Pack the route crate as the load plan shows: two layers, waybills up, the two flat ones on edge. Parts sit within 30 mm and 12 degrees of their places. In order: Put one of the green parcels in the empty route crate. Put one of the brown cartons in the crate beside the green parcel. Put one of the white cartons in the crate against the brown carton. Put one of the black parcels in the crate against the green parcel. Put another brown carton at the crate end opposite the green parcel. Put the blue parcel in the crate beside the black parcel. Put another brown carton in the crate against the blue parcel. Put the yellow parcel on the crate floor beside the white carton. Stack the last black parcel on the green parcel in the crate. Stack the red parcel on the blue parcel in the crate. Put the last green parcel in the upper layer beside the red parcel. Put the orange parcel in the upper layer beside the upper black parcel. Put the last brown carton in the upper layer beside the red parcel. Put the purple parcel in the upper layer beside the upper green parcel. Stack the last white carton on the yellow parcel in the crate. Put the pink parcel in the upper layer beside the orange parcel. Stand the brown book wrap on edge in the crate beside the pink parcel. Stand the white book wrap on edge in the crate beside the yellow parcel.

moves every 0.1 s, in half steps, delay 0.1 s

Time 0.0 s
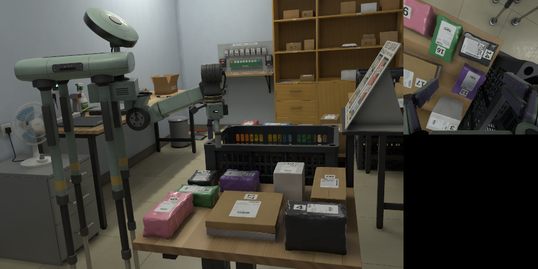C514 R502592589500600500491500600120e503554676

hold
R500494500
R500482500e500482500
R500470500e500468500
R500468500e502466501
R500480500e500478500
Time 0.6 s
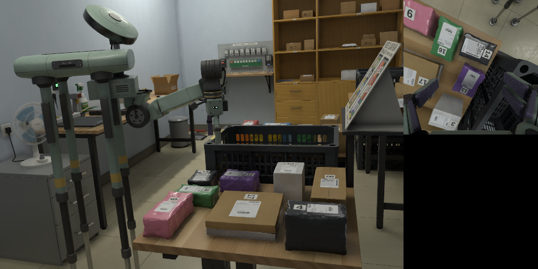C514 R502587589500600500491500600120e503551676

R500494500
hold
hold
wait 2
B503502497
B510507490
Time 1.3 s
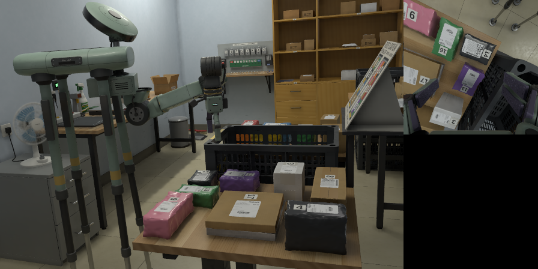C514 R502586589500600500491500600120e503548676

B521513480
B532519470
B543525461
B550529454
B556532448
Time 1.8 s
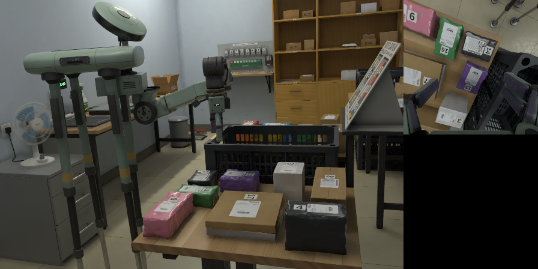C514 R506586586500600500500500600120e517548672

B559534445
B560535444
B558534446
B554531450
B548528455
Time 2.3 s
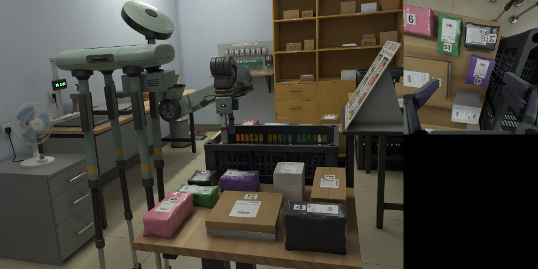C514 R512586580500600500518500598120e535548664

B540523462
B532519470
B521512480
B510506491
hold
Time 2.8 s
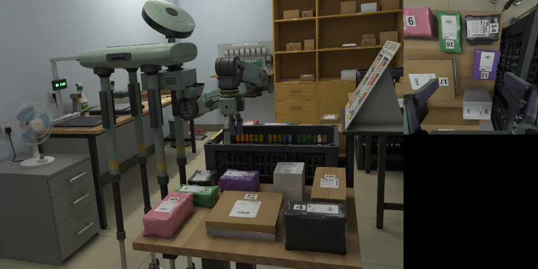C514 R516586574500600500530500595120e550548654

hold
hold
hold
hold
R516500522500492500500
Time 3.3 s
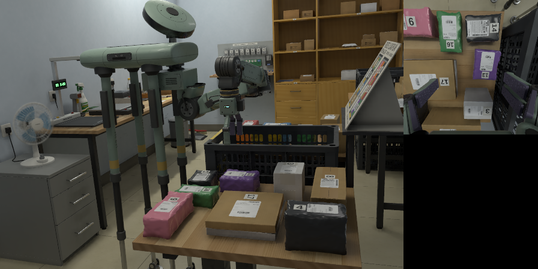C514 R516586574500600500530500595120e550548654

R534500548500484503494
R557502575501476506500
R568504590501472506500
R575506600501468506500
R574506602502466507500
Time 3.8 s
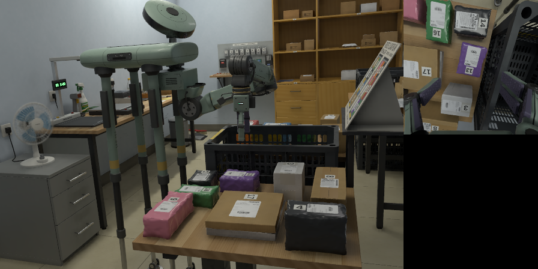C514 R528586590497600499513501599114e559549669

R575508600502466507500e528492623
R577508604502466504500e518484630
R577506604502466504500e510492627
R575506603501466506500
R578508603500466507500
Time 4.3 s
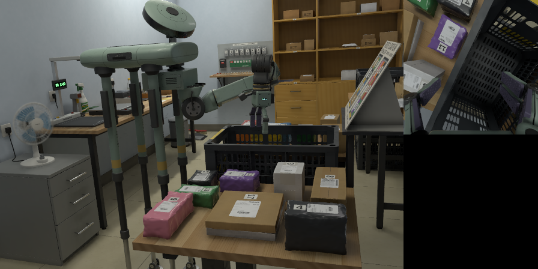C514 R547588616493600498482501598114e566549701

R576508602501468506500
R576506602501466506500
R573506599499468504500e476512602
R574506602499468504500e461488603
R575508603499466504500e457490598
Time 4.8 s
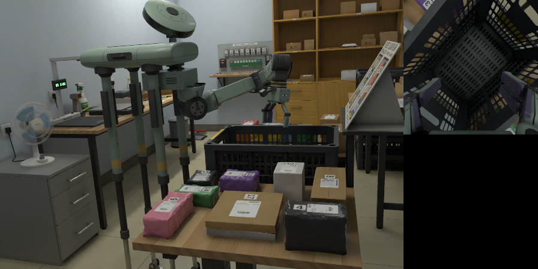C514 R567590643489599494454501589114e563554730

R575508600499466504500e460500585
R576508602498466503500
R575508600498468503500
R576508602498466503500
R576512602498466503500
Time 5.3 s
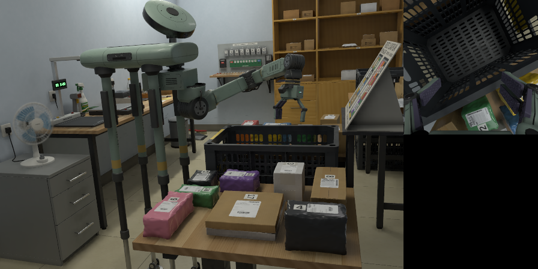C514 R588592672488598487428500569114e551556755

R573516599498468503500
R575520600496468502500
R570524594496470502500
R554528572497476500500
R535530546500484500500
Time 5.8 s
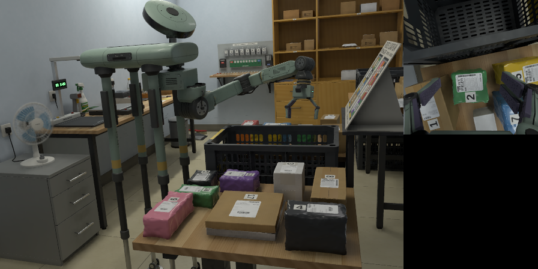C514 R605597694489597480413500549114e546560763

R521524523501490498500
R512514511
R504504505
R500500503500500500500
hold
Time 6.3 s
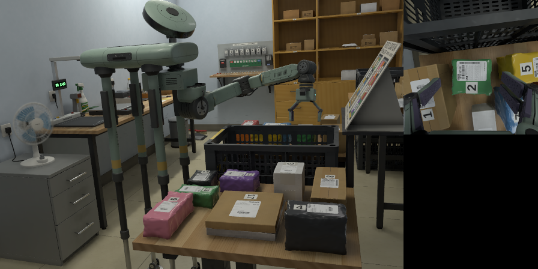C514 R609601699490597480410500543114e545563765

hold
hold
R500500497
hold
R498500499
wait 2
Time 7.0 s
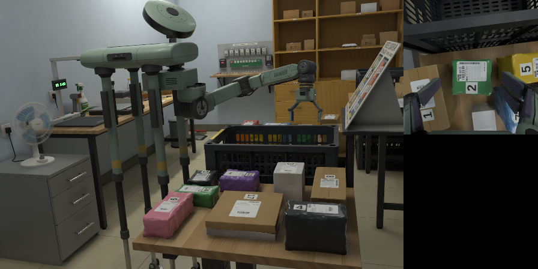C514 R609601699490597480410500543114e545563765

hold
R500520500
R498540499
R497554500
R499556502
R499548502
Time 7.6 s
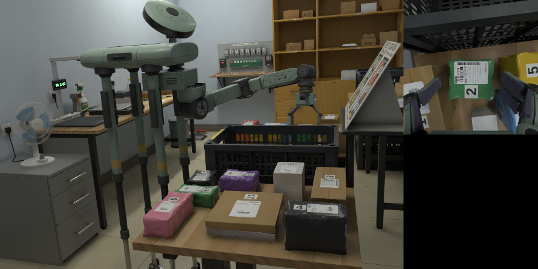C514 R608607699490597480410500543114e544566766

R500536500
R500520500
hold
hold
R500498500500500500481
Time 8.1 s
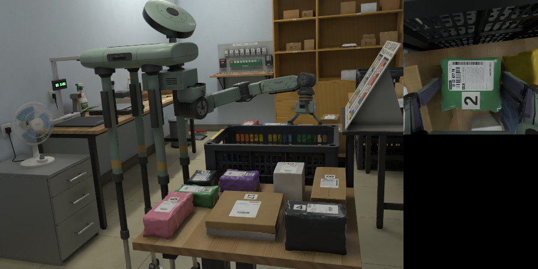C514 R608615699490597480410500543114e544570767

hold
R500500500
hold
hold
hold
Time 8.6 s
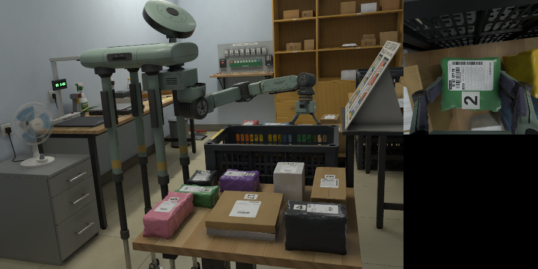C514 R608615699490597480410500543100e544570767

R500496500
R500474500
R500446500
R500418500
R500406500
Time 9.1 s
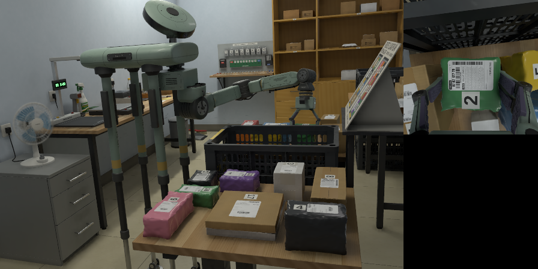C514 R608606699490597480410500543100e544566766

R500410500
R500428500
R500460500
hold
R500498500
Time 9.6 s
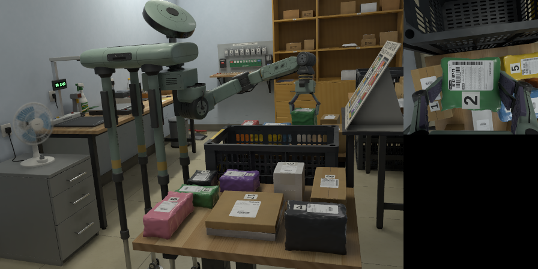C514 R608591699490597480410500543100e545558764

hold
R500494497
R499470492e493460492
R497442480500498500500e497438480
R491426451e507442468
R485432416500498500500e520454453
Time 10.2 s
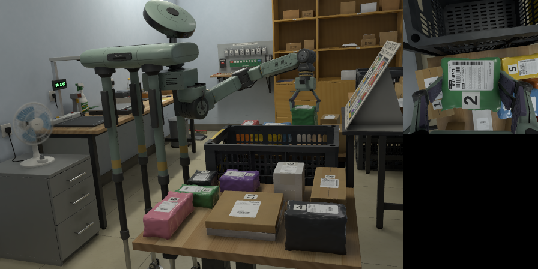C514 R608584696490597480409500542100e545549760

R483450392500496500500
R481468381500494500500e535480439
R479484377e535492439
R477494376498496499500e536492435
R477498376498496499500
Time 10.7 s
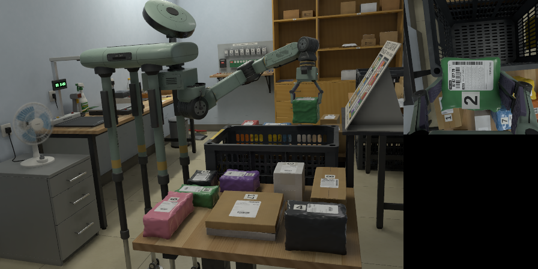C514 R603575671491597480408500540100e552544747

R479498374498494499500
R479504374500494500500
R479508377
R480514376498496499500
R481520378498496499500
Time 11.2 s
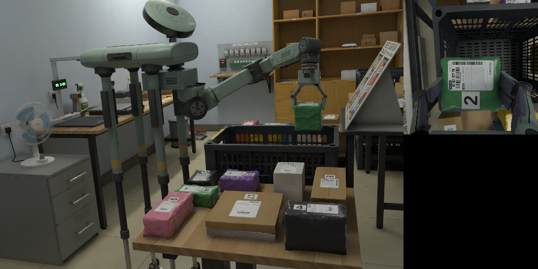C514 R598576639492598480407499536100e560541727

R480536386498494499500
R483552392
R486574418498496499500
R490594443
R496610475
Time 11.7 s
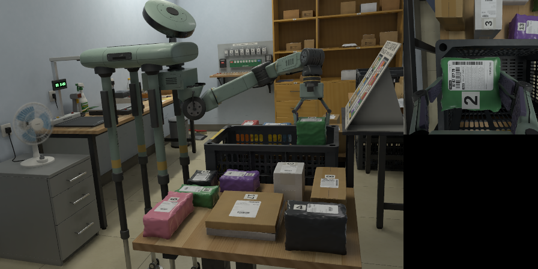C514 R593587610493598479405500532100e565545705

R499620492
R502622501
R500622500
R500620500
R500618500
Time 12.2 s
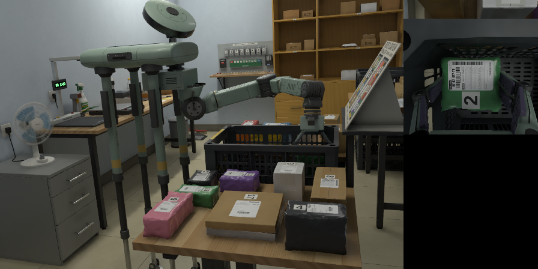C514 R592617606493597478405500531100e568559706

R499606502
R499590502
R500568500
R503548500
R503532500
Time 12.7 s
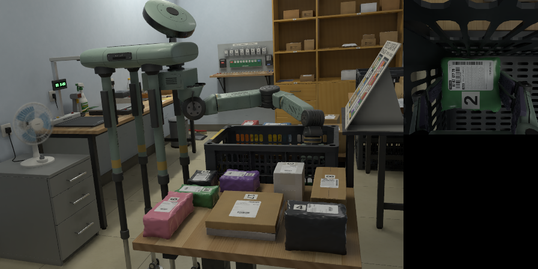C514 R592643606493597479405500532100e570572705

R500524500500500500510
R500510500500500500504
R500502500
hold
hold
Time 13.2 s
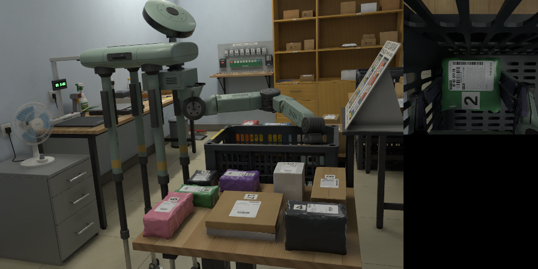C514 R592648606493597478405500531104e570574705

hold
hold
R500474500
R499444502
R494414505
R490400507
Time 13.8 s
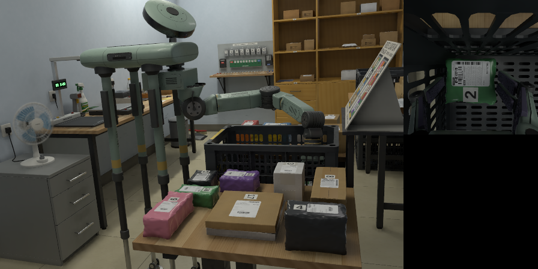C514 R592641606493597478405501531104e570572705

R492388507
R495382506
R497378508
R496380515502500501500
R496394539e481440528
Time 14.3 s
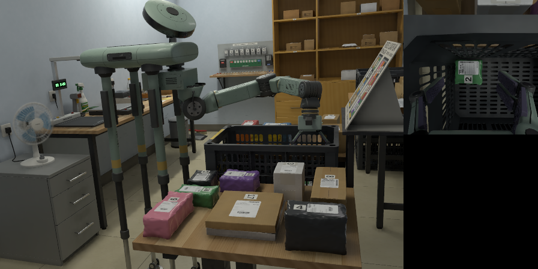C514 R590611608494597478405501531104e568557708

R494410568504498501510e479446552
R493436597506498499500e476458577
R491462613507498498500
R492488621508498499500
R497496625508498499500
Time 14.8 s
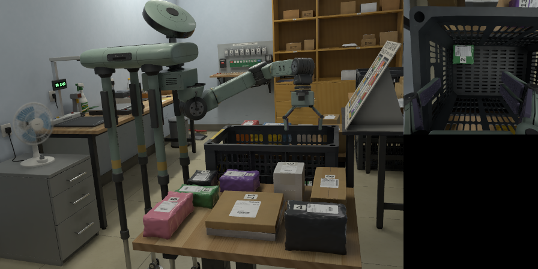C514 R588594630495598482405501530114e562545723

R507500625508498499500
R520502624508498499500
R536504619508498499500
R552504611508498499500
R569502601508498499500
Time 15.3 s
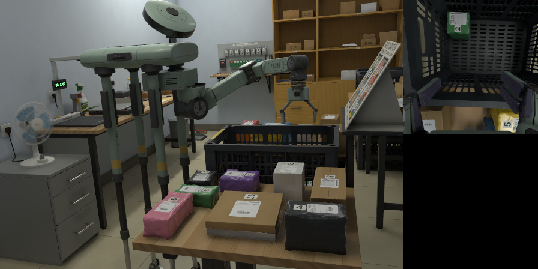C514 R593593661498599488404501528114e553544746

R583502596508498499500
R594502582508498499500
R601504572508498499500
R606506569507498498500
R606508566507498498500
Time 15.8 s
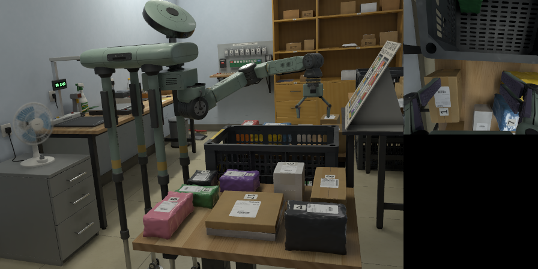C514 R618594685498600495404499527114e553548747

R607512567508498496500
R599520561508498496500
R579528548
R552532531
R528524516502500497500
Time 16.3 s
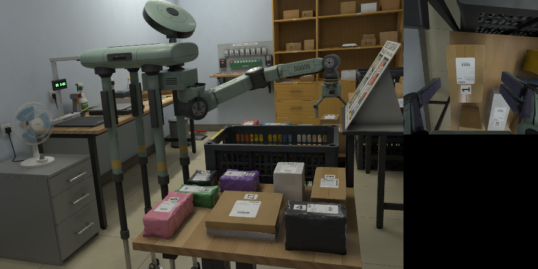C514 R639598698499600499403499526114e559551739

R517516508
hold
hold
hold
hold
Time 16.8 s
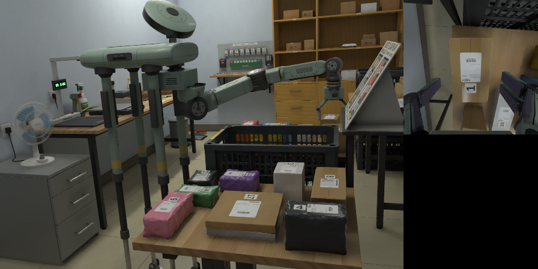C514 R642601699500600499403500526114e561553737

R500520500
R500540500
R500556500
R500556500
R500548500
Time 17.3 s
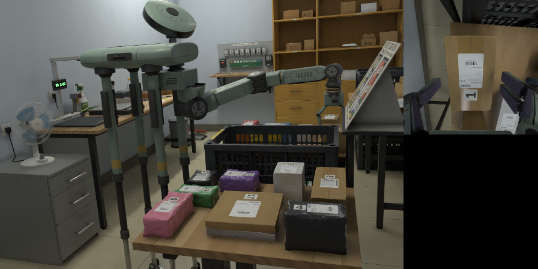C514 R642609699500600500403500526114e561556738

R500536500
R500520500
hold
hold
R500500500500500500482
hold
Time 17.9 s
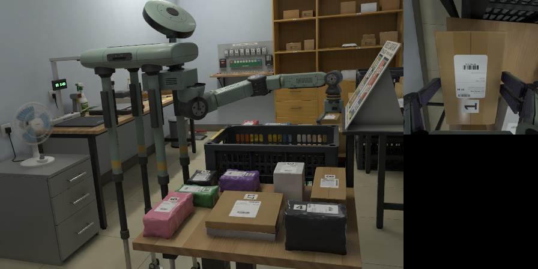C514 R642615699500600500403500525114e561560740

hold
hold
hold
hold
R500496500
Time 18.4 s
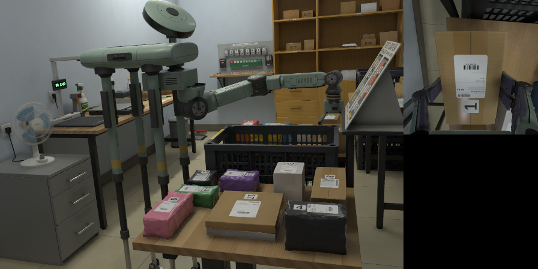C514 R642615699500600500403500525100e561560740

R502474504
R504446508
R504416511
R503406512
R501410508
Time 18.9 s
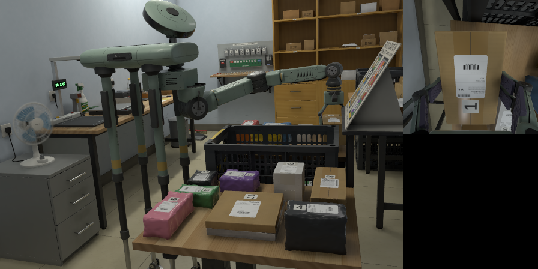C514 R642604701500600499403500526100e561556738

R500424503
R500454500
R500482500
hold
hold
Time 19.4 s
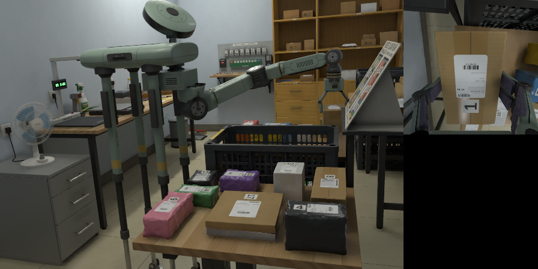C514 R643592702500600500403500526100e560549734

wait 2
R485470504
R468440506
R455418507
R453424500
R456444475
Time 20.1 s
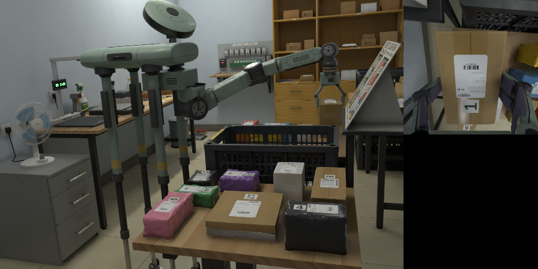C514 R637582703500600500403501526100e557544738

R456468445
R453486413502502501500
R450496393500504500500
R447496381500504500500
R445496382499504502500
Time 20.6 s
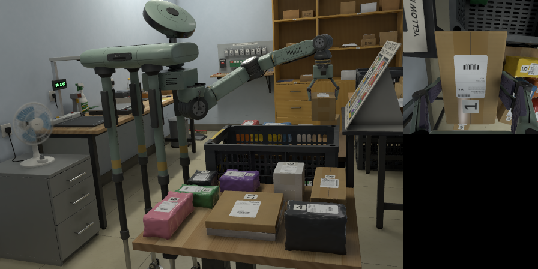C514 R624575684501600500404501527100e555538736

R447498381499504502500e511486456
R447498383500504500500e510486450
R447498383500504500500e512490444
R447498383e511492438
R452502394499504502500
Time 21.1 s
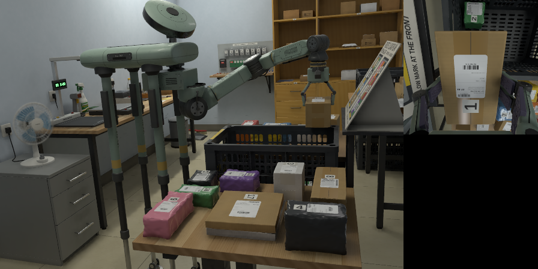C514 R612575657500600500405500530100e558536725

R458510409
R475530444498502499500
R489554474
R498588496
R500610500
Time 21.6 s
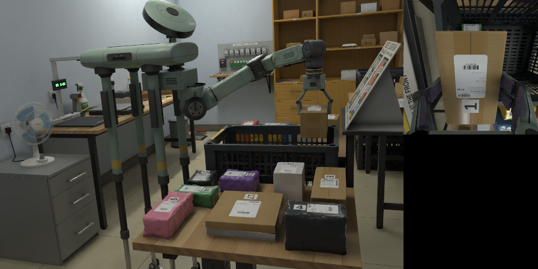C514 R603583637501600500405501531100e561540716

R500622503
R501622506
R500618507
R500612507
R499592504
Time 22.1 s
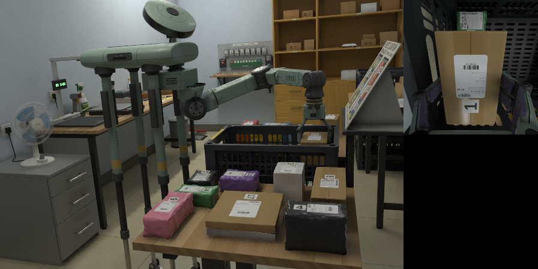C514 R603615638500600500405500531100e565553721

R499578502
R500566500
R497568500
R498564499
R500562500
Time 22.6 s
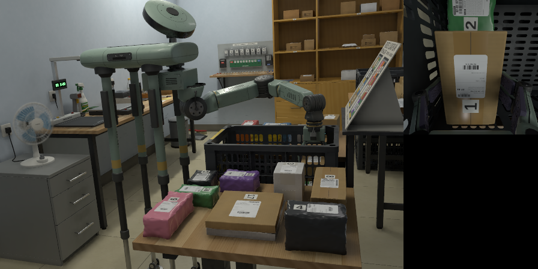C514 R603633639500600500405500531100e567561721

R501552496
R499544494
R499530494
R500522497500500500510
R501510498500500500504
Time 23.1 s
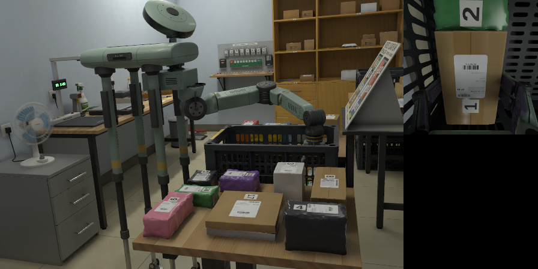C514 R603647638500600500405500531100e568568720

R500502500
hold
hold
hold
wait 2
R500472500
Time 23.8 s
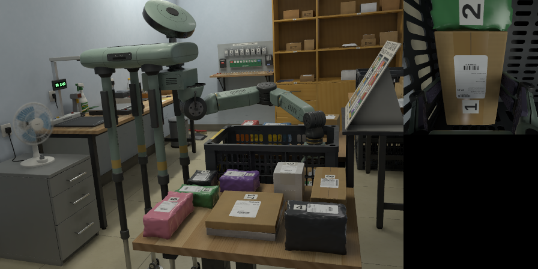C514 R603648637500600500405500531104e569569719

R498444499
R493414502
R488398506
R489384504
R493382500
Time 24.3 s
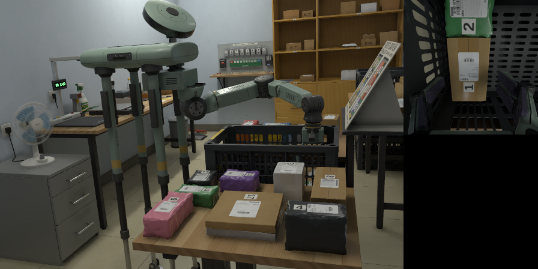C514 R601627638501600500405501531104e566557722

R493378492
R490380483
R478398456
R464416431500500500503
R451442409500500500503
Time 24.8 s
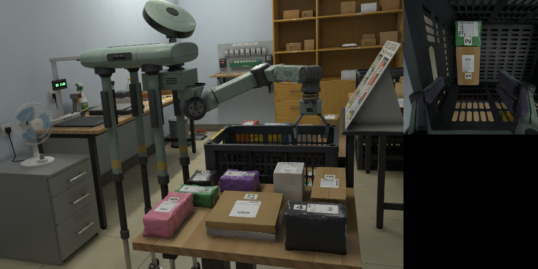C514 R596599630500600500405500532105e564544714

R446464398
R442482390
R441494391
R438500389
R441502391
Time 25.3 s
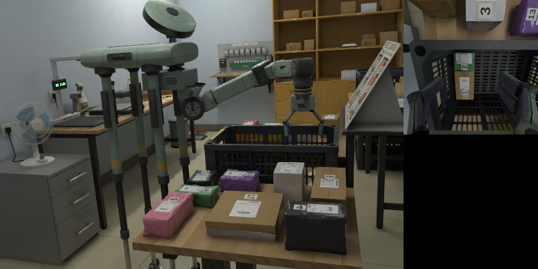C514 R583594606500600500405500531107e563542695

R439504387
R442508390
R441514391
R445520397
R457524421
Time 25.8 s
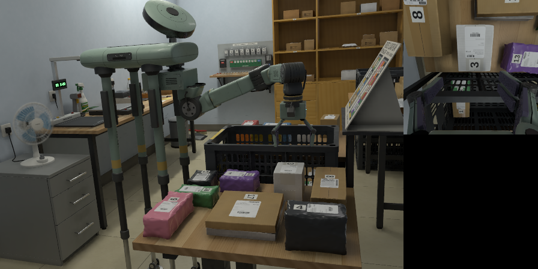C514 R568596577500600500405500531107e557545669

R471528446
R486522472
R494514485
hold
hold
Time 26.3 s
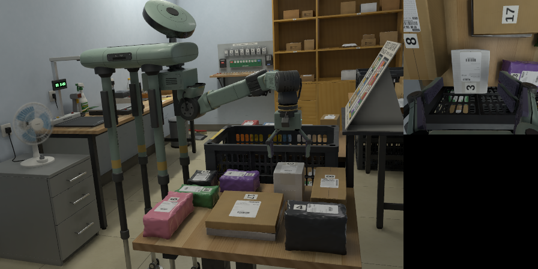C514 R562601567500600500405500531107e551549656

hold
hold
R500530500
R500560500
R502574501
R502560501
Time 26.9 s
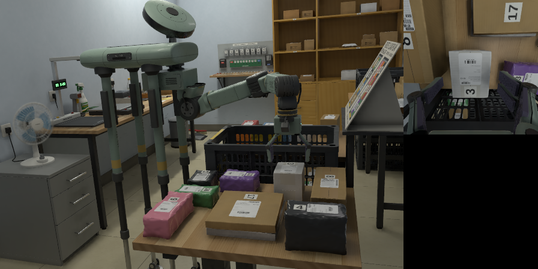C514 R562606567500600500405500531107e553551657

R500536500
hold
R500500500
R499500502500500500481
R500500500
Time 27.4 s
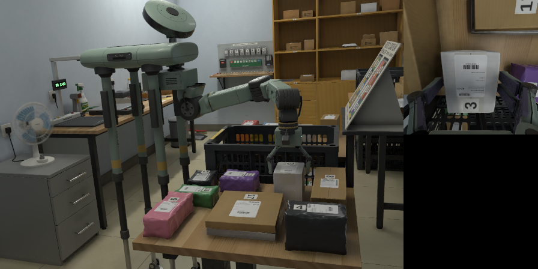C514 R562615567500600500405500531107e554555657

hold
hold
hold
hold
R500494500
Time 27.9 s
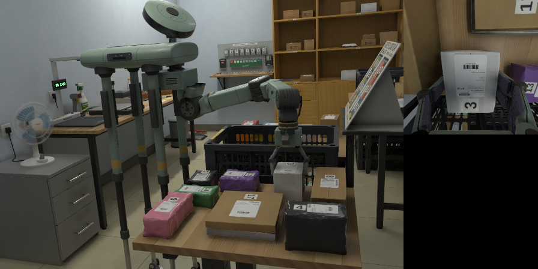C514 R562615567500600500405500531092e554555657

R500466500
R500430500
R500396500
R500384500
R500390500
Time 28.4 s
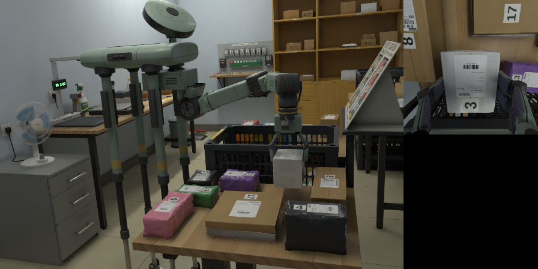C514 R562600567500600500405500531092e552550657

R497408500
R499448502
R500480500
hold
hold
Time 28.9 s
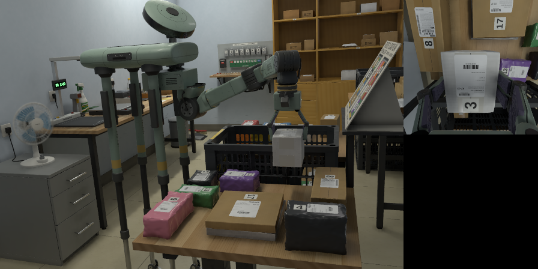C514 R562585567500600500405500531092e547542654

hold
B499498500
B499494500
B500490500
B500487500
B500483500
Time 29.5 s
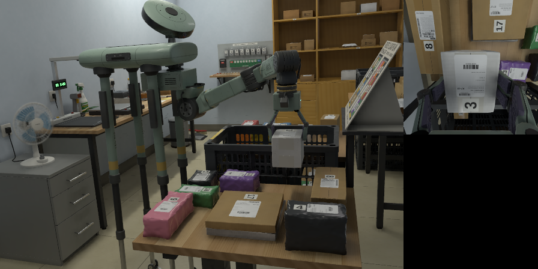C514 R561585564500600500405500531092e546542651

B500479500
B500475499
B500473499
B500469499
B500467500
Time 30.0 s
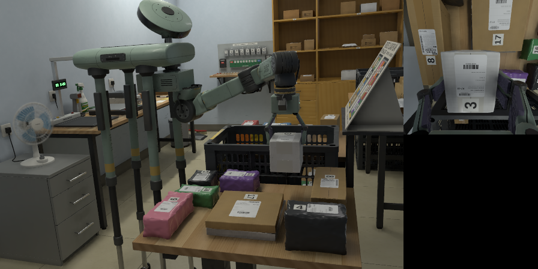C514 R557585553500600500405500532092e543542642

B500463499
B500462499
B500459499
B499458500
B499456499
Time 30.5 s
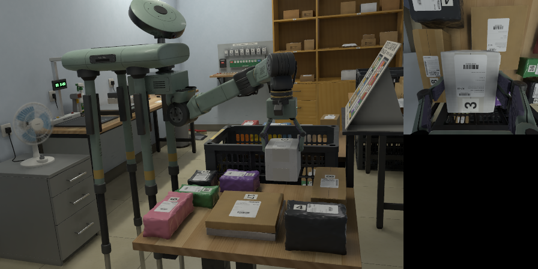C514 R551585534500600500405500532092e537542623

B500455499
B500453499
B500453499
B499452499
B500453499
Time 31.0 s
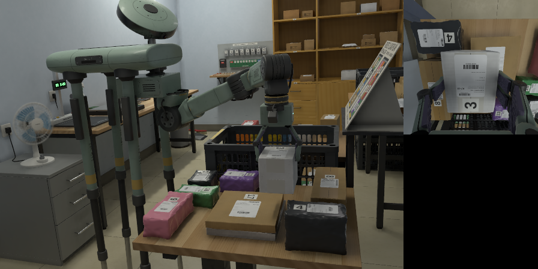C514 R542585508500600500405500532092e528542596

B500453499
B500455499
B499455500
B499456500
B500457499
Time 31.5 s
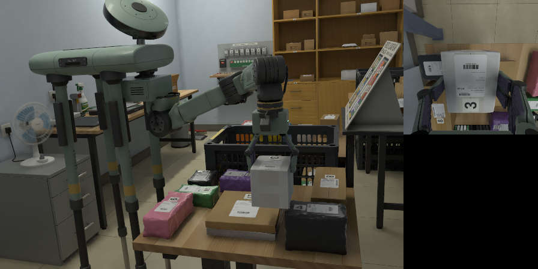C514 R535585488500600500405500532092e522542578

B500460499
B500463499
B500466499
B500468499
B500471500
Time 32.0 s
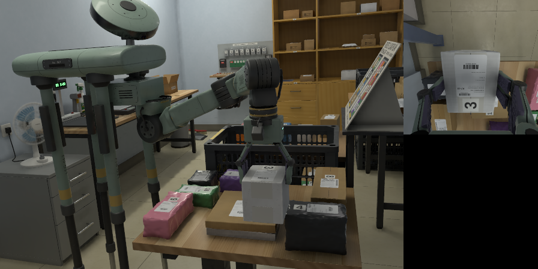C514 R527585467500600500405500533092e514542555

B500475500
B500478500
B500481499
B500485500
B500489500
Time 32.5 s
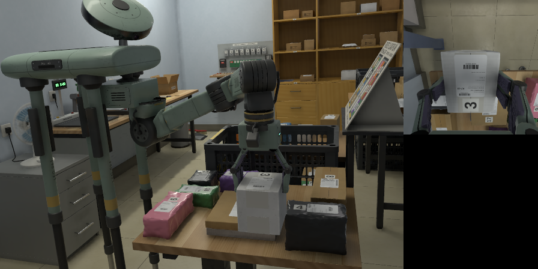C514 R524585457500600500406500533092e511542546

B500493500
hold
hold
hold
R504474515
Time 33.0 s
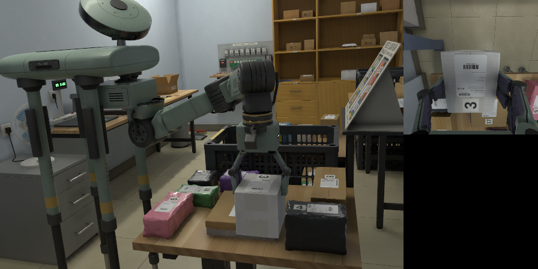C514 R523585455500600500406500533092e510542543

R508452533
R519442569
R528456600
R535474618
R535484623
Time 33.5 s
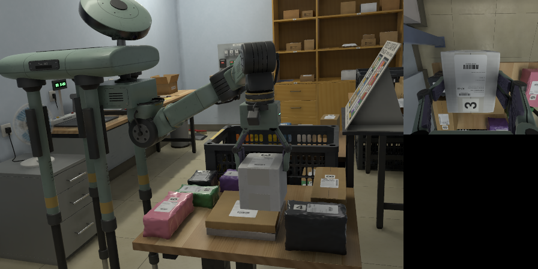C514 R528575471501600499406501533092e515536555

R536492626e541504620
R536496626e535516618
R536500626e524514615
R534498625
R534498625
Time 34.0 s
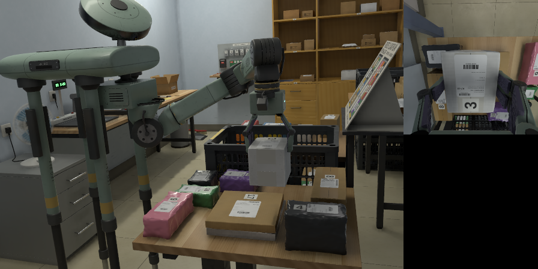C514 R537574503501600499406501533092e524536587

R536498629
R536500626
R536498626502498501500
R534498625e472504601
R536498626e466504597
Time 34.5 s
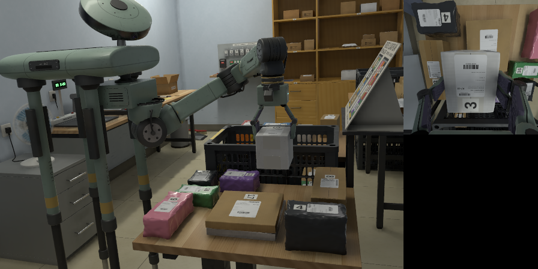C514 R546574535501600500405501532092e522539616

R536498626e464508593
R535498623e465516584
R535498623e463518577
R534500622e462520571
R534500625
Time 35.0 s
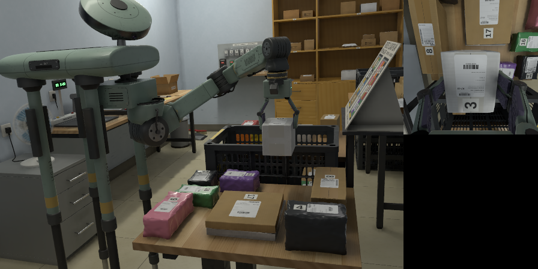C514 R555574567500600500405500532092e513542639

R534498625e455508561
R534498622e455502551
R535496623e449488545
R536498626e450484537
R536498626e459492532
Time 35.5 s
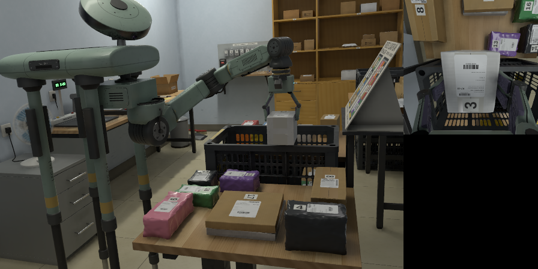C514 R564574599500600500405500532092e501544654

R534502625e471508529
R535506623e481514523
R534516622e486518519
R533522619e491518516
R533536614502498501500e493522512
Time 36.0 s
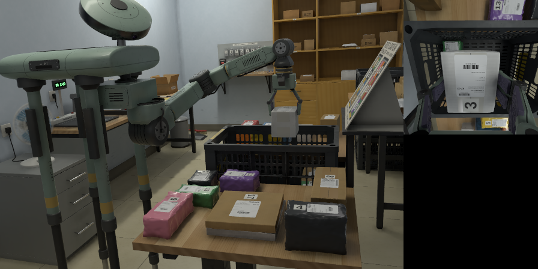C514 R573576631500600499405500532092e494546661

R530552604e493512510
R524578582e490516513
R515596554501500498500
R507612525
R502622507
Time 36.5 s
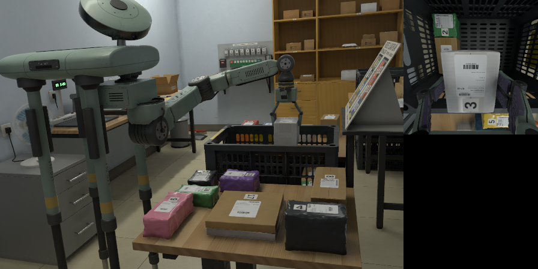C514 R578595652500600500405500532092e492551665

R497622500
R497610498
R496594499
R498578499
R500568500
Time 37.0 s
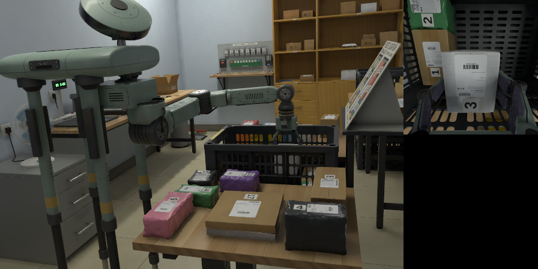C514 R578623653500600500405500532092e489566670

R501568498
R500566497
R498562499
R501554498
R503544500
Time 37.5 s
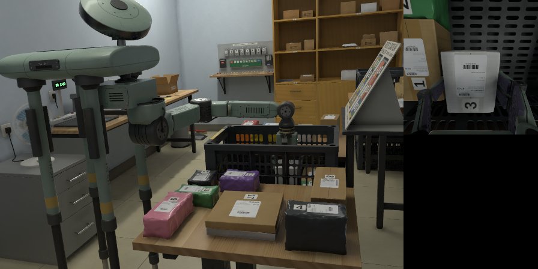C514 R578641653500600500405500531092e489575671

R506532499
R503522500500500500510
R500510500500500500503
R499502502500500497500
R499492502497500488500
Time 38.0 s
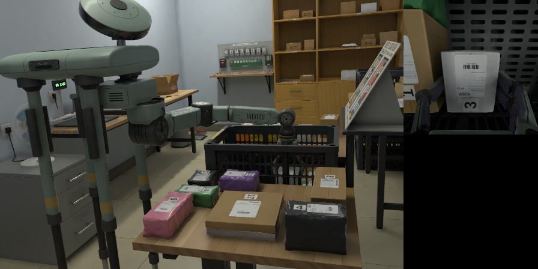C514 R579648652500600500405500532095e490579670

R497480500492500474500
R498476499490500473500
R504480498491500476500
R516490495495500486500
R526496492
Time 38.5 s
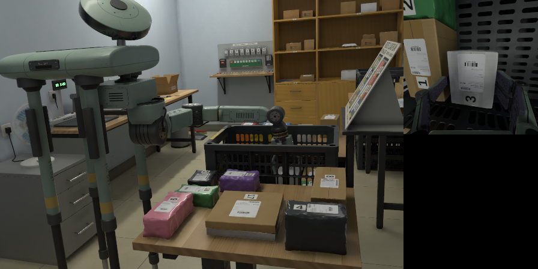C514 R579643652519598494407520531095e480580676

R531500488
R530500490
R519500494
R510500497
hold
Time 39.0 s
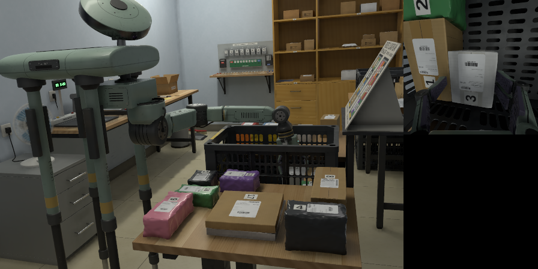C514 R585643651519598493407520531096e485580673

hold
R497474500502500504500
R496444502504500511500
R503414500507500520500
R510396497509500529500
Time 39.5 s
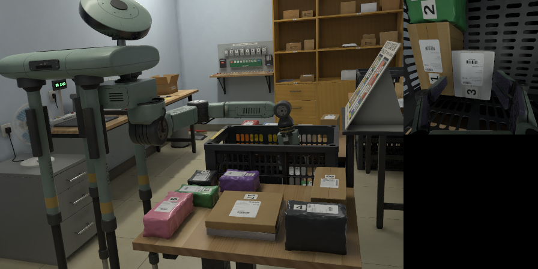C514 R584636651514599496406515531095e486577673

R512382494507500525500
R506376492505498514500
R499378477502494507500
R495390454502488501511
R490414423500480500500
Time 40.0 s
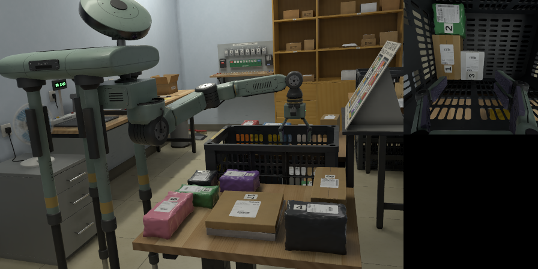C514 R586606647500600500404500529095e498559663

R485438399500472500500
R481464381499468502500
R481480374500466500500
R481494374500466500500
R481498371499464502500
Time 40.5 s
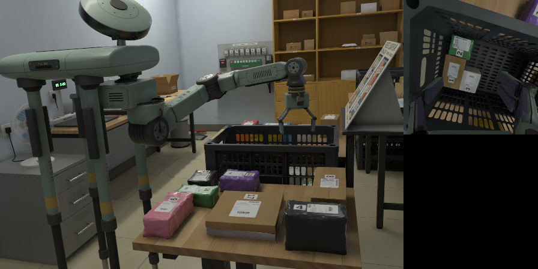C514 R582593619500600500400500503106e500550658

R482500377499466502500
R481500374499466502500
R481500374498466499500
R481502371498464499500
R481502374500464500500
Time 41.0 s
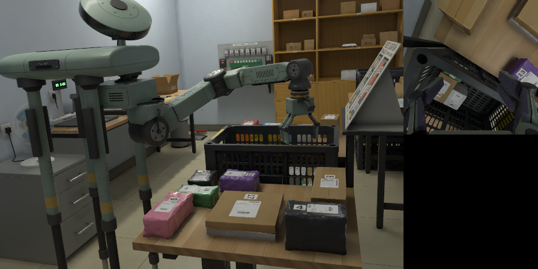C514 R577593587500600500404500473106e509545647

R481500371500466500500
R481498374498466499500
R481500374497466500500
R481500374497466500500e538506421
R481500374500466500500e542520414
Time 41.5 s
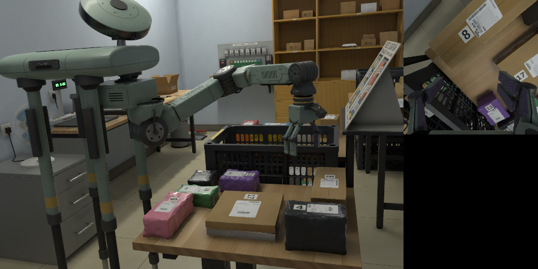C514 R572593554500600500417500444106e518541629

R480500376500466500500e535514409
R480500373498464499500
R481502371498464499500
R480502373498466499500
R481504371500466500500
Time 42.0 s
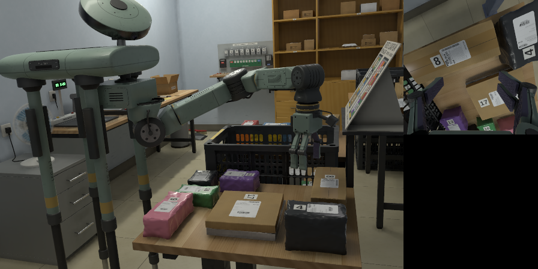C514 R567594521499600500438500421106e526543604

R480506373498466499500
R480514376500466497500
R484518381500468497500
R488524409498474499500
R493528440498482499500
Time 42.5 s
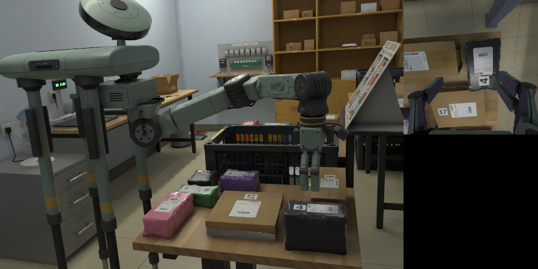C514 R562597489500600501464500407106e526545574

R497522470
R499512484498496499500
R500504493
hold
hold
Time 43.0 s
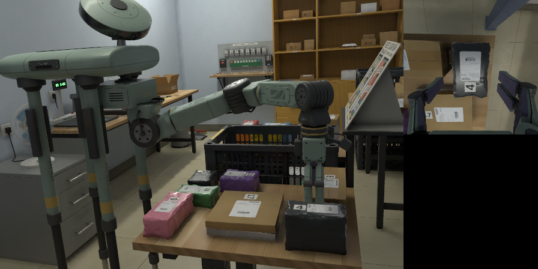C514 R561600483500600500470500405106e524548565

hold
hold
R502500501
hold
R502500501
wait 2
R502520501
R502538501
R502554501
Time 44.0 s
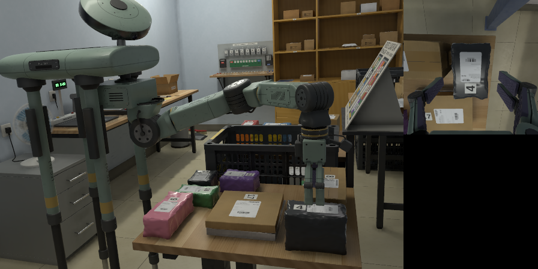C514 R561603483500600500470500405106e524549565

R500554500
R500548500
R500534500
R500520500
R500506500
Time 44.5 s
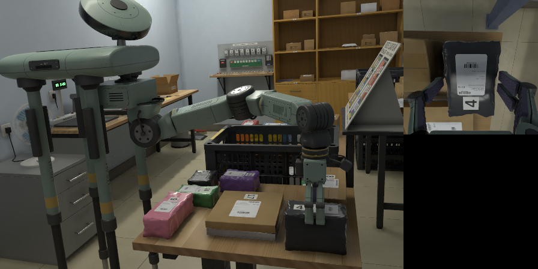C514 R561614483500600500470500405106e526554567

R500500500
R500498500500500500482
hold
R500500500
hold
hold
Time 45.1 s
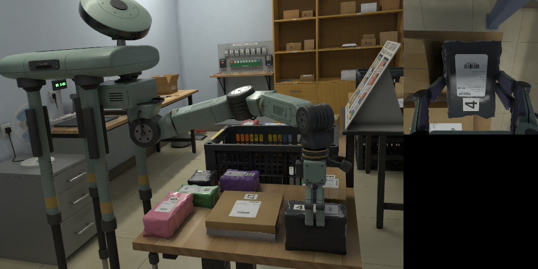C514 R561614483500600500470500405094e527554567

hold
R500496500
R500474500
R500446500
R500416500
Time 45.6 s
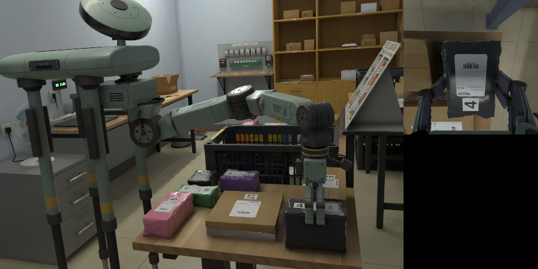C514 R561612483500600500470500405092e526554567

R498400499
R498408499
R500426500
R499458502
hold
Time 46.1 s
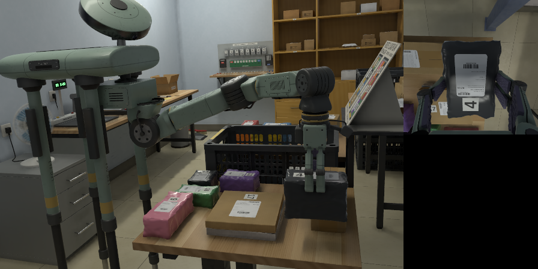C514 R561591483500600500470500405092e523545564

hold
hold
hold
hold
R500466500
R500434500
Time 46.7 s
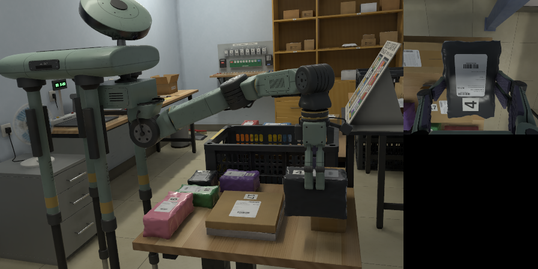C514 R561591483500600500470500405092e522544563

R499416502
R500424510500504500500
R503448537500512500500
R505470571500522500500
R507488605500532500500
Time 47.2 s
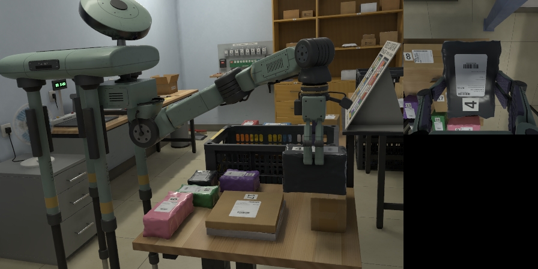C514 R561574488500600500465500406092e520537567

R507494622500540500500
R506498629502542501500
R505498628500542503500
R506498629500542503500
R506498629502542501500
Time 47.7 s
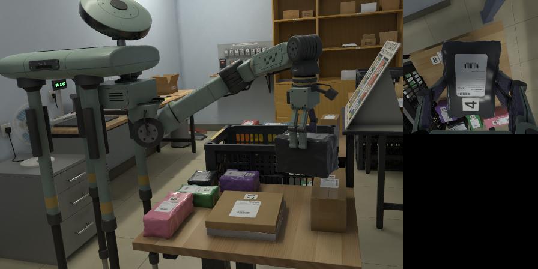C514 R563574519500600499434500425092e523535600

R506498629502542501500
R506498629502542501500
R508498633502542501500
R506498629500542500500
R505498628500542500500
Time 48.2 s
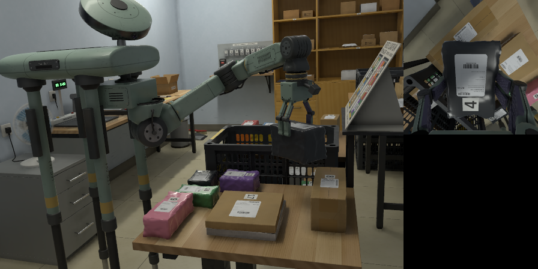C514 R565574549500600500413500451092e519537623

R506498629502542501500
R508498630502542501500
R506498629500542503500
R506498629502542501500e454518568
R506498626500542500500e445500561
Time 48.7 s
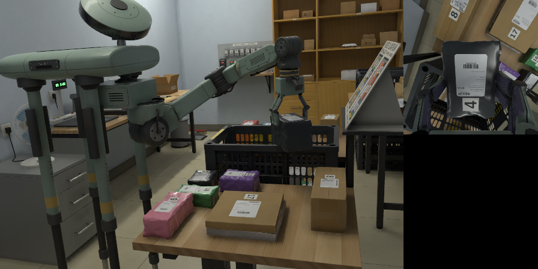C514 R566574582500600500401500487092e509543645

R506498626500542500500e447500555
R505498624502540501500e455508547
R505502614502536501500e454498538
R505512594500530500500e459496532
R503530560501520498500
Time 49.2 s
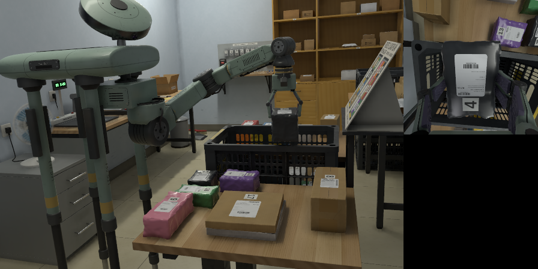C514 R568574613499600500403500523092e496545659

R501556526
R501588506
R500612500
R498620499
R498618496
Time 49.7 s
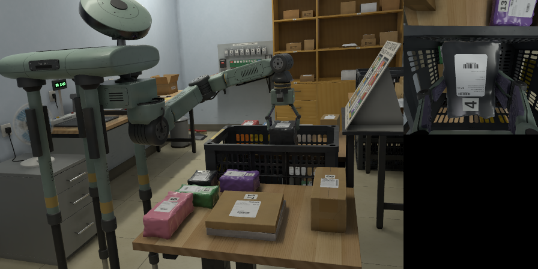C514 R569592621500600500405500531092e492553665

R497614498
R497610498
R497590500
R498576499
R498568499
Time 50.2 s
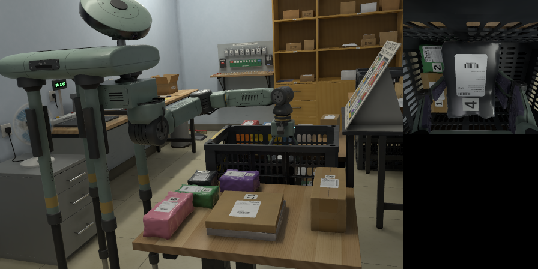C514 R568622621500600500405500531092e492567669

R498566499
R500564500
R500560500
R502552501
R502542501
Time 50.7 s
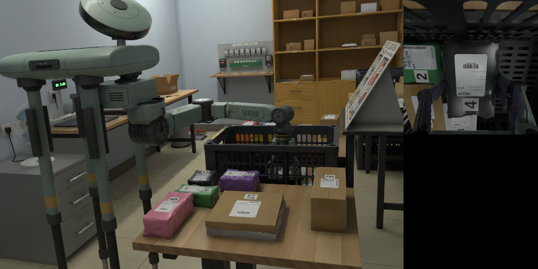C514 R568640621500600500405500531092e492576669

R502530501
R500522500500500500510
R502510501500500500503
R500502500498500499500
R499492502497500488500
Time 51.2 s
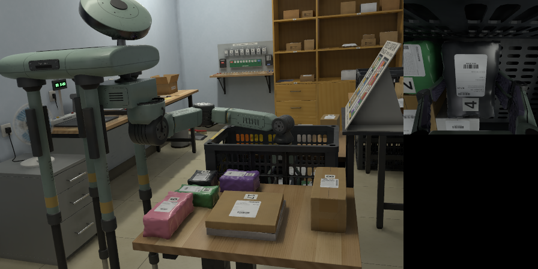C514 R568647621500600500405500531095e492580669

R497482500493500475500
R498476499490500473500
R504480498492500477500
R515490496495500486500
R526496492
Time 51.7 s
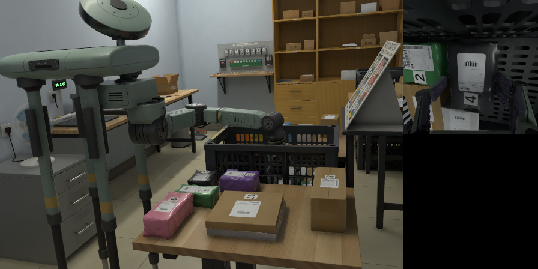C514 R569644621517598495407518531095e483581674

R531498488
R530500490
R519500494
hold
hold
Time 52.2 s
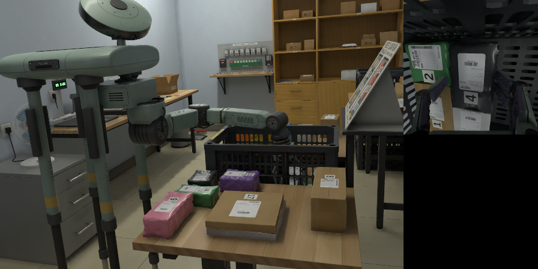C514 R575643619519598494407520531096e487581672

hold
R497474500500500503500
R496444502503500510500
R503414500507500520500e542446474
R510398497510500530500e562434457
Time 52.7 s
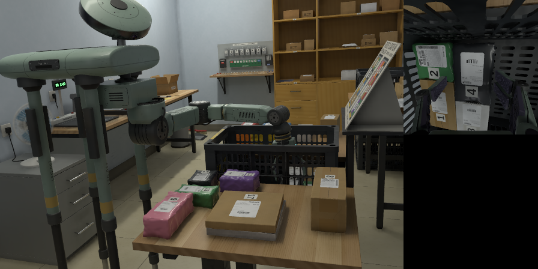C514 R574636619515599495406515531095e488577671

R512384494508500526500
R509374492505500514500
R505380476
R505388454500500503512
R507414423
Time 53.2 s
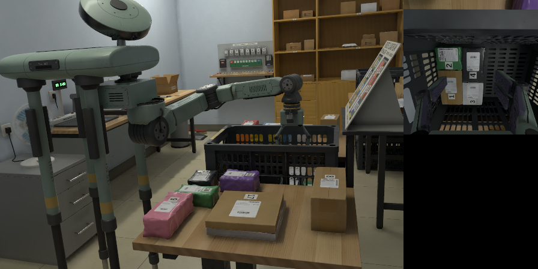C514 R576606616501600500405501531095e499560662

R509438397
R513466382
R513482375
R513494372
R512498370
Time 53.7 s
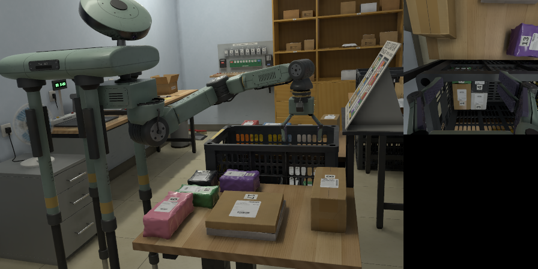C514 R579593588499600500405499531107e511551647

R513502372
R511504374500502497500
R511506374
R513506372
R513512372
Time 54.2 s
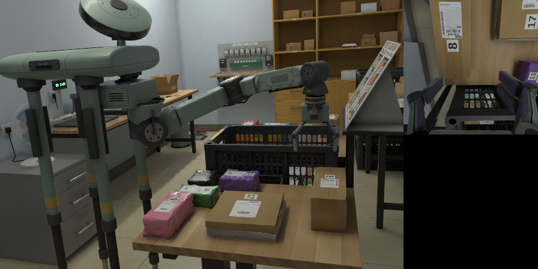C514 R582594555500600500405500532107e524550625

R511518381
R508524409
R507528440
R505522466
R504512485
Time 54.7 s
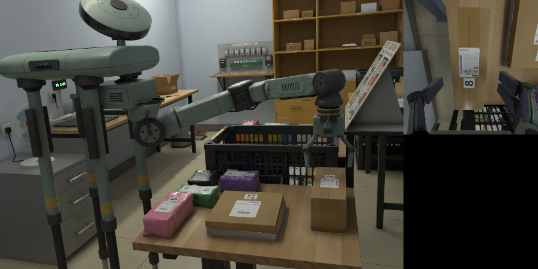C514 R584600530500600500405500532107e530553600

R501504496
hold
hold
hold
R500520500
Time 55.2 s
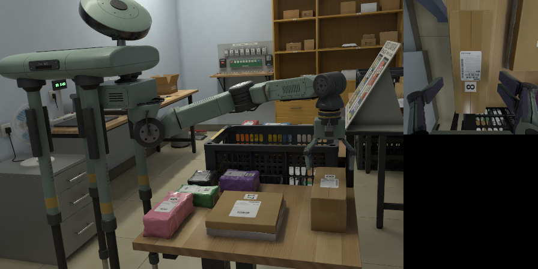C514 R585600530500600500405500532107e530554600

R500538500
R500554500
R500554500
R500546500
R500536500
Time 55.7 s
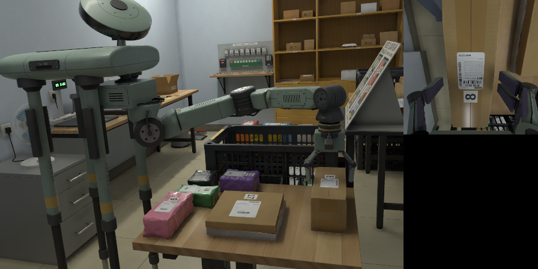C514 R585611529500600500405500532107e531558602

R500520500
hold
hold
R500498500499500502481
hold
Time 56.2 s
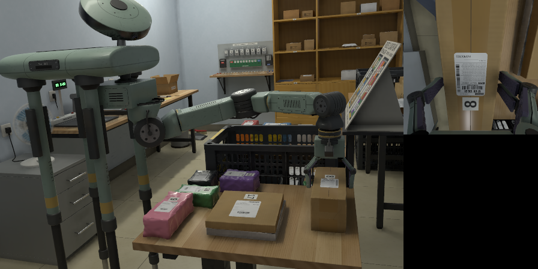C514 R585615530500600500405500532107e531560602

R500500500500500500500
hold
hold
hold
R500496500
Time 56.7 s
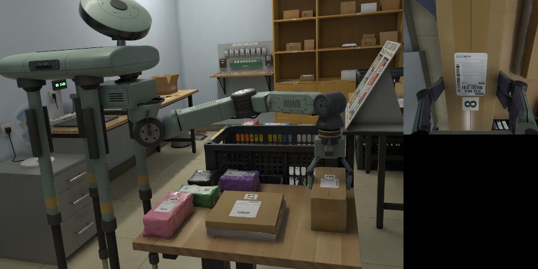C514 R585615529500600500405500532093e531560602

R500472500
R500442500
R500408500
R497388500
R489388502
R476400505
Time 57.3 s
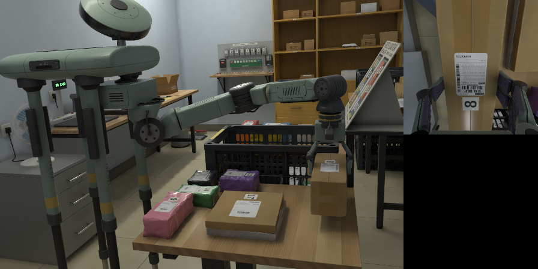C514 R585600530500600500405500532093e530553600

R458408513
R443412520
R443424520
R452438517
R473464510
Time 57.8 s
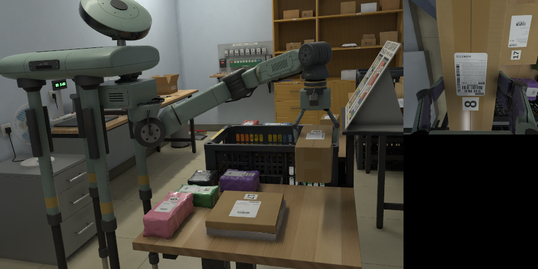C514 R573576533501600500405501532093e525540606

hold
hold
hold
hold
B500501500
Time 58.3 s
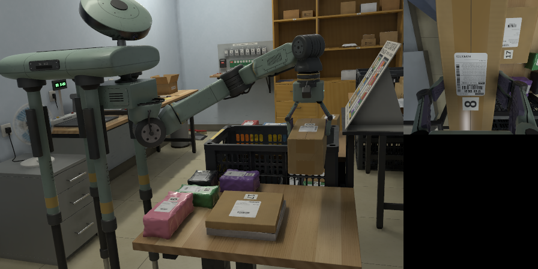C514 R571573534500600500405500532093e524539607

B500503500
B500506500
R499494502 B500510500
B500513500
B500515500
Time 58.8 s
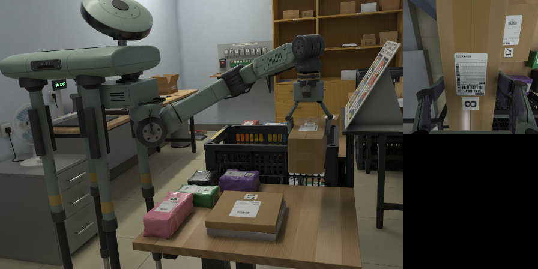C514 R572573538500600500405500532093e525539610

B500517500
B500520500
B500523500
B500525500
B500527501
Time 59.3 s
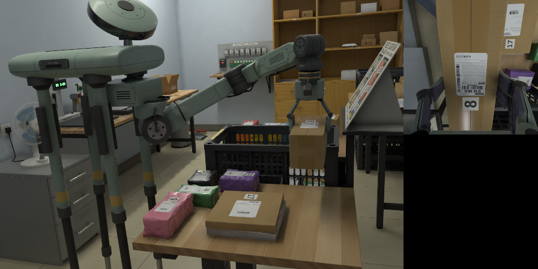C514 R575573546500600500405500532093e528539618

B500529501
B500532500
B501534500
B501537500
B500538500
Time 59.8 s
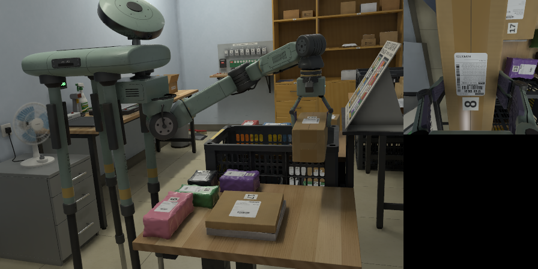C514 R580573562500600500405500532093e533539633

B500540500
B500541501
B500542501
B500543500
B500544500
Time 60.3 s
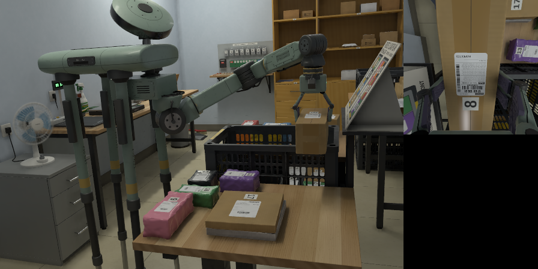C514 R587574582500600500405500532093e540539653

B500546500
B500546501
B501548500
B501548500
B501549500
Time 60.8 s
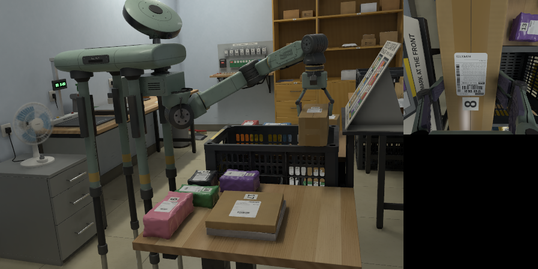C514 R595573605500600500405500532093e547539675

B500549501
B500549501
B500548500
B500547500
B500547500
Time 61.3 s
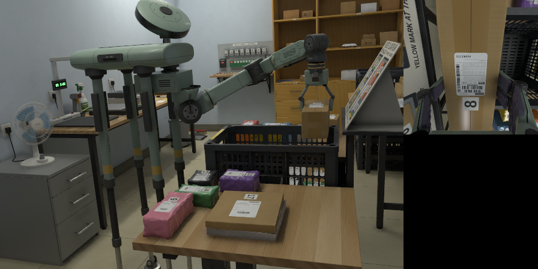C514 R603573629500600500405500532093e555539699

B500547501
B500547500
B500546500
B500544500
B501543501
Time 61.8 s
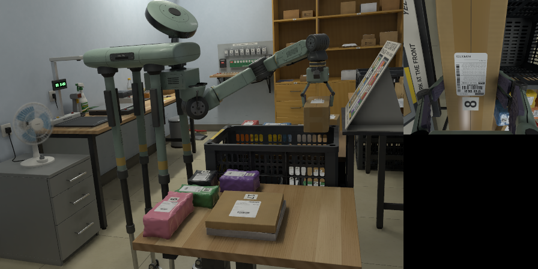C514 R610573652500600500405500531093e563539722

B501541501
B500539500
B500538500
B500537500
B500535500
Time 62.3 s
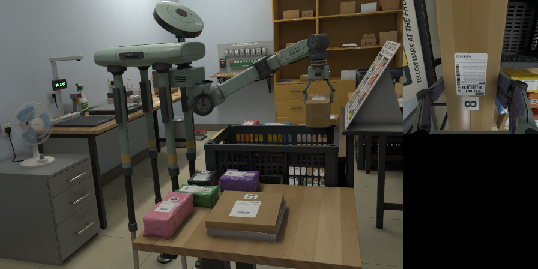C514 R617573673500600500405500531093e571539746

B500533500
B500530500
B500528501
B500526501
B500524500
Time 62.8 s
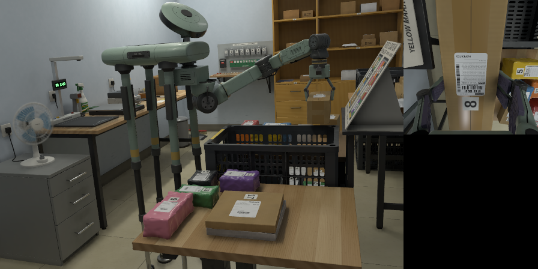C514 R622574687500600500405500531093e575539758

B500521500
B500518500
B501515500
B501513500
B500511500
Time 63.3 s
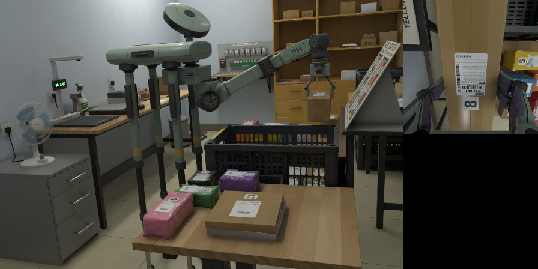C514 R625573696500600500405500531093e578539768

B500508500
B500505500
hold
hold
hold
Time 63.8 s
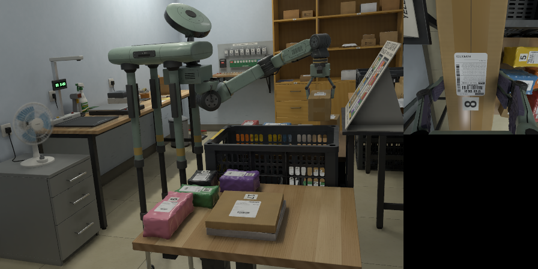C514 R626574699500600500405500531093e579539772

R471492489
R442492474
R411490459
R393492450
R379494445
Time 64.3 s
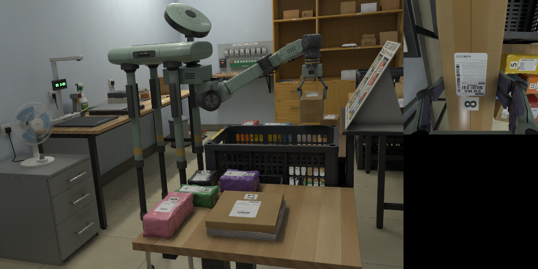C514 R610573692501600500405501531093e578537773

R381494446
R377494444
R377496444e507502463
R377496444e510508453
R380496443
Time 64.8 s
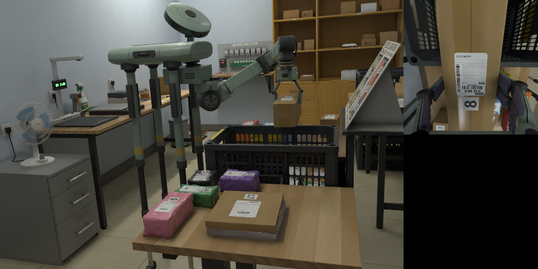C514 R582573679501600500405501531093e577534768

R379494445e503502435
R377494444e503506425
R382496445e496498425
R379496445e494504411
R381500446e489506407
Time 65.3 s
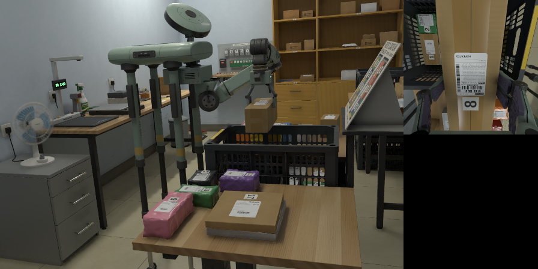C514 R551574665500600500405500531093e578535751

R383510446
R397528454e483512415
R414546461e494536424
R452574477
R480598490
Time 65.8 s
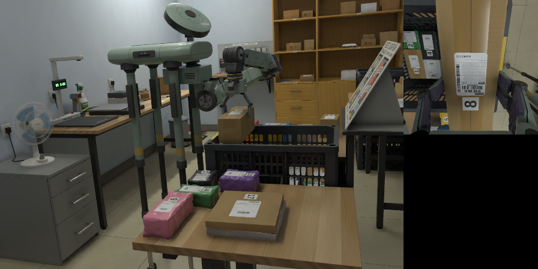C514 R525582653500600500405500531093e575538728

R497614498
R500620497
R500620497
R498612496
R498598499
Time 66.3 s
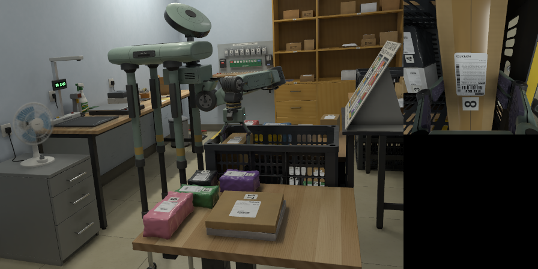C514 R524612652500600500405500531093e578551724

R500578500
R500568500
R500564500
R500564500
R499562502e505540496
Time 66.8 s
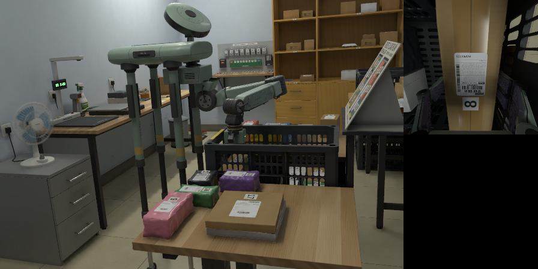C514 R524636652500600500405500531093e580563721

R499554502e502536494
R499544502
R499528502
R499522502500500500510
R499512502500500500503
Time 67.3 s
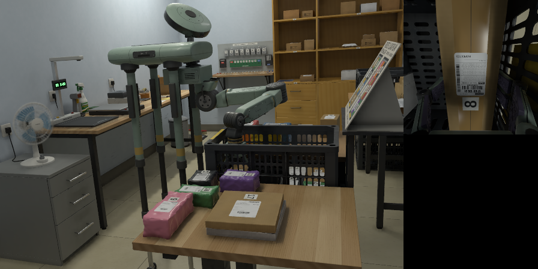C514 R523647652500600500405500531095e580570720

R500502500500500503500
R500492500503500512500
R503482500506500522500
R506478499510500527500
R503480500509500524500
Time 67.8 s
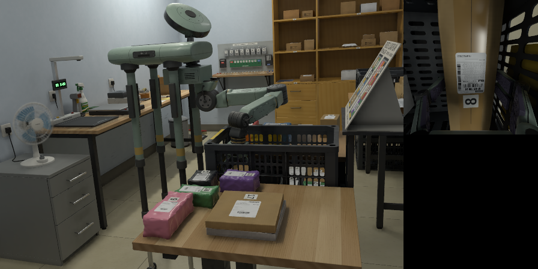C514 R524645652487599504406487531096e582573724

R490488503505500516500
R481496506
R484500505
hold
hold
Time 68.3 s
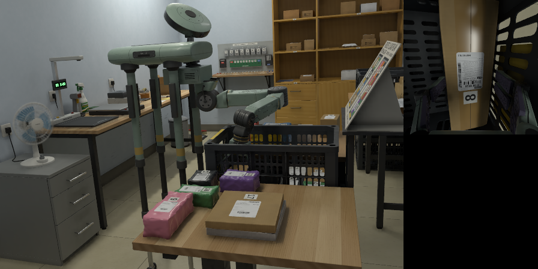C514 R521643652481598506407480531097e582575724

R497500500
R499496502
R503472500499500494500
R507442498497500488500
R511410496494500478500
R514394495490500473500
R511378496492500477500
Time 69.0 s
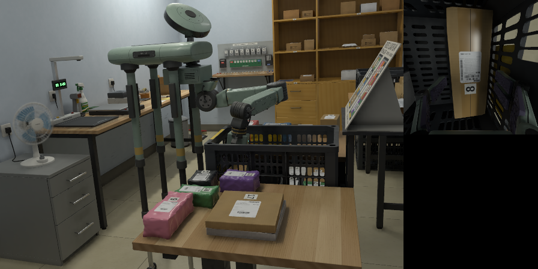C514 R522633652488599504406488531096e582566724

R508376503497498488500
R516382519499490494500
R529394541501480498510
R546418569500466500500
R560440590502454501500e518474610
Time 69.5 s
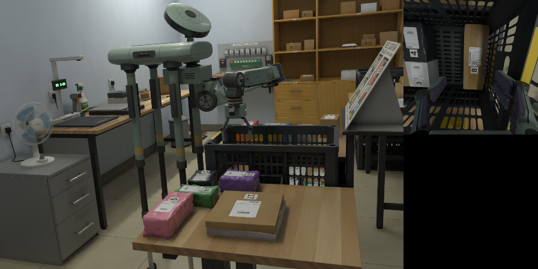C514 R528600657500600499402500522097e580544735

R569466601502448501500
R572482608502444501500
R574494612502444501500
R575498613503442500500
R575502613502442501500
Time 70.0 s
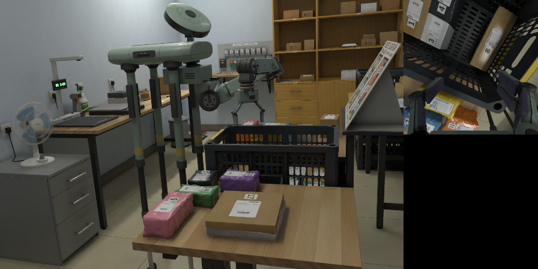C514 R543593681500600499402500481106e582543762

R574502612502442501500e469518642
R575504613502444501500
R573504609503444500500
R572506611503444500500
R574508612502444501500
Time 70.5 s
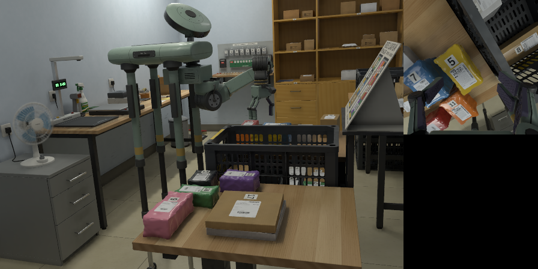C514 R562594709500600499423500436106e573546798

R573514609500446500500
R570520604501446498500
R552524581503458500500
R533526552503474500500
R520524527500486500500
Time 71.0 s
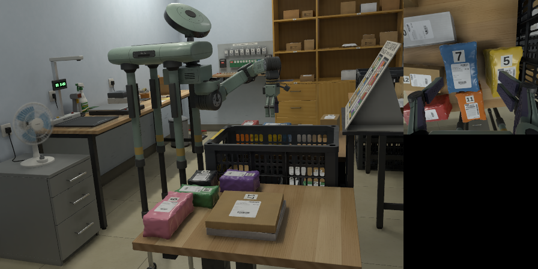C514 R579597735500600500459500409106e556551821

R510514513500494500500
hold
hold
hold
R500518500e503514502
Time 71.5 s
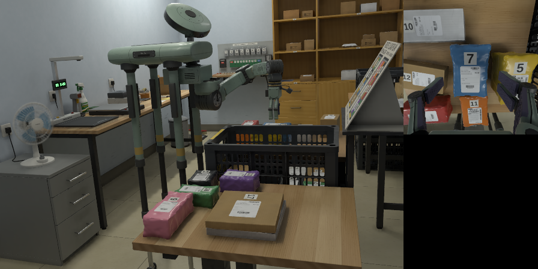C514 R582601739500600500465500406106e554553824

R499538502e504524505
R499552502e504528505
R500554500
R500548500
R500534500
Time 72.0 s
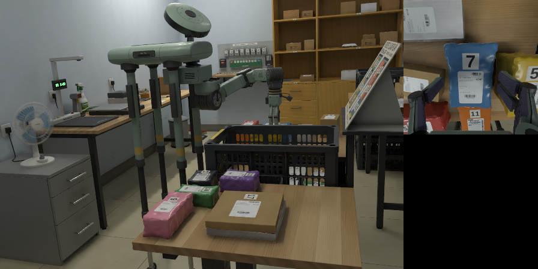C514 R582612739500600500465500406106e555559825

R500518500
R500506500
hold
R500500500500500500482
hold
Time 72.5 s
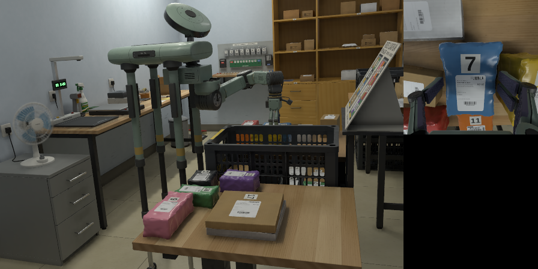C514 R582615739500600500465500406105e555561825

hold
hold
hold
hold
R500496500
R500474500
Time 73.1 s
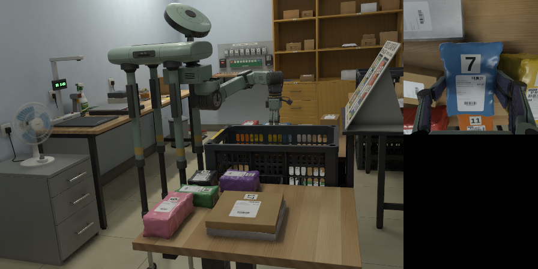C514 R582615739500600500465500406092e555560825

R500446500
R500418500
R500404500
R500410500
R500430500
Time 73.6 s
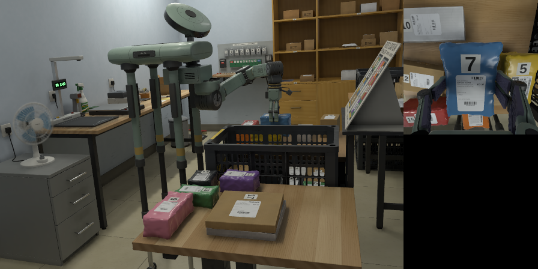C514 R582600739500600500465500406092e554553824

R500462500
R500484500
hold
hold
hold
R498468493
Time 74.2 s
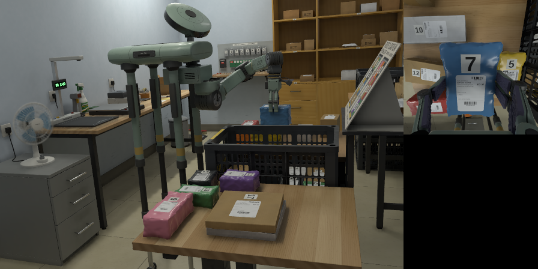C514 R581591739500600500465500406092e554549823

R493438480
R484424448
R474432418501498498500e536444432
R468450396e542444417
R463468383e556464405
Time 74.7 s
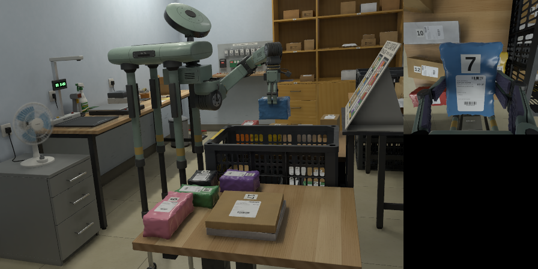C514 R578578730500600500466500406092e557539814

R461484379e562482397
R460494376e566498387
R461498379497498500500e557502383
R461498379e550508375
R461498379e539508370
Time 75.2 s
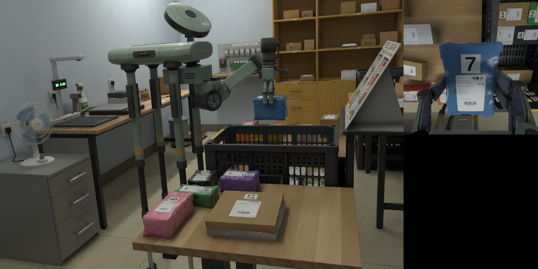C514 R568574699500600501466501406092e572534786

R460500376e522496369
R462500377e510496373
R461500379498498499500e508512369
R460504376e498514369
R460508376
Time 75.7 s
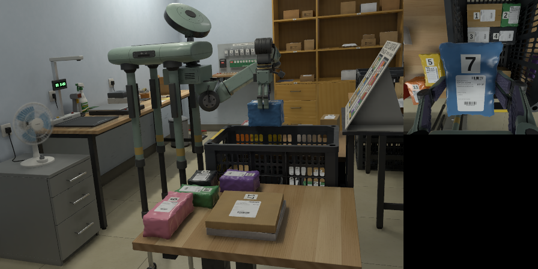C514 R557574664500600501468501405092e578536745

R462514377
R464522384498498499500
R466538385
R469554395
R477578421
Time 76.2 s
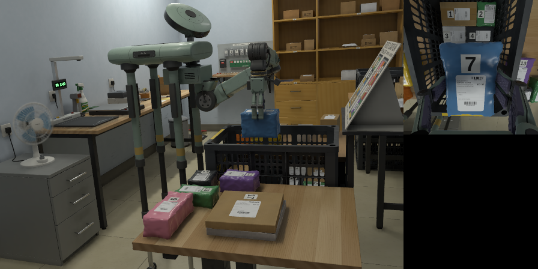C514 R548579636500600501469501405092e571537721

R485598446
R496614475
R502620494
R506622502e526566502
R506614505e522562501
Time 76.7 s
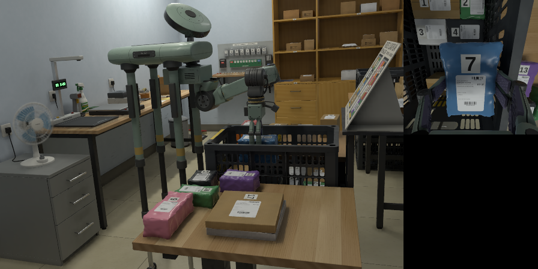C514 R544604624500600500469501405092e570548710

R505598504e514548501
R502580501
R500570500
R499568502
R499566502
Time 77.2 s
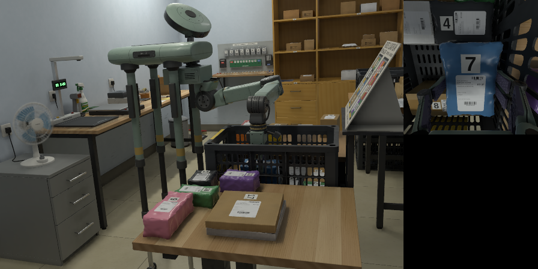C514 R545629624500600500469500405092e573561709

R500562500
R500554500
R498544499
R497530500
R497522500500500500510
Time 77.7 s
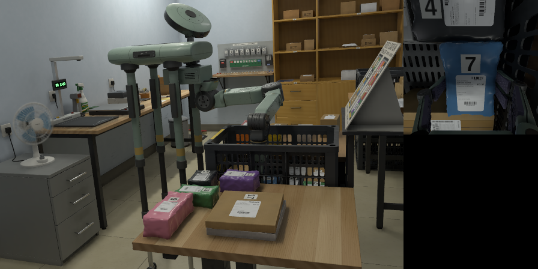C514 R544645624500600500469500405092e574568708

R500510500500500500503
R500502500
hold
hold
hold
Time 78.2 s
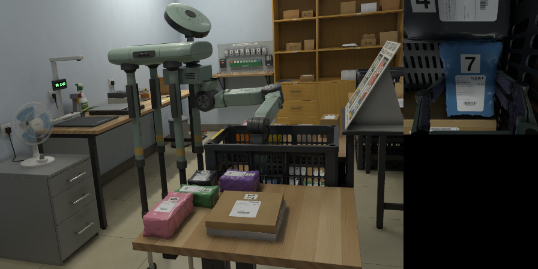C514 R544648624500600500469500405095e574570708

hold
R500474500
R500442503
R504410508
R505394514
R504384511
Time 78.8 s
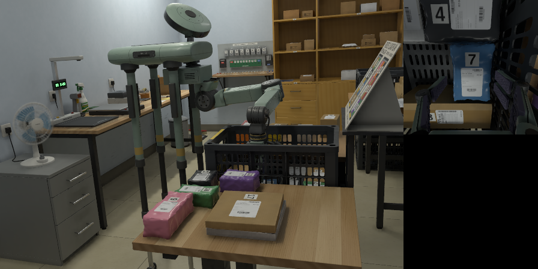C514 R545634625500600500469500405095e574564709

R504378508
R509374512500496500500
R516382522500492500500
R535398543502486501500
R556424566502480501505
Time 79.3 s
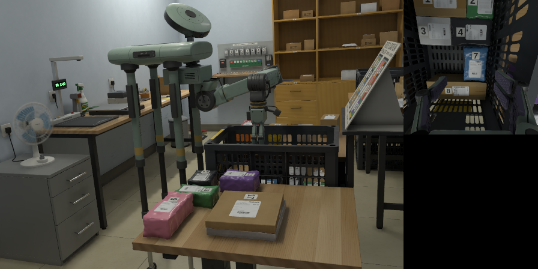C514 R547603629500600499472500404095e573549715

R571450585502474501500e529474591
R580468597500470500500e531484603
R583486599502470501500e528492606
R582496598502470501500e521496606
R580500597502470501500e514498602
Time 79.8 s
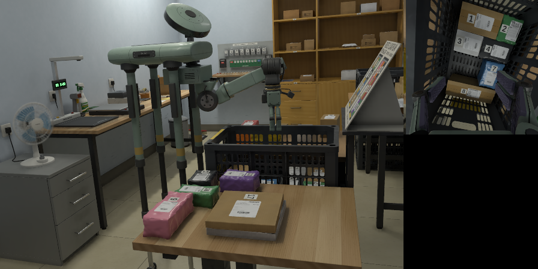C514 R566593652500600499496499400100e580542739

R580500597501470498500e508500600
R582500601501470498500
R582502601502470501500
R582502601502468501500
R582500598502468501500
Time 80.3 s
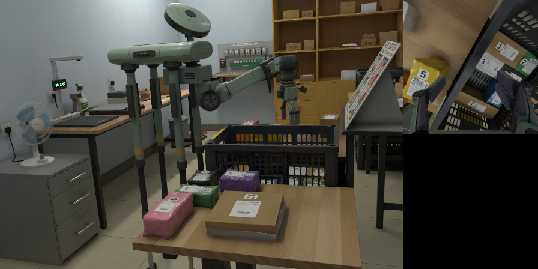C514 R589594680500600500526500403100e581542770

R582500598501470498500
R580500597501472498500
R582500598501470498500
R582500601502468501500e483512560
R582500601502470501500
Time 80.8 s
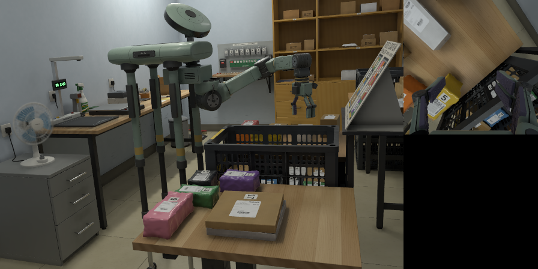C514 R608593703500600500548500412100e577543786

R582500601500470500500
R582500598501470498500
R582502598501468498500
R582502598501470498500
R580502600501470498500
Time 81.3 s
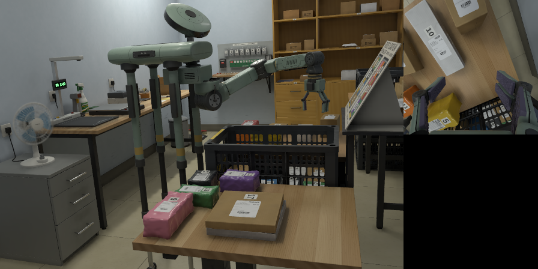C514 R629594729500600499570500429100e573545797

R579504598501470498500
R582508598501470498500
R580512597501470498500
R576518592501472498500
R561524573501478498500
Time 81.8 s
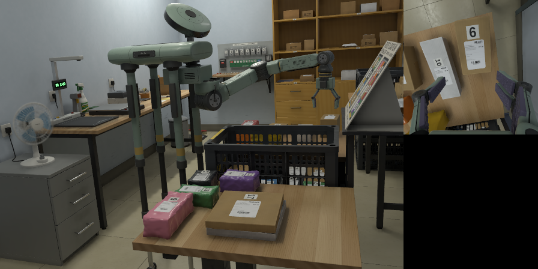C514 R650595754500600500587500450100e573548800

R540528547501486498500
R522522524501492498500
R510512510
hold
hold
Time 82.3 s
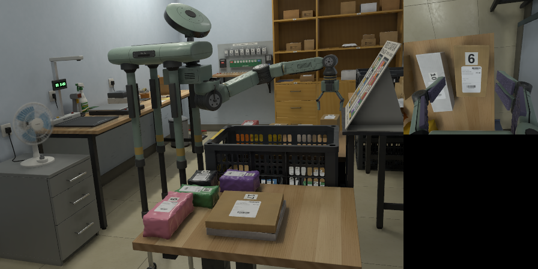C514 R658601764500600500591500459100e575552798

R501500498
hold
R500504500
R500530500
R500558500
R501570498
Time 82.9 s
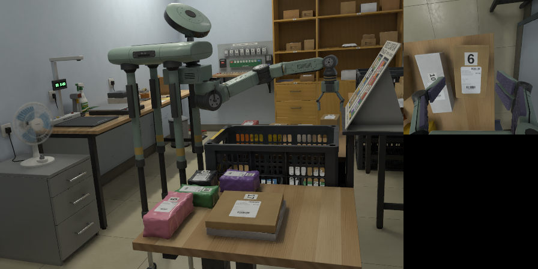C514 R658602764500600500591500459100e575553798

R500558500
R498532499
hold
hold
R500500500500498500481
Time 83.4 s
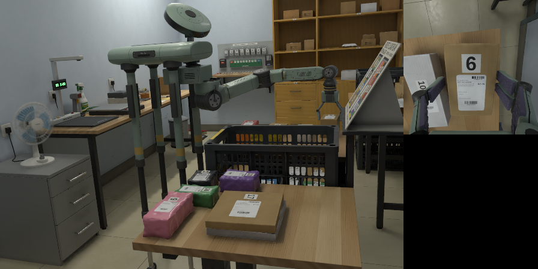C514 R658614763500600500591500459100e575558800

hold
R500500500500500500500
hold
R500500500
hold
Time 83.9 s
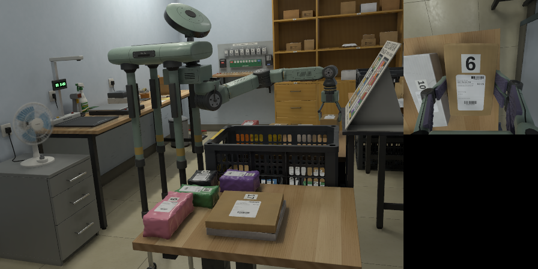C514 R658614763500600500591500459085e575558801

R500496500
R500474500
R500446500
R500418500
R500404500
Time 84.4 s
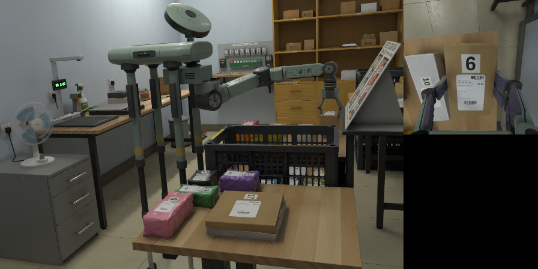C514 R658607763500600500591500459084e575556800

R500408500
R500428500
R500460500
R500486500
R500498500
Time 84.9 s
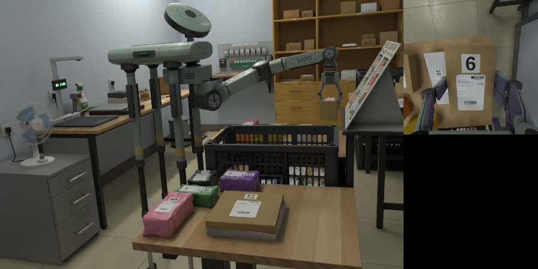C514 R658590763500600500591500459084e575547795

hold
R500492500
R500468500
R497438498
R485424484500506500500
R469426465500512500500
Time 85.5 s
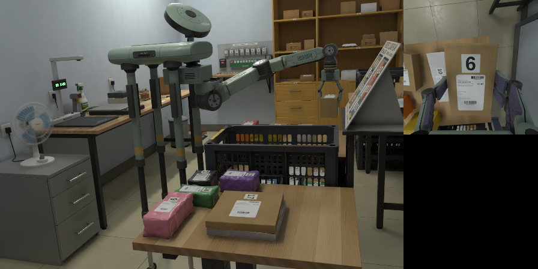C514 R658585763500600500591500459084e575545793

R447450441500522500500
R427470421500530500500
R415488410500534500500e486490522
R413494406499534502500e488496516
R412500404499534502500
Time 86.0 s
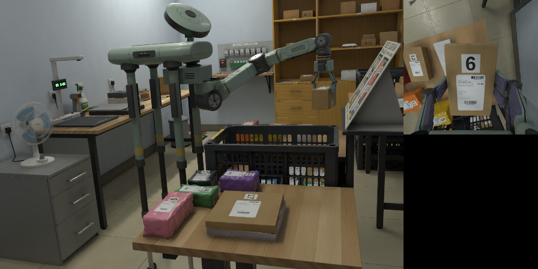C514 R643573748501600501581500442084e570538795

R413498406499534502500
R412498404499536502500
R413498403499536502500
R411500402499536502500
R414498404499534502500
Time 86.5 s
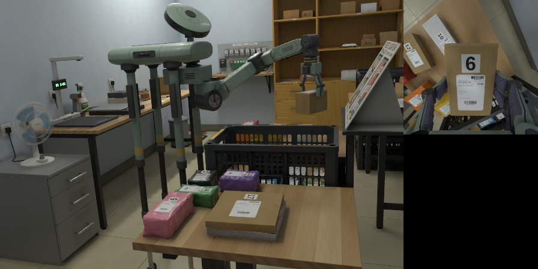C514 R619573721501600500557500418084e570535793

R412498404499534502500
R412498404500534500500
R412498404500536500500
R416498405499534502500e520498436
R414498404499534502500e528512426
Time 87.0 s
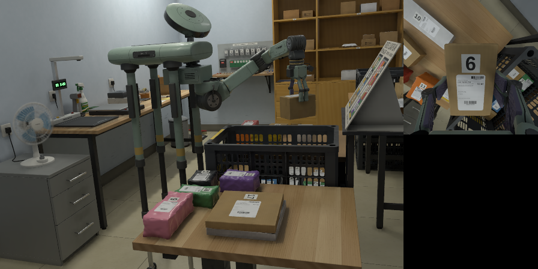C514 R598573699501600500532500405084e573533783

R413498406499534502500e534526418
R412498404500536500500e524516411
R415498407500536500500e512504407
R413498406500534500500
R413500406499534502500
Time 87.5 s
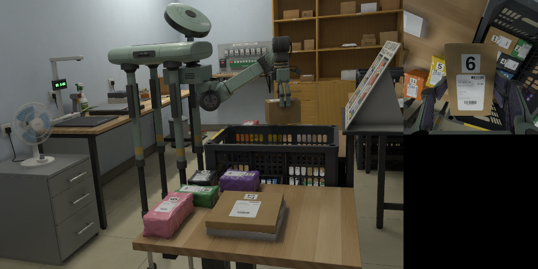C514 R576573675500600501501501400084e579536762

R416510408499534502500
R418520409497534500500
R435538427498526499500
R453556450498518499500
R476584475500510500500
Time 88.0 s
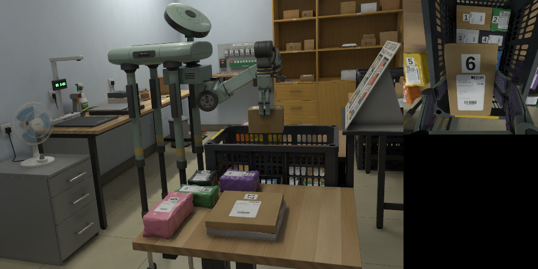C514 R555578652500600500473501404084e576536737

R493606492
R503618502e526560505
R504622505e525562506
R502616504
R502610504
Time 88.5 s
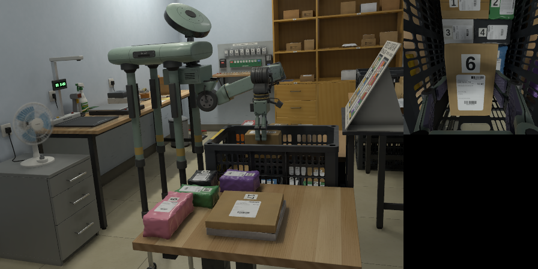C514 R552608649500600500468501405085e582551734

R500594503
R500574503
R499568502
R500566500
R500566500
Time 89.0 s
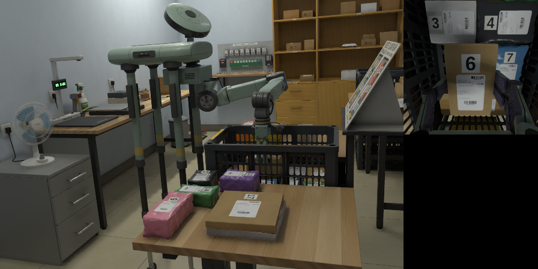C514 R553631649500600501469501405085e584561733

R500560500
R498554499
R498544496
R500530497
R500522497499500502510
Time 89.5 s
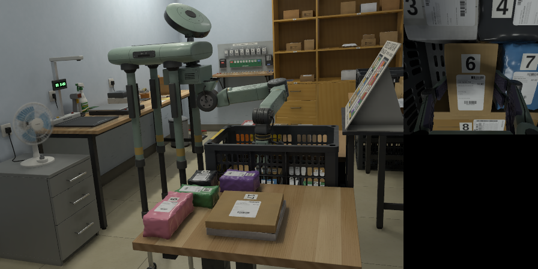C514 R552644649500600501468501405084e584567732

R500512500500500500505
hold
R500500500500500500500
R500498500497500500500
R502490501488500503500
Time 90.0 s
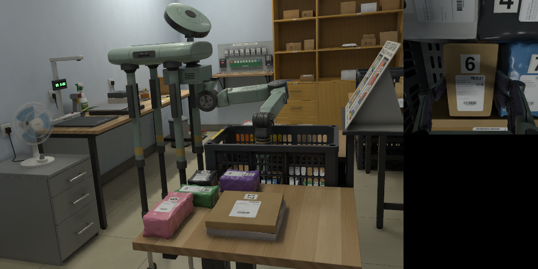C514 R552647649500600500468500405090e584568731

R500482503478500506500
R502478504473500510500
R500480503474500511500
R499488492484500505500
R493496480493500502500
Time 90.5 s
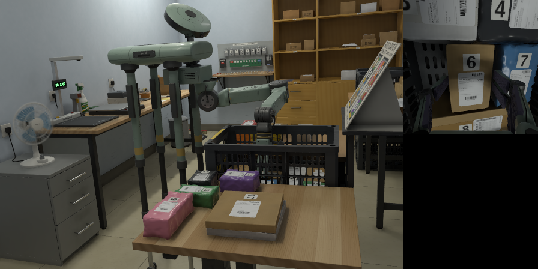C514 R553643649494598482469481407090e587570745

R490500473
R490502473
R492502474
R491500476
R495500484
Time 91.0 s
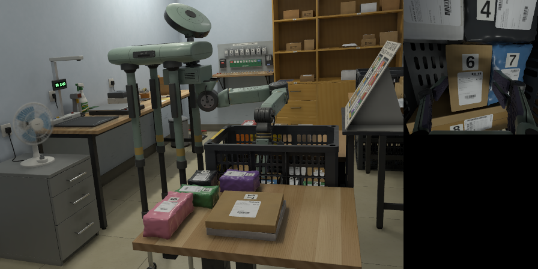C514 R550643643493598481469480407090e586571738

hold
hold
hold
R500476503504500498500
R502448504511500496500
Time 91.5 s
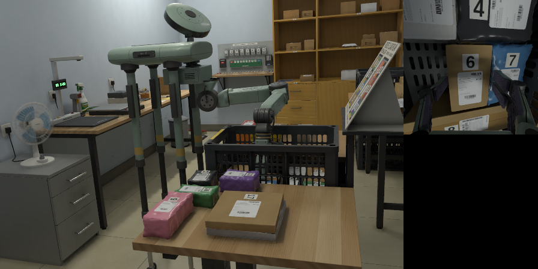C514 R550643642493598481469480407090e586571737

R500420497520500493500
R498402489529500491500
R494388488525500493500
R496380492516500495500e473440465
R498382499
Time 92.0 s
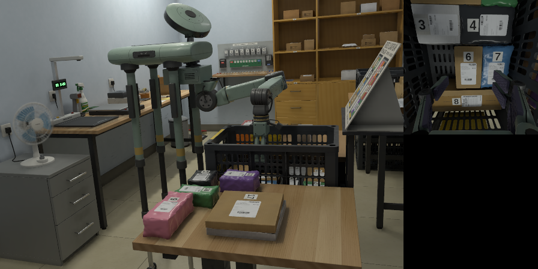C514 R549616640500600499468499405090e580554726

R502386504
R507408525
R512430551500500500505
R518456583
R524478605502498501500
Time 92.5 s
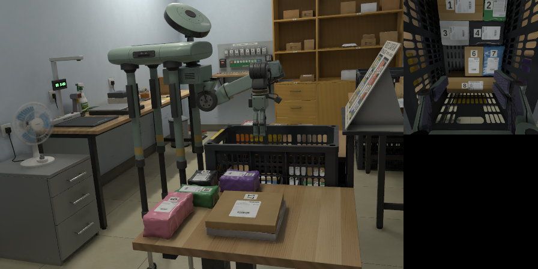C514 R551595647500600499468499405094e578545731

R527494617e521502616
R527500617e516510616
R526502619e508512620
R528502620e501518623
R527502622e493522624
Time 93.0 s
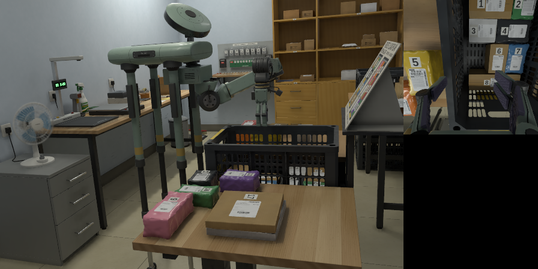C514 R558593677500600499469499405095e582544760

R528504623e483526627
R526512619502498501500e475532621
R525520613e470538617
R518528583e475536584
R512532551
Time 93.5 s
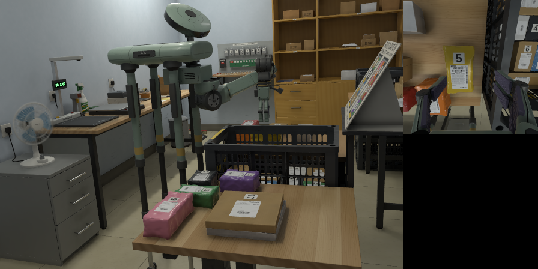C514 R565597708500600499470499405095e576554796

R507526525e487508528
R503516512e488492516
R501506506e492488507
hold
hold
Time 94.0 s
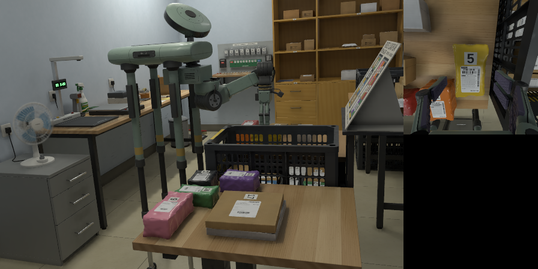C514 R565600712500600500470500405095e574554800

R500502500
hold
hold
R500528500
R500558500
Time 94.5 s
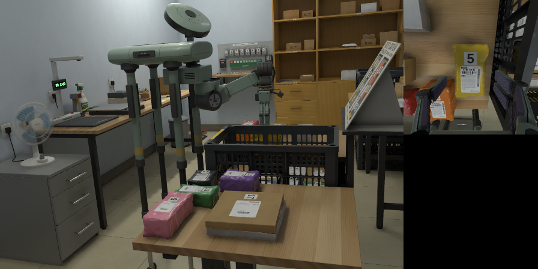C514 R565601712500600500470500405095e574554800

R500568500
R500556500
R500532500
hold
hold
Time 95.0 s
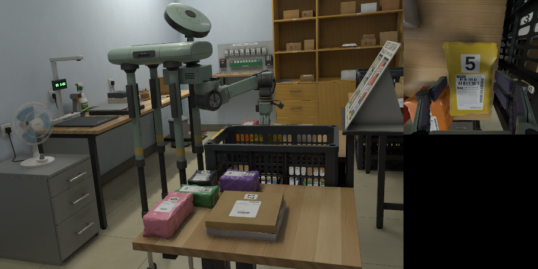C514 R565614712500600500470500405095e575560801

R500498500500500500481
hold
R500500500
hold
hold
hold
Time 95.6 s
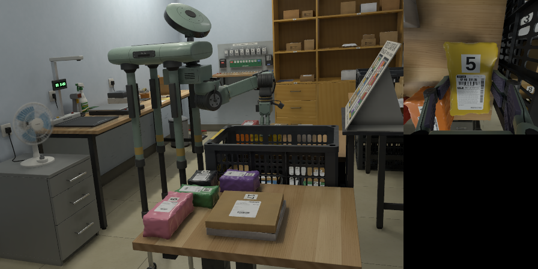C514 R565614712500600500470500405080e575560801

R500496500
R500474500
R500446500
R500420500
R500408500e493462492
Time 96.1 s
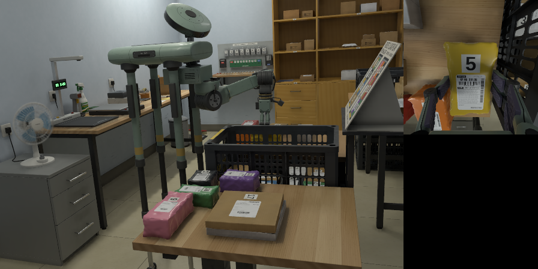C514 R565609712500600500470500405080e575557801

R500410500e494464491
R500430500
R500460500
R500486500
R500498500
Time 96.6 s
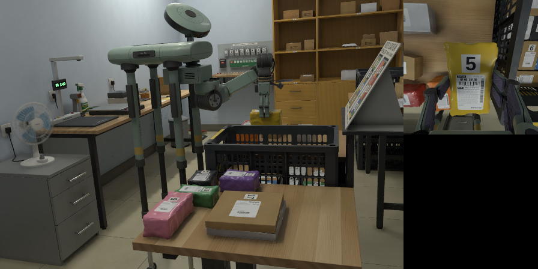C514 R565590712500600500470500405080e573549800

hold
R498494499
R498468496
R493440492
R479424477
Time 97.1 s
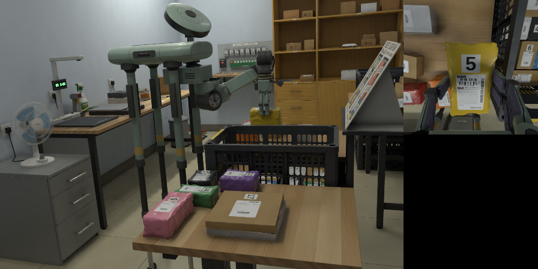C514 R565586711500600500470500405080e573548799

R461424459
R443448435
R435474417e510450410
R451492399498502499500e527484386
R476500385e531500374
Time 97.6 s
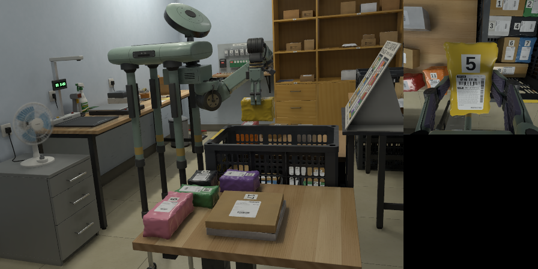C514 R553573697500600501470501405080e573534784

R505506379e522502377
R525516386
R532542407
R529572427498500499500
R519602457
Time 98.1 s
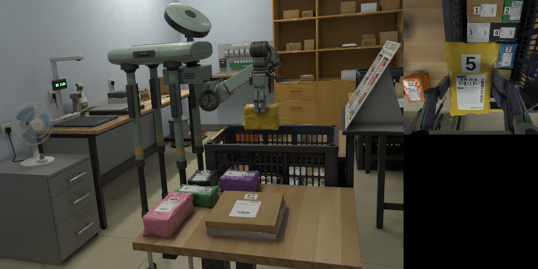C514 R556581667500600501469500405080e579536753

R511618478
R505626494
R502624501e523560499
R502616504
R502606504
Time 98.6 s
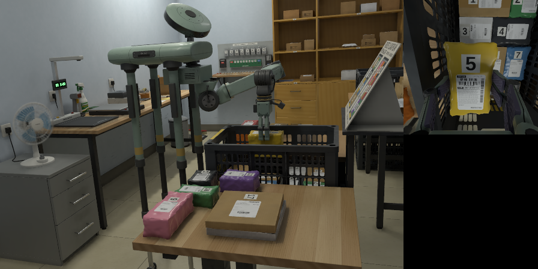C514 R557609665500600500469500405080e583546751

R500588503
R499576502
R499568502
R500566500
R500564500
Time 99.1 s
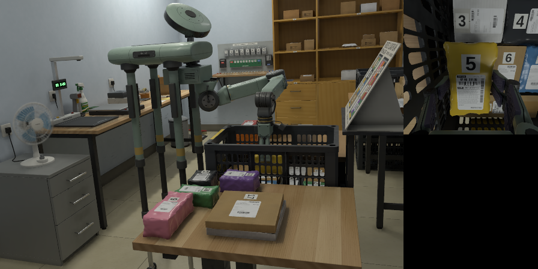C514 R557631665500600500469500405080e586557750

R500560500
R500552500
R498542499
R500530497
R498522499500500500510
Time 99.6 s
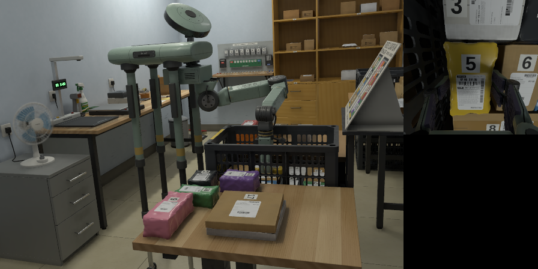C514 R557645665500600500469500405080e587564748

R500510500500500500504
R500504500
hold
R500502500
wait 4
R500474500
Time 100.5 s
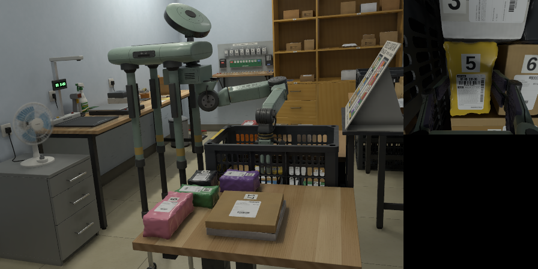C514 R557647664500600499469499405084e587566748

R500444500
R500412500
R500398500e493456510
R500382500
R500378500
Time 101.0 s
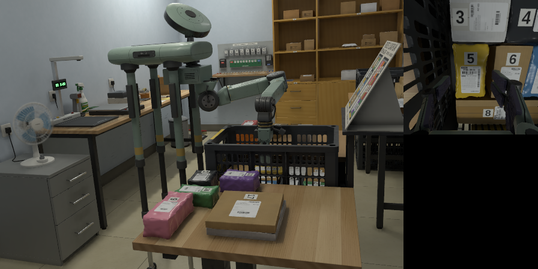C514 R557631664500600500469500405084e586558750

R500376500
R498380499502502501500
R488402486502510501500
R471422469500518500512
R446450445500532500500
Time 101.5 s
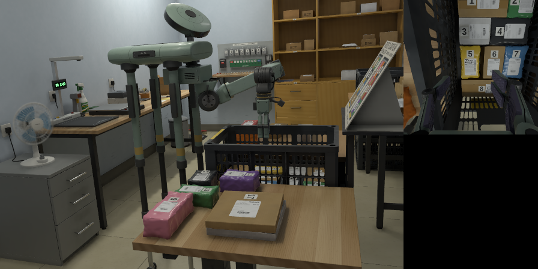C514 R556599663500600500465500406084e582543748

R424470424501546498500
R414488411500554500500e474508384
R411498409500556500500e468516382
R412502410500556500500
R412502410500556500500
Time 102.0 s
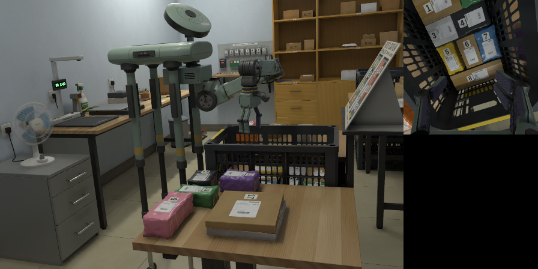C514 R538593645500600500433500426096e576543726

R409500408499556502500
R412500410497554500500
R412500410497556500500
R411502409498556499500
R412504410498556499500
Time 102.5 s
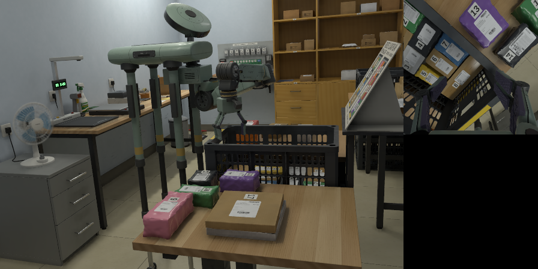C514 R515593622500600501406500467096e560546699

R411504409497556500500
R412514410497554500500
R419528415497550500500
R439548435497540500500
R464560458497524500500
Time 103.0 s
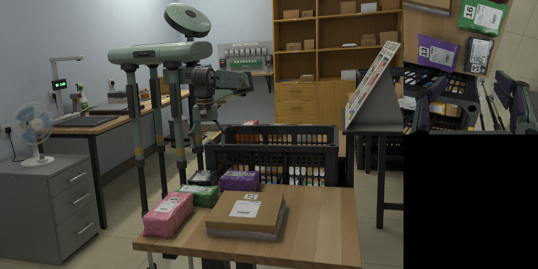C514 R493596599500600501401500515096e533552678

R486566479497512500500
R498564493
R503542500
R503522500
R500508500
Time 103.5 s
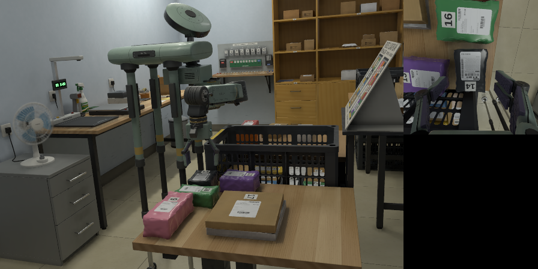C514 R488611594500600500404500527096e529559674

hold
hold
hold
R500528500
R500558500
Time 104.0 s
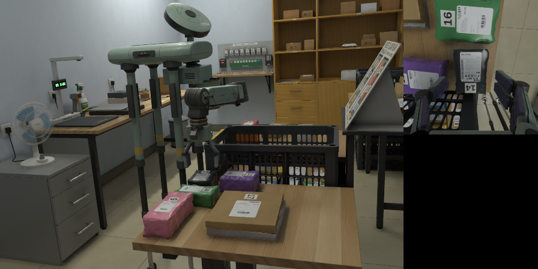C514 R488612594500600500404500527096e529560674

R500572500
R500556500
R500532500
hold
R500500500
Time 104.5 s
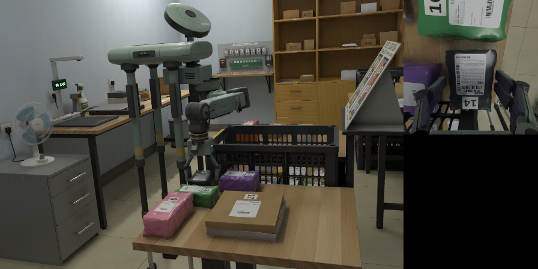C514 R488625594500600500404500526096e531566673

R500500500500500500482
R500500500
hold
hold
hold
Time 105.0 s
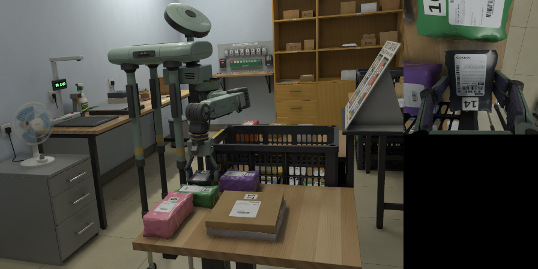C514 R488625594500600500404500526083e531566673

hold
R500496500
R500474500
R500446500
R500418500
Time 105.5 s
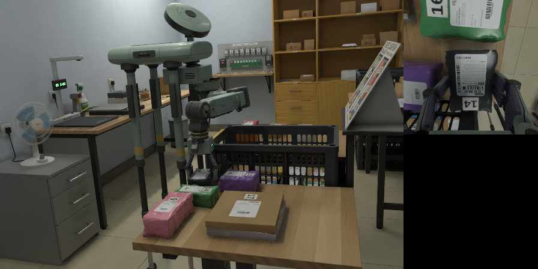C514 R488621594500600500404500526082e530564674

R500406500
R500414500
R500430500
R500460500
R500484500
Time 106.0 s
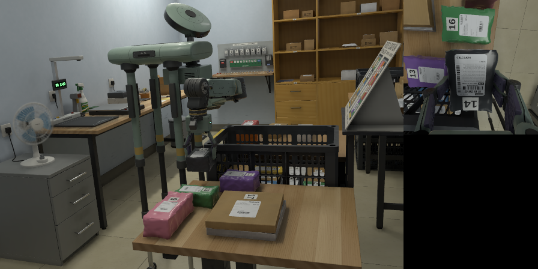C514 R488602594500600500404500526082e527556674

hold
R500500500
hold
hold
R500500500
hold
R500500500
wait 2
B500499500
B498494500
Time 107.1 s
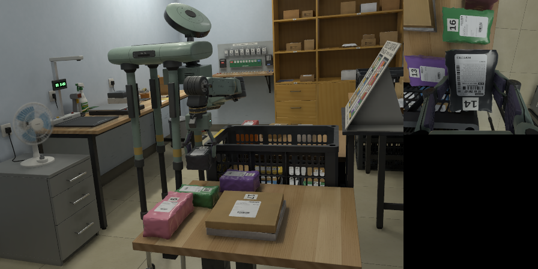C514 R488602594500600500404500526082e527555674

B496488500
B493481500
B491475500
B490470500
B489465500
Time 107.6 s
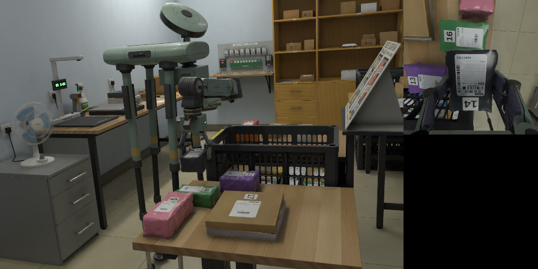C514 R482602587500600500404500526082e522555668

R500500500 B487461500
B486458500
B485457499
B485456499
B486457500
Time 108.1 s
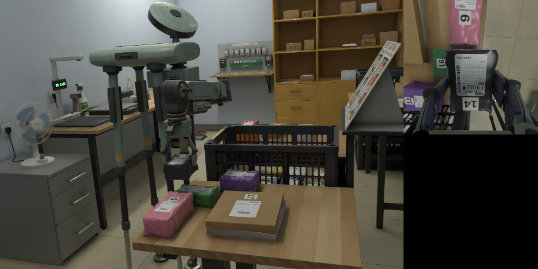C514 R468602567500600500404500527082e507555647

B487459500
B488463500
B488466500
B490470500
B492476500
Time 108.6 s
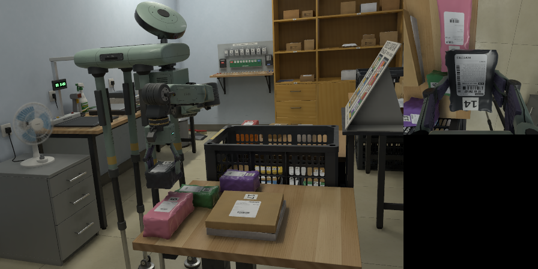C514 R457602552500600500404500527082e497555634

B494482500
B496488500
hold
hold
hold
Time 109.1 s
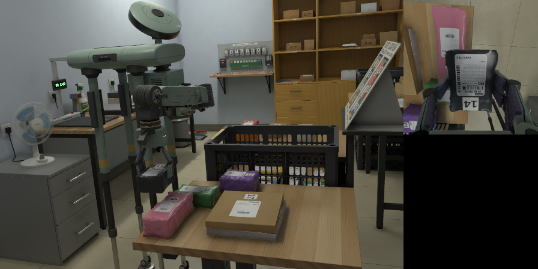C514 R452602546500600500404500527082e491555626

hold
hold
R500468500
R500436500
R502418501
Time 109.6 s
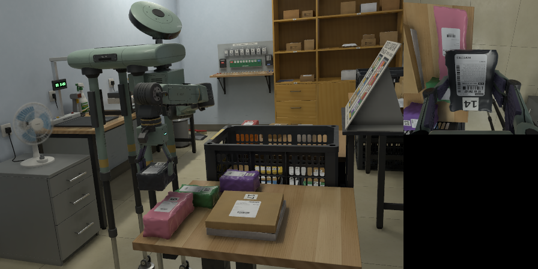C514 R453596546500600500404500526082e490552627

R509426504500504500500
R535450516500512500500
R566476529500522500500
R595490540500530500500
R609496548500536500500
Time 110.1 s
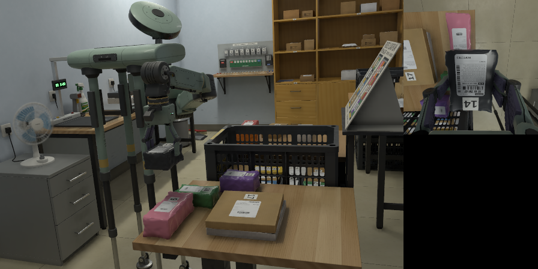C514 R464585551500600499408500540082e499547632

R618498553500538500500
R619500554503540500500
R619500551503540500500
R619500551503540500500
R616500551500538500500
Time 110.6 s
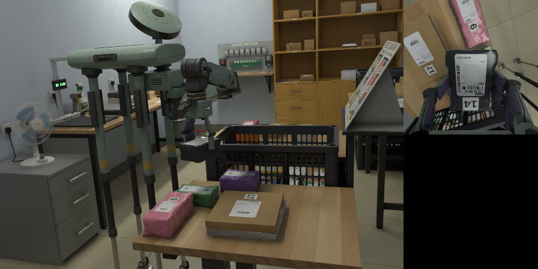C514 R495585565500600500428500569082e522547648

R616500551500538500500
R618500553501538498500
R618498553503538500500
R618498553501538498500
R615498550500538500500
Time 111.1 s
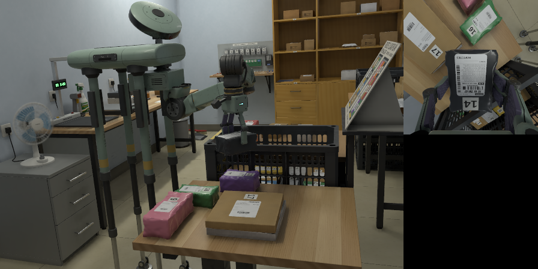C514 R522585577500600500452500588082e534549661

R618500553500540500500e531496558
R618500553500540500500e525490553
R618498553501540498500e520494547
R615498550501540498500
R618500553501540498500
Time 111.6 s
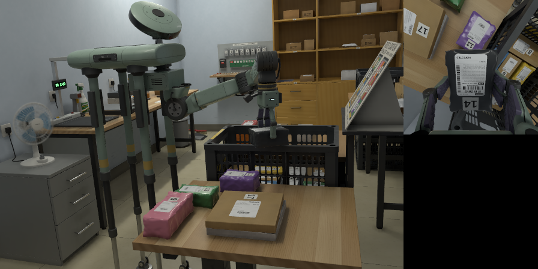C514 R552585590500600500486500599082e542549675

R618500553500538500500
R616500551500538500500
R615500550500538497500
R604504545500536497500
R587512537500530497500
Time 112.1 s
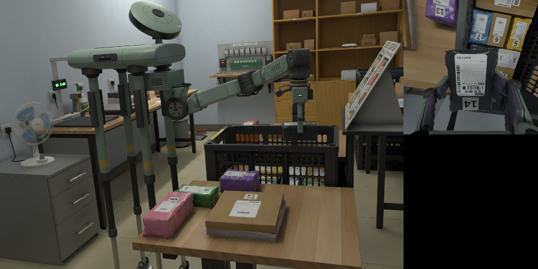C514 R585585605500600500523500597082e545551681

R553532522501518498500
R526554509501510498500
R507586500
R501608498
R500624497
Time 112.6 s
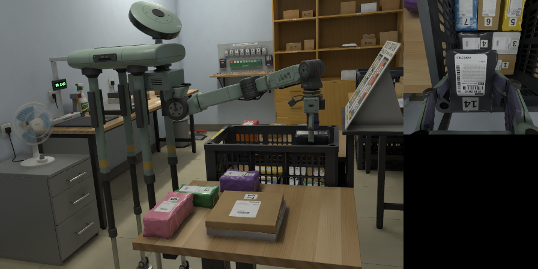C514 R592599608500600501532499595082e547556683

R501622496
R501606496
R501588498
R500568497
R500550497
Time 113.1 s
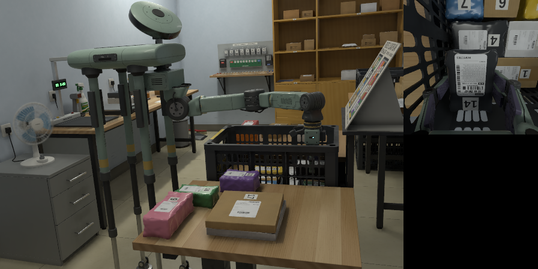C514 R593628607500600500532500595082e550572687

R498532496
R498522499500500500510
R498512499500500500504
R500504500
hold
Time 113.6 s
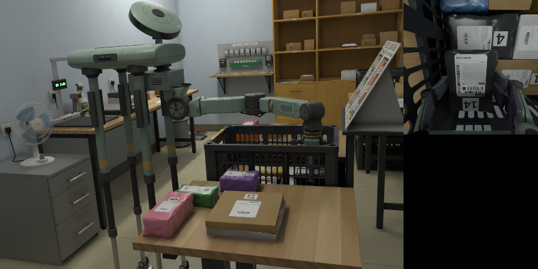C514 R592634606500600500532500595086e550575686

hold
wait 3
R500472500
R500440503
R504406508
R505390516
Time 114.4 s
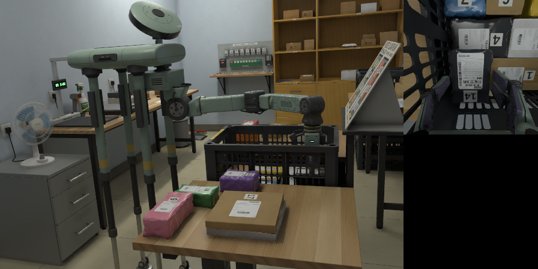C514 R592626607500600500532500595086e550572686

R502386521500498500500
R497388528500494500500
R489408554500486500500
R483430587499478502510
R478454613499472502500e507464622
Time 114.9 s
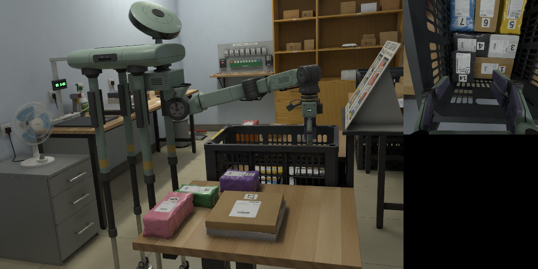C514 R592599616501600500525500597086e550558692

R474472625502470501500e496468636
R472490629502470501500e490480634
R472498629500468503500
R472502631500468503500
R471502633500468503500
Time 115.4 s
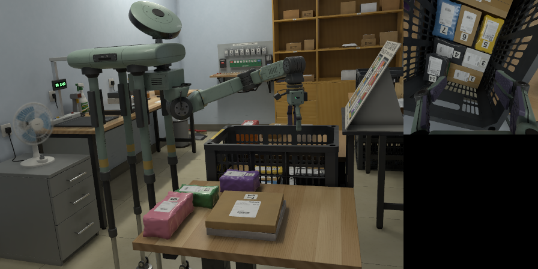C514 R585593648501600500498500600096e549552726

R472502631500468503500
R473502630500468503500
R472502631500466503500
R473502630502468501500
R471502633502468501500
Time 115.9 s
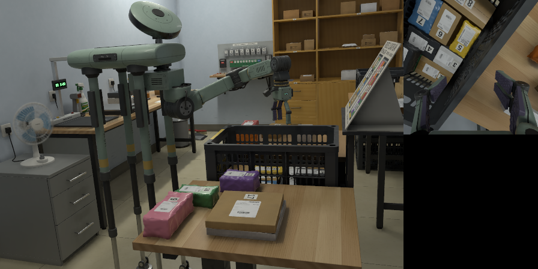C514 R577594685501600500468501595096e533552762

R471502633500468503500e416500592
R472502631500468503500e401474583
R472500631502468501500e398474574
R472500631502468501500e400490568
R473502627499468502500
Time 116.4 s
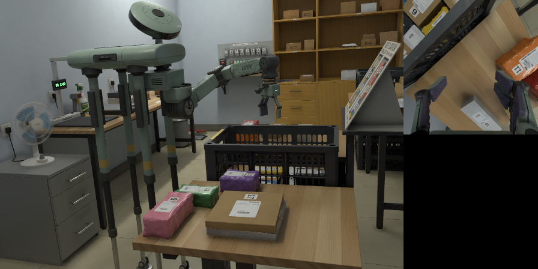C514 R570594718501600500443500582096e509550783

R473502630500468503500
R472500629502468501500
R473500630502468501500
R472502631500468500500e413502527
R472504631502468501500e408478516
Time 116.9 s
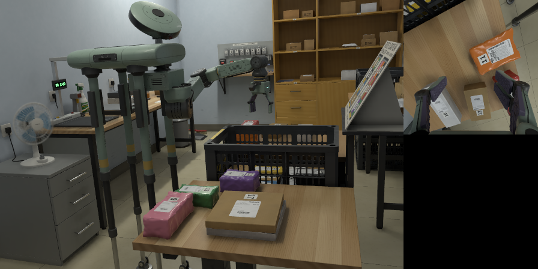C514 R564594748500600499424500564096e490552792

R473506627502468501500e420480510
R474512625503468500500e433498510
R473522627500468500500
R474534623502470501500
R477546612502474501500
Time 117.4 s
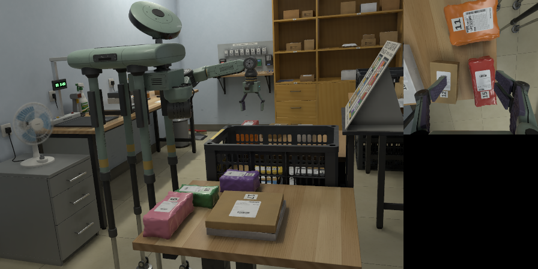C514 R557597782500600499408500540096e470552796

R483554577503482500500
R491554546503488500500
R497538518
R498520509500498500500
hold
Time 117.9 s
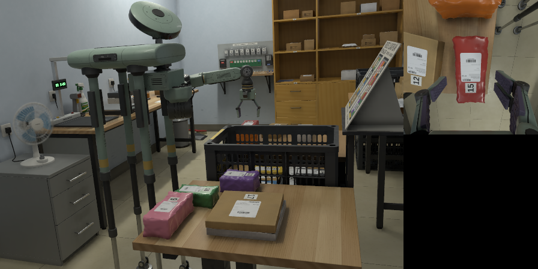C514 R553609797500600500404500528096e464559798

hold
R501500498
hold
R500506500
R500530500
R500556500
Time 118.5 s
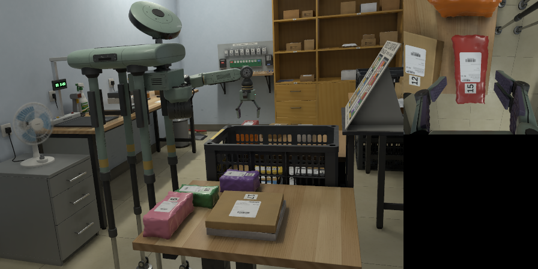C514 R553611797500600500404500528096e464560798

R500566500
R501556498
R500534500
hold
hold
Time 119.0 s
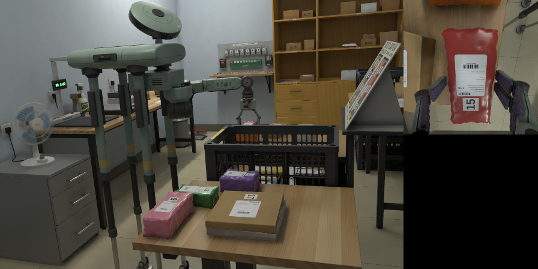C514 R554623797500600500404500528096e463565799

R500498500500500500482
hold
hold
hold
hold
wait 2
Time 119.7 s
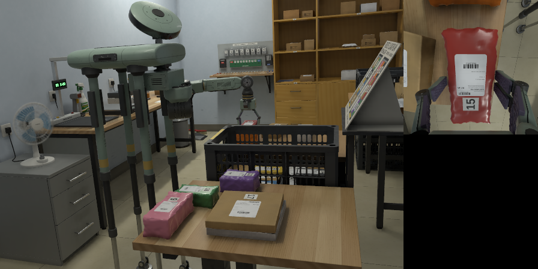C514 R553623797500600500404500528093e463565799

hold
hold
hold
R500496500
R500474500
R500446500
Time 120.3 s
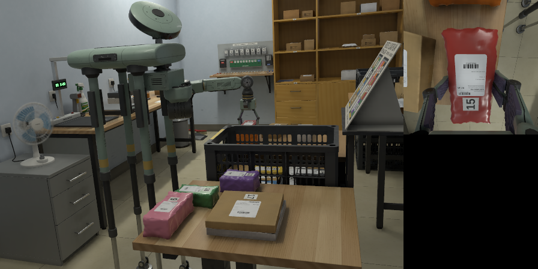C514 R553623797500600500404500528082e463565799

R500418500
R500406500
R500412500
R500426500
R498460499
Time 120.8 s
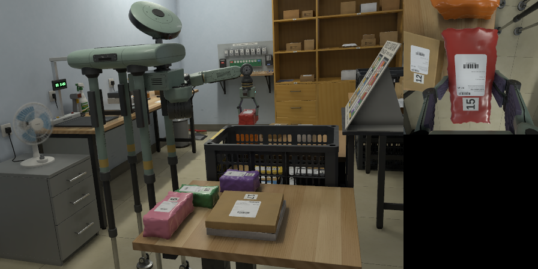C514 R553604797500600500404500528082e464556798

R500486500
hold
hold
B500503500
B500510500
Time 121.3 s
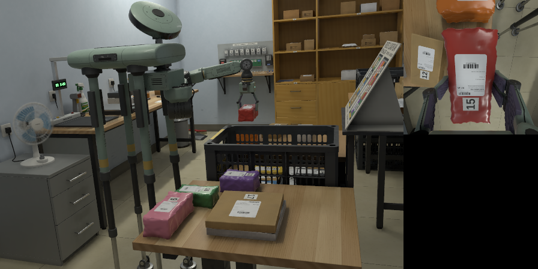C514 R553599797500600500404500528082e465554797

B499520499
B499528498
B499533498
B499531498
B499524499
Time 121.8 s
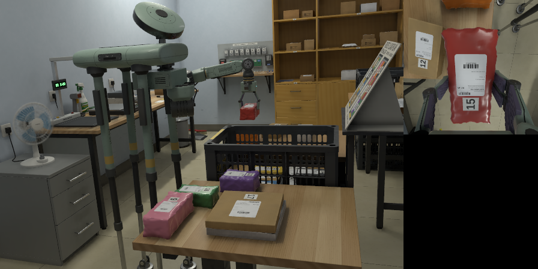C514 R557599808500600500404500529082e468554807

B499513499
hold
R500496497
hold
hold
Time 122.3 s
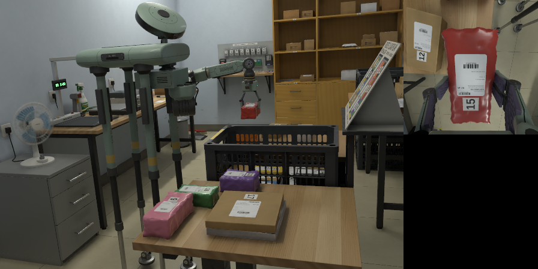C514 R559599812500600500404500529082e470554813

hold
hold
R499468492500502500500
R499438477500506500500
R501424446500512500500
R500430413500520500500
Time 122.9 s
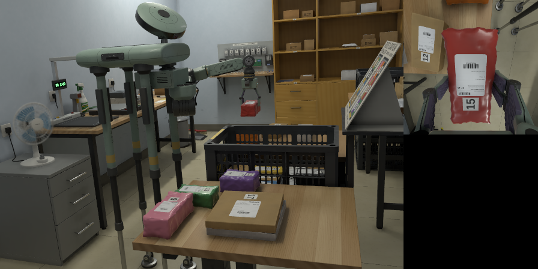C514 R558593810500600500405500531082e470551812

R501450388500526500500
R499468377500530500500
R499484370500532500500
R499492367499532502500e537484490
R498498369497530500500e544482488
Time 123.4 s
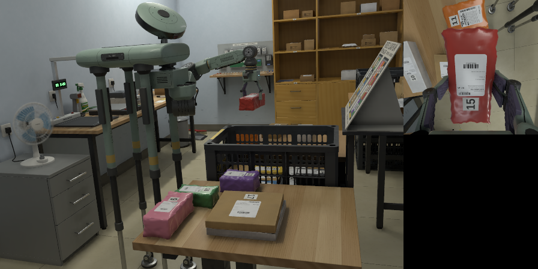C514 R558582783500600501414500551082e475544810

R499500367497530500500e554484485
R498500369498532499500e562484481
R498500372500532500500e572490476
R499498367500532500500e595510476
R500498366497530500500
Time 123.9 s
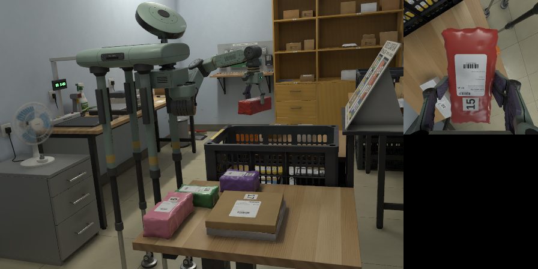C514 R558582749500600501431499573082e490540805

R499498370497530500500
R499498370498532499500
R498498369500532500500
R499500370499530502500
R501498368497530500500e602508416
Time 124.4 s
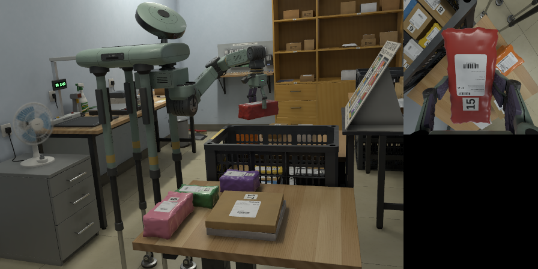C514 R557582716500600501454499589082e514538793

R501498371498530499500e596512412
R498500372498530499500
R498498369498532499500
R499498367498532499500
R501500371498530499500
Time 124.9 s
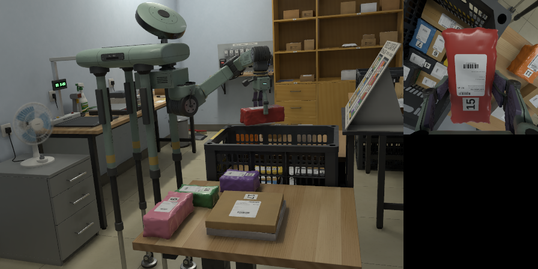C514 R557582682499600501480499598082e537538768

R501500368498530499500
R501502371498530499500
R501506368498532499500
R499512370498530499500
R500522373498530499500
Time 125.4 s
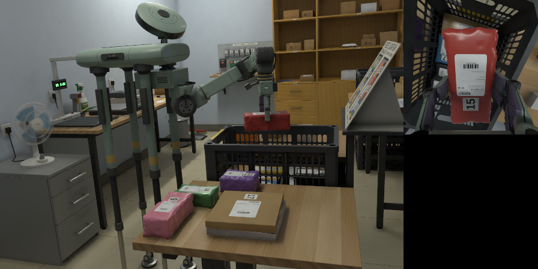C514 R557583648499600501508499600082e549538736

R501534378498528499500
R501552401498524499500
R502568427498518499500e504534438
R501590466e509538477
R500606493498502499500e516546502
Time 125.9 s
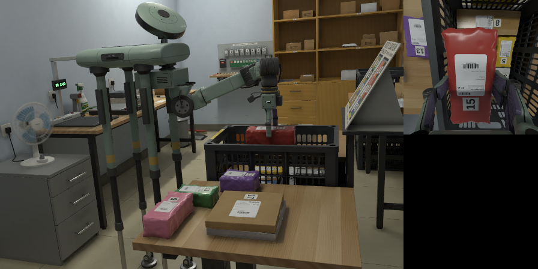C514 R556594620500600501530499595082e551545709

R500608507e518548516
R500596507
R499580504
R500570503
R504554498
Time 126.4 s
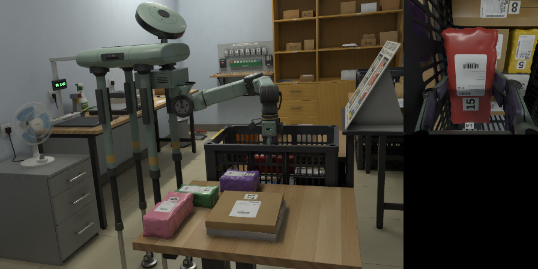C514 R555619620500600500531500595082e554556710

R505542494
R504530495
R502524497500500500510
R501512498500500500504
hold
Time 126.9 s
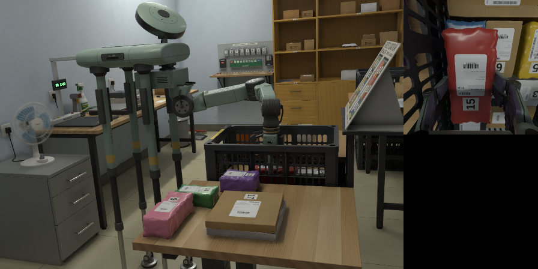C514 R556631619500600500531500595085e555562709

hold
hold
hold
R499472502
R500440503
R504408508
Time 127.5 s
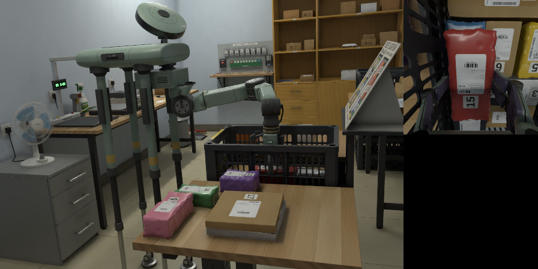C514 R556625619500600500531500595086e555559709

R505396514
R502390511
R494390501500500500507
R469410477
R443438455500502503500
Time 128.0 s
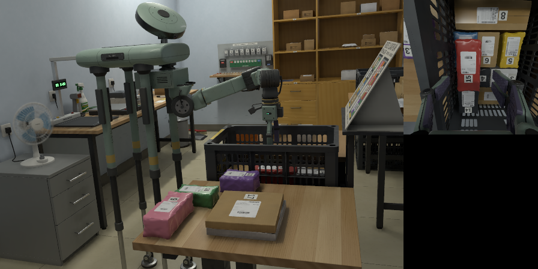C514 R556600620500600500531500595089e552549711

R418466436
R405486427500500503500
R394496421500500503500
R395500420500500503500
R398500422500500503500
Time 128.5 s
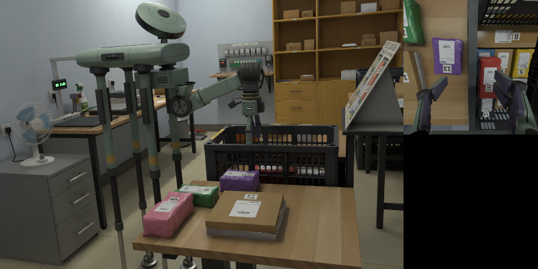C514 R533594603498600501532500595093e546545694

R395500420500500503500
R398500422500502503500
R394502421
R400502423500500503500
R400506423
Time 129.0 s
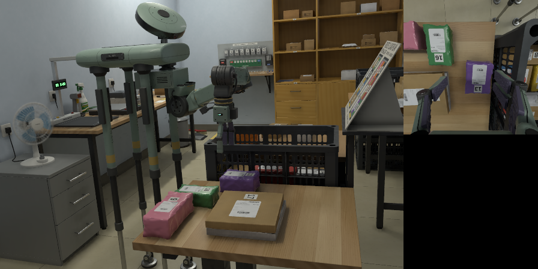C514 R506594583496600502532499595093e532546671

R398516422499500502500
R402530427499502502500
R431550449
R459568467499500502500
R485576484
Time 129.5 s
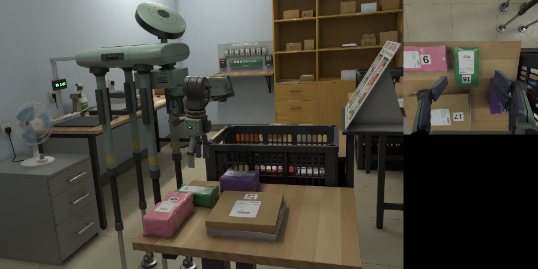C514 R484601566494600503533499594093e512551651

R496566495
R502546501
R502524501
hold
hold
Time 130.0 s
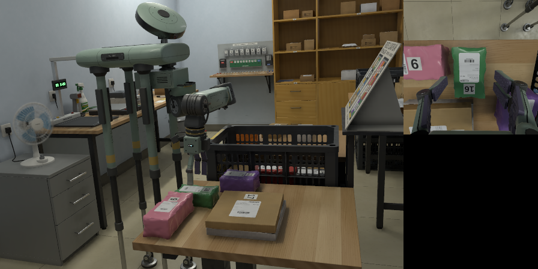C514 R483614565494600503533500595093e513558650

hold
hold
hold
R500498500
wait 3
R500530500e503506500
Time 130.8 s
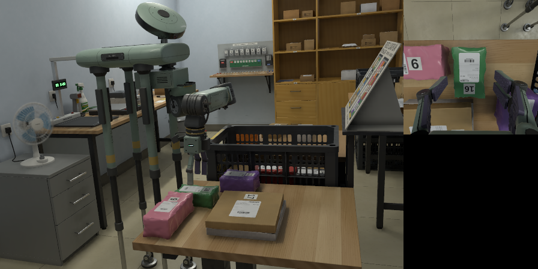C514 R483613565494600502533500595093e513558650

R500558500
R500570500
R501558498
R500534500
hold
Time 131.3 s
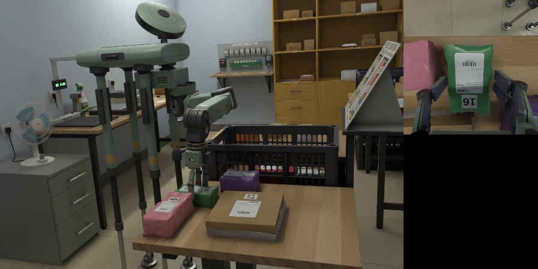C514 R483626565493600503533500595093e514563649

R500500500
R500498500500500500484
hold
R500500500
hold
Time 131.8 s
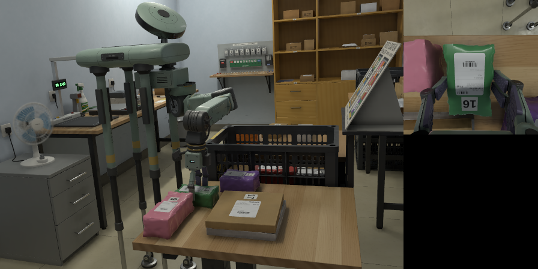C514 R483627565493600503533500595082e514563649

hold
hold
R500496500
R500476500
R500448500
R500418500
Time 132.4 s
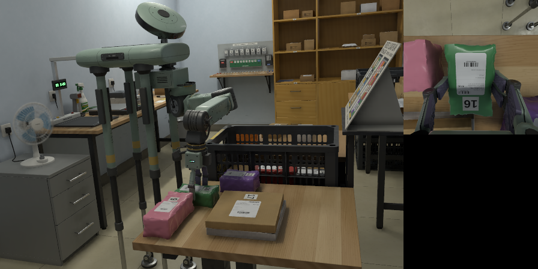C514 R483626565493600503532500595082e514563649

R500404500
R498412499
R500430500500500500500
R500462500
R500484500
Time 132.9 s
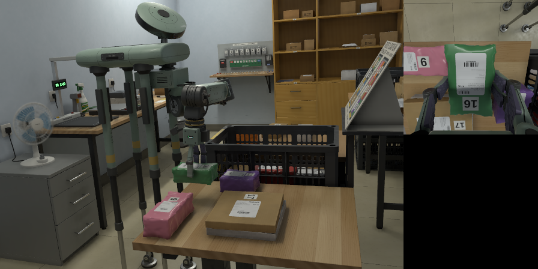C514 R483605565493600502533500595082e511554650

hold
hold
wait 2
R500468500
R500436500
R500406500
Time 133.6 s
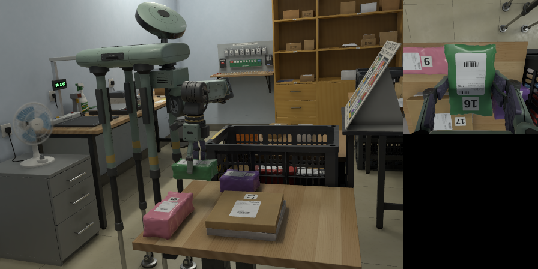C514 R483602565493600503533500595082e511552650

R500404503
R506424515
R518454533
R538478563
R553492589
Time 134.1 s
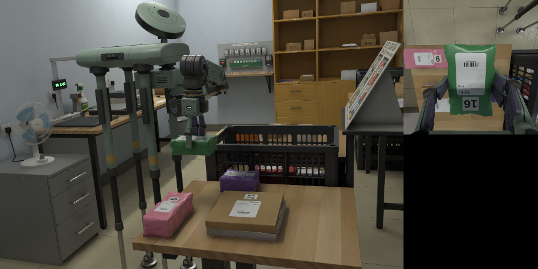C514 R484582568494600502533500595082e508543652

R562498608
R561500610e592480604
R562500611502498501500
R562498611
R563498609
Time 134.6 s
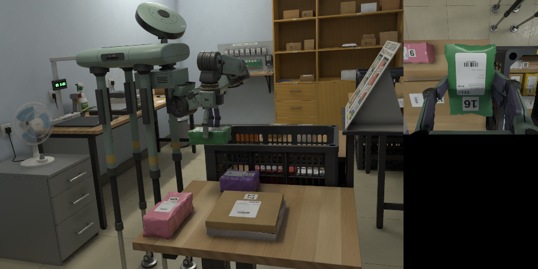C514 R499581593494600501532501595082e533538676

R562500608
R562500608
R561502610
R551506593
R541518575
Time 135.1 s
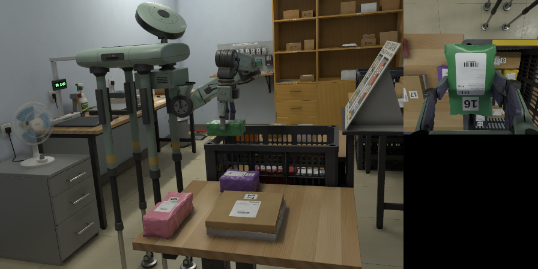C514 R515581621494600501532501595082e547538705

R525542543
R511566518e513524522
R499592502
R496610499
R490616500
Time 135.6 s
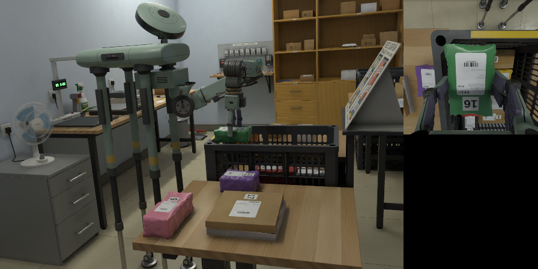C514 R520594631494600502532500595082e551544716

R490608500
R490594500
R496578499
R500564500
R502560501
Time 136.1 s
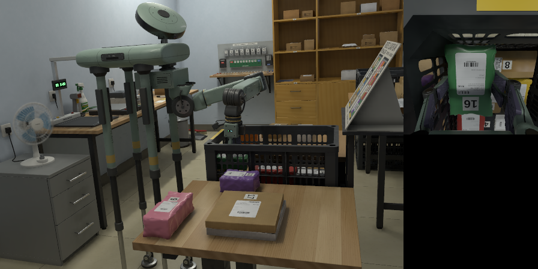C514 R518621631493600502532500595082e555556714

R501552498
R502542497
R502530497
R503522500500498500510
R501512498500498500504
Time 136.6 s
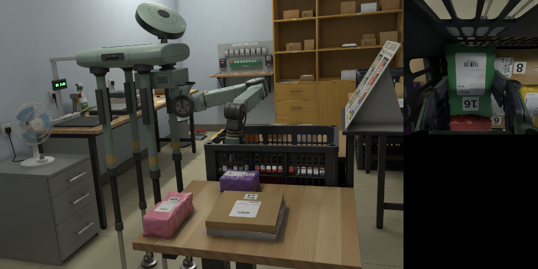C514 R519634631493600502532500595082e556563713

R500502500500500500500
R500500500
hold
hold
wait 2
R500472500
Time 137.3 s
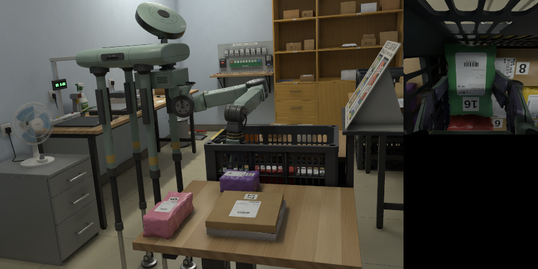C514 R519635631493600502531500595086e556563713

R500442503
R503412510
R504398515
R505386516
R506386522
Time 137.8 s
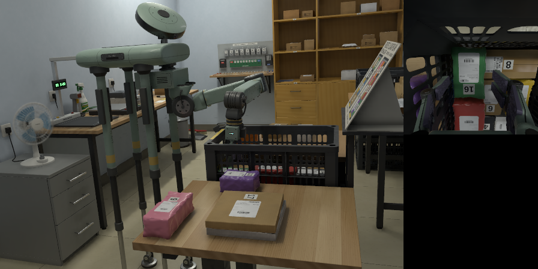C514 R519619632493600502531500595086e555555716

R510398547
R516416576501498498524
R520446600
R523466617
R525484623500500500500
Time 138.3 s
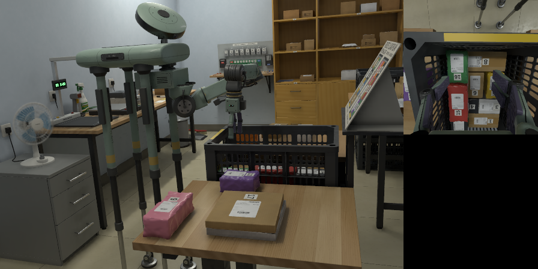C514 R523596647495600501531500595090e552545732

R526492629501498498500e471518636
R525500628501498498500e463526634
R524500625501498498500e449524632
R526502626e427508635
R526502629501498498500e411506630
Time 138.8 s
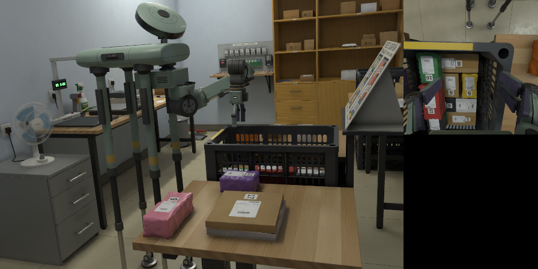C514 R530593682496600500529501596110e540551774

R524502625e395498621
R524502625501500498500e381496613
R526504629e372498602
R525506628502498497500e370500585
R525512628e369504572
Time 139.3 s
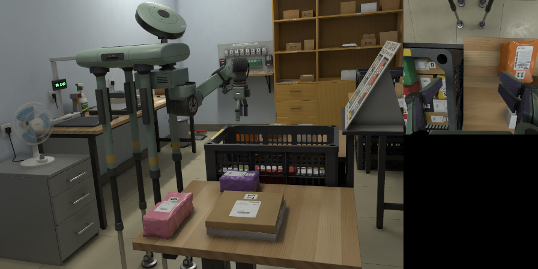C514 R535594711498600500529501596110e516551797

R524518622501498498500e375504554
R525532621501498498500e390528548
R522544611e415550537
R516552579501500498500e444552525
R509550544
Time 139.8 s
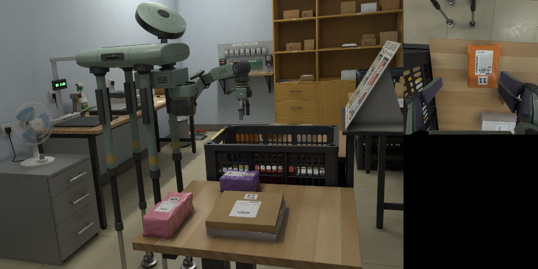C514 R541600742499600499527501596110e487558812

R504538521
R503522510
hold
hold
hold
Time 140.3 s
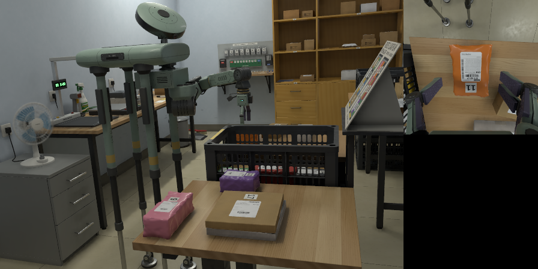C514 R543608749499600500528500596110e482564814

R500518500
R500538500
R500554500
R500556500
R500548500
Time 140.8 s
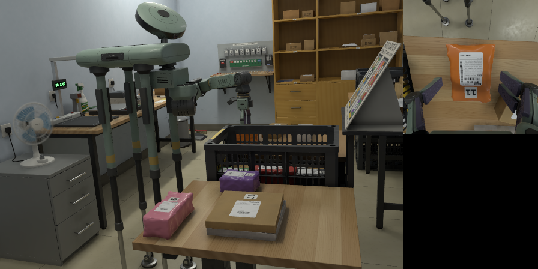C514 R543615749499600500528500596110e482567814

R500536500
R500518500
hold
hold
R500500500500500500482
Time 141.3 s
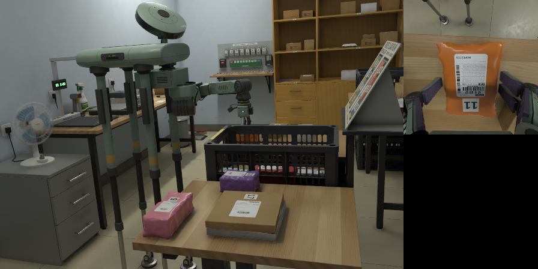C514 R543622749500600500528500596110e482571815

hold
hold
hold
hold
hold
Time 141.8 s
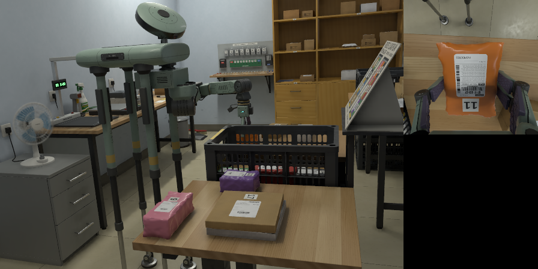C514 R543622749500600500527500596096e482571815

R500496500
R500474500
R500446500
R500420500
R500408500
R500414500
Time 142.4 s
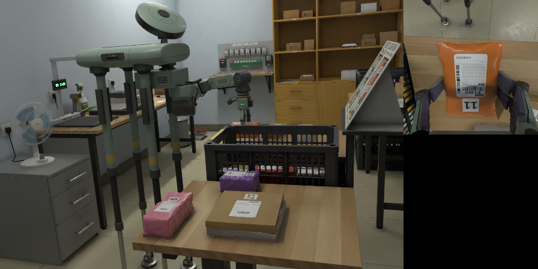C514 R543610749500600500528500596096e482566814

R500430500e494444491
R500460500e490456493
R500484500e492478497
hold
hold
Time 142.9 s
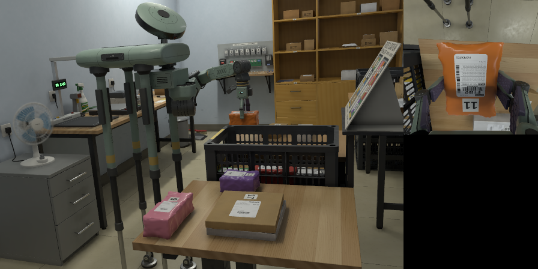C514 R543599749500600500528500596096e481556812

hold
hold
hold
R500500500
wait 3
R505470494
R509442482
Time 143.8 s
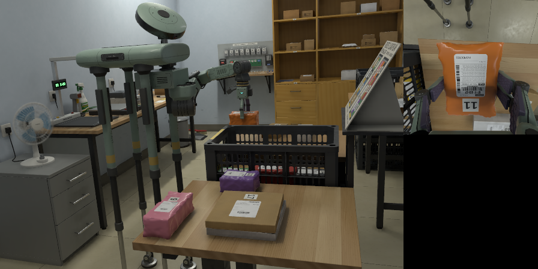C514 R543599749499600500528500596096e481556813

R522426454
R535432426
R546450405e591434448
R551468394e594442440
R554484391500502497500e605466436
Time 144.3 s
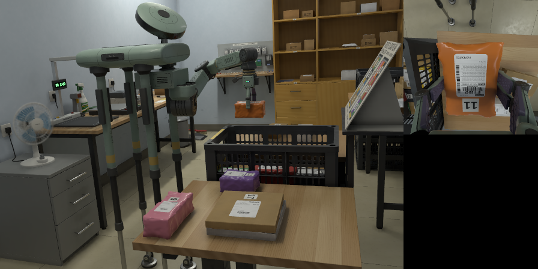C514 R551583732499600500527500596096e496543805

R555492386e616494431
R556498385e612498423
R555500386e595488416
R553500388498502499500
R555500389e586512407
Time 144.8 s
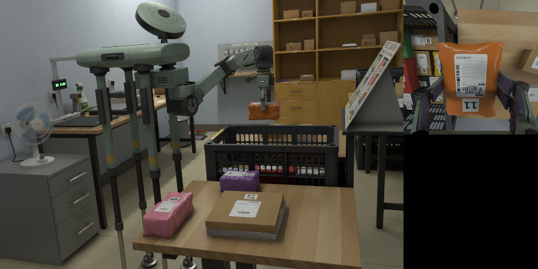C514 R565582703499600501529500596096e524538785

R556500387e585520399
R557502386
R556500385
R555502386500502497500
R555504389
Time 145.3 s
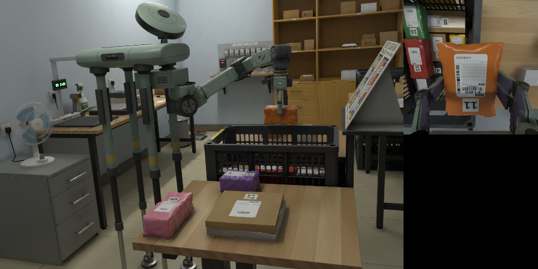C514 R579582674499600500529500596096e543539758

R555508392
R555514389
R556522387498502499500
R553534395
R549546404
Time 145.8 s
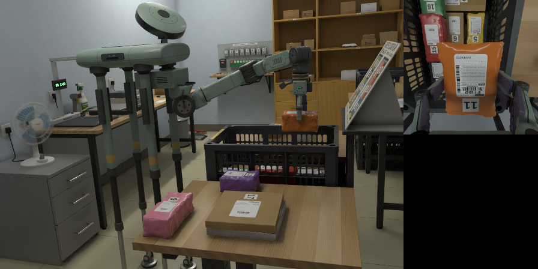C514 R592585645499600500531500595096e551543726

R538564429
R525580456
R518596483
R514606495
R510600500
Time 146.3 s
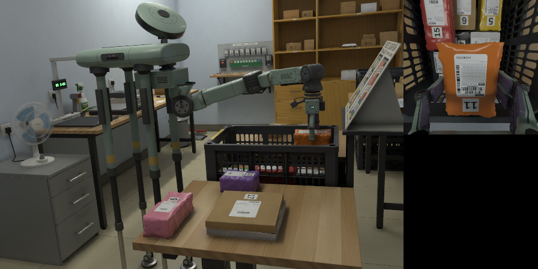C514 R600604631500600500531500595096e553553708

R504582501
R502566501
R499560502
R500554503
R500542500
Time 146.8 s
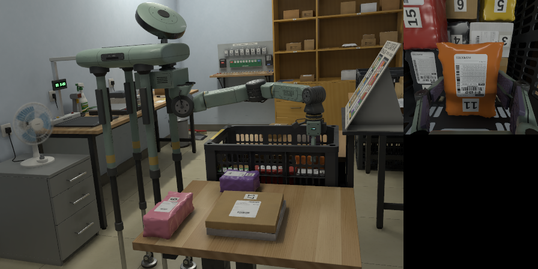C514 R601624631500600500531500595096e556563710

R500530500
R500524500500500500510
R499512502500500500503
R499502502
R500490503488500503500
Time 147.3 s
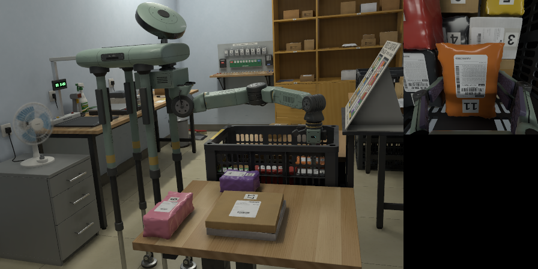C514 R600631631500600500531500595099e556567710

R502482504477500508500
R502478504471500509500
R500478497474500508500
R495486486484500505500
R492496477
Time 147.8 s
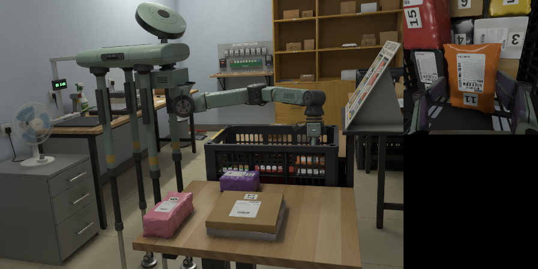C514 R601626631494598481530520593099e557569720

R490500470
R490500470
R494500481
hold
hold
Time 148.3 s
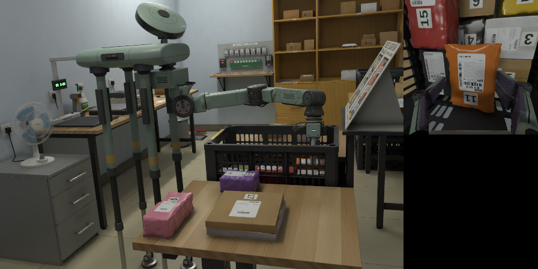C514 R599626626494598480530521593099e557569716

hold
R500474503506500499500
R501444506512500497500
R500412497523500492500
R496396489530500490500
R494398491523500492500
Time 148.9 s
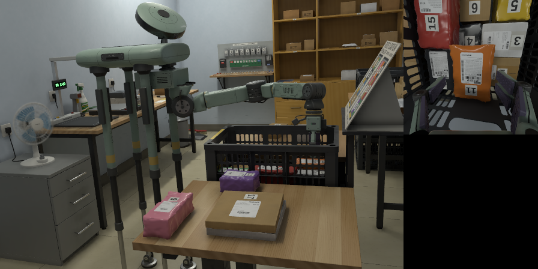C514 R599616626496599488531512594099e556563711

R497414510512496497500
R498436553506486499500
R493452590503478500511
R493470617500472500500
R492482628500470500500e500470634
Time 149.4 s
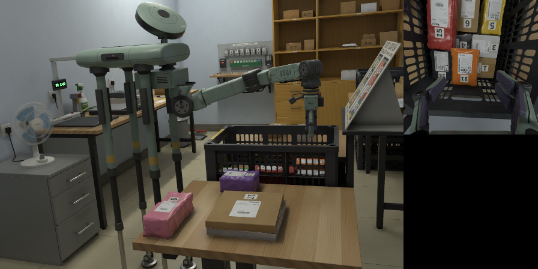C514 R598596634500600500523500597099e553550711

R492494628499468502500
R491498630500468503500
R492502631500468503500
R492502631500468503500
R493502634500468500500
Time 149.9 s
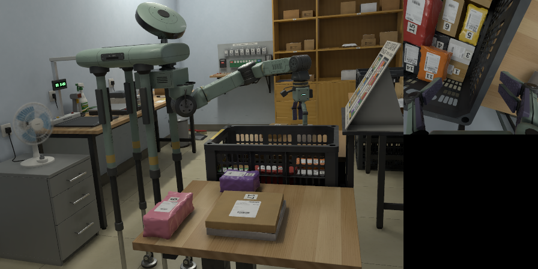C514 R595594670500600500493500600110e548544751

R491500630500468500500
R491500630502468501500
R491500633500468503500
R491500630500468503500e440492585
R491502630502468501500e434492578
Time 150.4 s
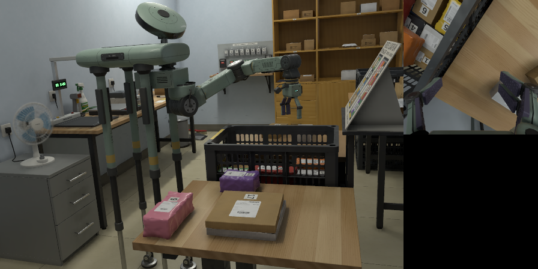C514 R593594701501600500467501595110e538543772

R492500631502468501500e434496573
R492500628500468500500e436502567
R492502631500468500500e435502561
R490504627502470501500e436502552
R492506628500470503500
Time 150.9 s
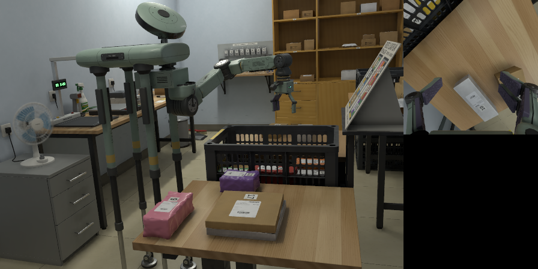C514 R591594734501600499442501581110e520543791

R492510628502468501500
R492520628502468501500
R493530624500470500500
R493546617500472500500
R494560602503474500500
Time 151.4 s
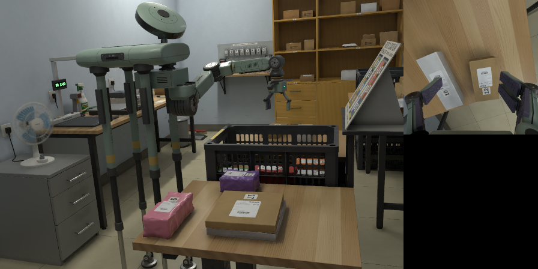C514 R589599770500600499420501560110e504548803

R496566569503482500500
R497560535500492500500
R499544514500496500500
R500522507
R500508500
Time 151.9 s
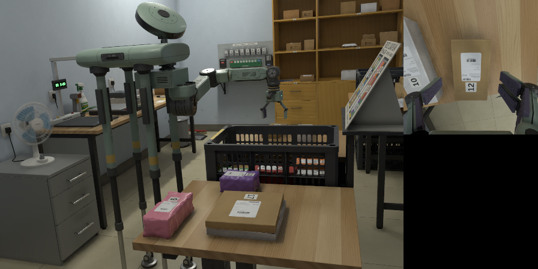C514 R588612783500600499414500551110e500554807

hold
hold
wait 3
R500498500
hold
hold
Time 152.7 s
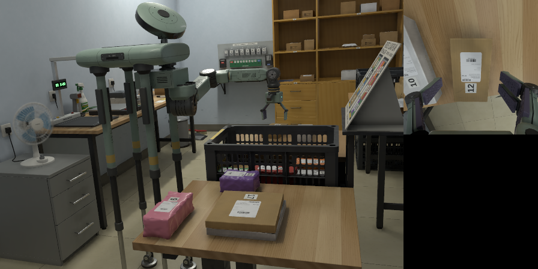C514 R588613783500600500414500551110e500554807

hold
R500520500
R500540500
R500554500
R500552500
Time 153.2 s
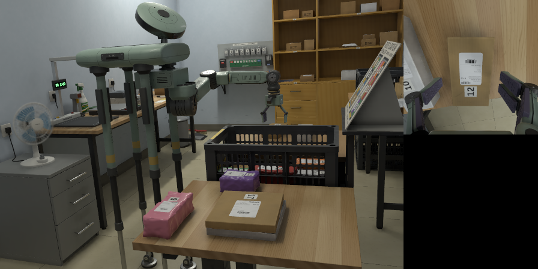C514 R588618783500600500414500551110e501556807

R500548500
R500536500
R500520500
hold
hold
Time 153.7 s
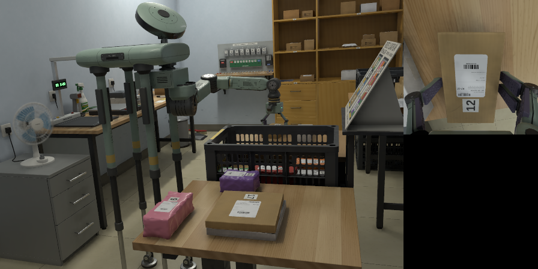C514 R588628783500600500414500551110e501561808

R500500500500500500482
hold
hold
hold
hold
hold
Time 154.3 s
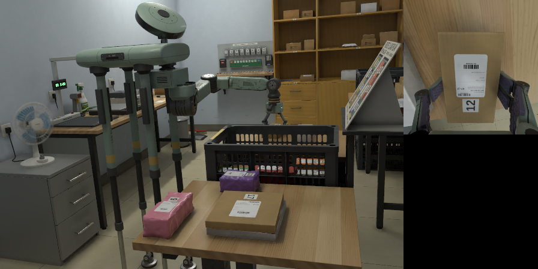C514 R588628783500600500414500551095e501561808

R500496500
R500474500
R500446500
R500418500
R500404500
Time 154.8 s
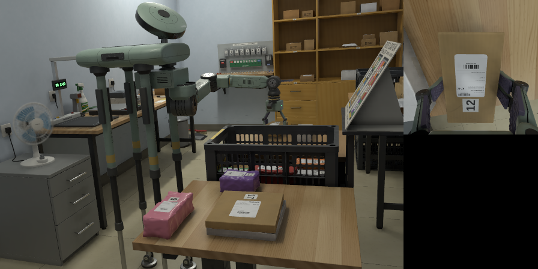C514 R588621783500600500414500551095e500557807

R500410500
R500430500
R501458498
hold
R500498500
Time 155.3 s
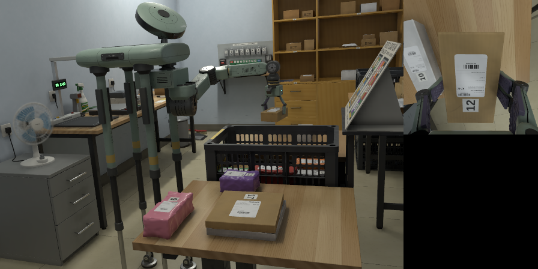C514 R588604783500600500414500551095e500550805

hold
hold
hold
R499470492500502500500
R496440479500506500500
R491424448501514498500
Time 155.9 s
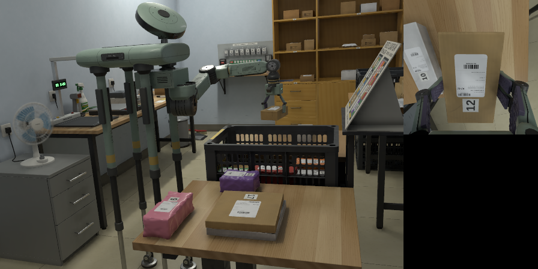C514 R588598782500600500415500552095e501547804

R486432418500522500500e508458479
R483452392500530500500
R479468380500534500500e530494483
R477484376500534500500e542518487
R477492376499534502500
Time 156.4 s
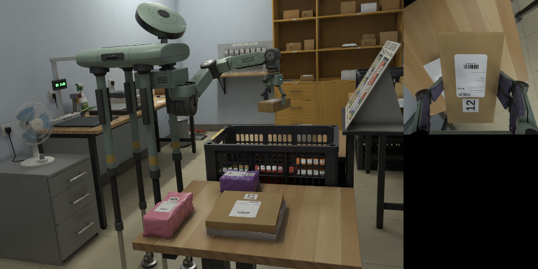C514 R583587758501600500429500570095e504541801

R477498371499536502500
R477498373500536500500
R479498374500536500500
R479498374499536502500
R478500372499536502500
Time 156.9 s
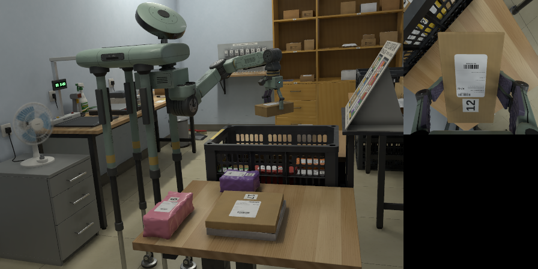C514 R578587725500600501454500589095e517542793

R477500376498534499500e558488439
R477498373498534499500e558486431
R477498376499534502500e559490424
R478498372499536502500e560494415
R479500374498536499500e556496412
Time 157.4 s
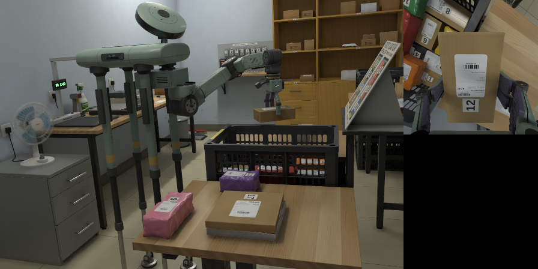C514 R572587693499600501484499599095e533539776

R477502376498534499500e551498408
R477506376498534499500
R479510374500534500500
R479516377498534499500
R480528386497532500500
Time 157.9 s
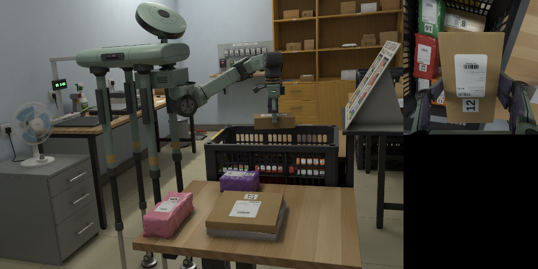C514 R566589661500600501515499599095e546539751

R484540404497526500500
R490558443498516499500
R493576475498508499500
R498594499
R498604503
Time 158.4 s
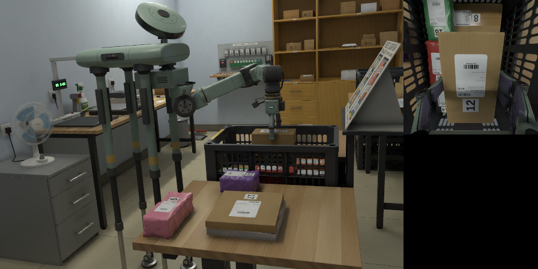C514 R563603643500600500532500595095e552546733

R498596503
R499578502
R502566501
R500560500e505522496
R501554498
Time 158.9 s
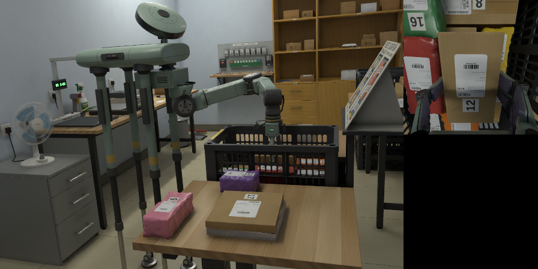C514 R563626644500600500531500595095e556557734

R503544500
R504532501
R503522500500500500505
R500512500
hold
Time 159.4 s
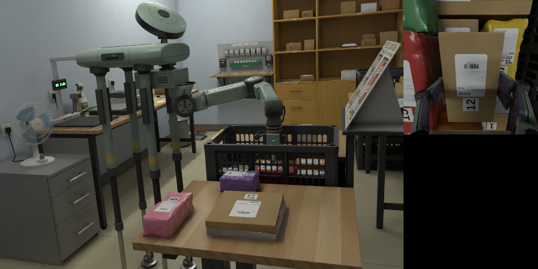C514 R563635644500600500531500595099e556562733

hold
R502498501499500502500
R502492501488500503500
R502484504474500508500
R501480506467500511500
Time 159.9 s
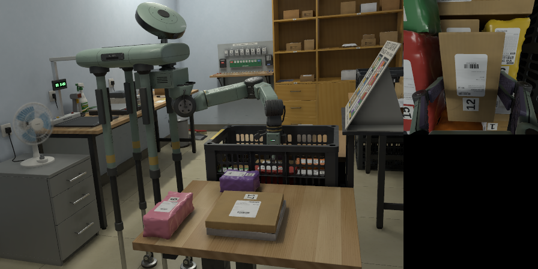C514 R563635644498600494531506595100e556563735

R501478506466500512500
R502478504467500511500
R502482501470500510500
R497488490
R492496477493500502500
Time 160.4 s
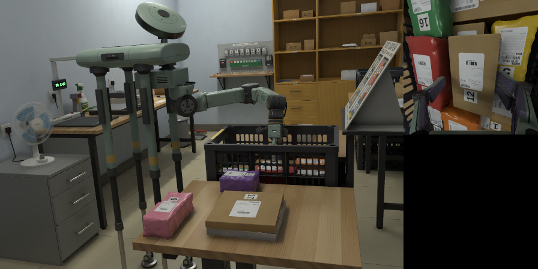C514 R563629644489594466529535589100e553572754

R488500469
R490502470
R494502481
hold
R500500497
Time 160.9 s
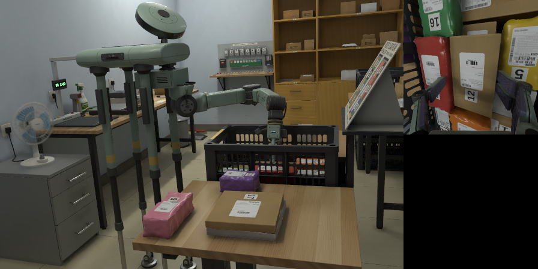C514 R561629639489593466529536589100e555572749

hold
R500496500502500501500
R500472503510500497500
R504446505519500494500
R500428500533500489500
R498420493542500487500
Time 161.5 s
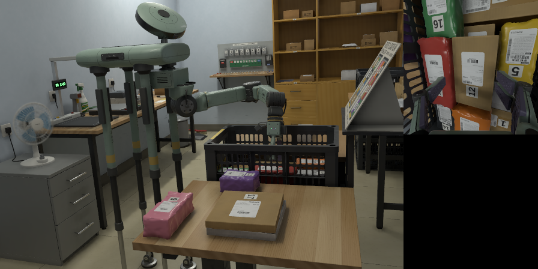C514 R562624639490595472530530591100e555567746

R496404489538500486500
R497388490530500490500
R495400494516500495500
R488426486507500498507
R470458460502502501500
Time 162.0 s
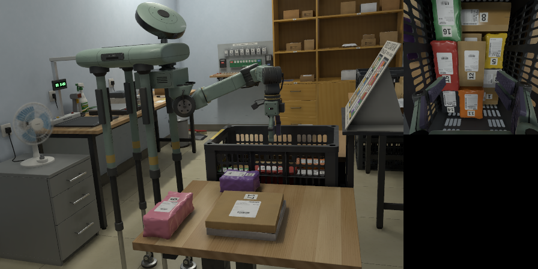C514 R561599637500600499531501595100e552545728

R447482431500502503500
R429496408502504504500
R421500399502504504500
R419500398
R418500396500504503500
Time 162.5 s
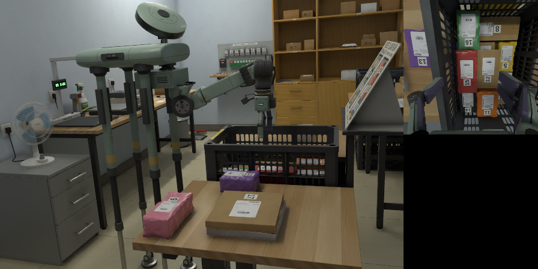C514 R545593617497600501534500594107e548543703

R419500395499504504500
R419502398499504504500e454506394
R426508405500502503500e450506406
R435514417500502503500
R461538449
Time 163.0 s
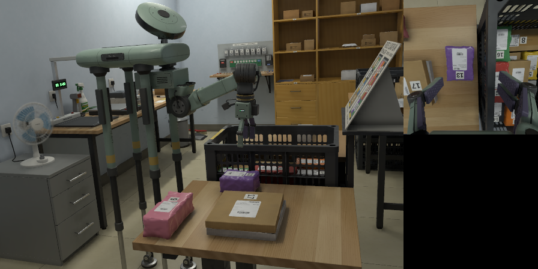C514 R526594594494600503536499593107e539544681

R486560479
R500572497
R502568501
R502548501
R500526500
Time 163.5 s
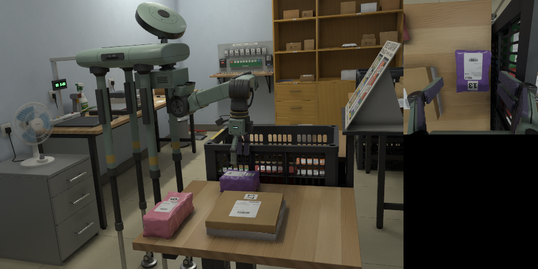C514 R521608587493600503537500593107e538551674

hold
hold
hold
R502518504
R502540504
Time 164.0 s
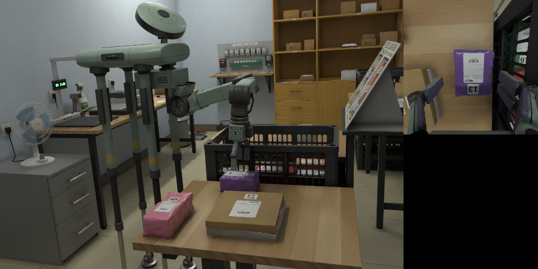C514 R521612587493600503537500593107e539553675

R502554504
R502554501
R499548502
R500536500
R500520500
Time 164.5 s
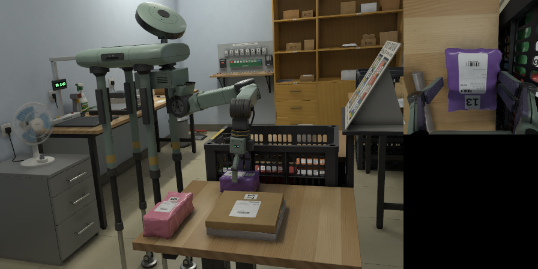C514 R521624588493600503537500593107e540558675

hold
hold
R500498500500500500485
hold
hold
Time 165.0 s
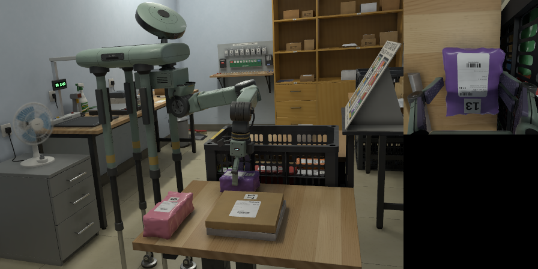C514 R521625588493600503536500593102e541560675

hold
hold
hold
R500496500
R500474500
R500448497
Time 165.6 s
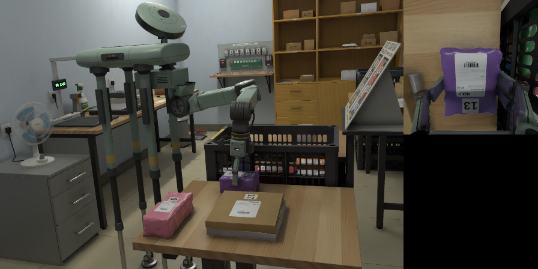C514 R521624588493600503537500593096e540559675

R500420497
R500408497
R500410497
R500428497
R498458499
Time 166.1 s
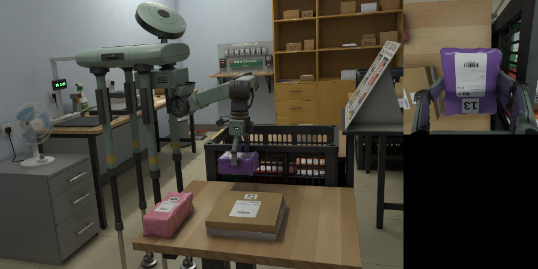C514 R521605587493600503536500593096e538551675

hold
hold
hold
hold
R500468500
R500438503
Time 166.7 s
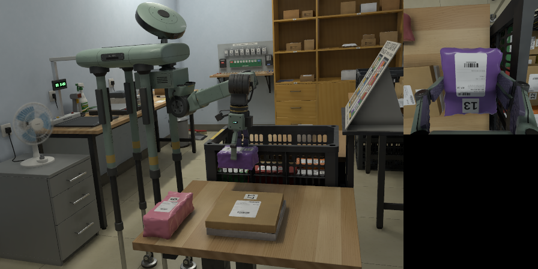C514 R521601587493600503537500593096e537549675

R502420521
R504428548
R511450583500498500500e530458580
R512472611
R511488626502496501500e553496614
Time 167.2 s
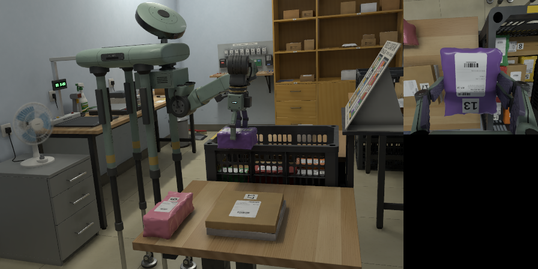C514 R522586599494600502536500593096e539540683

R512496628e551516613
R513500627502496501500
R513500630
R512504631502496501500
R513512627
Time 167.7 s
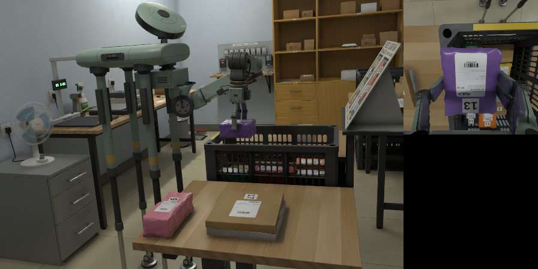C514 R526585635494600501533501594096e550541720

R513528614503498502500
R510546597503498502500
R505570564
R500590530
R496602509
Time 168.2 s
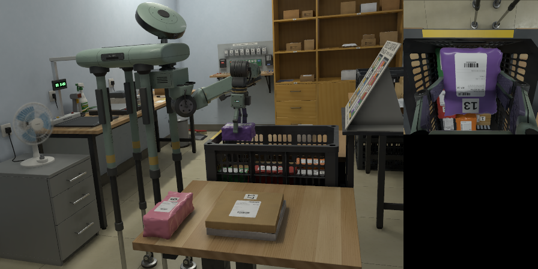C514 R528596655493600502531500595096e552547740

R494606505
R495596504
R499580502
R500566500
R500560500e504522498
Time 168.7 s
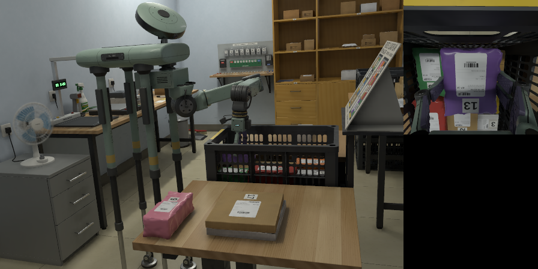C514 R527621656493600502531500595096e555559742

R502554497
R506544495
R505532496
R503522500500500500510
R502512501498500499504
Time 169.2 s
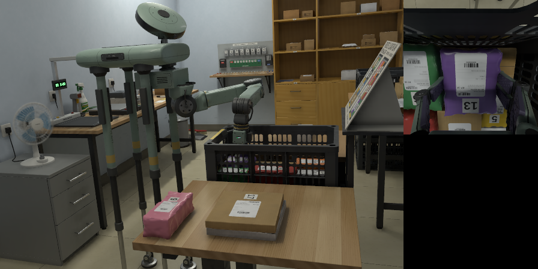C514 R528633655493600502532500595096e556565741

R500502500497500500500
R502490501488500503500
R502480501477500508500
R500476503473500510500
R498480499477500508500
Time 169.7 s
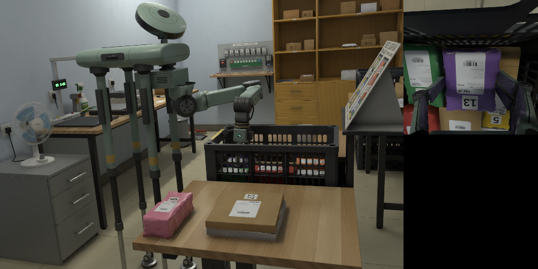C514 R528630656489599489531514594100e554569751

R495488486485500504500
R492496477493500502500
R490500470
R490500473
R495500484
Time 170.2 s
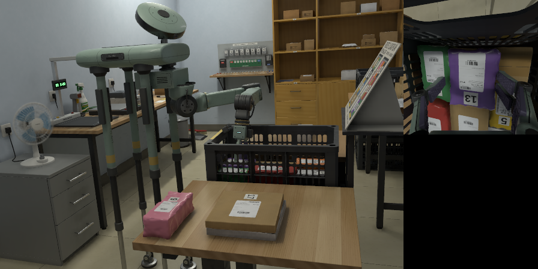C514 R526629651487598482531521593100e554571751

hold
hold
hold
R502472501506500499500
R502442504512500497500
R500410497523500492500
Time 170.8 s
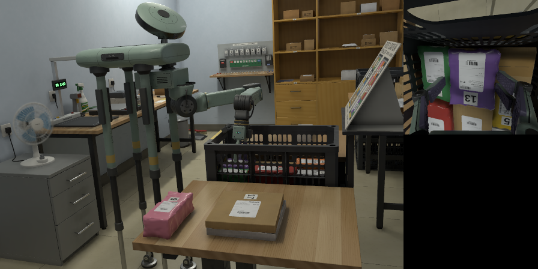C514 R526625650487598485531519593100e555566747

R497396490530500490500
R499392492524498491500
R510404507514494495500
R535422541504482498500
R560444570501472498494
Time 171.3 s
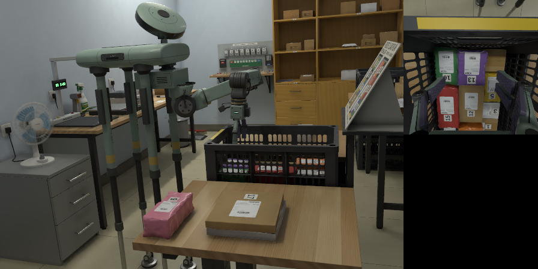C514 R527603649494600501530501595100e553550736

R579464591500464500500
R583480596500462500500
R588492600501460498500
R586498602502460497500
R586500602501460498500
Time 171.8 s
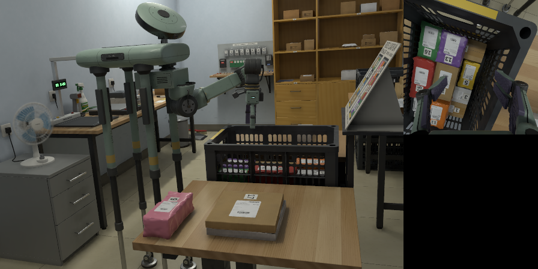C514 R545593671494600499500501600094e546549760

R585500600501460498500e456504577
R586502599502460497500
R588502600502458497500
R588500600501458498500
R586500599502460497500
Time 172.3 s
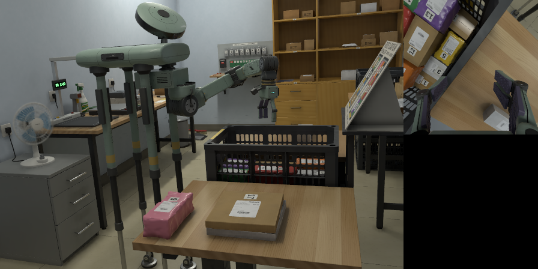C514 R568594697496600498464500593094e535551780

R586500599502462497500
R584502598502462497500
R586502599501460498500
R586504599504460498500
R588508600504460498500
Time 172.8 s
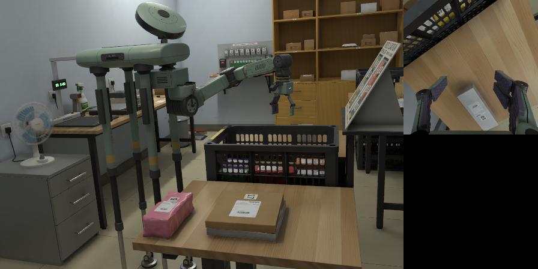C514 R590594723498600498434500575094e529553787

R586512596502460497500
R586522599502460497500
R582532594502462497500
R577552587504464498500
R568566573504470498500
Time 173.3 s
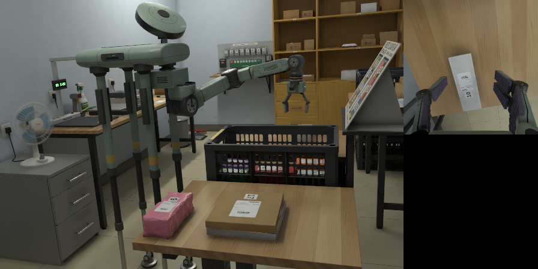C514 R614599751499600499410500544094e533556785

R546572549502480497500
R525566523502490497500
R508544506
R504522501501500498500
R503510500
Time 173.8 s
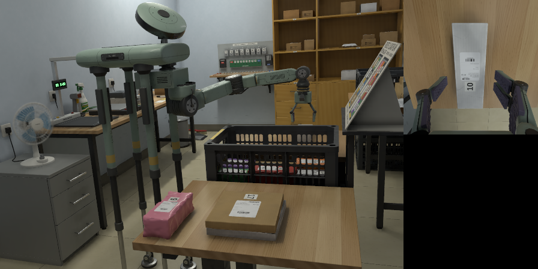C514 R622614760500600500405500532094e535563784

hold
hold
hold
R500528500
R500556500
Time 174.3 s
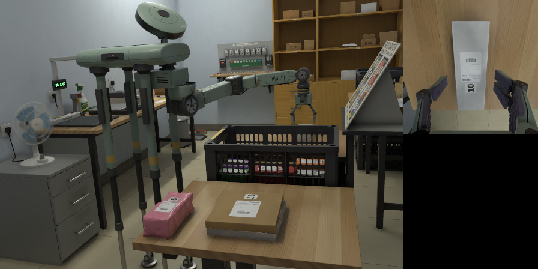C514 R622614760500600500405500532094e535563784

R500570500
R500558500
R500532500
hold
R500500500
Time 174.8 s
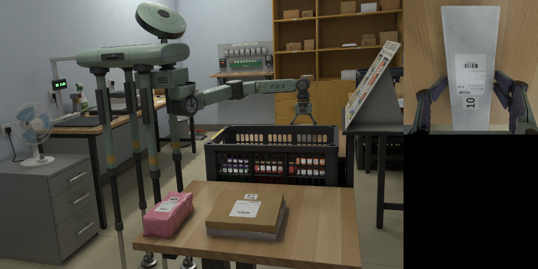C514 R622628760500600500405500533094e535569785

R500500500500500500482
hold
hold
hold
hold
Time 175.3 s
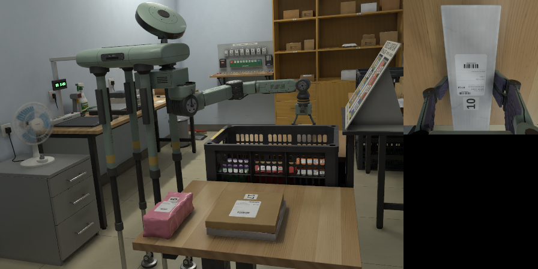C514 R622628760500600500405500532080e535569785

hold
R500494500
R500468500
R500434500
R500402500
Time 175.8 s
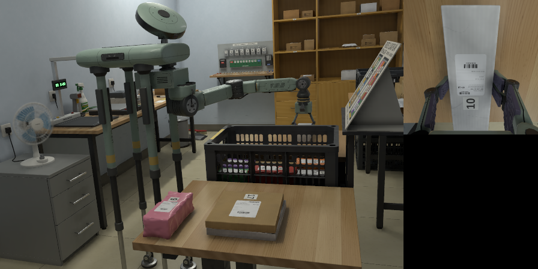C514 R622622760500600500405500532079e535566785

R500384500
R500378500
R500382500
R500396500
R500412497
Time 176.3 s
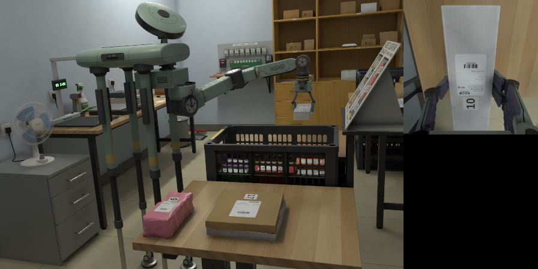C514 R622595760500600500405500533079e536555781

R500450500
hold
hold
R500500500
hold
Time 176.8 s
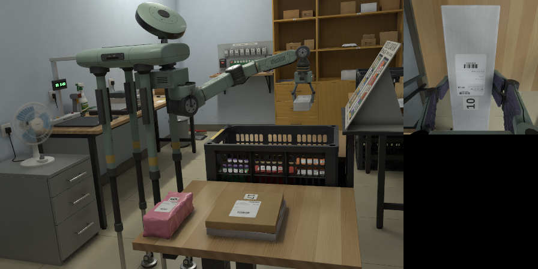C514 R622586760500600500405500533079e537549777

B501496500
B503491500
B505484500
B508478500
B510473501
B512468501
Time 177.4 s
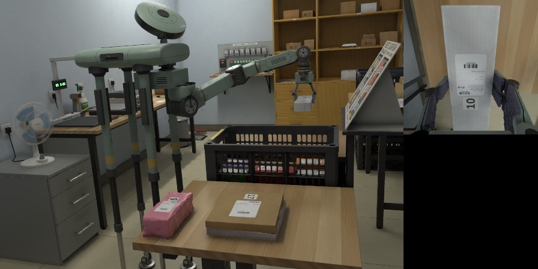C514 R622586754500600500405500533079e537549771

B513463501
B513460501
B514458501
B515456501
B515456501
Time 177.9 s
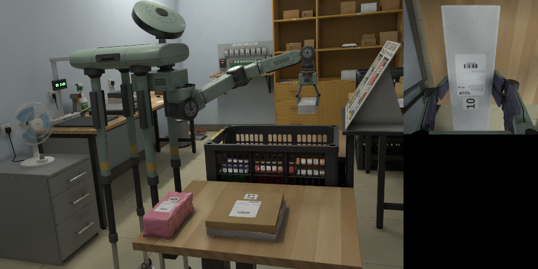C514 R622586735500600500405500532079e537549752

B515457501
B514460500
R499498502 B513463500
B512466501
B510471501
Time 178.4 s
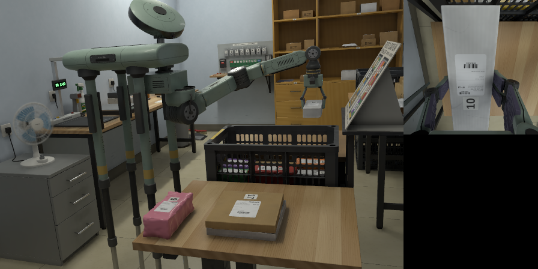C514 R623586712500600500405500532079e537549729

B508477501
B506483500
B504489500
hold
hold
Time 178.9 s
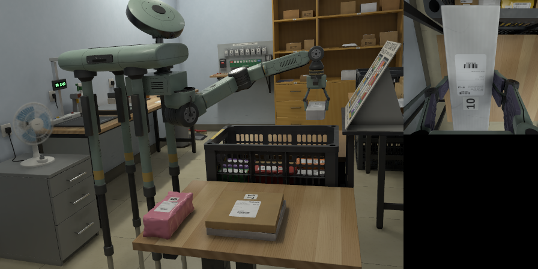C514 R623586700500600500405500532079e537549717

hold
hold
hold
hold
hold
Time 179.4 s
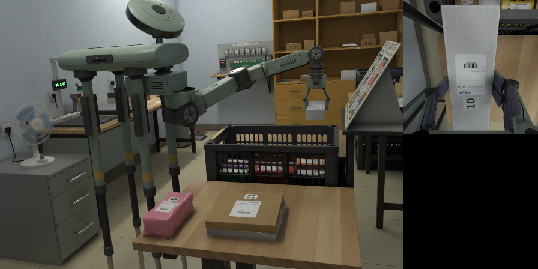C514 R623586701500600500405500532079e537549717

R479496492500512500500
R456496482500526500500
R424496471500544500500
R400498460500558500500
R385500454499566502500
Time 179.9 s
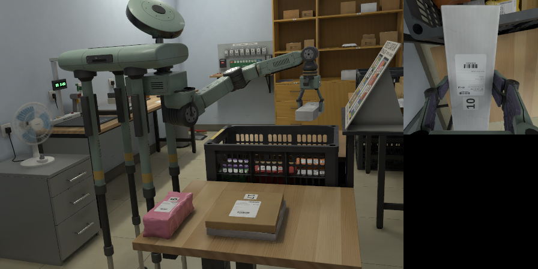C514 R612586696500600501415500552079e531549724

R380498453499568502500
R380498453499570502500e434490546
R380500453499568502500e435484537
R381500452499568504500e445492531
R380500451499570504500
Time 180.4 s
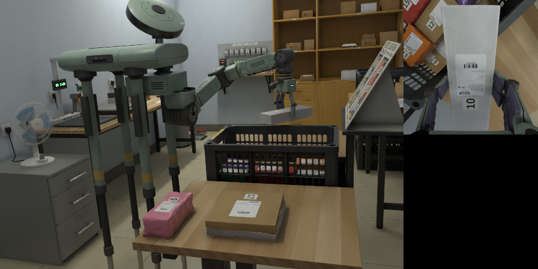C514 R581587684501600500459500591079e514548738

R383500453499570502500e451494523
R380502453499570502500e450490520
R386502455500566503500e462498517
R401506459499558504500
R433522473498540503500
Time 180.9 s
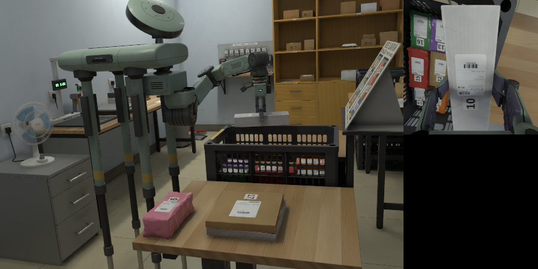C514 R552587673501600501517499598079e502547744

R464540485499522502500
R486570495
R494596501e498544513
R499608504499500502500
R500604507
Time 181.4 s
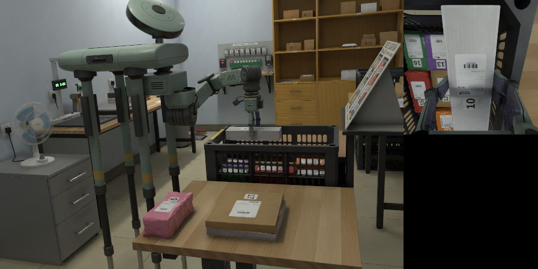C514 R545604670500600501531499595079e501556747

R499594504
R500576503
R500566500
R500560500
R500554497
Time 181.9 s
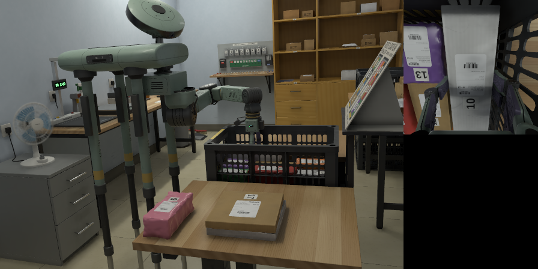C514 R545626671500600500531500595079e500568749

R498544496
R498532496
R500522497500500500505
R498510499
R498504499
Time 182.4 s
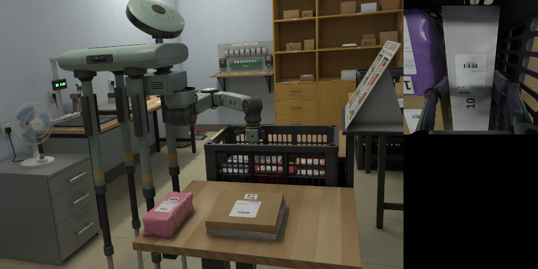C514 R545636670500600500531500595081e501573749

hold
R500496500
R500480500489500504500
R500464500478500506500
R502472501481500506500
R500488500
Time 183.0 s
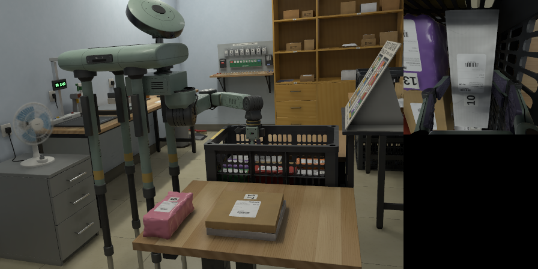C514 R545632670497600493531508595084e497575751

R500500497497500500500
R500500497497500500492
R498498496496500502500
R498498493495500504500
hold
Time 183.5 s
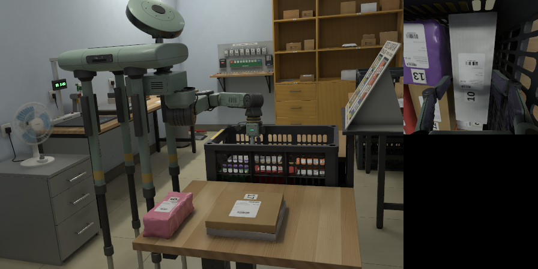C514 R545631670496599487531513594081e495576751

R500500497497500500500
hold
hold
hold
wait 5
R500474503504500498500
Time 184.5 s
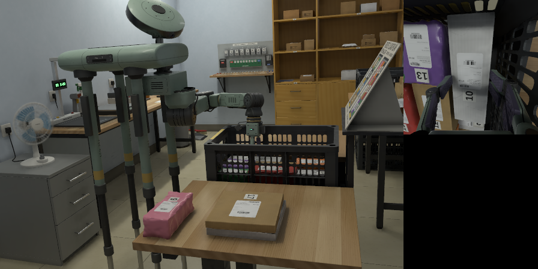C514 R544630669495599485531516594076e495577752

R501442506510500497500
R500412497518500493500
R497398488522500494500
R492394481518498496500
R488400476510494497500
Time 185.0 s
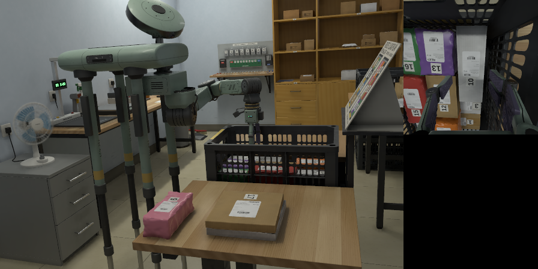C514 R544612668499600498531502595076e500564749

R471416451503486500500e523424469
R456440422500476500518
R442460400499468502500
R437476391499464502500e576450434
R435490390499464502500e602482424
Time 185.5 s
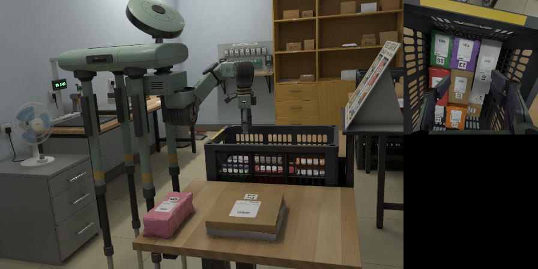C514 R534595651501600501513499599085e508543739

R435498387499464502500e618500405
R435502387499464502500e623510387
R433502386497464500500e613506372
R434500384497464500500e601506354
R434500384499464502500e584504343
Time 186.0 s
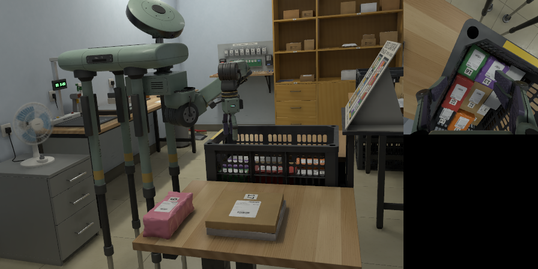C514 R515594619501600501477499597094e541540705

R435502387499464502500e570514335
R431502384497462500500e551510331
R433502386497462500500e530510335
R435500387497464500500e513514338
R435502387497464500500e497512346
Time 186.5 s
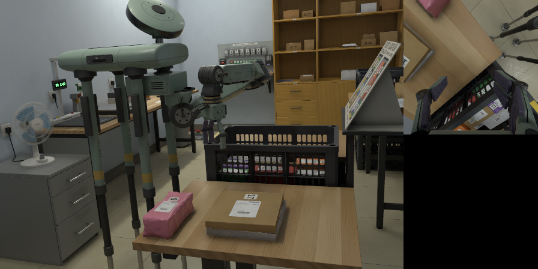C514 R500594593500600501450499587094e551541670

R434502384497462500500e482508350
R435502387499464502500e468506362
R435504387499464502500e456496375
R433506386497464500500e449510375
R433510386496464499500e445522379
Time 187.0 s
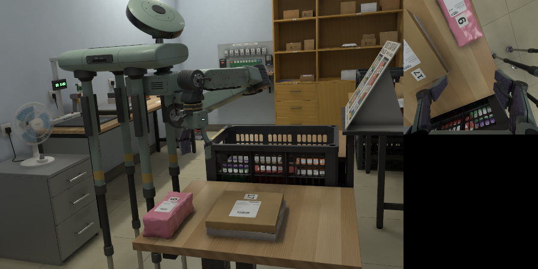C514 R483594564500600501425499566094e546542633

R433518386497464500500
R437528386498464499500
R438542392498464499500
R446554402497468500500
R463562433497478500500
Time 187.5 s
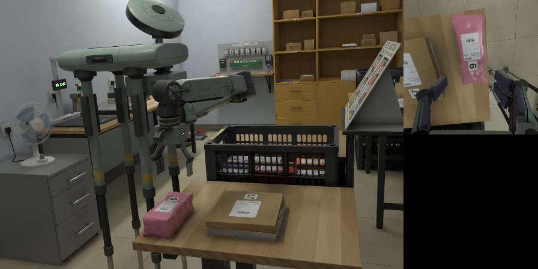C514 R466600536500600501408500540094e528545605

R481560461497488500500
R493544482
R497524490
hold
R500502500500498500500
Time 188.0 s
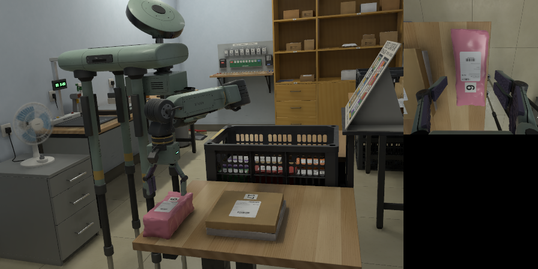C514 R462611528500600500405500532094e522551597

hold
hold
R500530500
R500558500
R500570500
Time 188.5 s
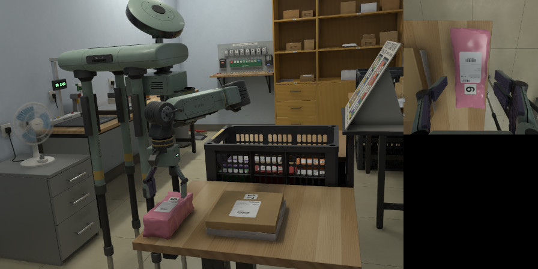C514 R462615529500600500405500532094e522552596

R500558500
R500532500
R500512500
R500500500
R500500500500500500482
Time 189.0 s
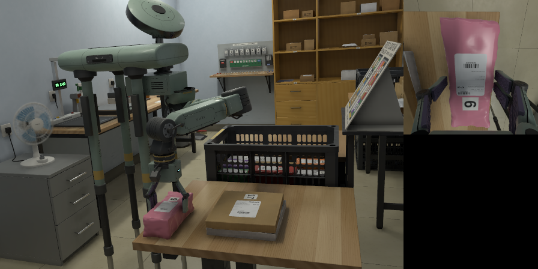C514 R462624528500600500405500532094e523557595

hold
hold
hold
hold
hold
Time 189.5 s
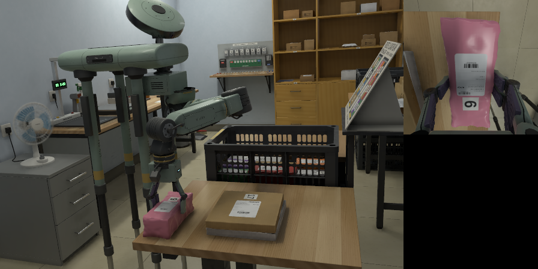C514 R462624528500600500405500532080e523557595

R500496500
R500474500
R500446500
R500420500
R500406500
R500410500
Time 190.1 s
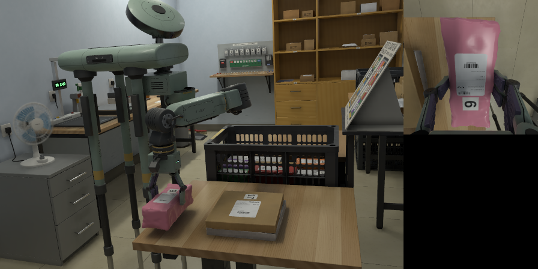C514 R462613529500600500405500532080e522550597

R499430502
R500460500
hold
hold
hold
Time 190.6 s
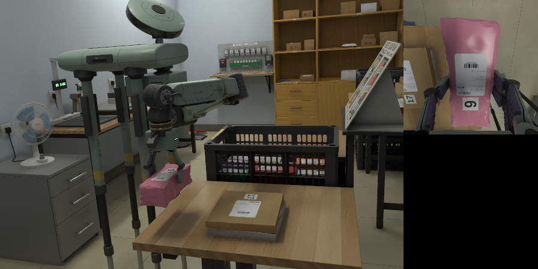C514 R462600529500600500405500532080e520546598

R506470505500502500500
R515440514500506500500
R538424536498514499500
R560432557500520500500
R582448574500526500500
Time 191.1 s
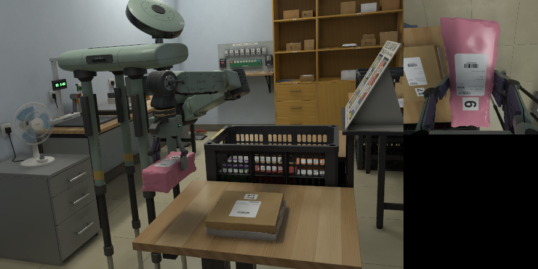C514 R467589533500600500408501538080e522542601

R589468581502528501500
R594486588503530500500e578514590
R596494589503532500500
R594500588503532500500
R594500588503532500500
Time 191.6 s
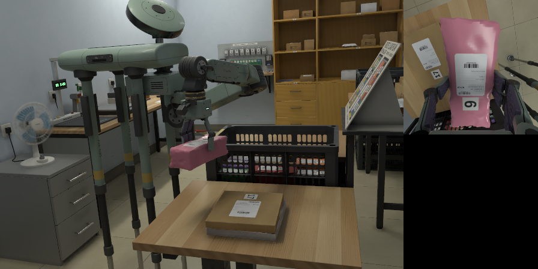C514 R491583554500600499420500561080e541542623

R596500589501532498500
R594500588500530500500e539518611
R594500588502530501500e529510619
R594500588503532500500e517498622
R594500588503532500500e507496622
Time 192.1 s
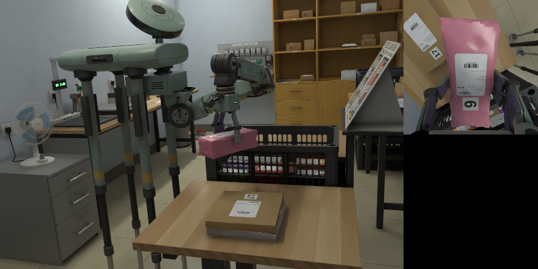C514 R515583577499600499440500580080e553547652

R593498586501530498500e494488622
R593498586500530500500e490500614
R593498586500530500500e482498608
R594500585501530498500e480506600
R596500589501532498500e470496597
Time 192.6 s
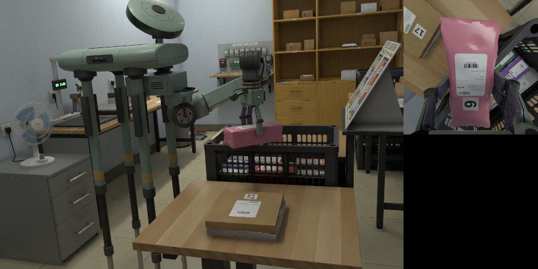C514 R539583599499600499465500594080e552547683

R594500588501532498500e471502586
R591500585503530500500e466492577
R594500585502530501500e468500566
R596500586500532500500e463490560
R593502586501532498500e471498549
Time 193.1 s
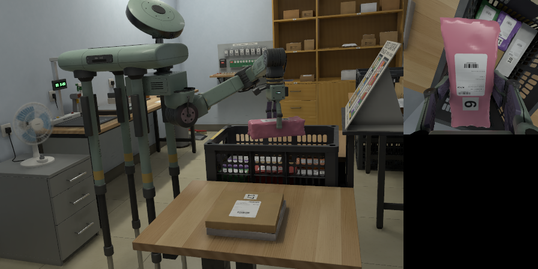C514 R563584621499600500492500600080e544547705

R591504585501530498500e479510542
R594512585501530498500e479504534
R592518584501530498500e481504528
R588530580501530498500e491520523
R582544574500528500500e498534519
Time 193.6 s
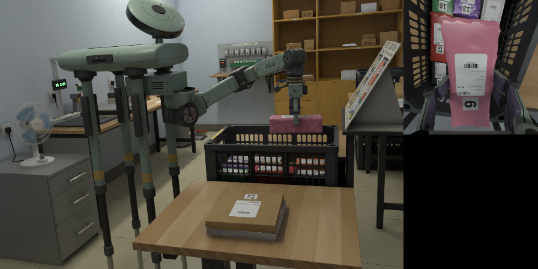C514 R587587644499600500520500598080e538548715

R557562550500518500500e502542517
R533578527501510498500e502548517
R514594511e500548517
R509602504
R505592504
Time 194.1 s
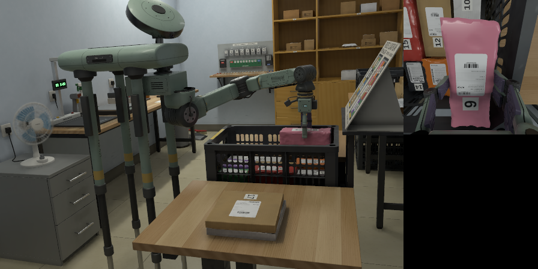C514 R598606654500600501531500595080e539559719

R500580500
R498566499
R500562497
R498554496
R495544496
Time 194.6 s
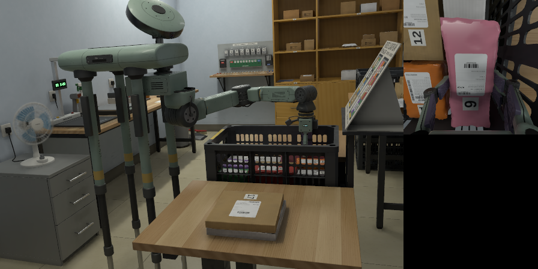C514 R598627653500600500531500595080e539570721

R495532496
R498522499498500499510
R500510500500500500504
R500500500499500502500
R500482500488500503500
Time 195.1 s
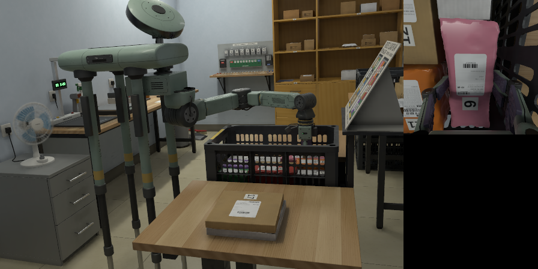C514 R598632653500600500531500595084e539573722

R500466500478500506500
R500470503484500505500
R500488500492500504500
R500500497496500502500
R500500497497500500492
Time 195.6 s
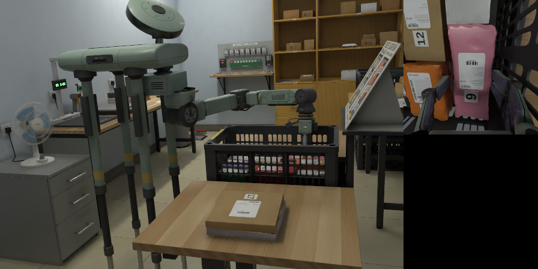C514 R598627653496599489531512594084e537574724

R498498496496500502500
R498498493494500501500
hold
R498500496497500500500
hold
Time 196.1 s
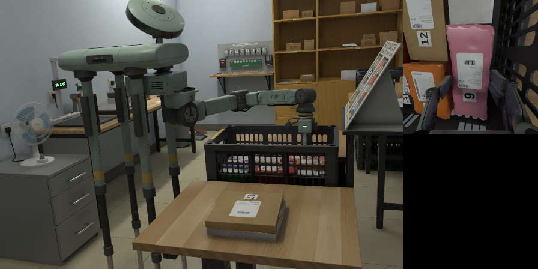C514 R597627652496599486531515594076e537575725

hold
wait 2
R502474501503500500500
R502446504510500497500
R500414497516500495500
R496402489522500494500
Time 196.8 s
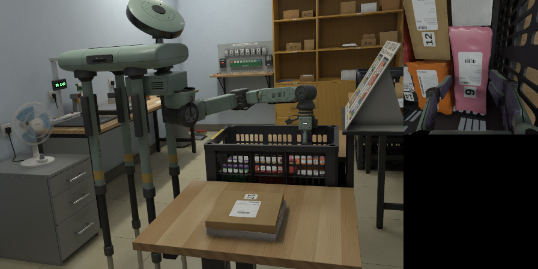C514 R598622652496599488531513594076e537572724

R495402484519500494500
R494414481511500496500
R486432455
R474448424502502501528
R465466397
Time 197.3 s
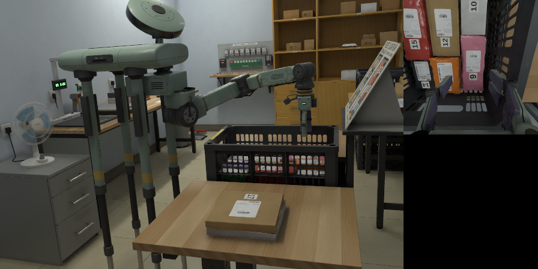C514 R596599647501600500531500595076e540556716

R462480387500502500500
R460492383
R461498384500504500500
R461500381
R461500381
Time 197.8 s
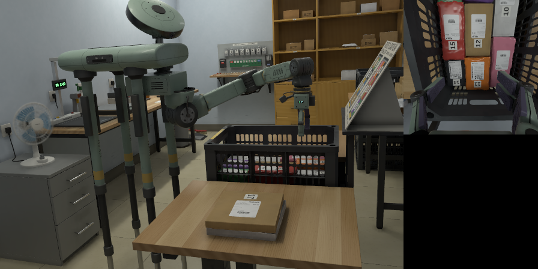C514 R586594619500600501533499594104e548551698

R459500380497502500500
R461500384
R461500384498502499500
R459500380500504500500
R458500382
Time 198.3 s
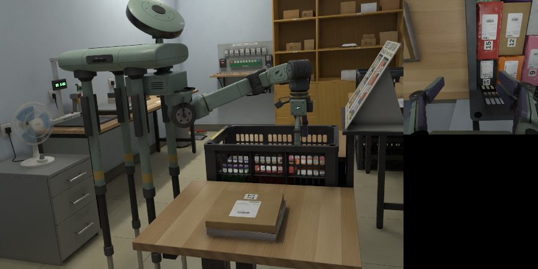C514 R576594588500600501535500594104e554549674

R458500382
R461502381498502499500
R461502381
R459508380498502499500
R461512381498502499500
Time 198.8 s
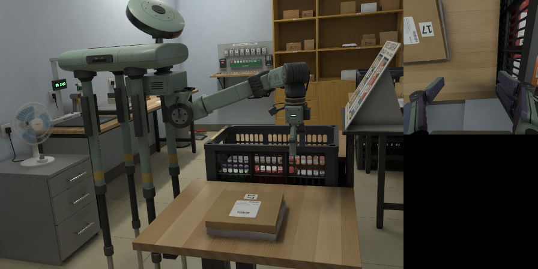C514 R564594555499600501537499593104e551549639

R463520385498504499500
R463528385
R464544391
R469558407498502499500
R480564436
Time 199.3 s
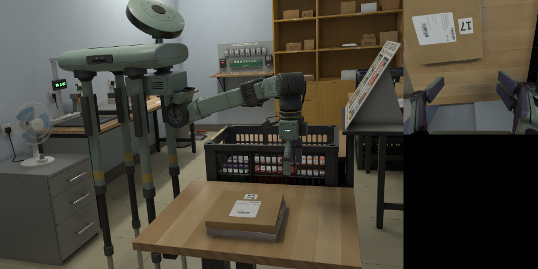C514 R554602526499600501539499592104e538556611

R492560464
R500542487
R501522496
hold
hold
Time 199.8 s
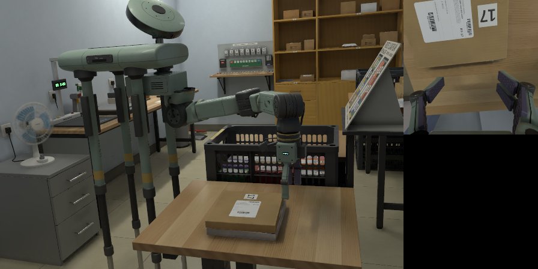C514 R552612519500600501539499592104e536560607

hold
R500528500
R500554500
R500570500
R500566500
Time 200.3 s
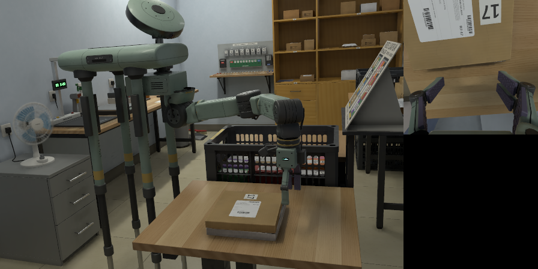C514 R552618519500600501539499592104e537563607

R499562502
R499558502
R492540501
R481522506
R468508513498496499500
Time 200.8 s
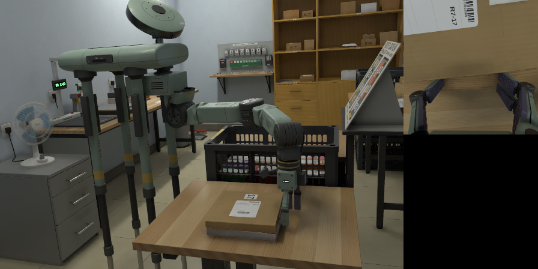C514 R551633519500600501539500592104e539570609

R456502519500492500500
R444500525499488502500
R437500528499486502500
R433500530500484500500
R433500527502486501500
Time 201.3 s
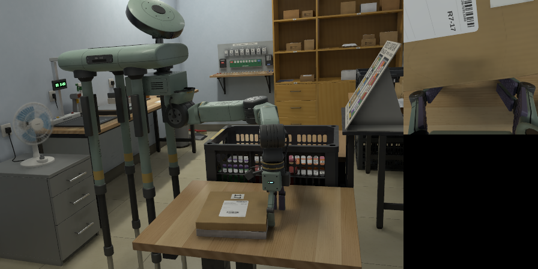C514 R540634524500600500532500595104e543569615

R431500526502486501500
R432500524502486501500
R432500522502486501500
R431500519502486501500
R430500518500484500500
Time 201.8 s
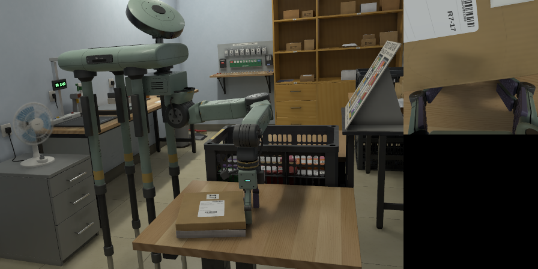C514 R521634531500600500518500598104e545566618

R428498516500484500500
R430500513502486501500
R430500510500488503500
R436500510499488502500
R442498507500488500500
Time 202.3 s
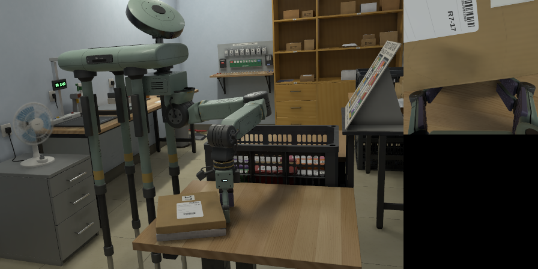C514 R505634535500600500505500600104e544565616

R451498506502490501500
R458496503502492501500
R479486494
R495476484
R504472478
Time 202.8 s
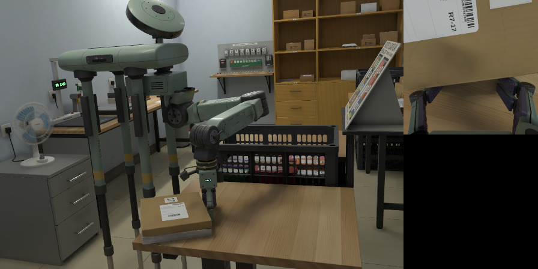C514 R493633536500600500497500600104e541564612

R500478480
R495486486
R492494494
R491498498
R491498498
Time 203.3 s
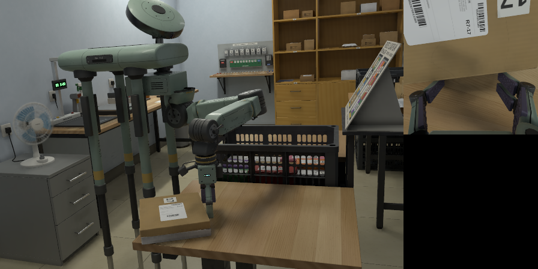C514 R493628532500600501497499600104e538562609

R491498498
R491498498
R491500498
R491500498500500500500
R490500500
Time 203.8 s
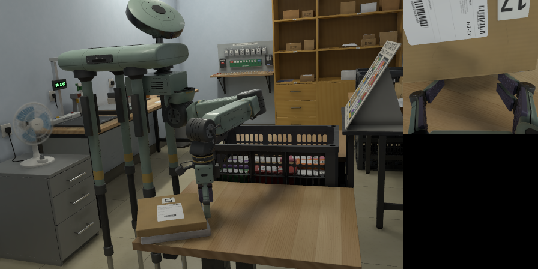C514 R491627531500600500497500600104e537562608

R490498500
R491498498
R491498498
R491498498
R491498498
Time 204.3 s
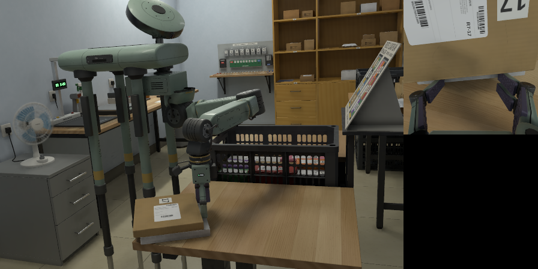C514 R488627531500600500497500600104e536561607

R491498498
R491500498
R491498498
R491498498
R491498498
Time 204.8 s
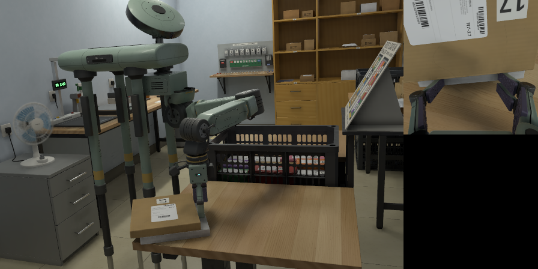C514 R486627531500600501497499600104e535561606

R491500498
R491500498
R491500498
R491498498
R491498498
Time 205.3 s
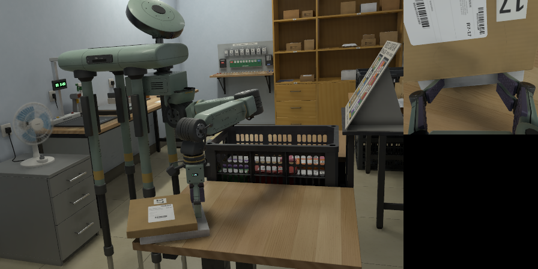C514 R484626530500600501497499600104e534561605

R491498498
R491498498
R491498498
R490498497
R490498500
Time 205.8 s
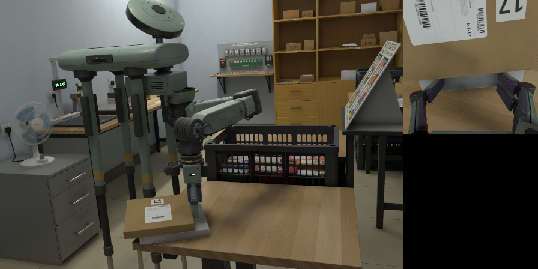C514 R482626530500600500497500600104e533561604

R490500500
R491500498
R491500498
R491498498
R493498500
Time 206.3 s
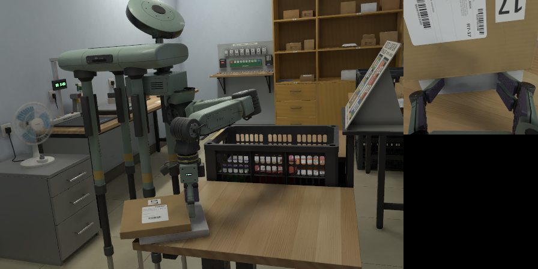C514 R480626530500600501497499600104e532561603

R500494500
R509486502
R514466501
R512446501
R509430502
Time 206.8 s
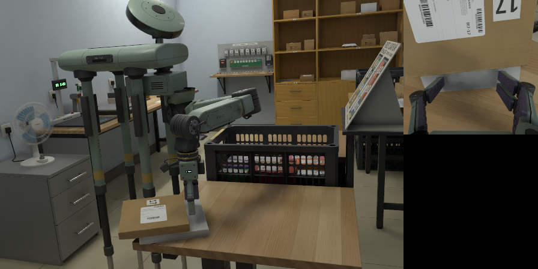C514 R481621530500600500497500600104e532557604

R506428502
R504452501
hold
R500500500500500500500
hold
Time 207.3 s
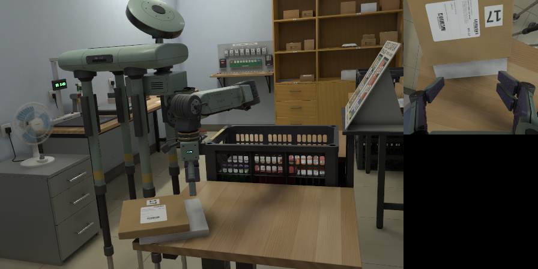C514 R482609530500600500497500600104e532553605

R496498502498500499471
R483490510493498500500
R463482520486498499500
R431484536476496499500
R410494548467496498500
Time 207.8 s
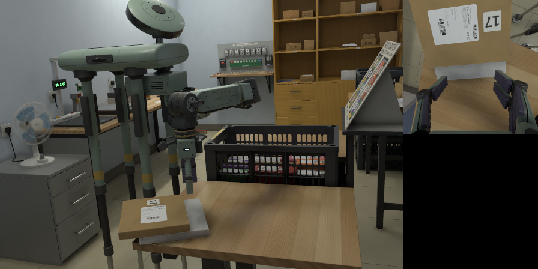C514 R478607532500600495496505600090e533551607

R395498557461496499500e502478514
R391498559461496499500e494496495
R390498558461494499500e481496478
R394500556461494499500e462508457
R395500554461494499500e446502445
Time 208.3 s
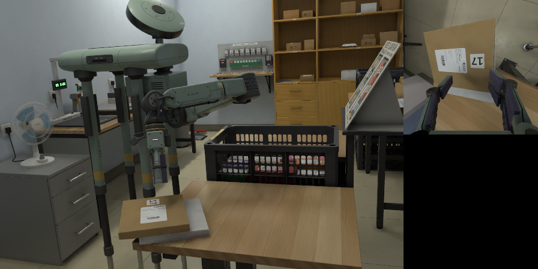C514 R450606547504592460492540591075e529547605

R404508548462494497500e430510433
R427528528459494495500e427522431
R447550511456496495500e425526437
R472560494461498496500
R488554486468498496500
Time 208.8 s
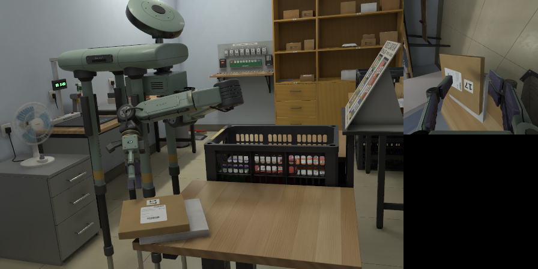C514 R431612555509573433491568573075e514550592

R498534489481498498500
R501512496493500500500
hold
hold
hold
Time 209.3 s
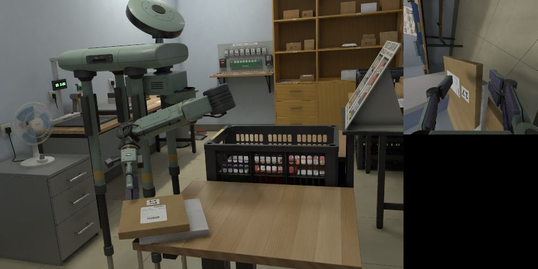C514 R429619553511562422491579561075e508553587

hold
R503514482
R505526466
R507532460
R506528462500500500497
R506524465
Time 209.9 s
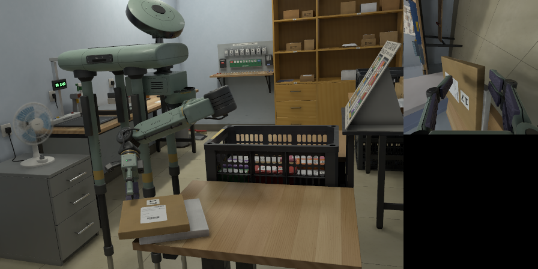C514 R430623548511562422491579561075e508555587

R505516469500500500460
R502494484500500500460
R500470497500500500460
R499448502500500500460
R500438500500500500464
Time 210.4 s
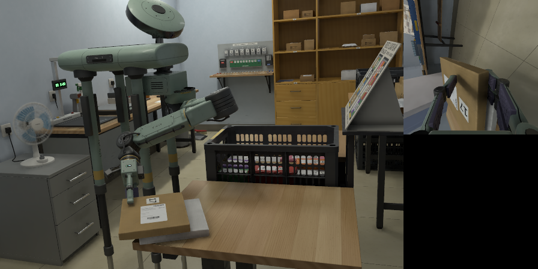C514 R431624542511562422491579561054e509556587

R502436494
R501434488
R502436484e515478516
R503438480e518506509
R503438472e517508508
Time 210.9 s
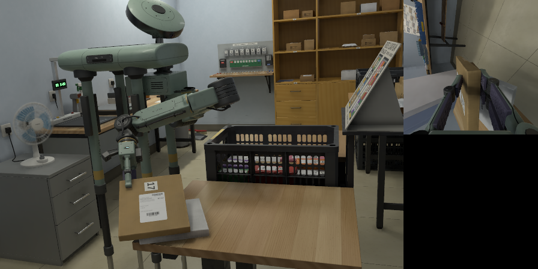C514 R431608540511561422492579561032e512548591

R508444469
R525450469
R546450472
R559444477e550492540
R564430478e555514536
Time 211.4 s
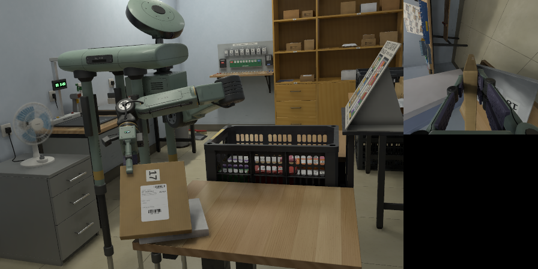C514 R436594533511562422491578562024e518547596

R557418480e546512532
R554404481
R550398483
R548400486
R542410487
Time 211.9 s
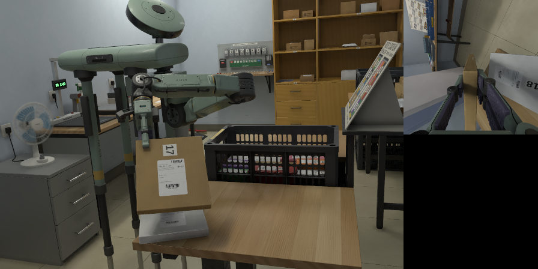C514 R451572527510563423491578562024e529545606

R534424488
R520454493
hold
hold
hold
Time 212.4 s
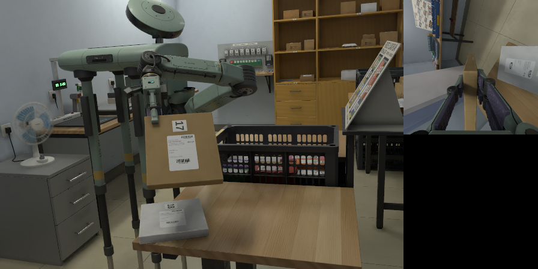C514 R459557525511562423491578562024e531541611

hold
R514484518e513504512
R530472540
R553474567501502498500
R568484586504502498500
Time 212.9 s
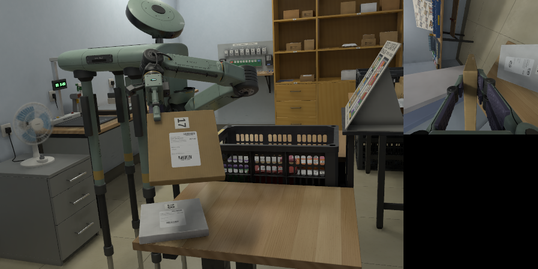C514 R461555529511562423491578562024e534541613

R578492596506502499500e566530586
R582494598506502499500e562540588
R582496598504502498500e556544592
R582496598504502498500e550544597
R579496598506502499500e543548597
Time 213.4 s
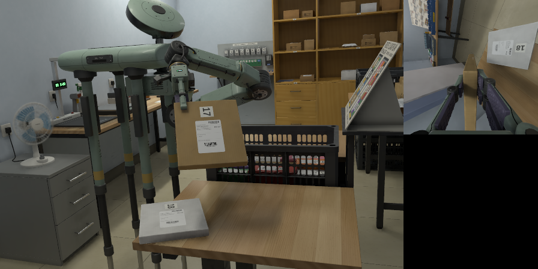C514 R482552554508566425492575565024e552551639

R580496600506502499500e536554596
R580496600506502499500e528540623
R580496597506502499500e516532629
R580494600506500499500e507536628
R579494598506502499500e497540628
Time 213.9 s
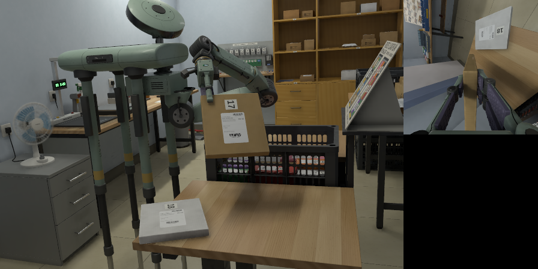C514 R501551577506570429493572569024e558561663

R580496597505502496500e487538628
R580496597505502496500e477534622
R579496598506502499500e463526630
R579496598506502499500e457526622
R579494598506500499500e450520615
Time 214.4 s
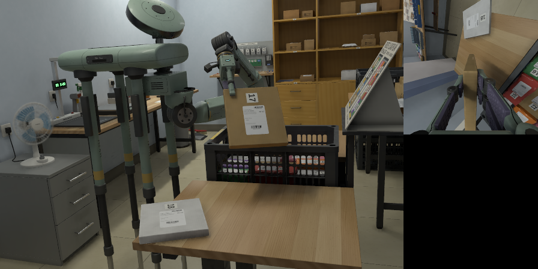C514 R521551602505573432494568573024e554571695

R580496600506500499500e441514610
R579494598506502499500e430496608
R579496598504502498500e425494601
R578498593508502496500e427478585
R578504590512504497500e428456571
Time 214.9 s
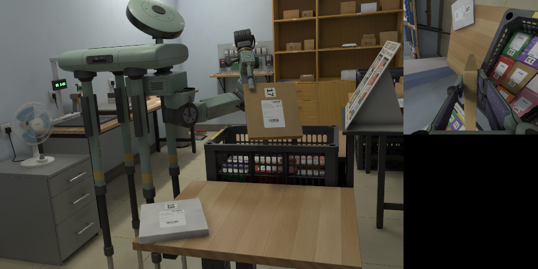C514 R541550627503577436495564577024e538573722

R572512584521508498500e435440554
R570516577525512496500e444424535
R564524568532516494500e459418515
R562532561538518493500e470416500
R557538555542520491500e477420491
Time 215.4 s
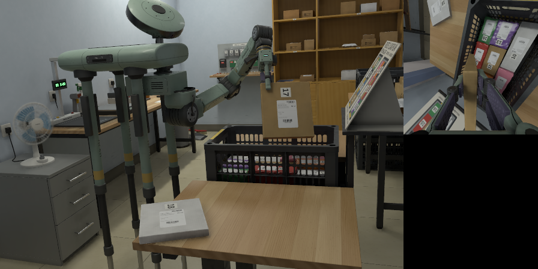C514 R560553648498588452504548588024e523558735

R553542552543522489500e489432482
R550546550541522488500e504464481
R546548549540522487500e512480481
R541546543535520486500
R531536533530518487500
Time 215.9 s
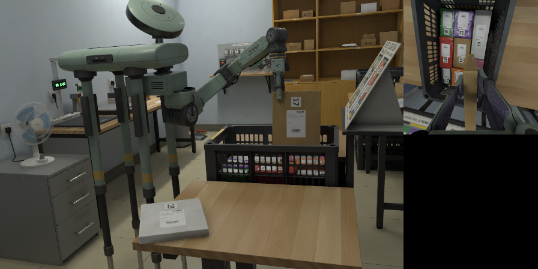C514 R574565662499599488523512597024e522545731

R517520518519512492500
hold
hold
hold
hold
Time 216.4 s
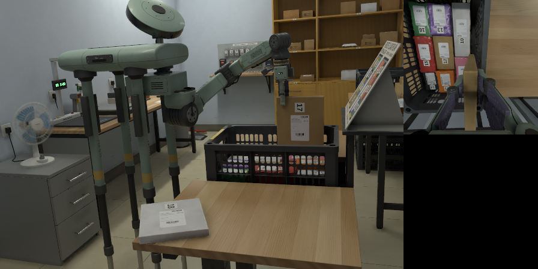C514 R578570667504600502532497595024e522544730

hold
R507508510502500497500e490490503
R513520520505500496500e480480507
R512528521e481488508
R508532513e491506508
R505538506e498518509
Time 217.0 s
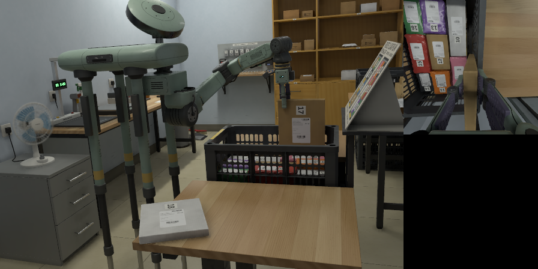C514 R580575670505600504532495595024e520542731

R504544501e501518508
R502554497
R501562496501500498500
R502566497501500498500
R502566497501500498500
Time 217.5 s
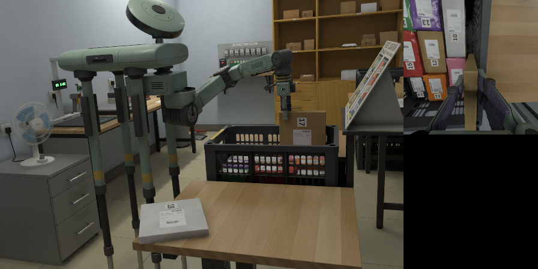C514 R581589670505600505531494595024e520548733

R501568496
R500572497
R500574497501500498500
R498570499
R498560499
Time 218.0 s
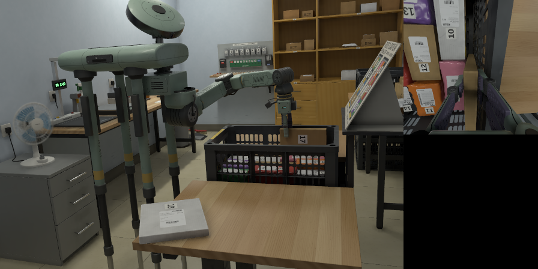C514 R581607669505600506531493595024e522556735

R498546499
R500530497
R500524497500500500510
R498512499500500500506
R500510500
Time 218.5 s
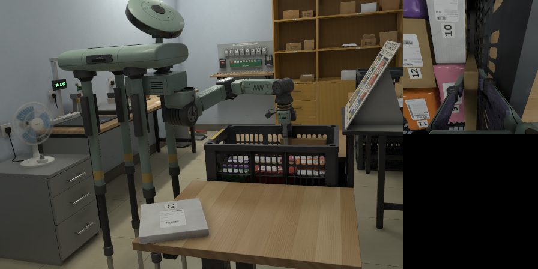C514 R581617669505600506531492595028e522561736

hold
hold
hold
R498472499
R498442496
R494416491
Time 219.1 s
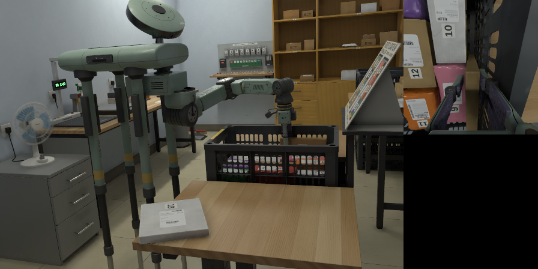C514 R581614669505600506531493595030e522561736

R491406486
R490404483
R492418484
R497450490
hold
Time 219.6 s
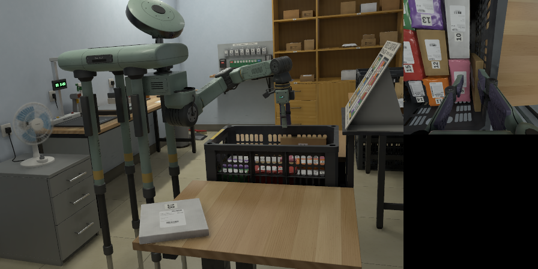C514 R579592665506600506531493595030e522550733

hold
R500502500
hold
B495504500
B487510500
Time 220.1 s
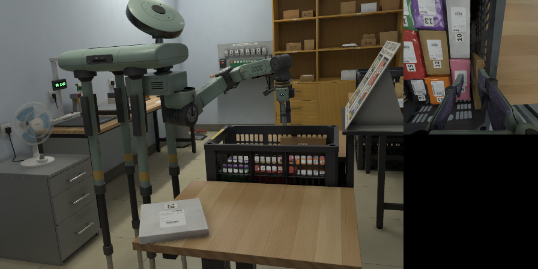C514 R579591665505600506531493595030e522549732

B478517500
B469524500
B462530500
B455535499
B451539499
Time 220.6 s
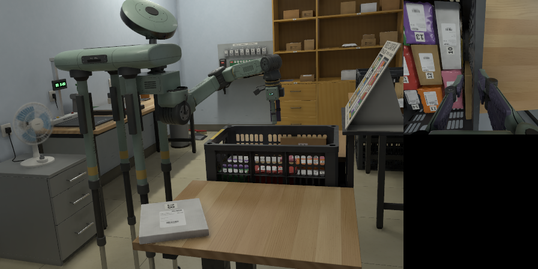C514 R569591680505600506531492595030e514549745

B447541499
B446542500
B446542500
B449540500
B453537500
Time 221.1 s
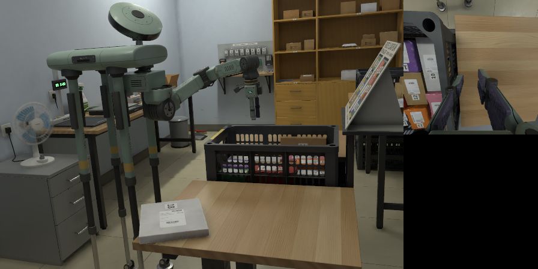C514 R547591711506600506531493595030e491549779

B457533499
B464528499
B472522500
B480515500
B490508500
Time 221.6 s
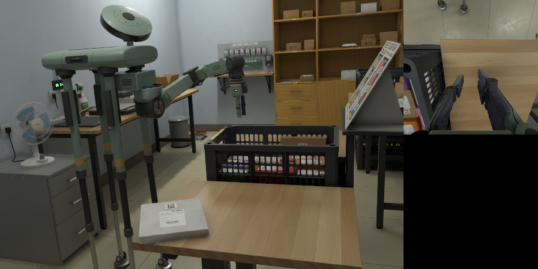C514 R535591730506600506532493595030e479549797

hold
hold
hold
hold
hold
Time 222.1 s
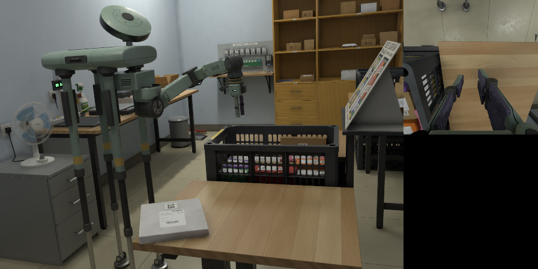C514 R535591730505600506532493595030e479549797

hold
R488490479497498500540
R473482453494496501540
R458484419490496503540
R445492397488494506540
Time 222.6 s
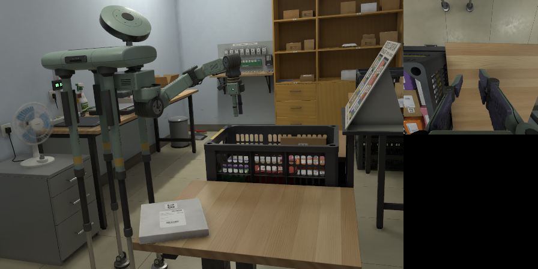C514 R531589724505600503530495595037e479548796

R439498385486492505534
R437500383486492505500e535488459
R437500383485492504500e535484453
R435502382484492505500e537486447
R437502383484494505500
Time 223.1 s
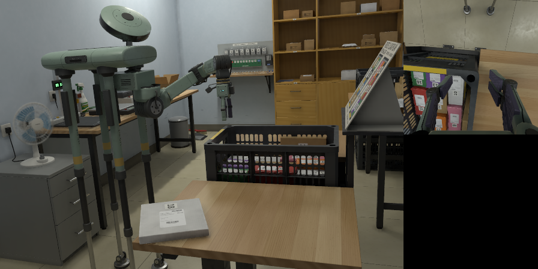C514 R513589691501600491523509597075e490544783

R439502385484494505500e553516435
R438502382485492504500e555520429
R438504382485492504500
R437504383483492502500
R435504382483492502500e537504413
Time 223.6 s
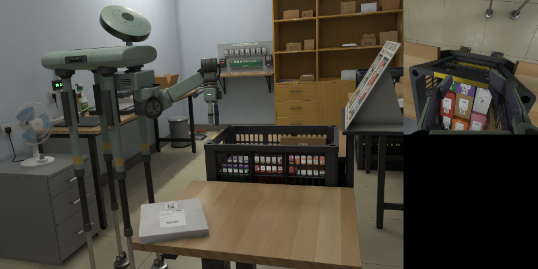C514 R499589664499598480516520597075e500545768

R439504385483494502500e539518407
R441506384483494502500e530510405
R440508383483492502500e518494406
R437508383483492502500e508488402
R439508385484492501500e513514395
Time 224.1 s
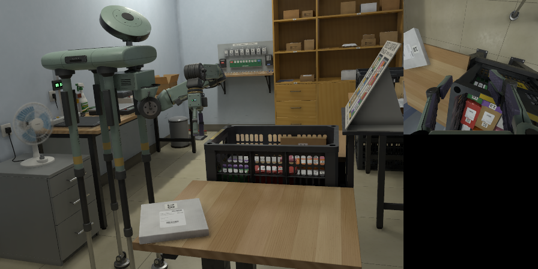C514 R483591634498594467509533594075e508545744

R440510386484492501500e511524388
R438512382483492500500e501516391
R440512383483494500500e488500396
R440510383483494500500
R441510384483492500500
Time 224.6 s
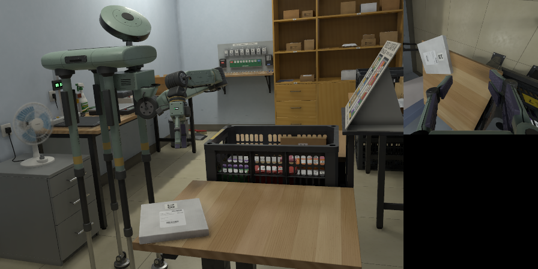C514 R467594605500589455503545589075e508547715

R439512380483492500500
R441512384483492500500
R443514385483492500500
R445522389480492500500
R455546399477492498500
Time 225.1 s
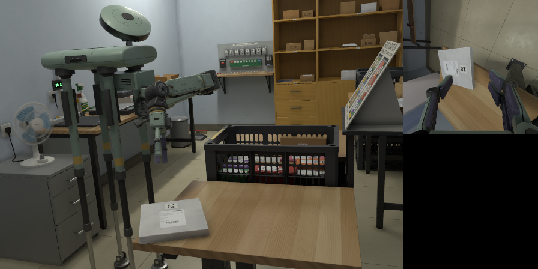C514 R451597575503583444497556582075e499547688

R469570417472492497500
R486590442470492497500
R497598463470494497500
R504592478474496498500
R505578484478498499500e508560496
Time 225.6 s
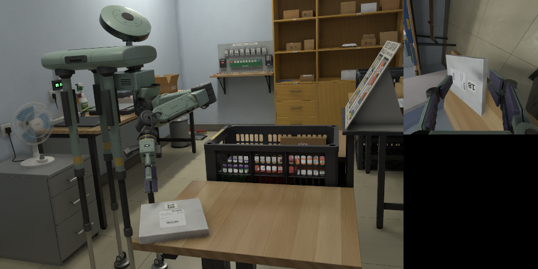C514 R444617559508567427493574567075e493559675

R503546492487498498500
hold
hold
hold
R503500500
hold
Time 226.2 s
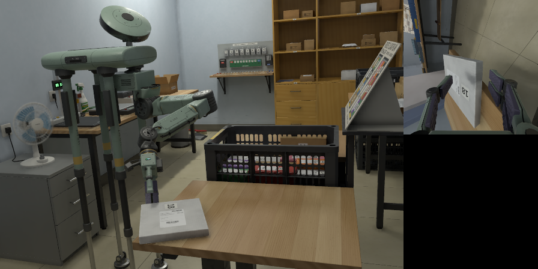C514 R445625557510562422493579561075e494568674

R503500500
R504500498
hold
hold
hold
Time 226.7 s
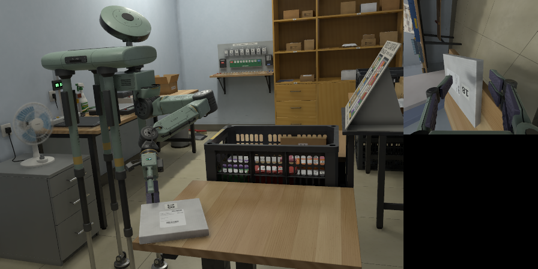C514 R445625557510562422493579561075e494568674

R501510486
R503522470
R504532461
R506530462500500500497
R503526465
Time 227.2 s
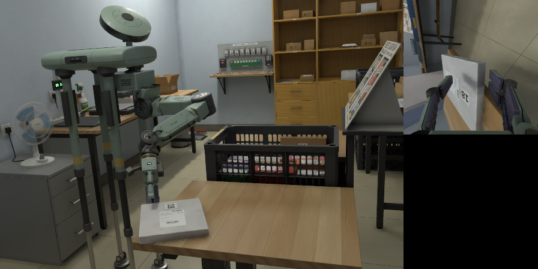C514 R446629552510562422492579561075e492570671

R504518468500500500460
R503500480500500500460
R502478494500500500460
R499454502498500499460
R499440502498500499464
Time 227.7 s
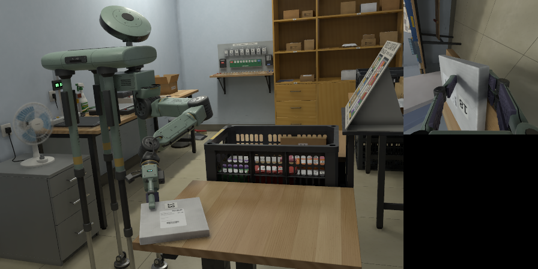C514 R447630546510562422492579561050e489571668

R500436497
R502436494
R501440488e491458498
R502440481
R502442474
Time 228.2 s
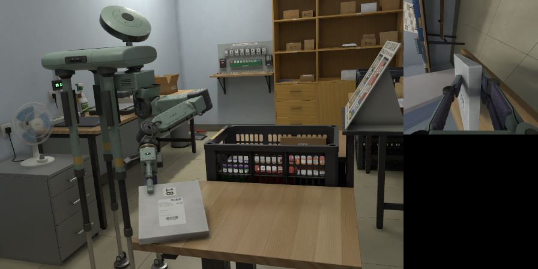C514 R447615544510561421492579560034e489564668

R504448471
R515450469
R529452471
R548450476
R557442477
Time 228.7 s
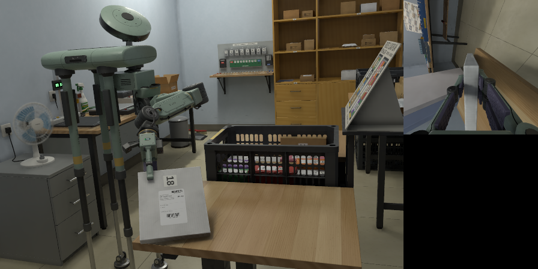C514 R450602537510561422493579561024e485557666

R559424481
R549412484
R546398485
R542396487
R542396487
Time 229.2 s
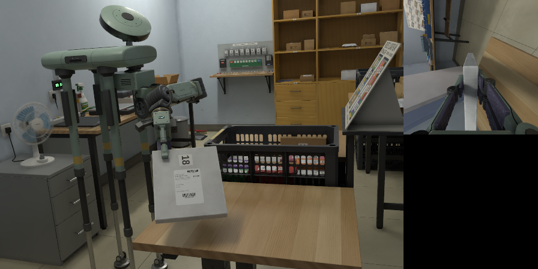C514 R464583532509562422492578562024e483552666

R542398487
R536410489
R527428490
R516456495
R507484498
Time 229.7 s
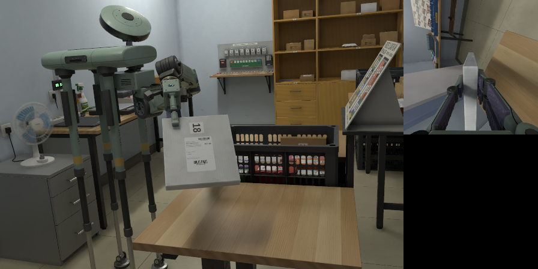C514 R473559529509562422492578562024e476545664

hold
hold
hold
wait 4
R513498530498504499500
R528498563498506499500
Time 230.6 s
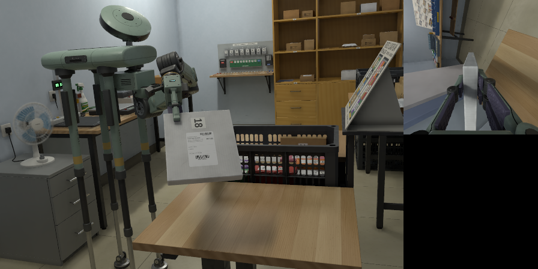C514 R474557529510562422492579561024e476545663

R548496596498508499500
R553498609498510499500
R559500619498512499500
R558500620500512500500
R561498620501512498500
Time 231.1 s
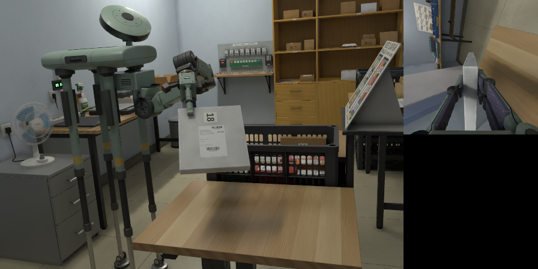C514 R484557551504561421497579561024e496544686

R557498617501512498500
R557500617498512499500
R559500619498512499500
R559500619500512500500
R557498617500512500500
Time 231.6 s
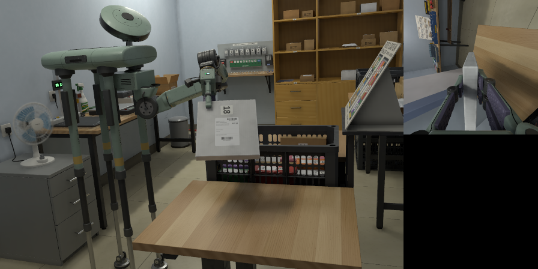C514 R501558585495561421504579561024e511551721

R559498619498512499500
R560498617498512499500
R562500618498512499500
R557500617500510500500
R559500619501510498500
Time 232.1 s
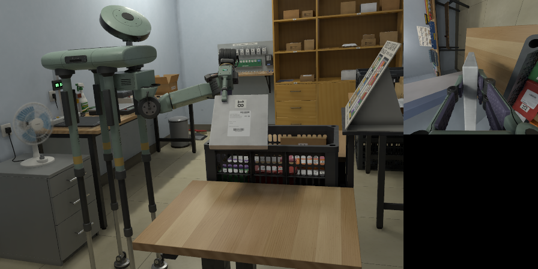C514 R514558611487561422510579560024e513560740

R560498617500512497500
R560498617498512499500
R559500619498512499500
R551500613504510498500
R546500609511508496500
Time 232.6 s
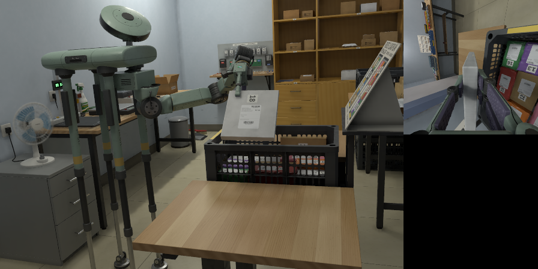C514 R529558641480562424516579560024e511569757

R532502598522506491500
R519504589531504488500
R506506576539504484500
R496510566546502482500
R487518555550500480500
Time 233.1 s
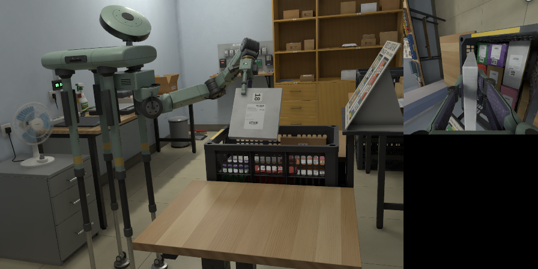C514 R536559665482579441524562575024e507562764

R483522550553500479500
R481528548556500479500
R481530546553500479500
R483530537545500483500
R487524530535500486500
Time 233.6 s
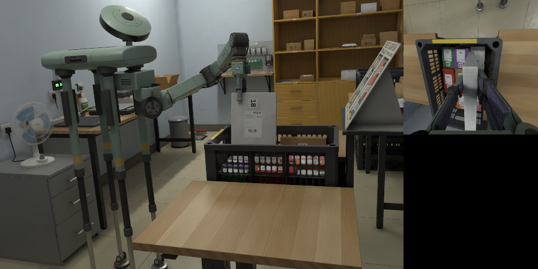C514 R532566678498599484531516594024e503545763

R492514517520500493500
hold
R499498502
R500498500500500497500
hold
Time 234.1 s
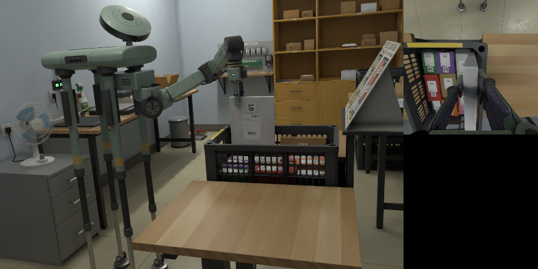C514 R531569682503600501532498595024e502541761

hold
R505514506503500500500
R513528512504500498500
R516536515
R513534512501500498500
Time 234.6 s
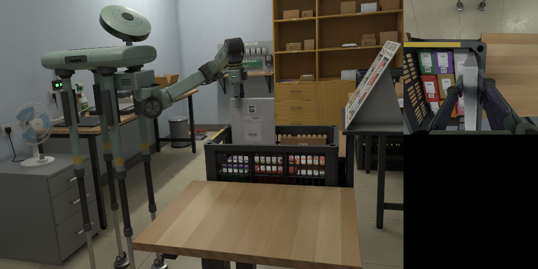C514 R532572683504600503532496595024e502542762

R510534510
R506536505
R504544501501500498500
R501554498
R500562497
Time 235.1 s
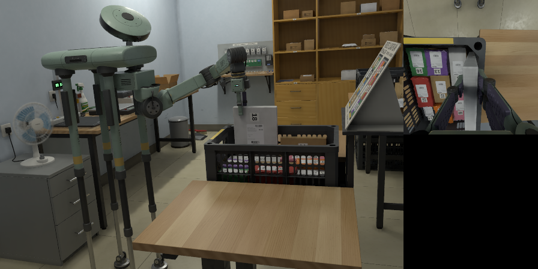C514 R534583685505600504532495595024e503547764

R500564497501500498500
R500570497
R500574497501500498500
R500574497
R500572497
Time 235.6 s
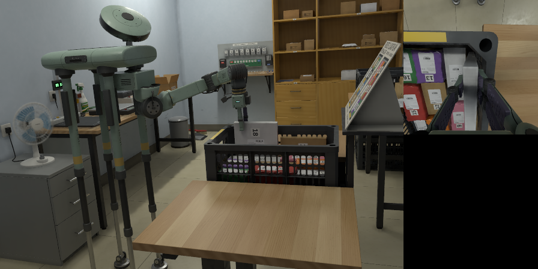C514 R534601684505600505532493595024e505556766

R498560499
R498546499
R498530499
R500524500500500500510
R500514500500500500506
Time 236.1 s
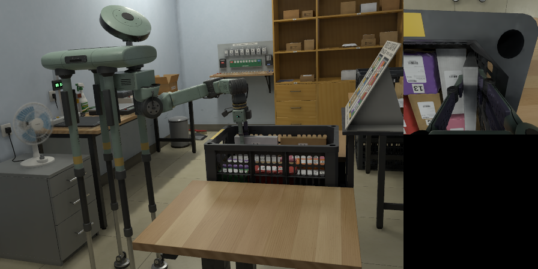C514 R534615684505600505531493595024e506563767

hold
hold
hold
hold
R498478499
R498454496
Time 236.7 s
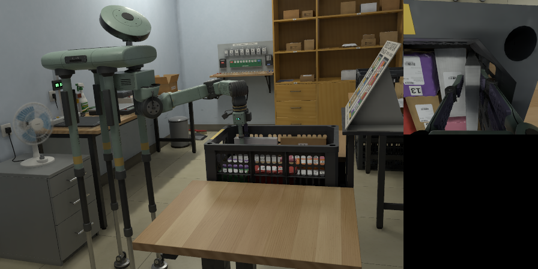C514 R534617684505600505531493595030e506564767

R495434494
R494426491
R494414485
R492408481502500501540
R492406487502500501540
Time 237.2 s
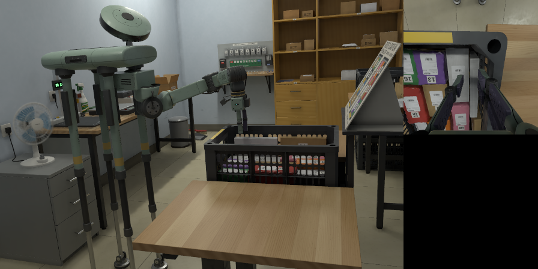C514 R533598681505600505531493595030e506555764

R496412492500500500540
R500424497500500500540
R500436500500500500540
R500462500500500500540
R500486500500500500540
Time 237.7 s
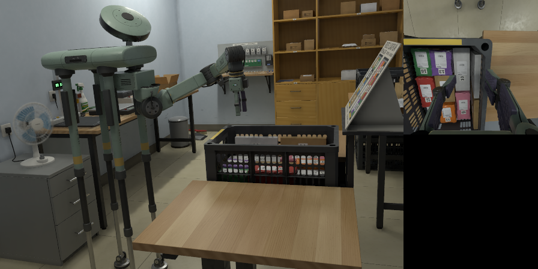C514 R532578680505600505531493595065e504545759

R500500500500500500540
R500502500500500500540
R500502500500500500533
hold
hold
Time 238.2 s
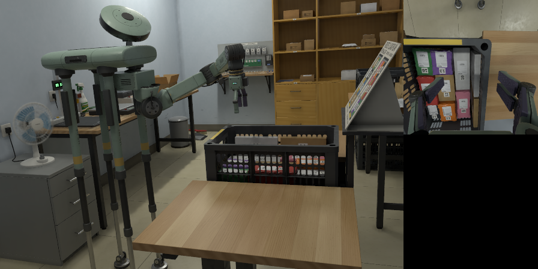C514 R532578680505600505532493595109e504544759

R500502500
hold
hold
hold
hold
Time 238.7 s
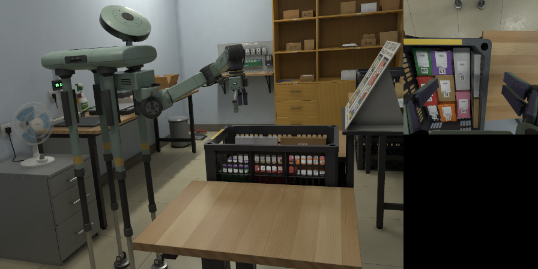C514 R532578680505600505532493595120e504544759

hold
hold
hold
hold
hold
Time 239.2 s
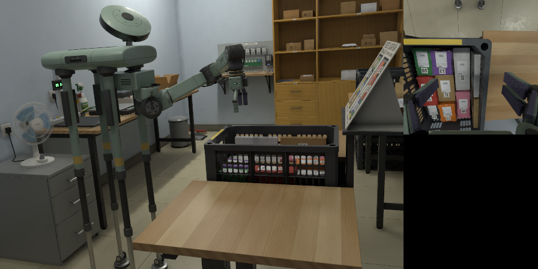C514 R532578680505600505532493595120e504544759

done
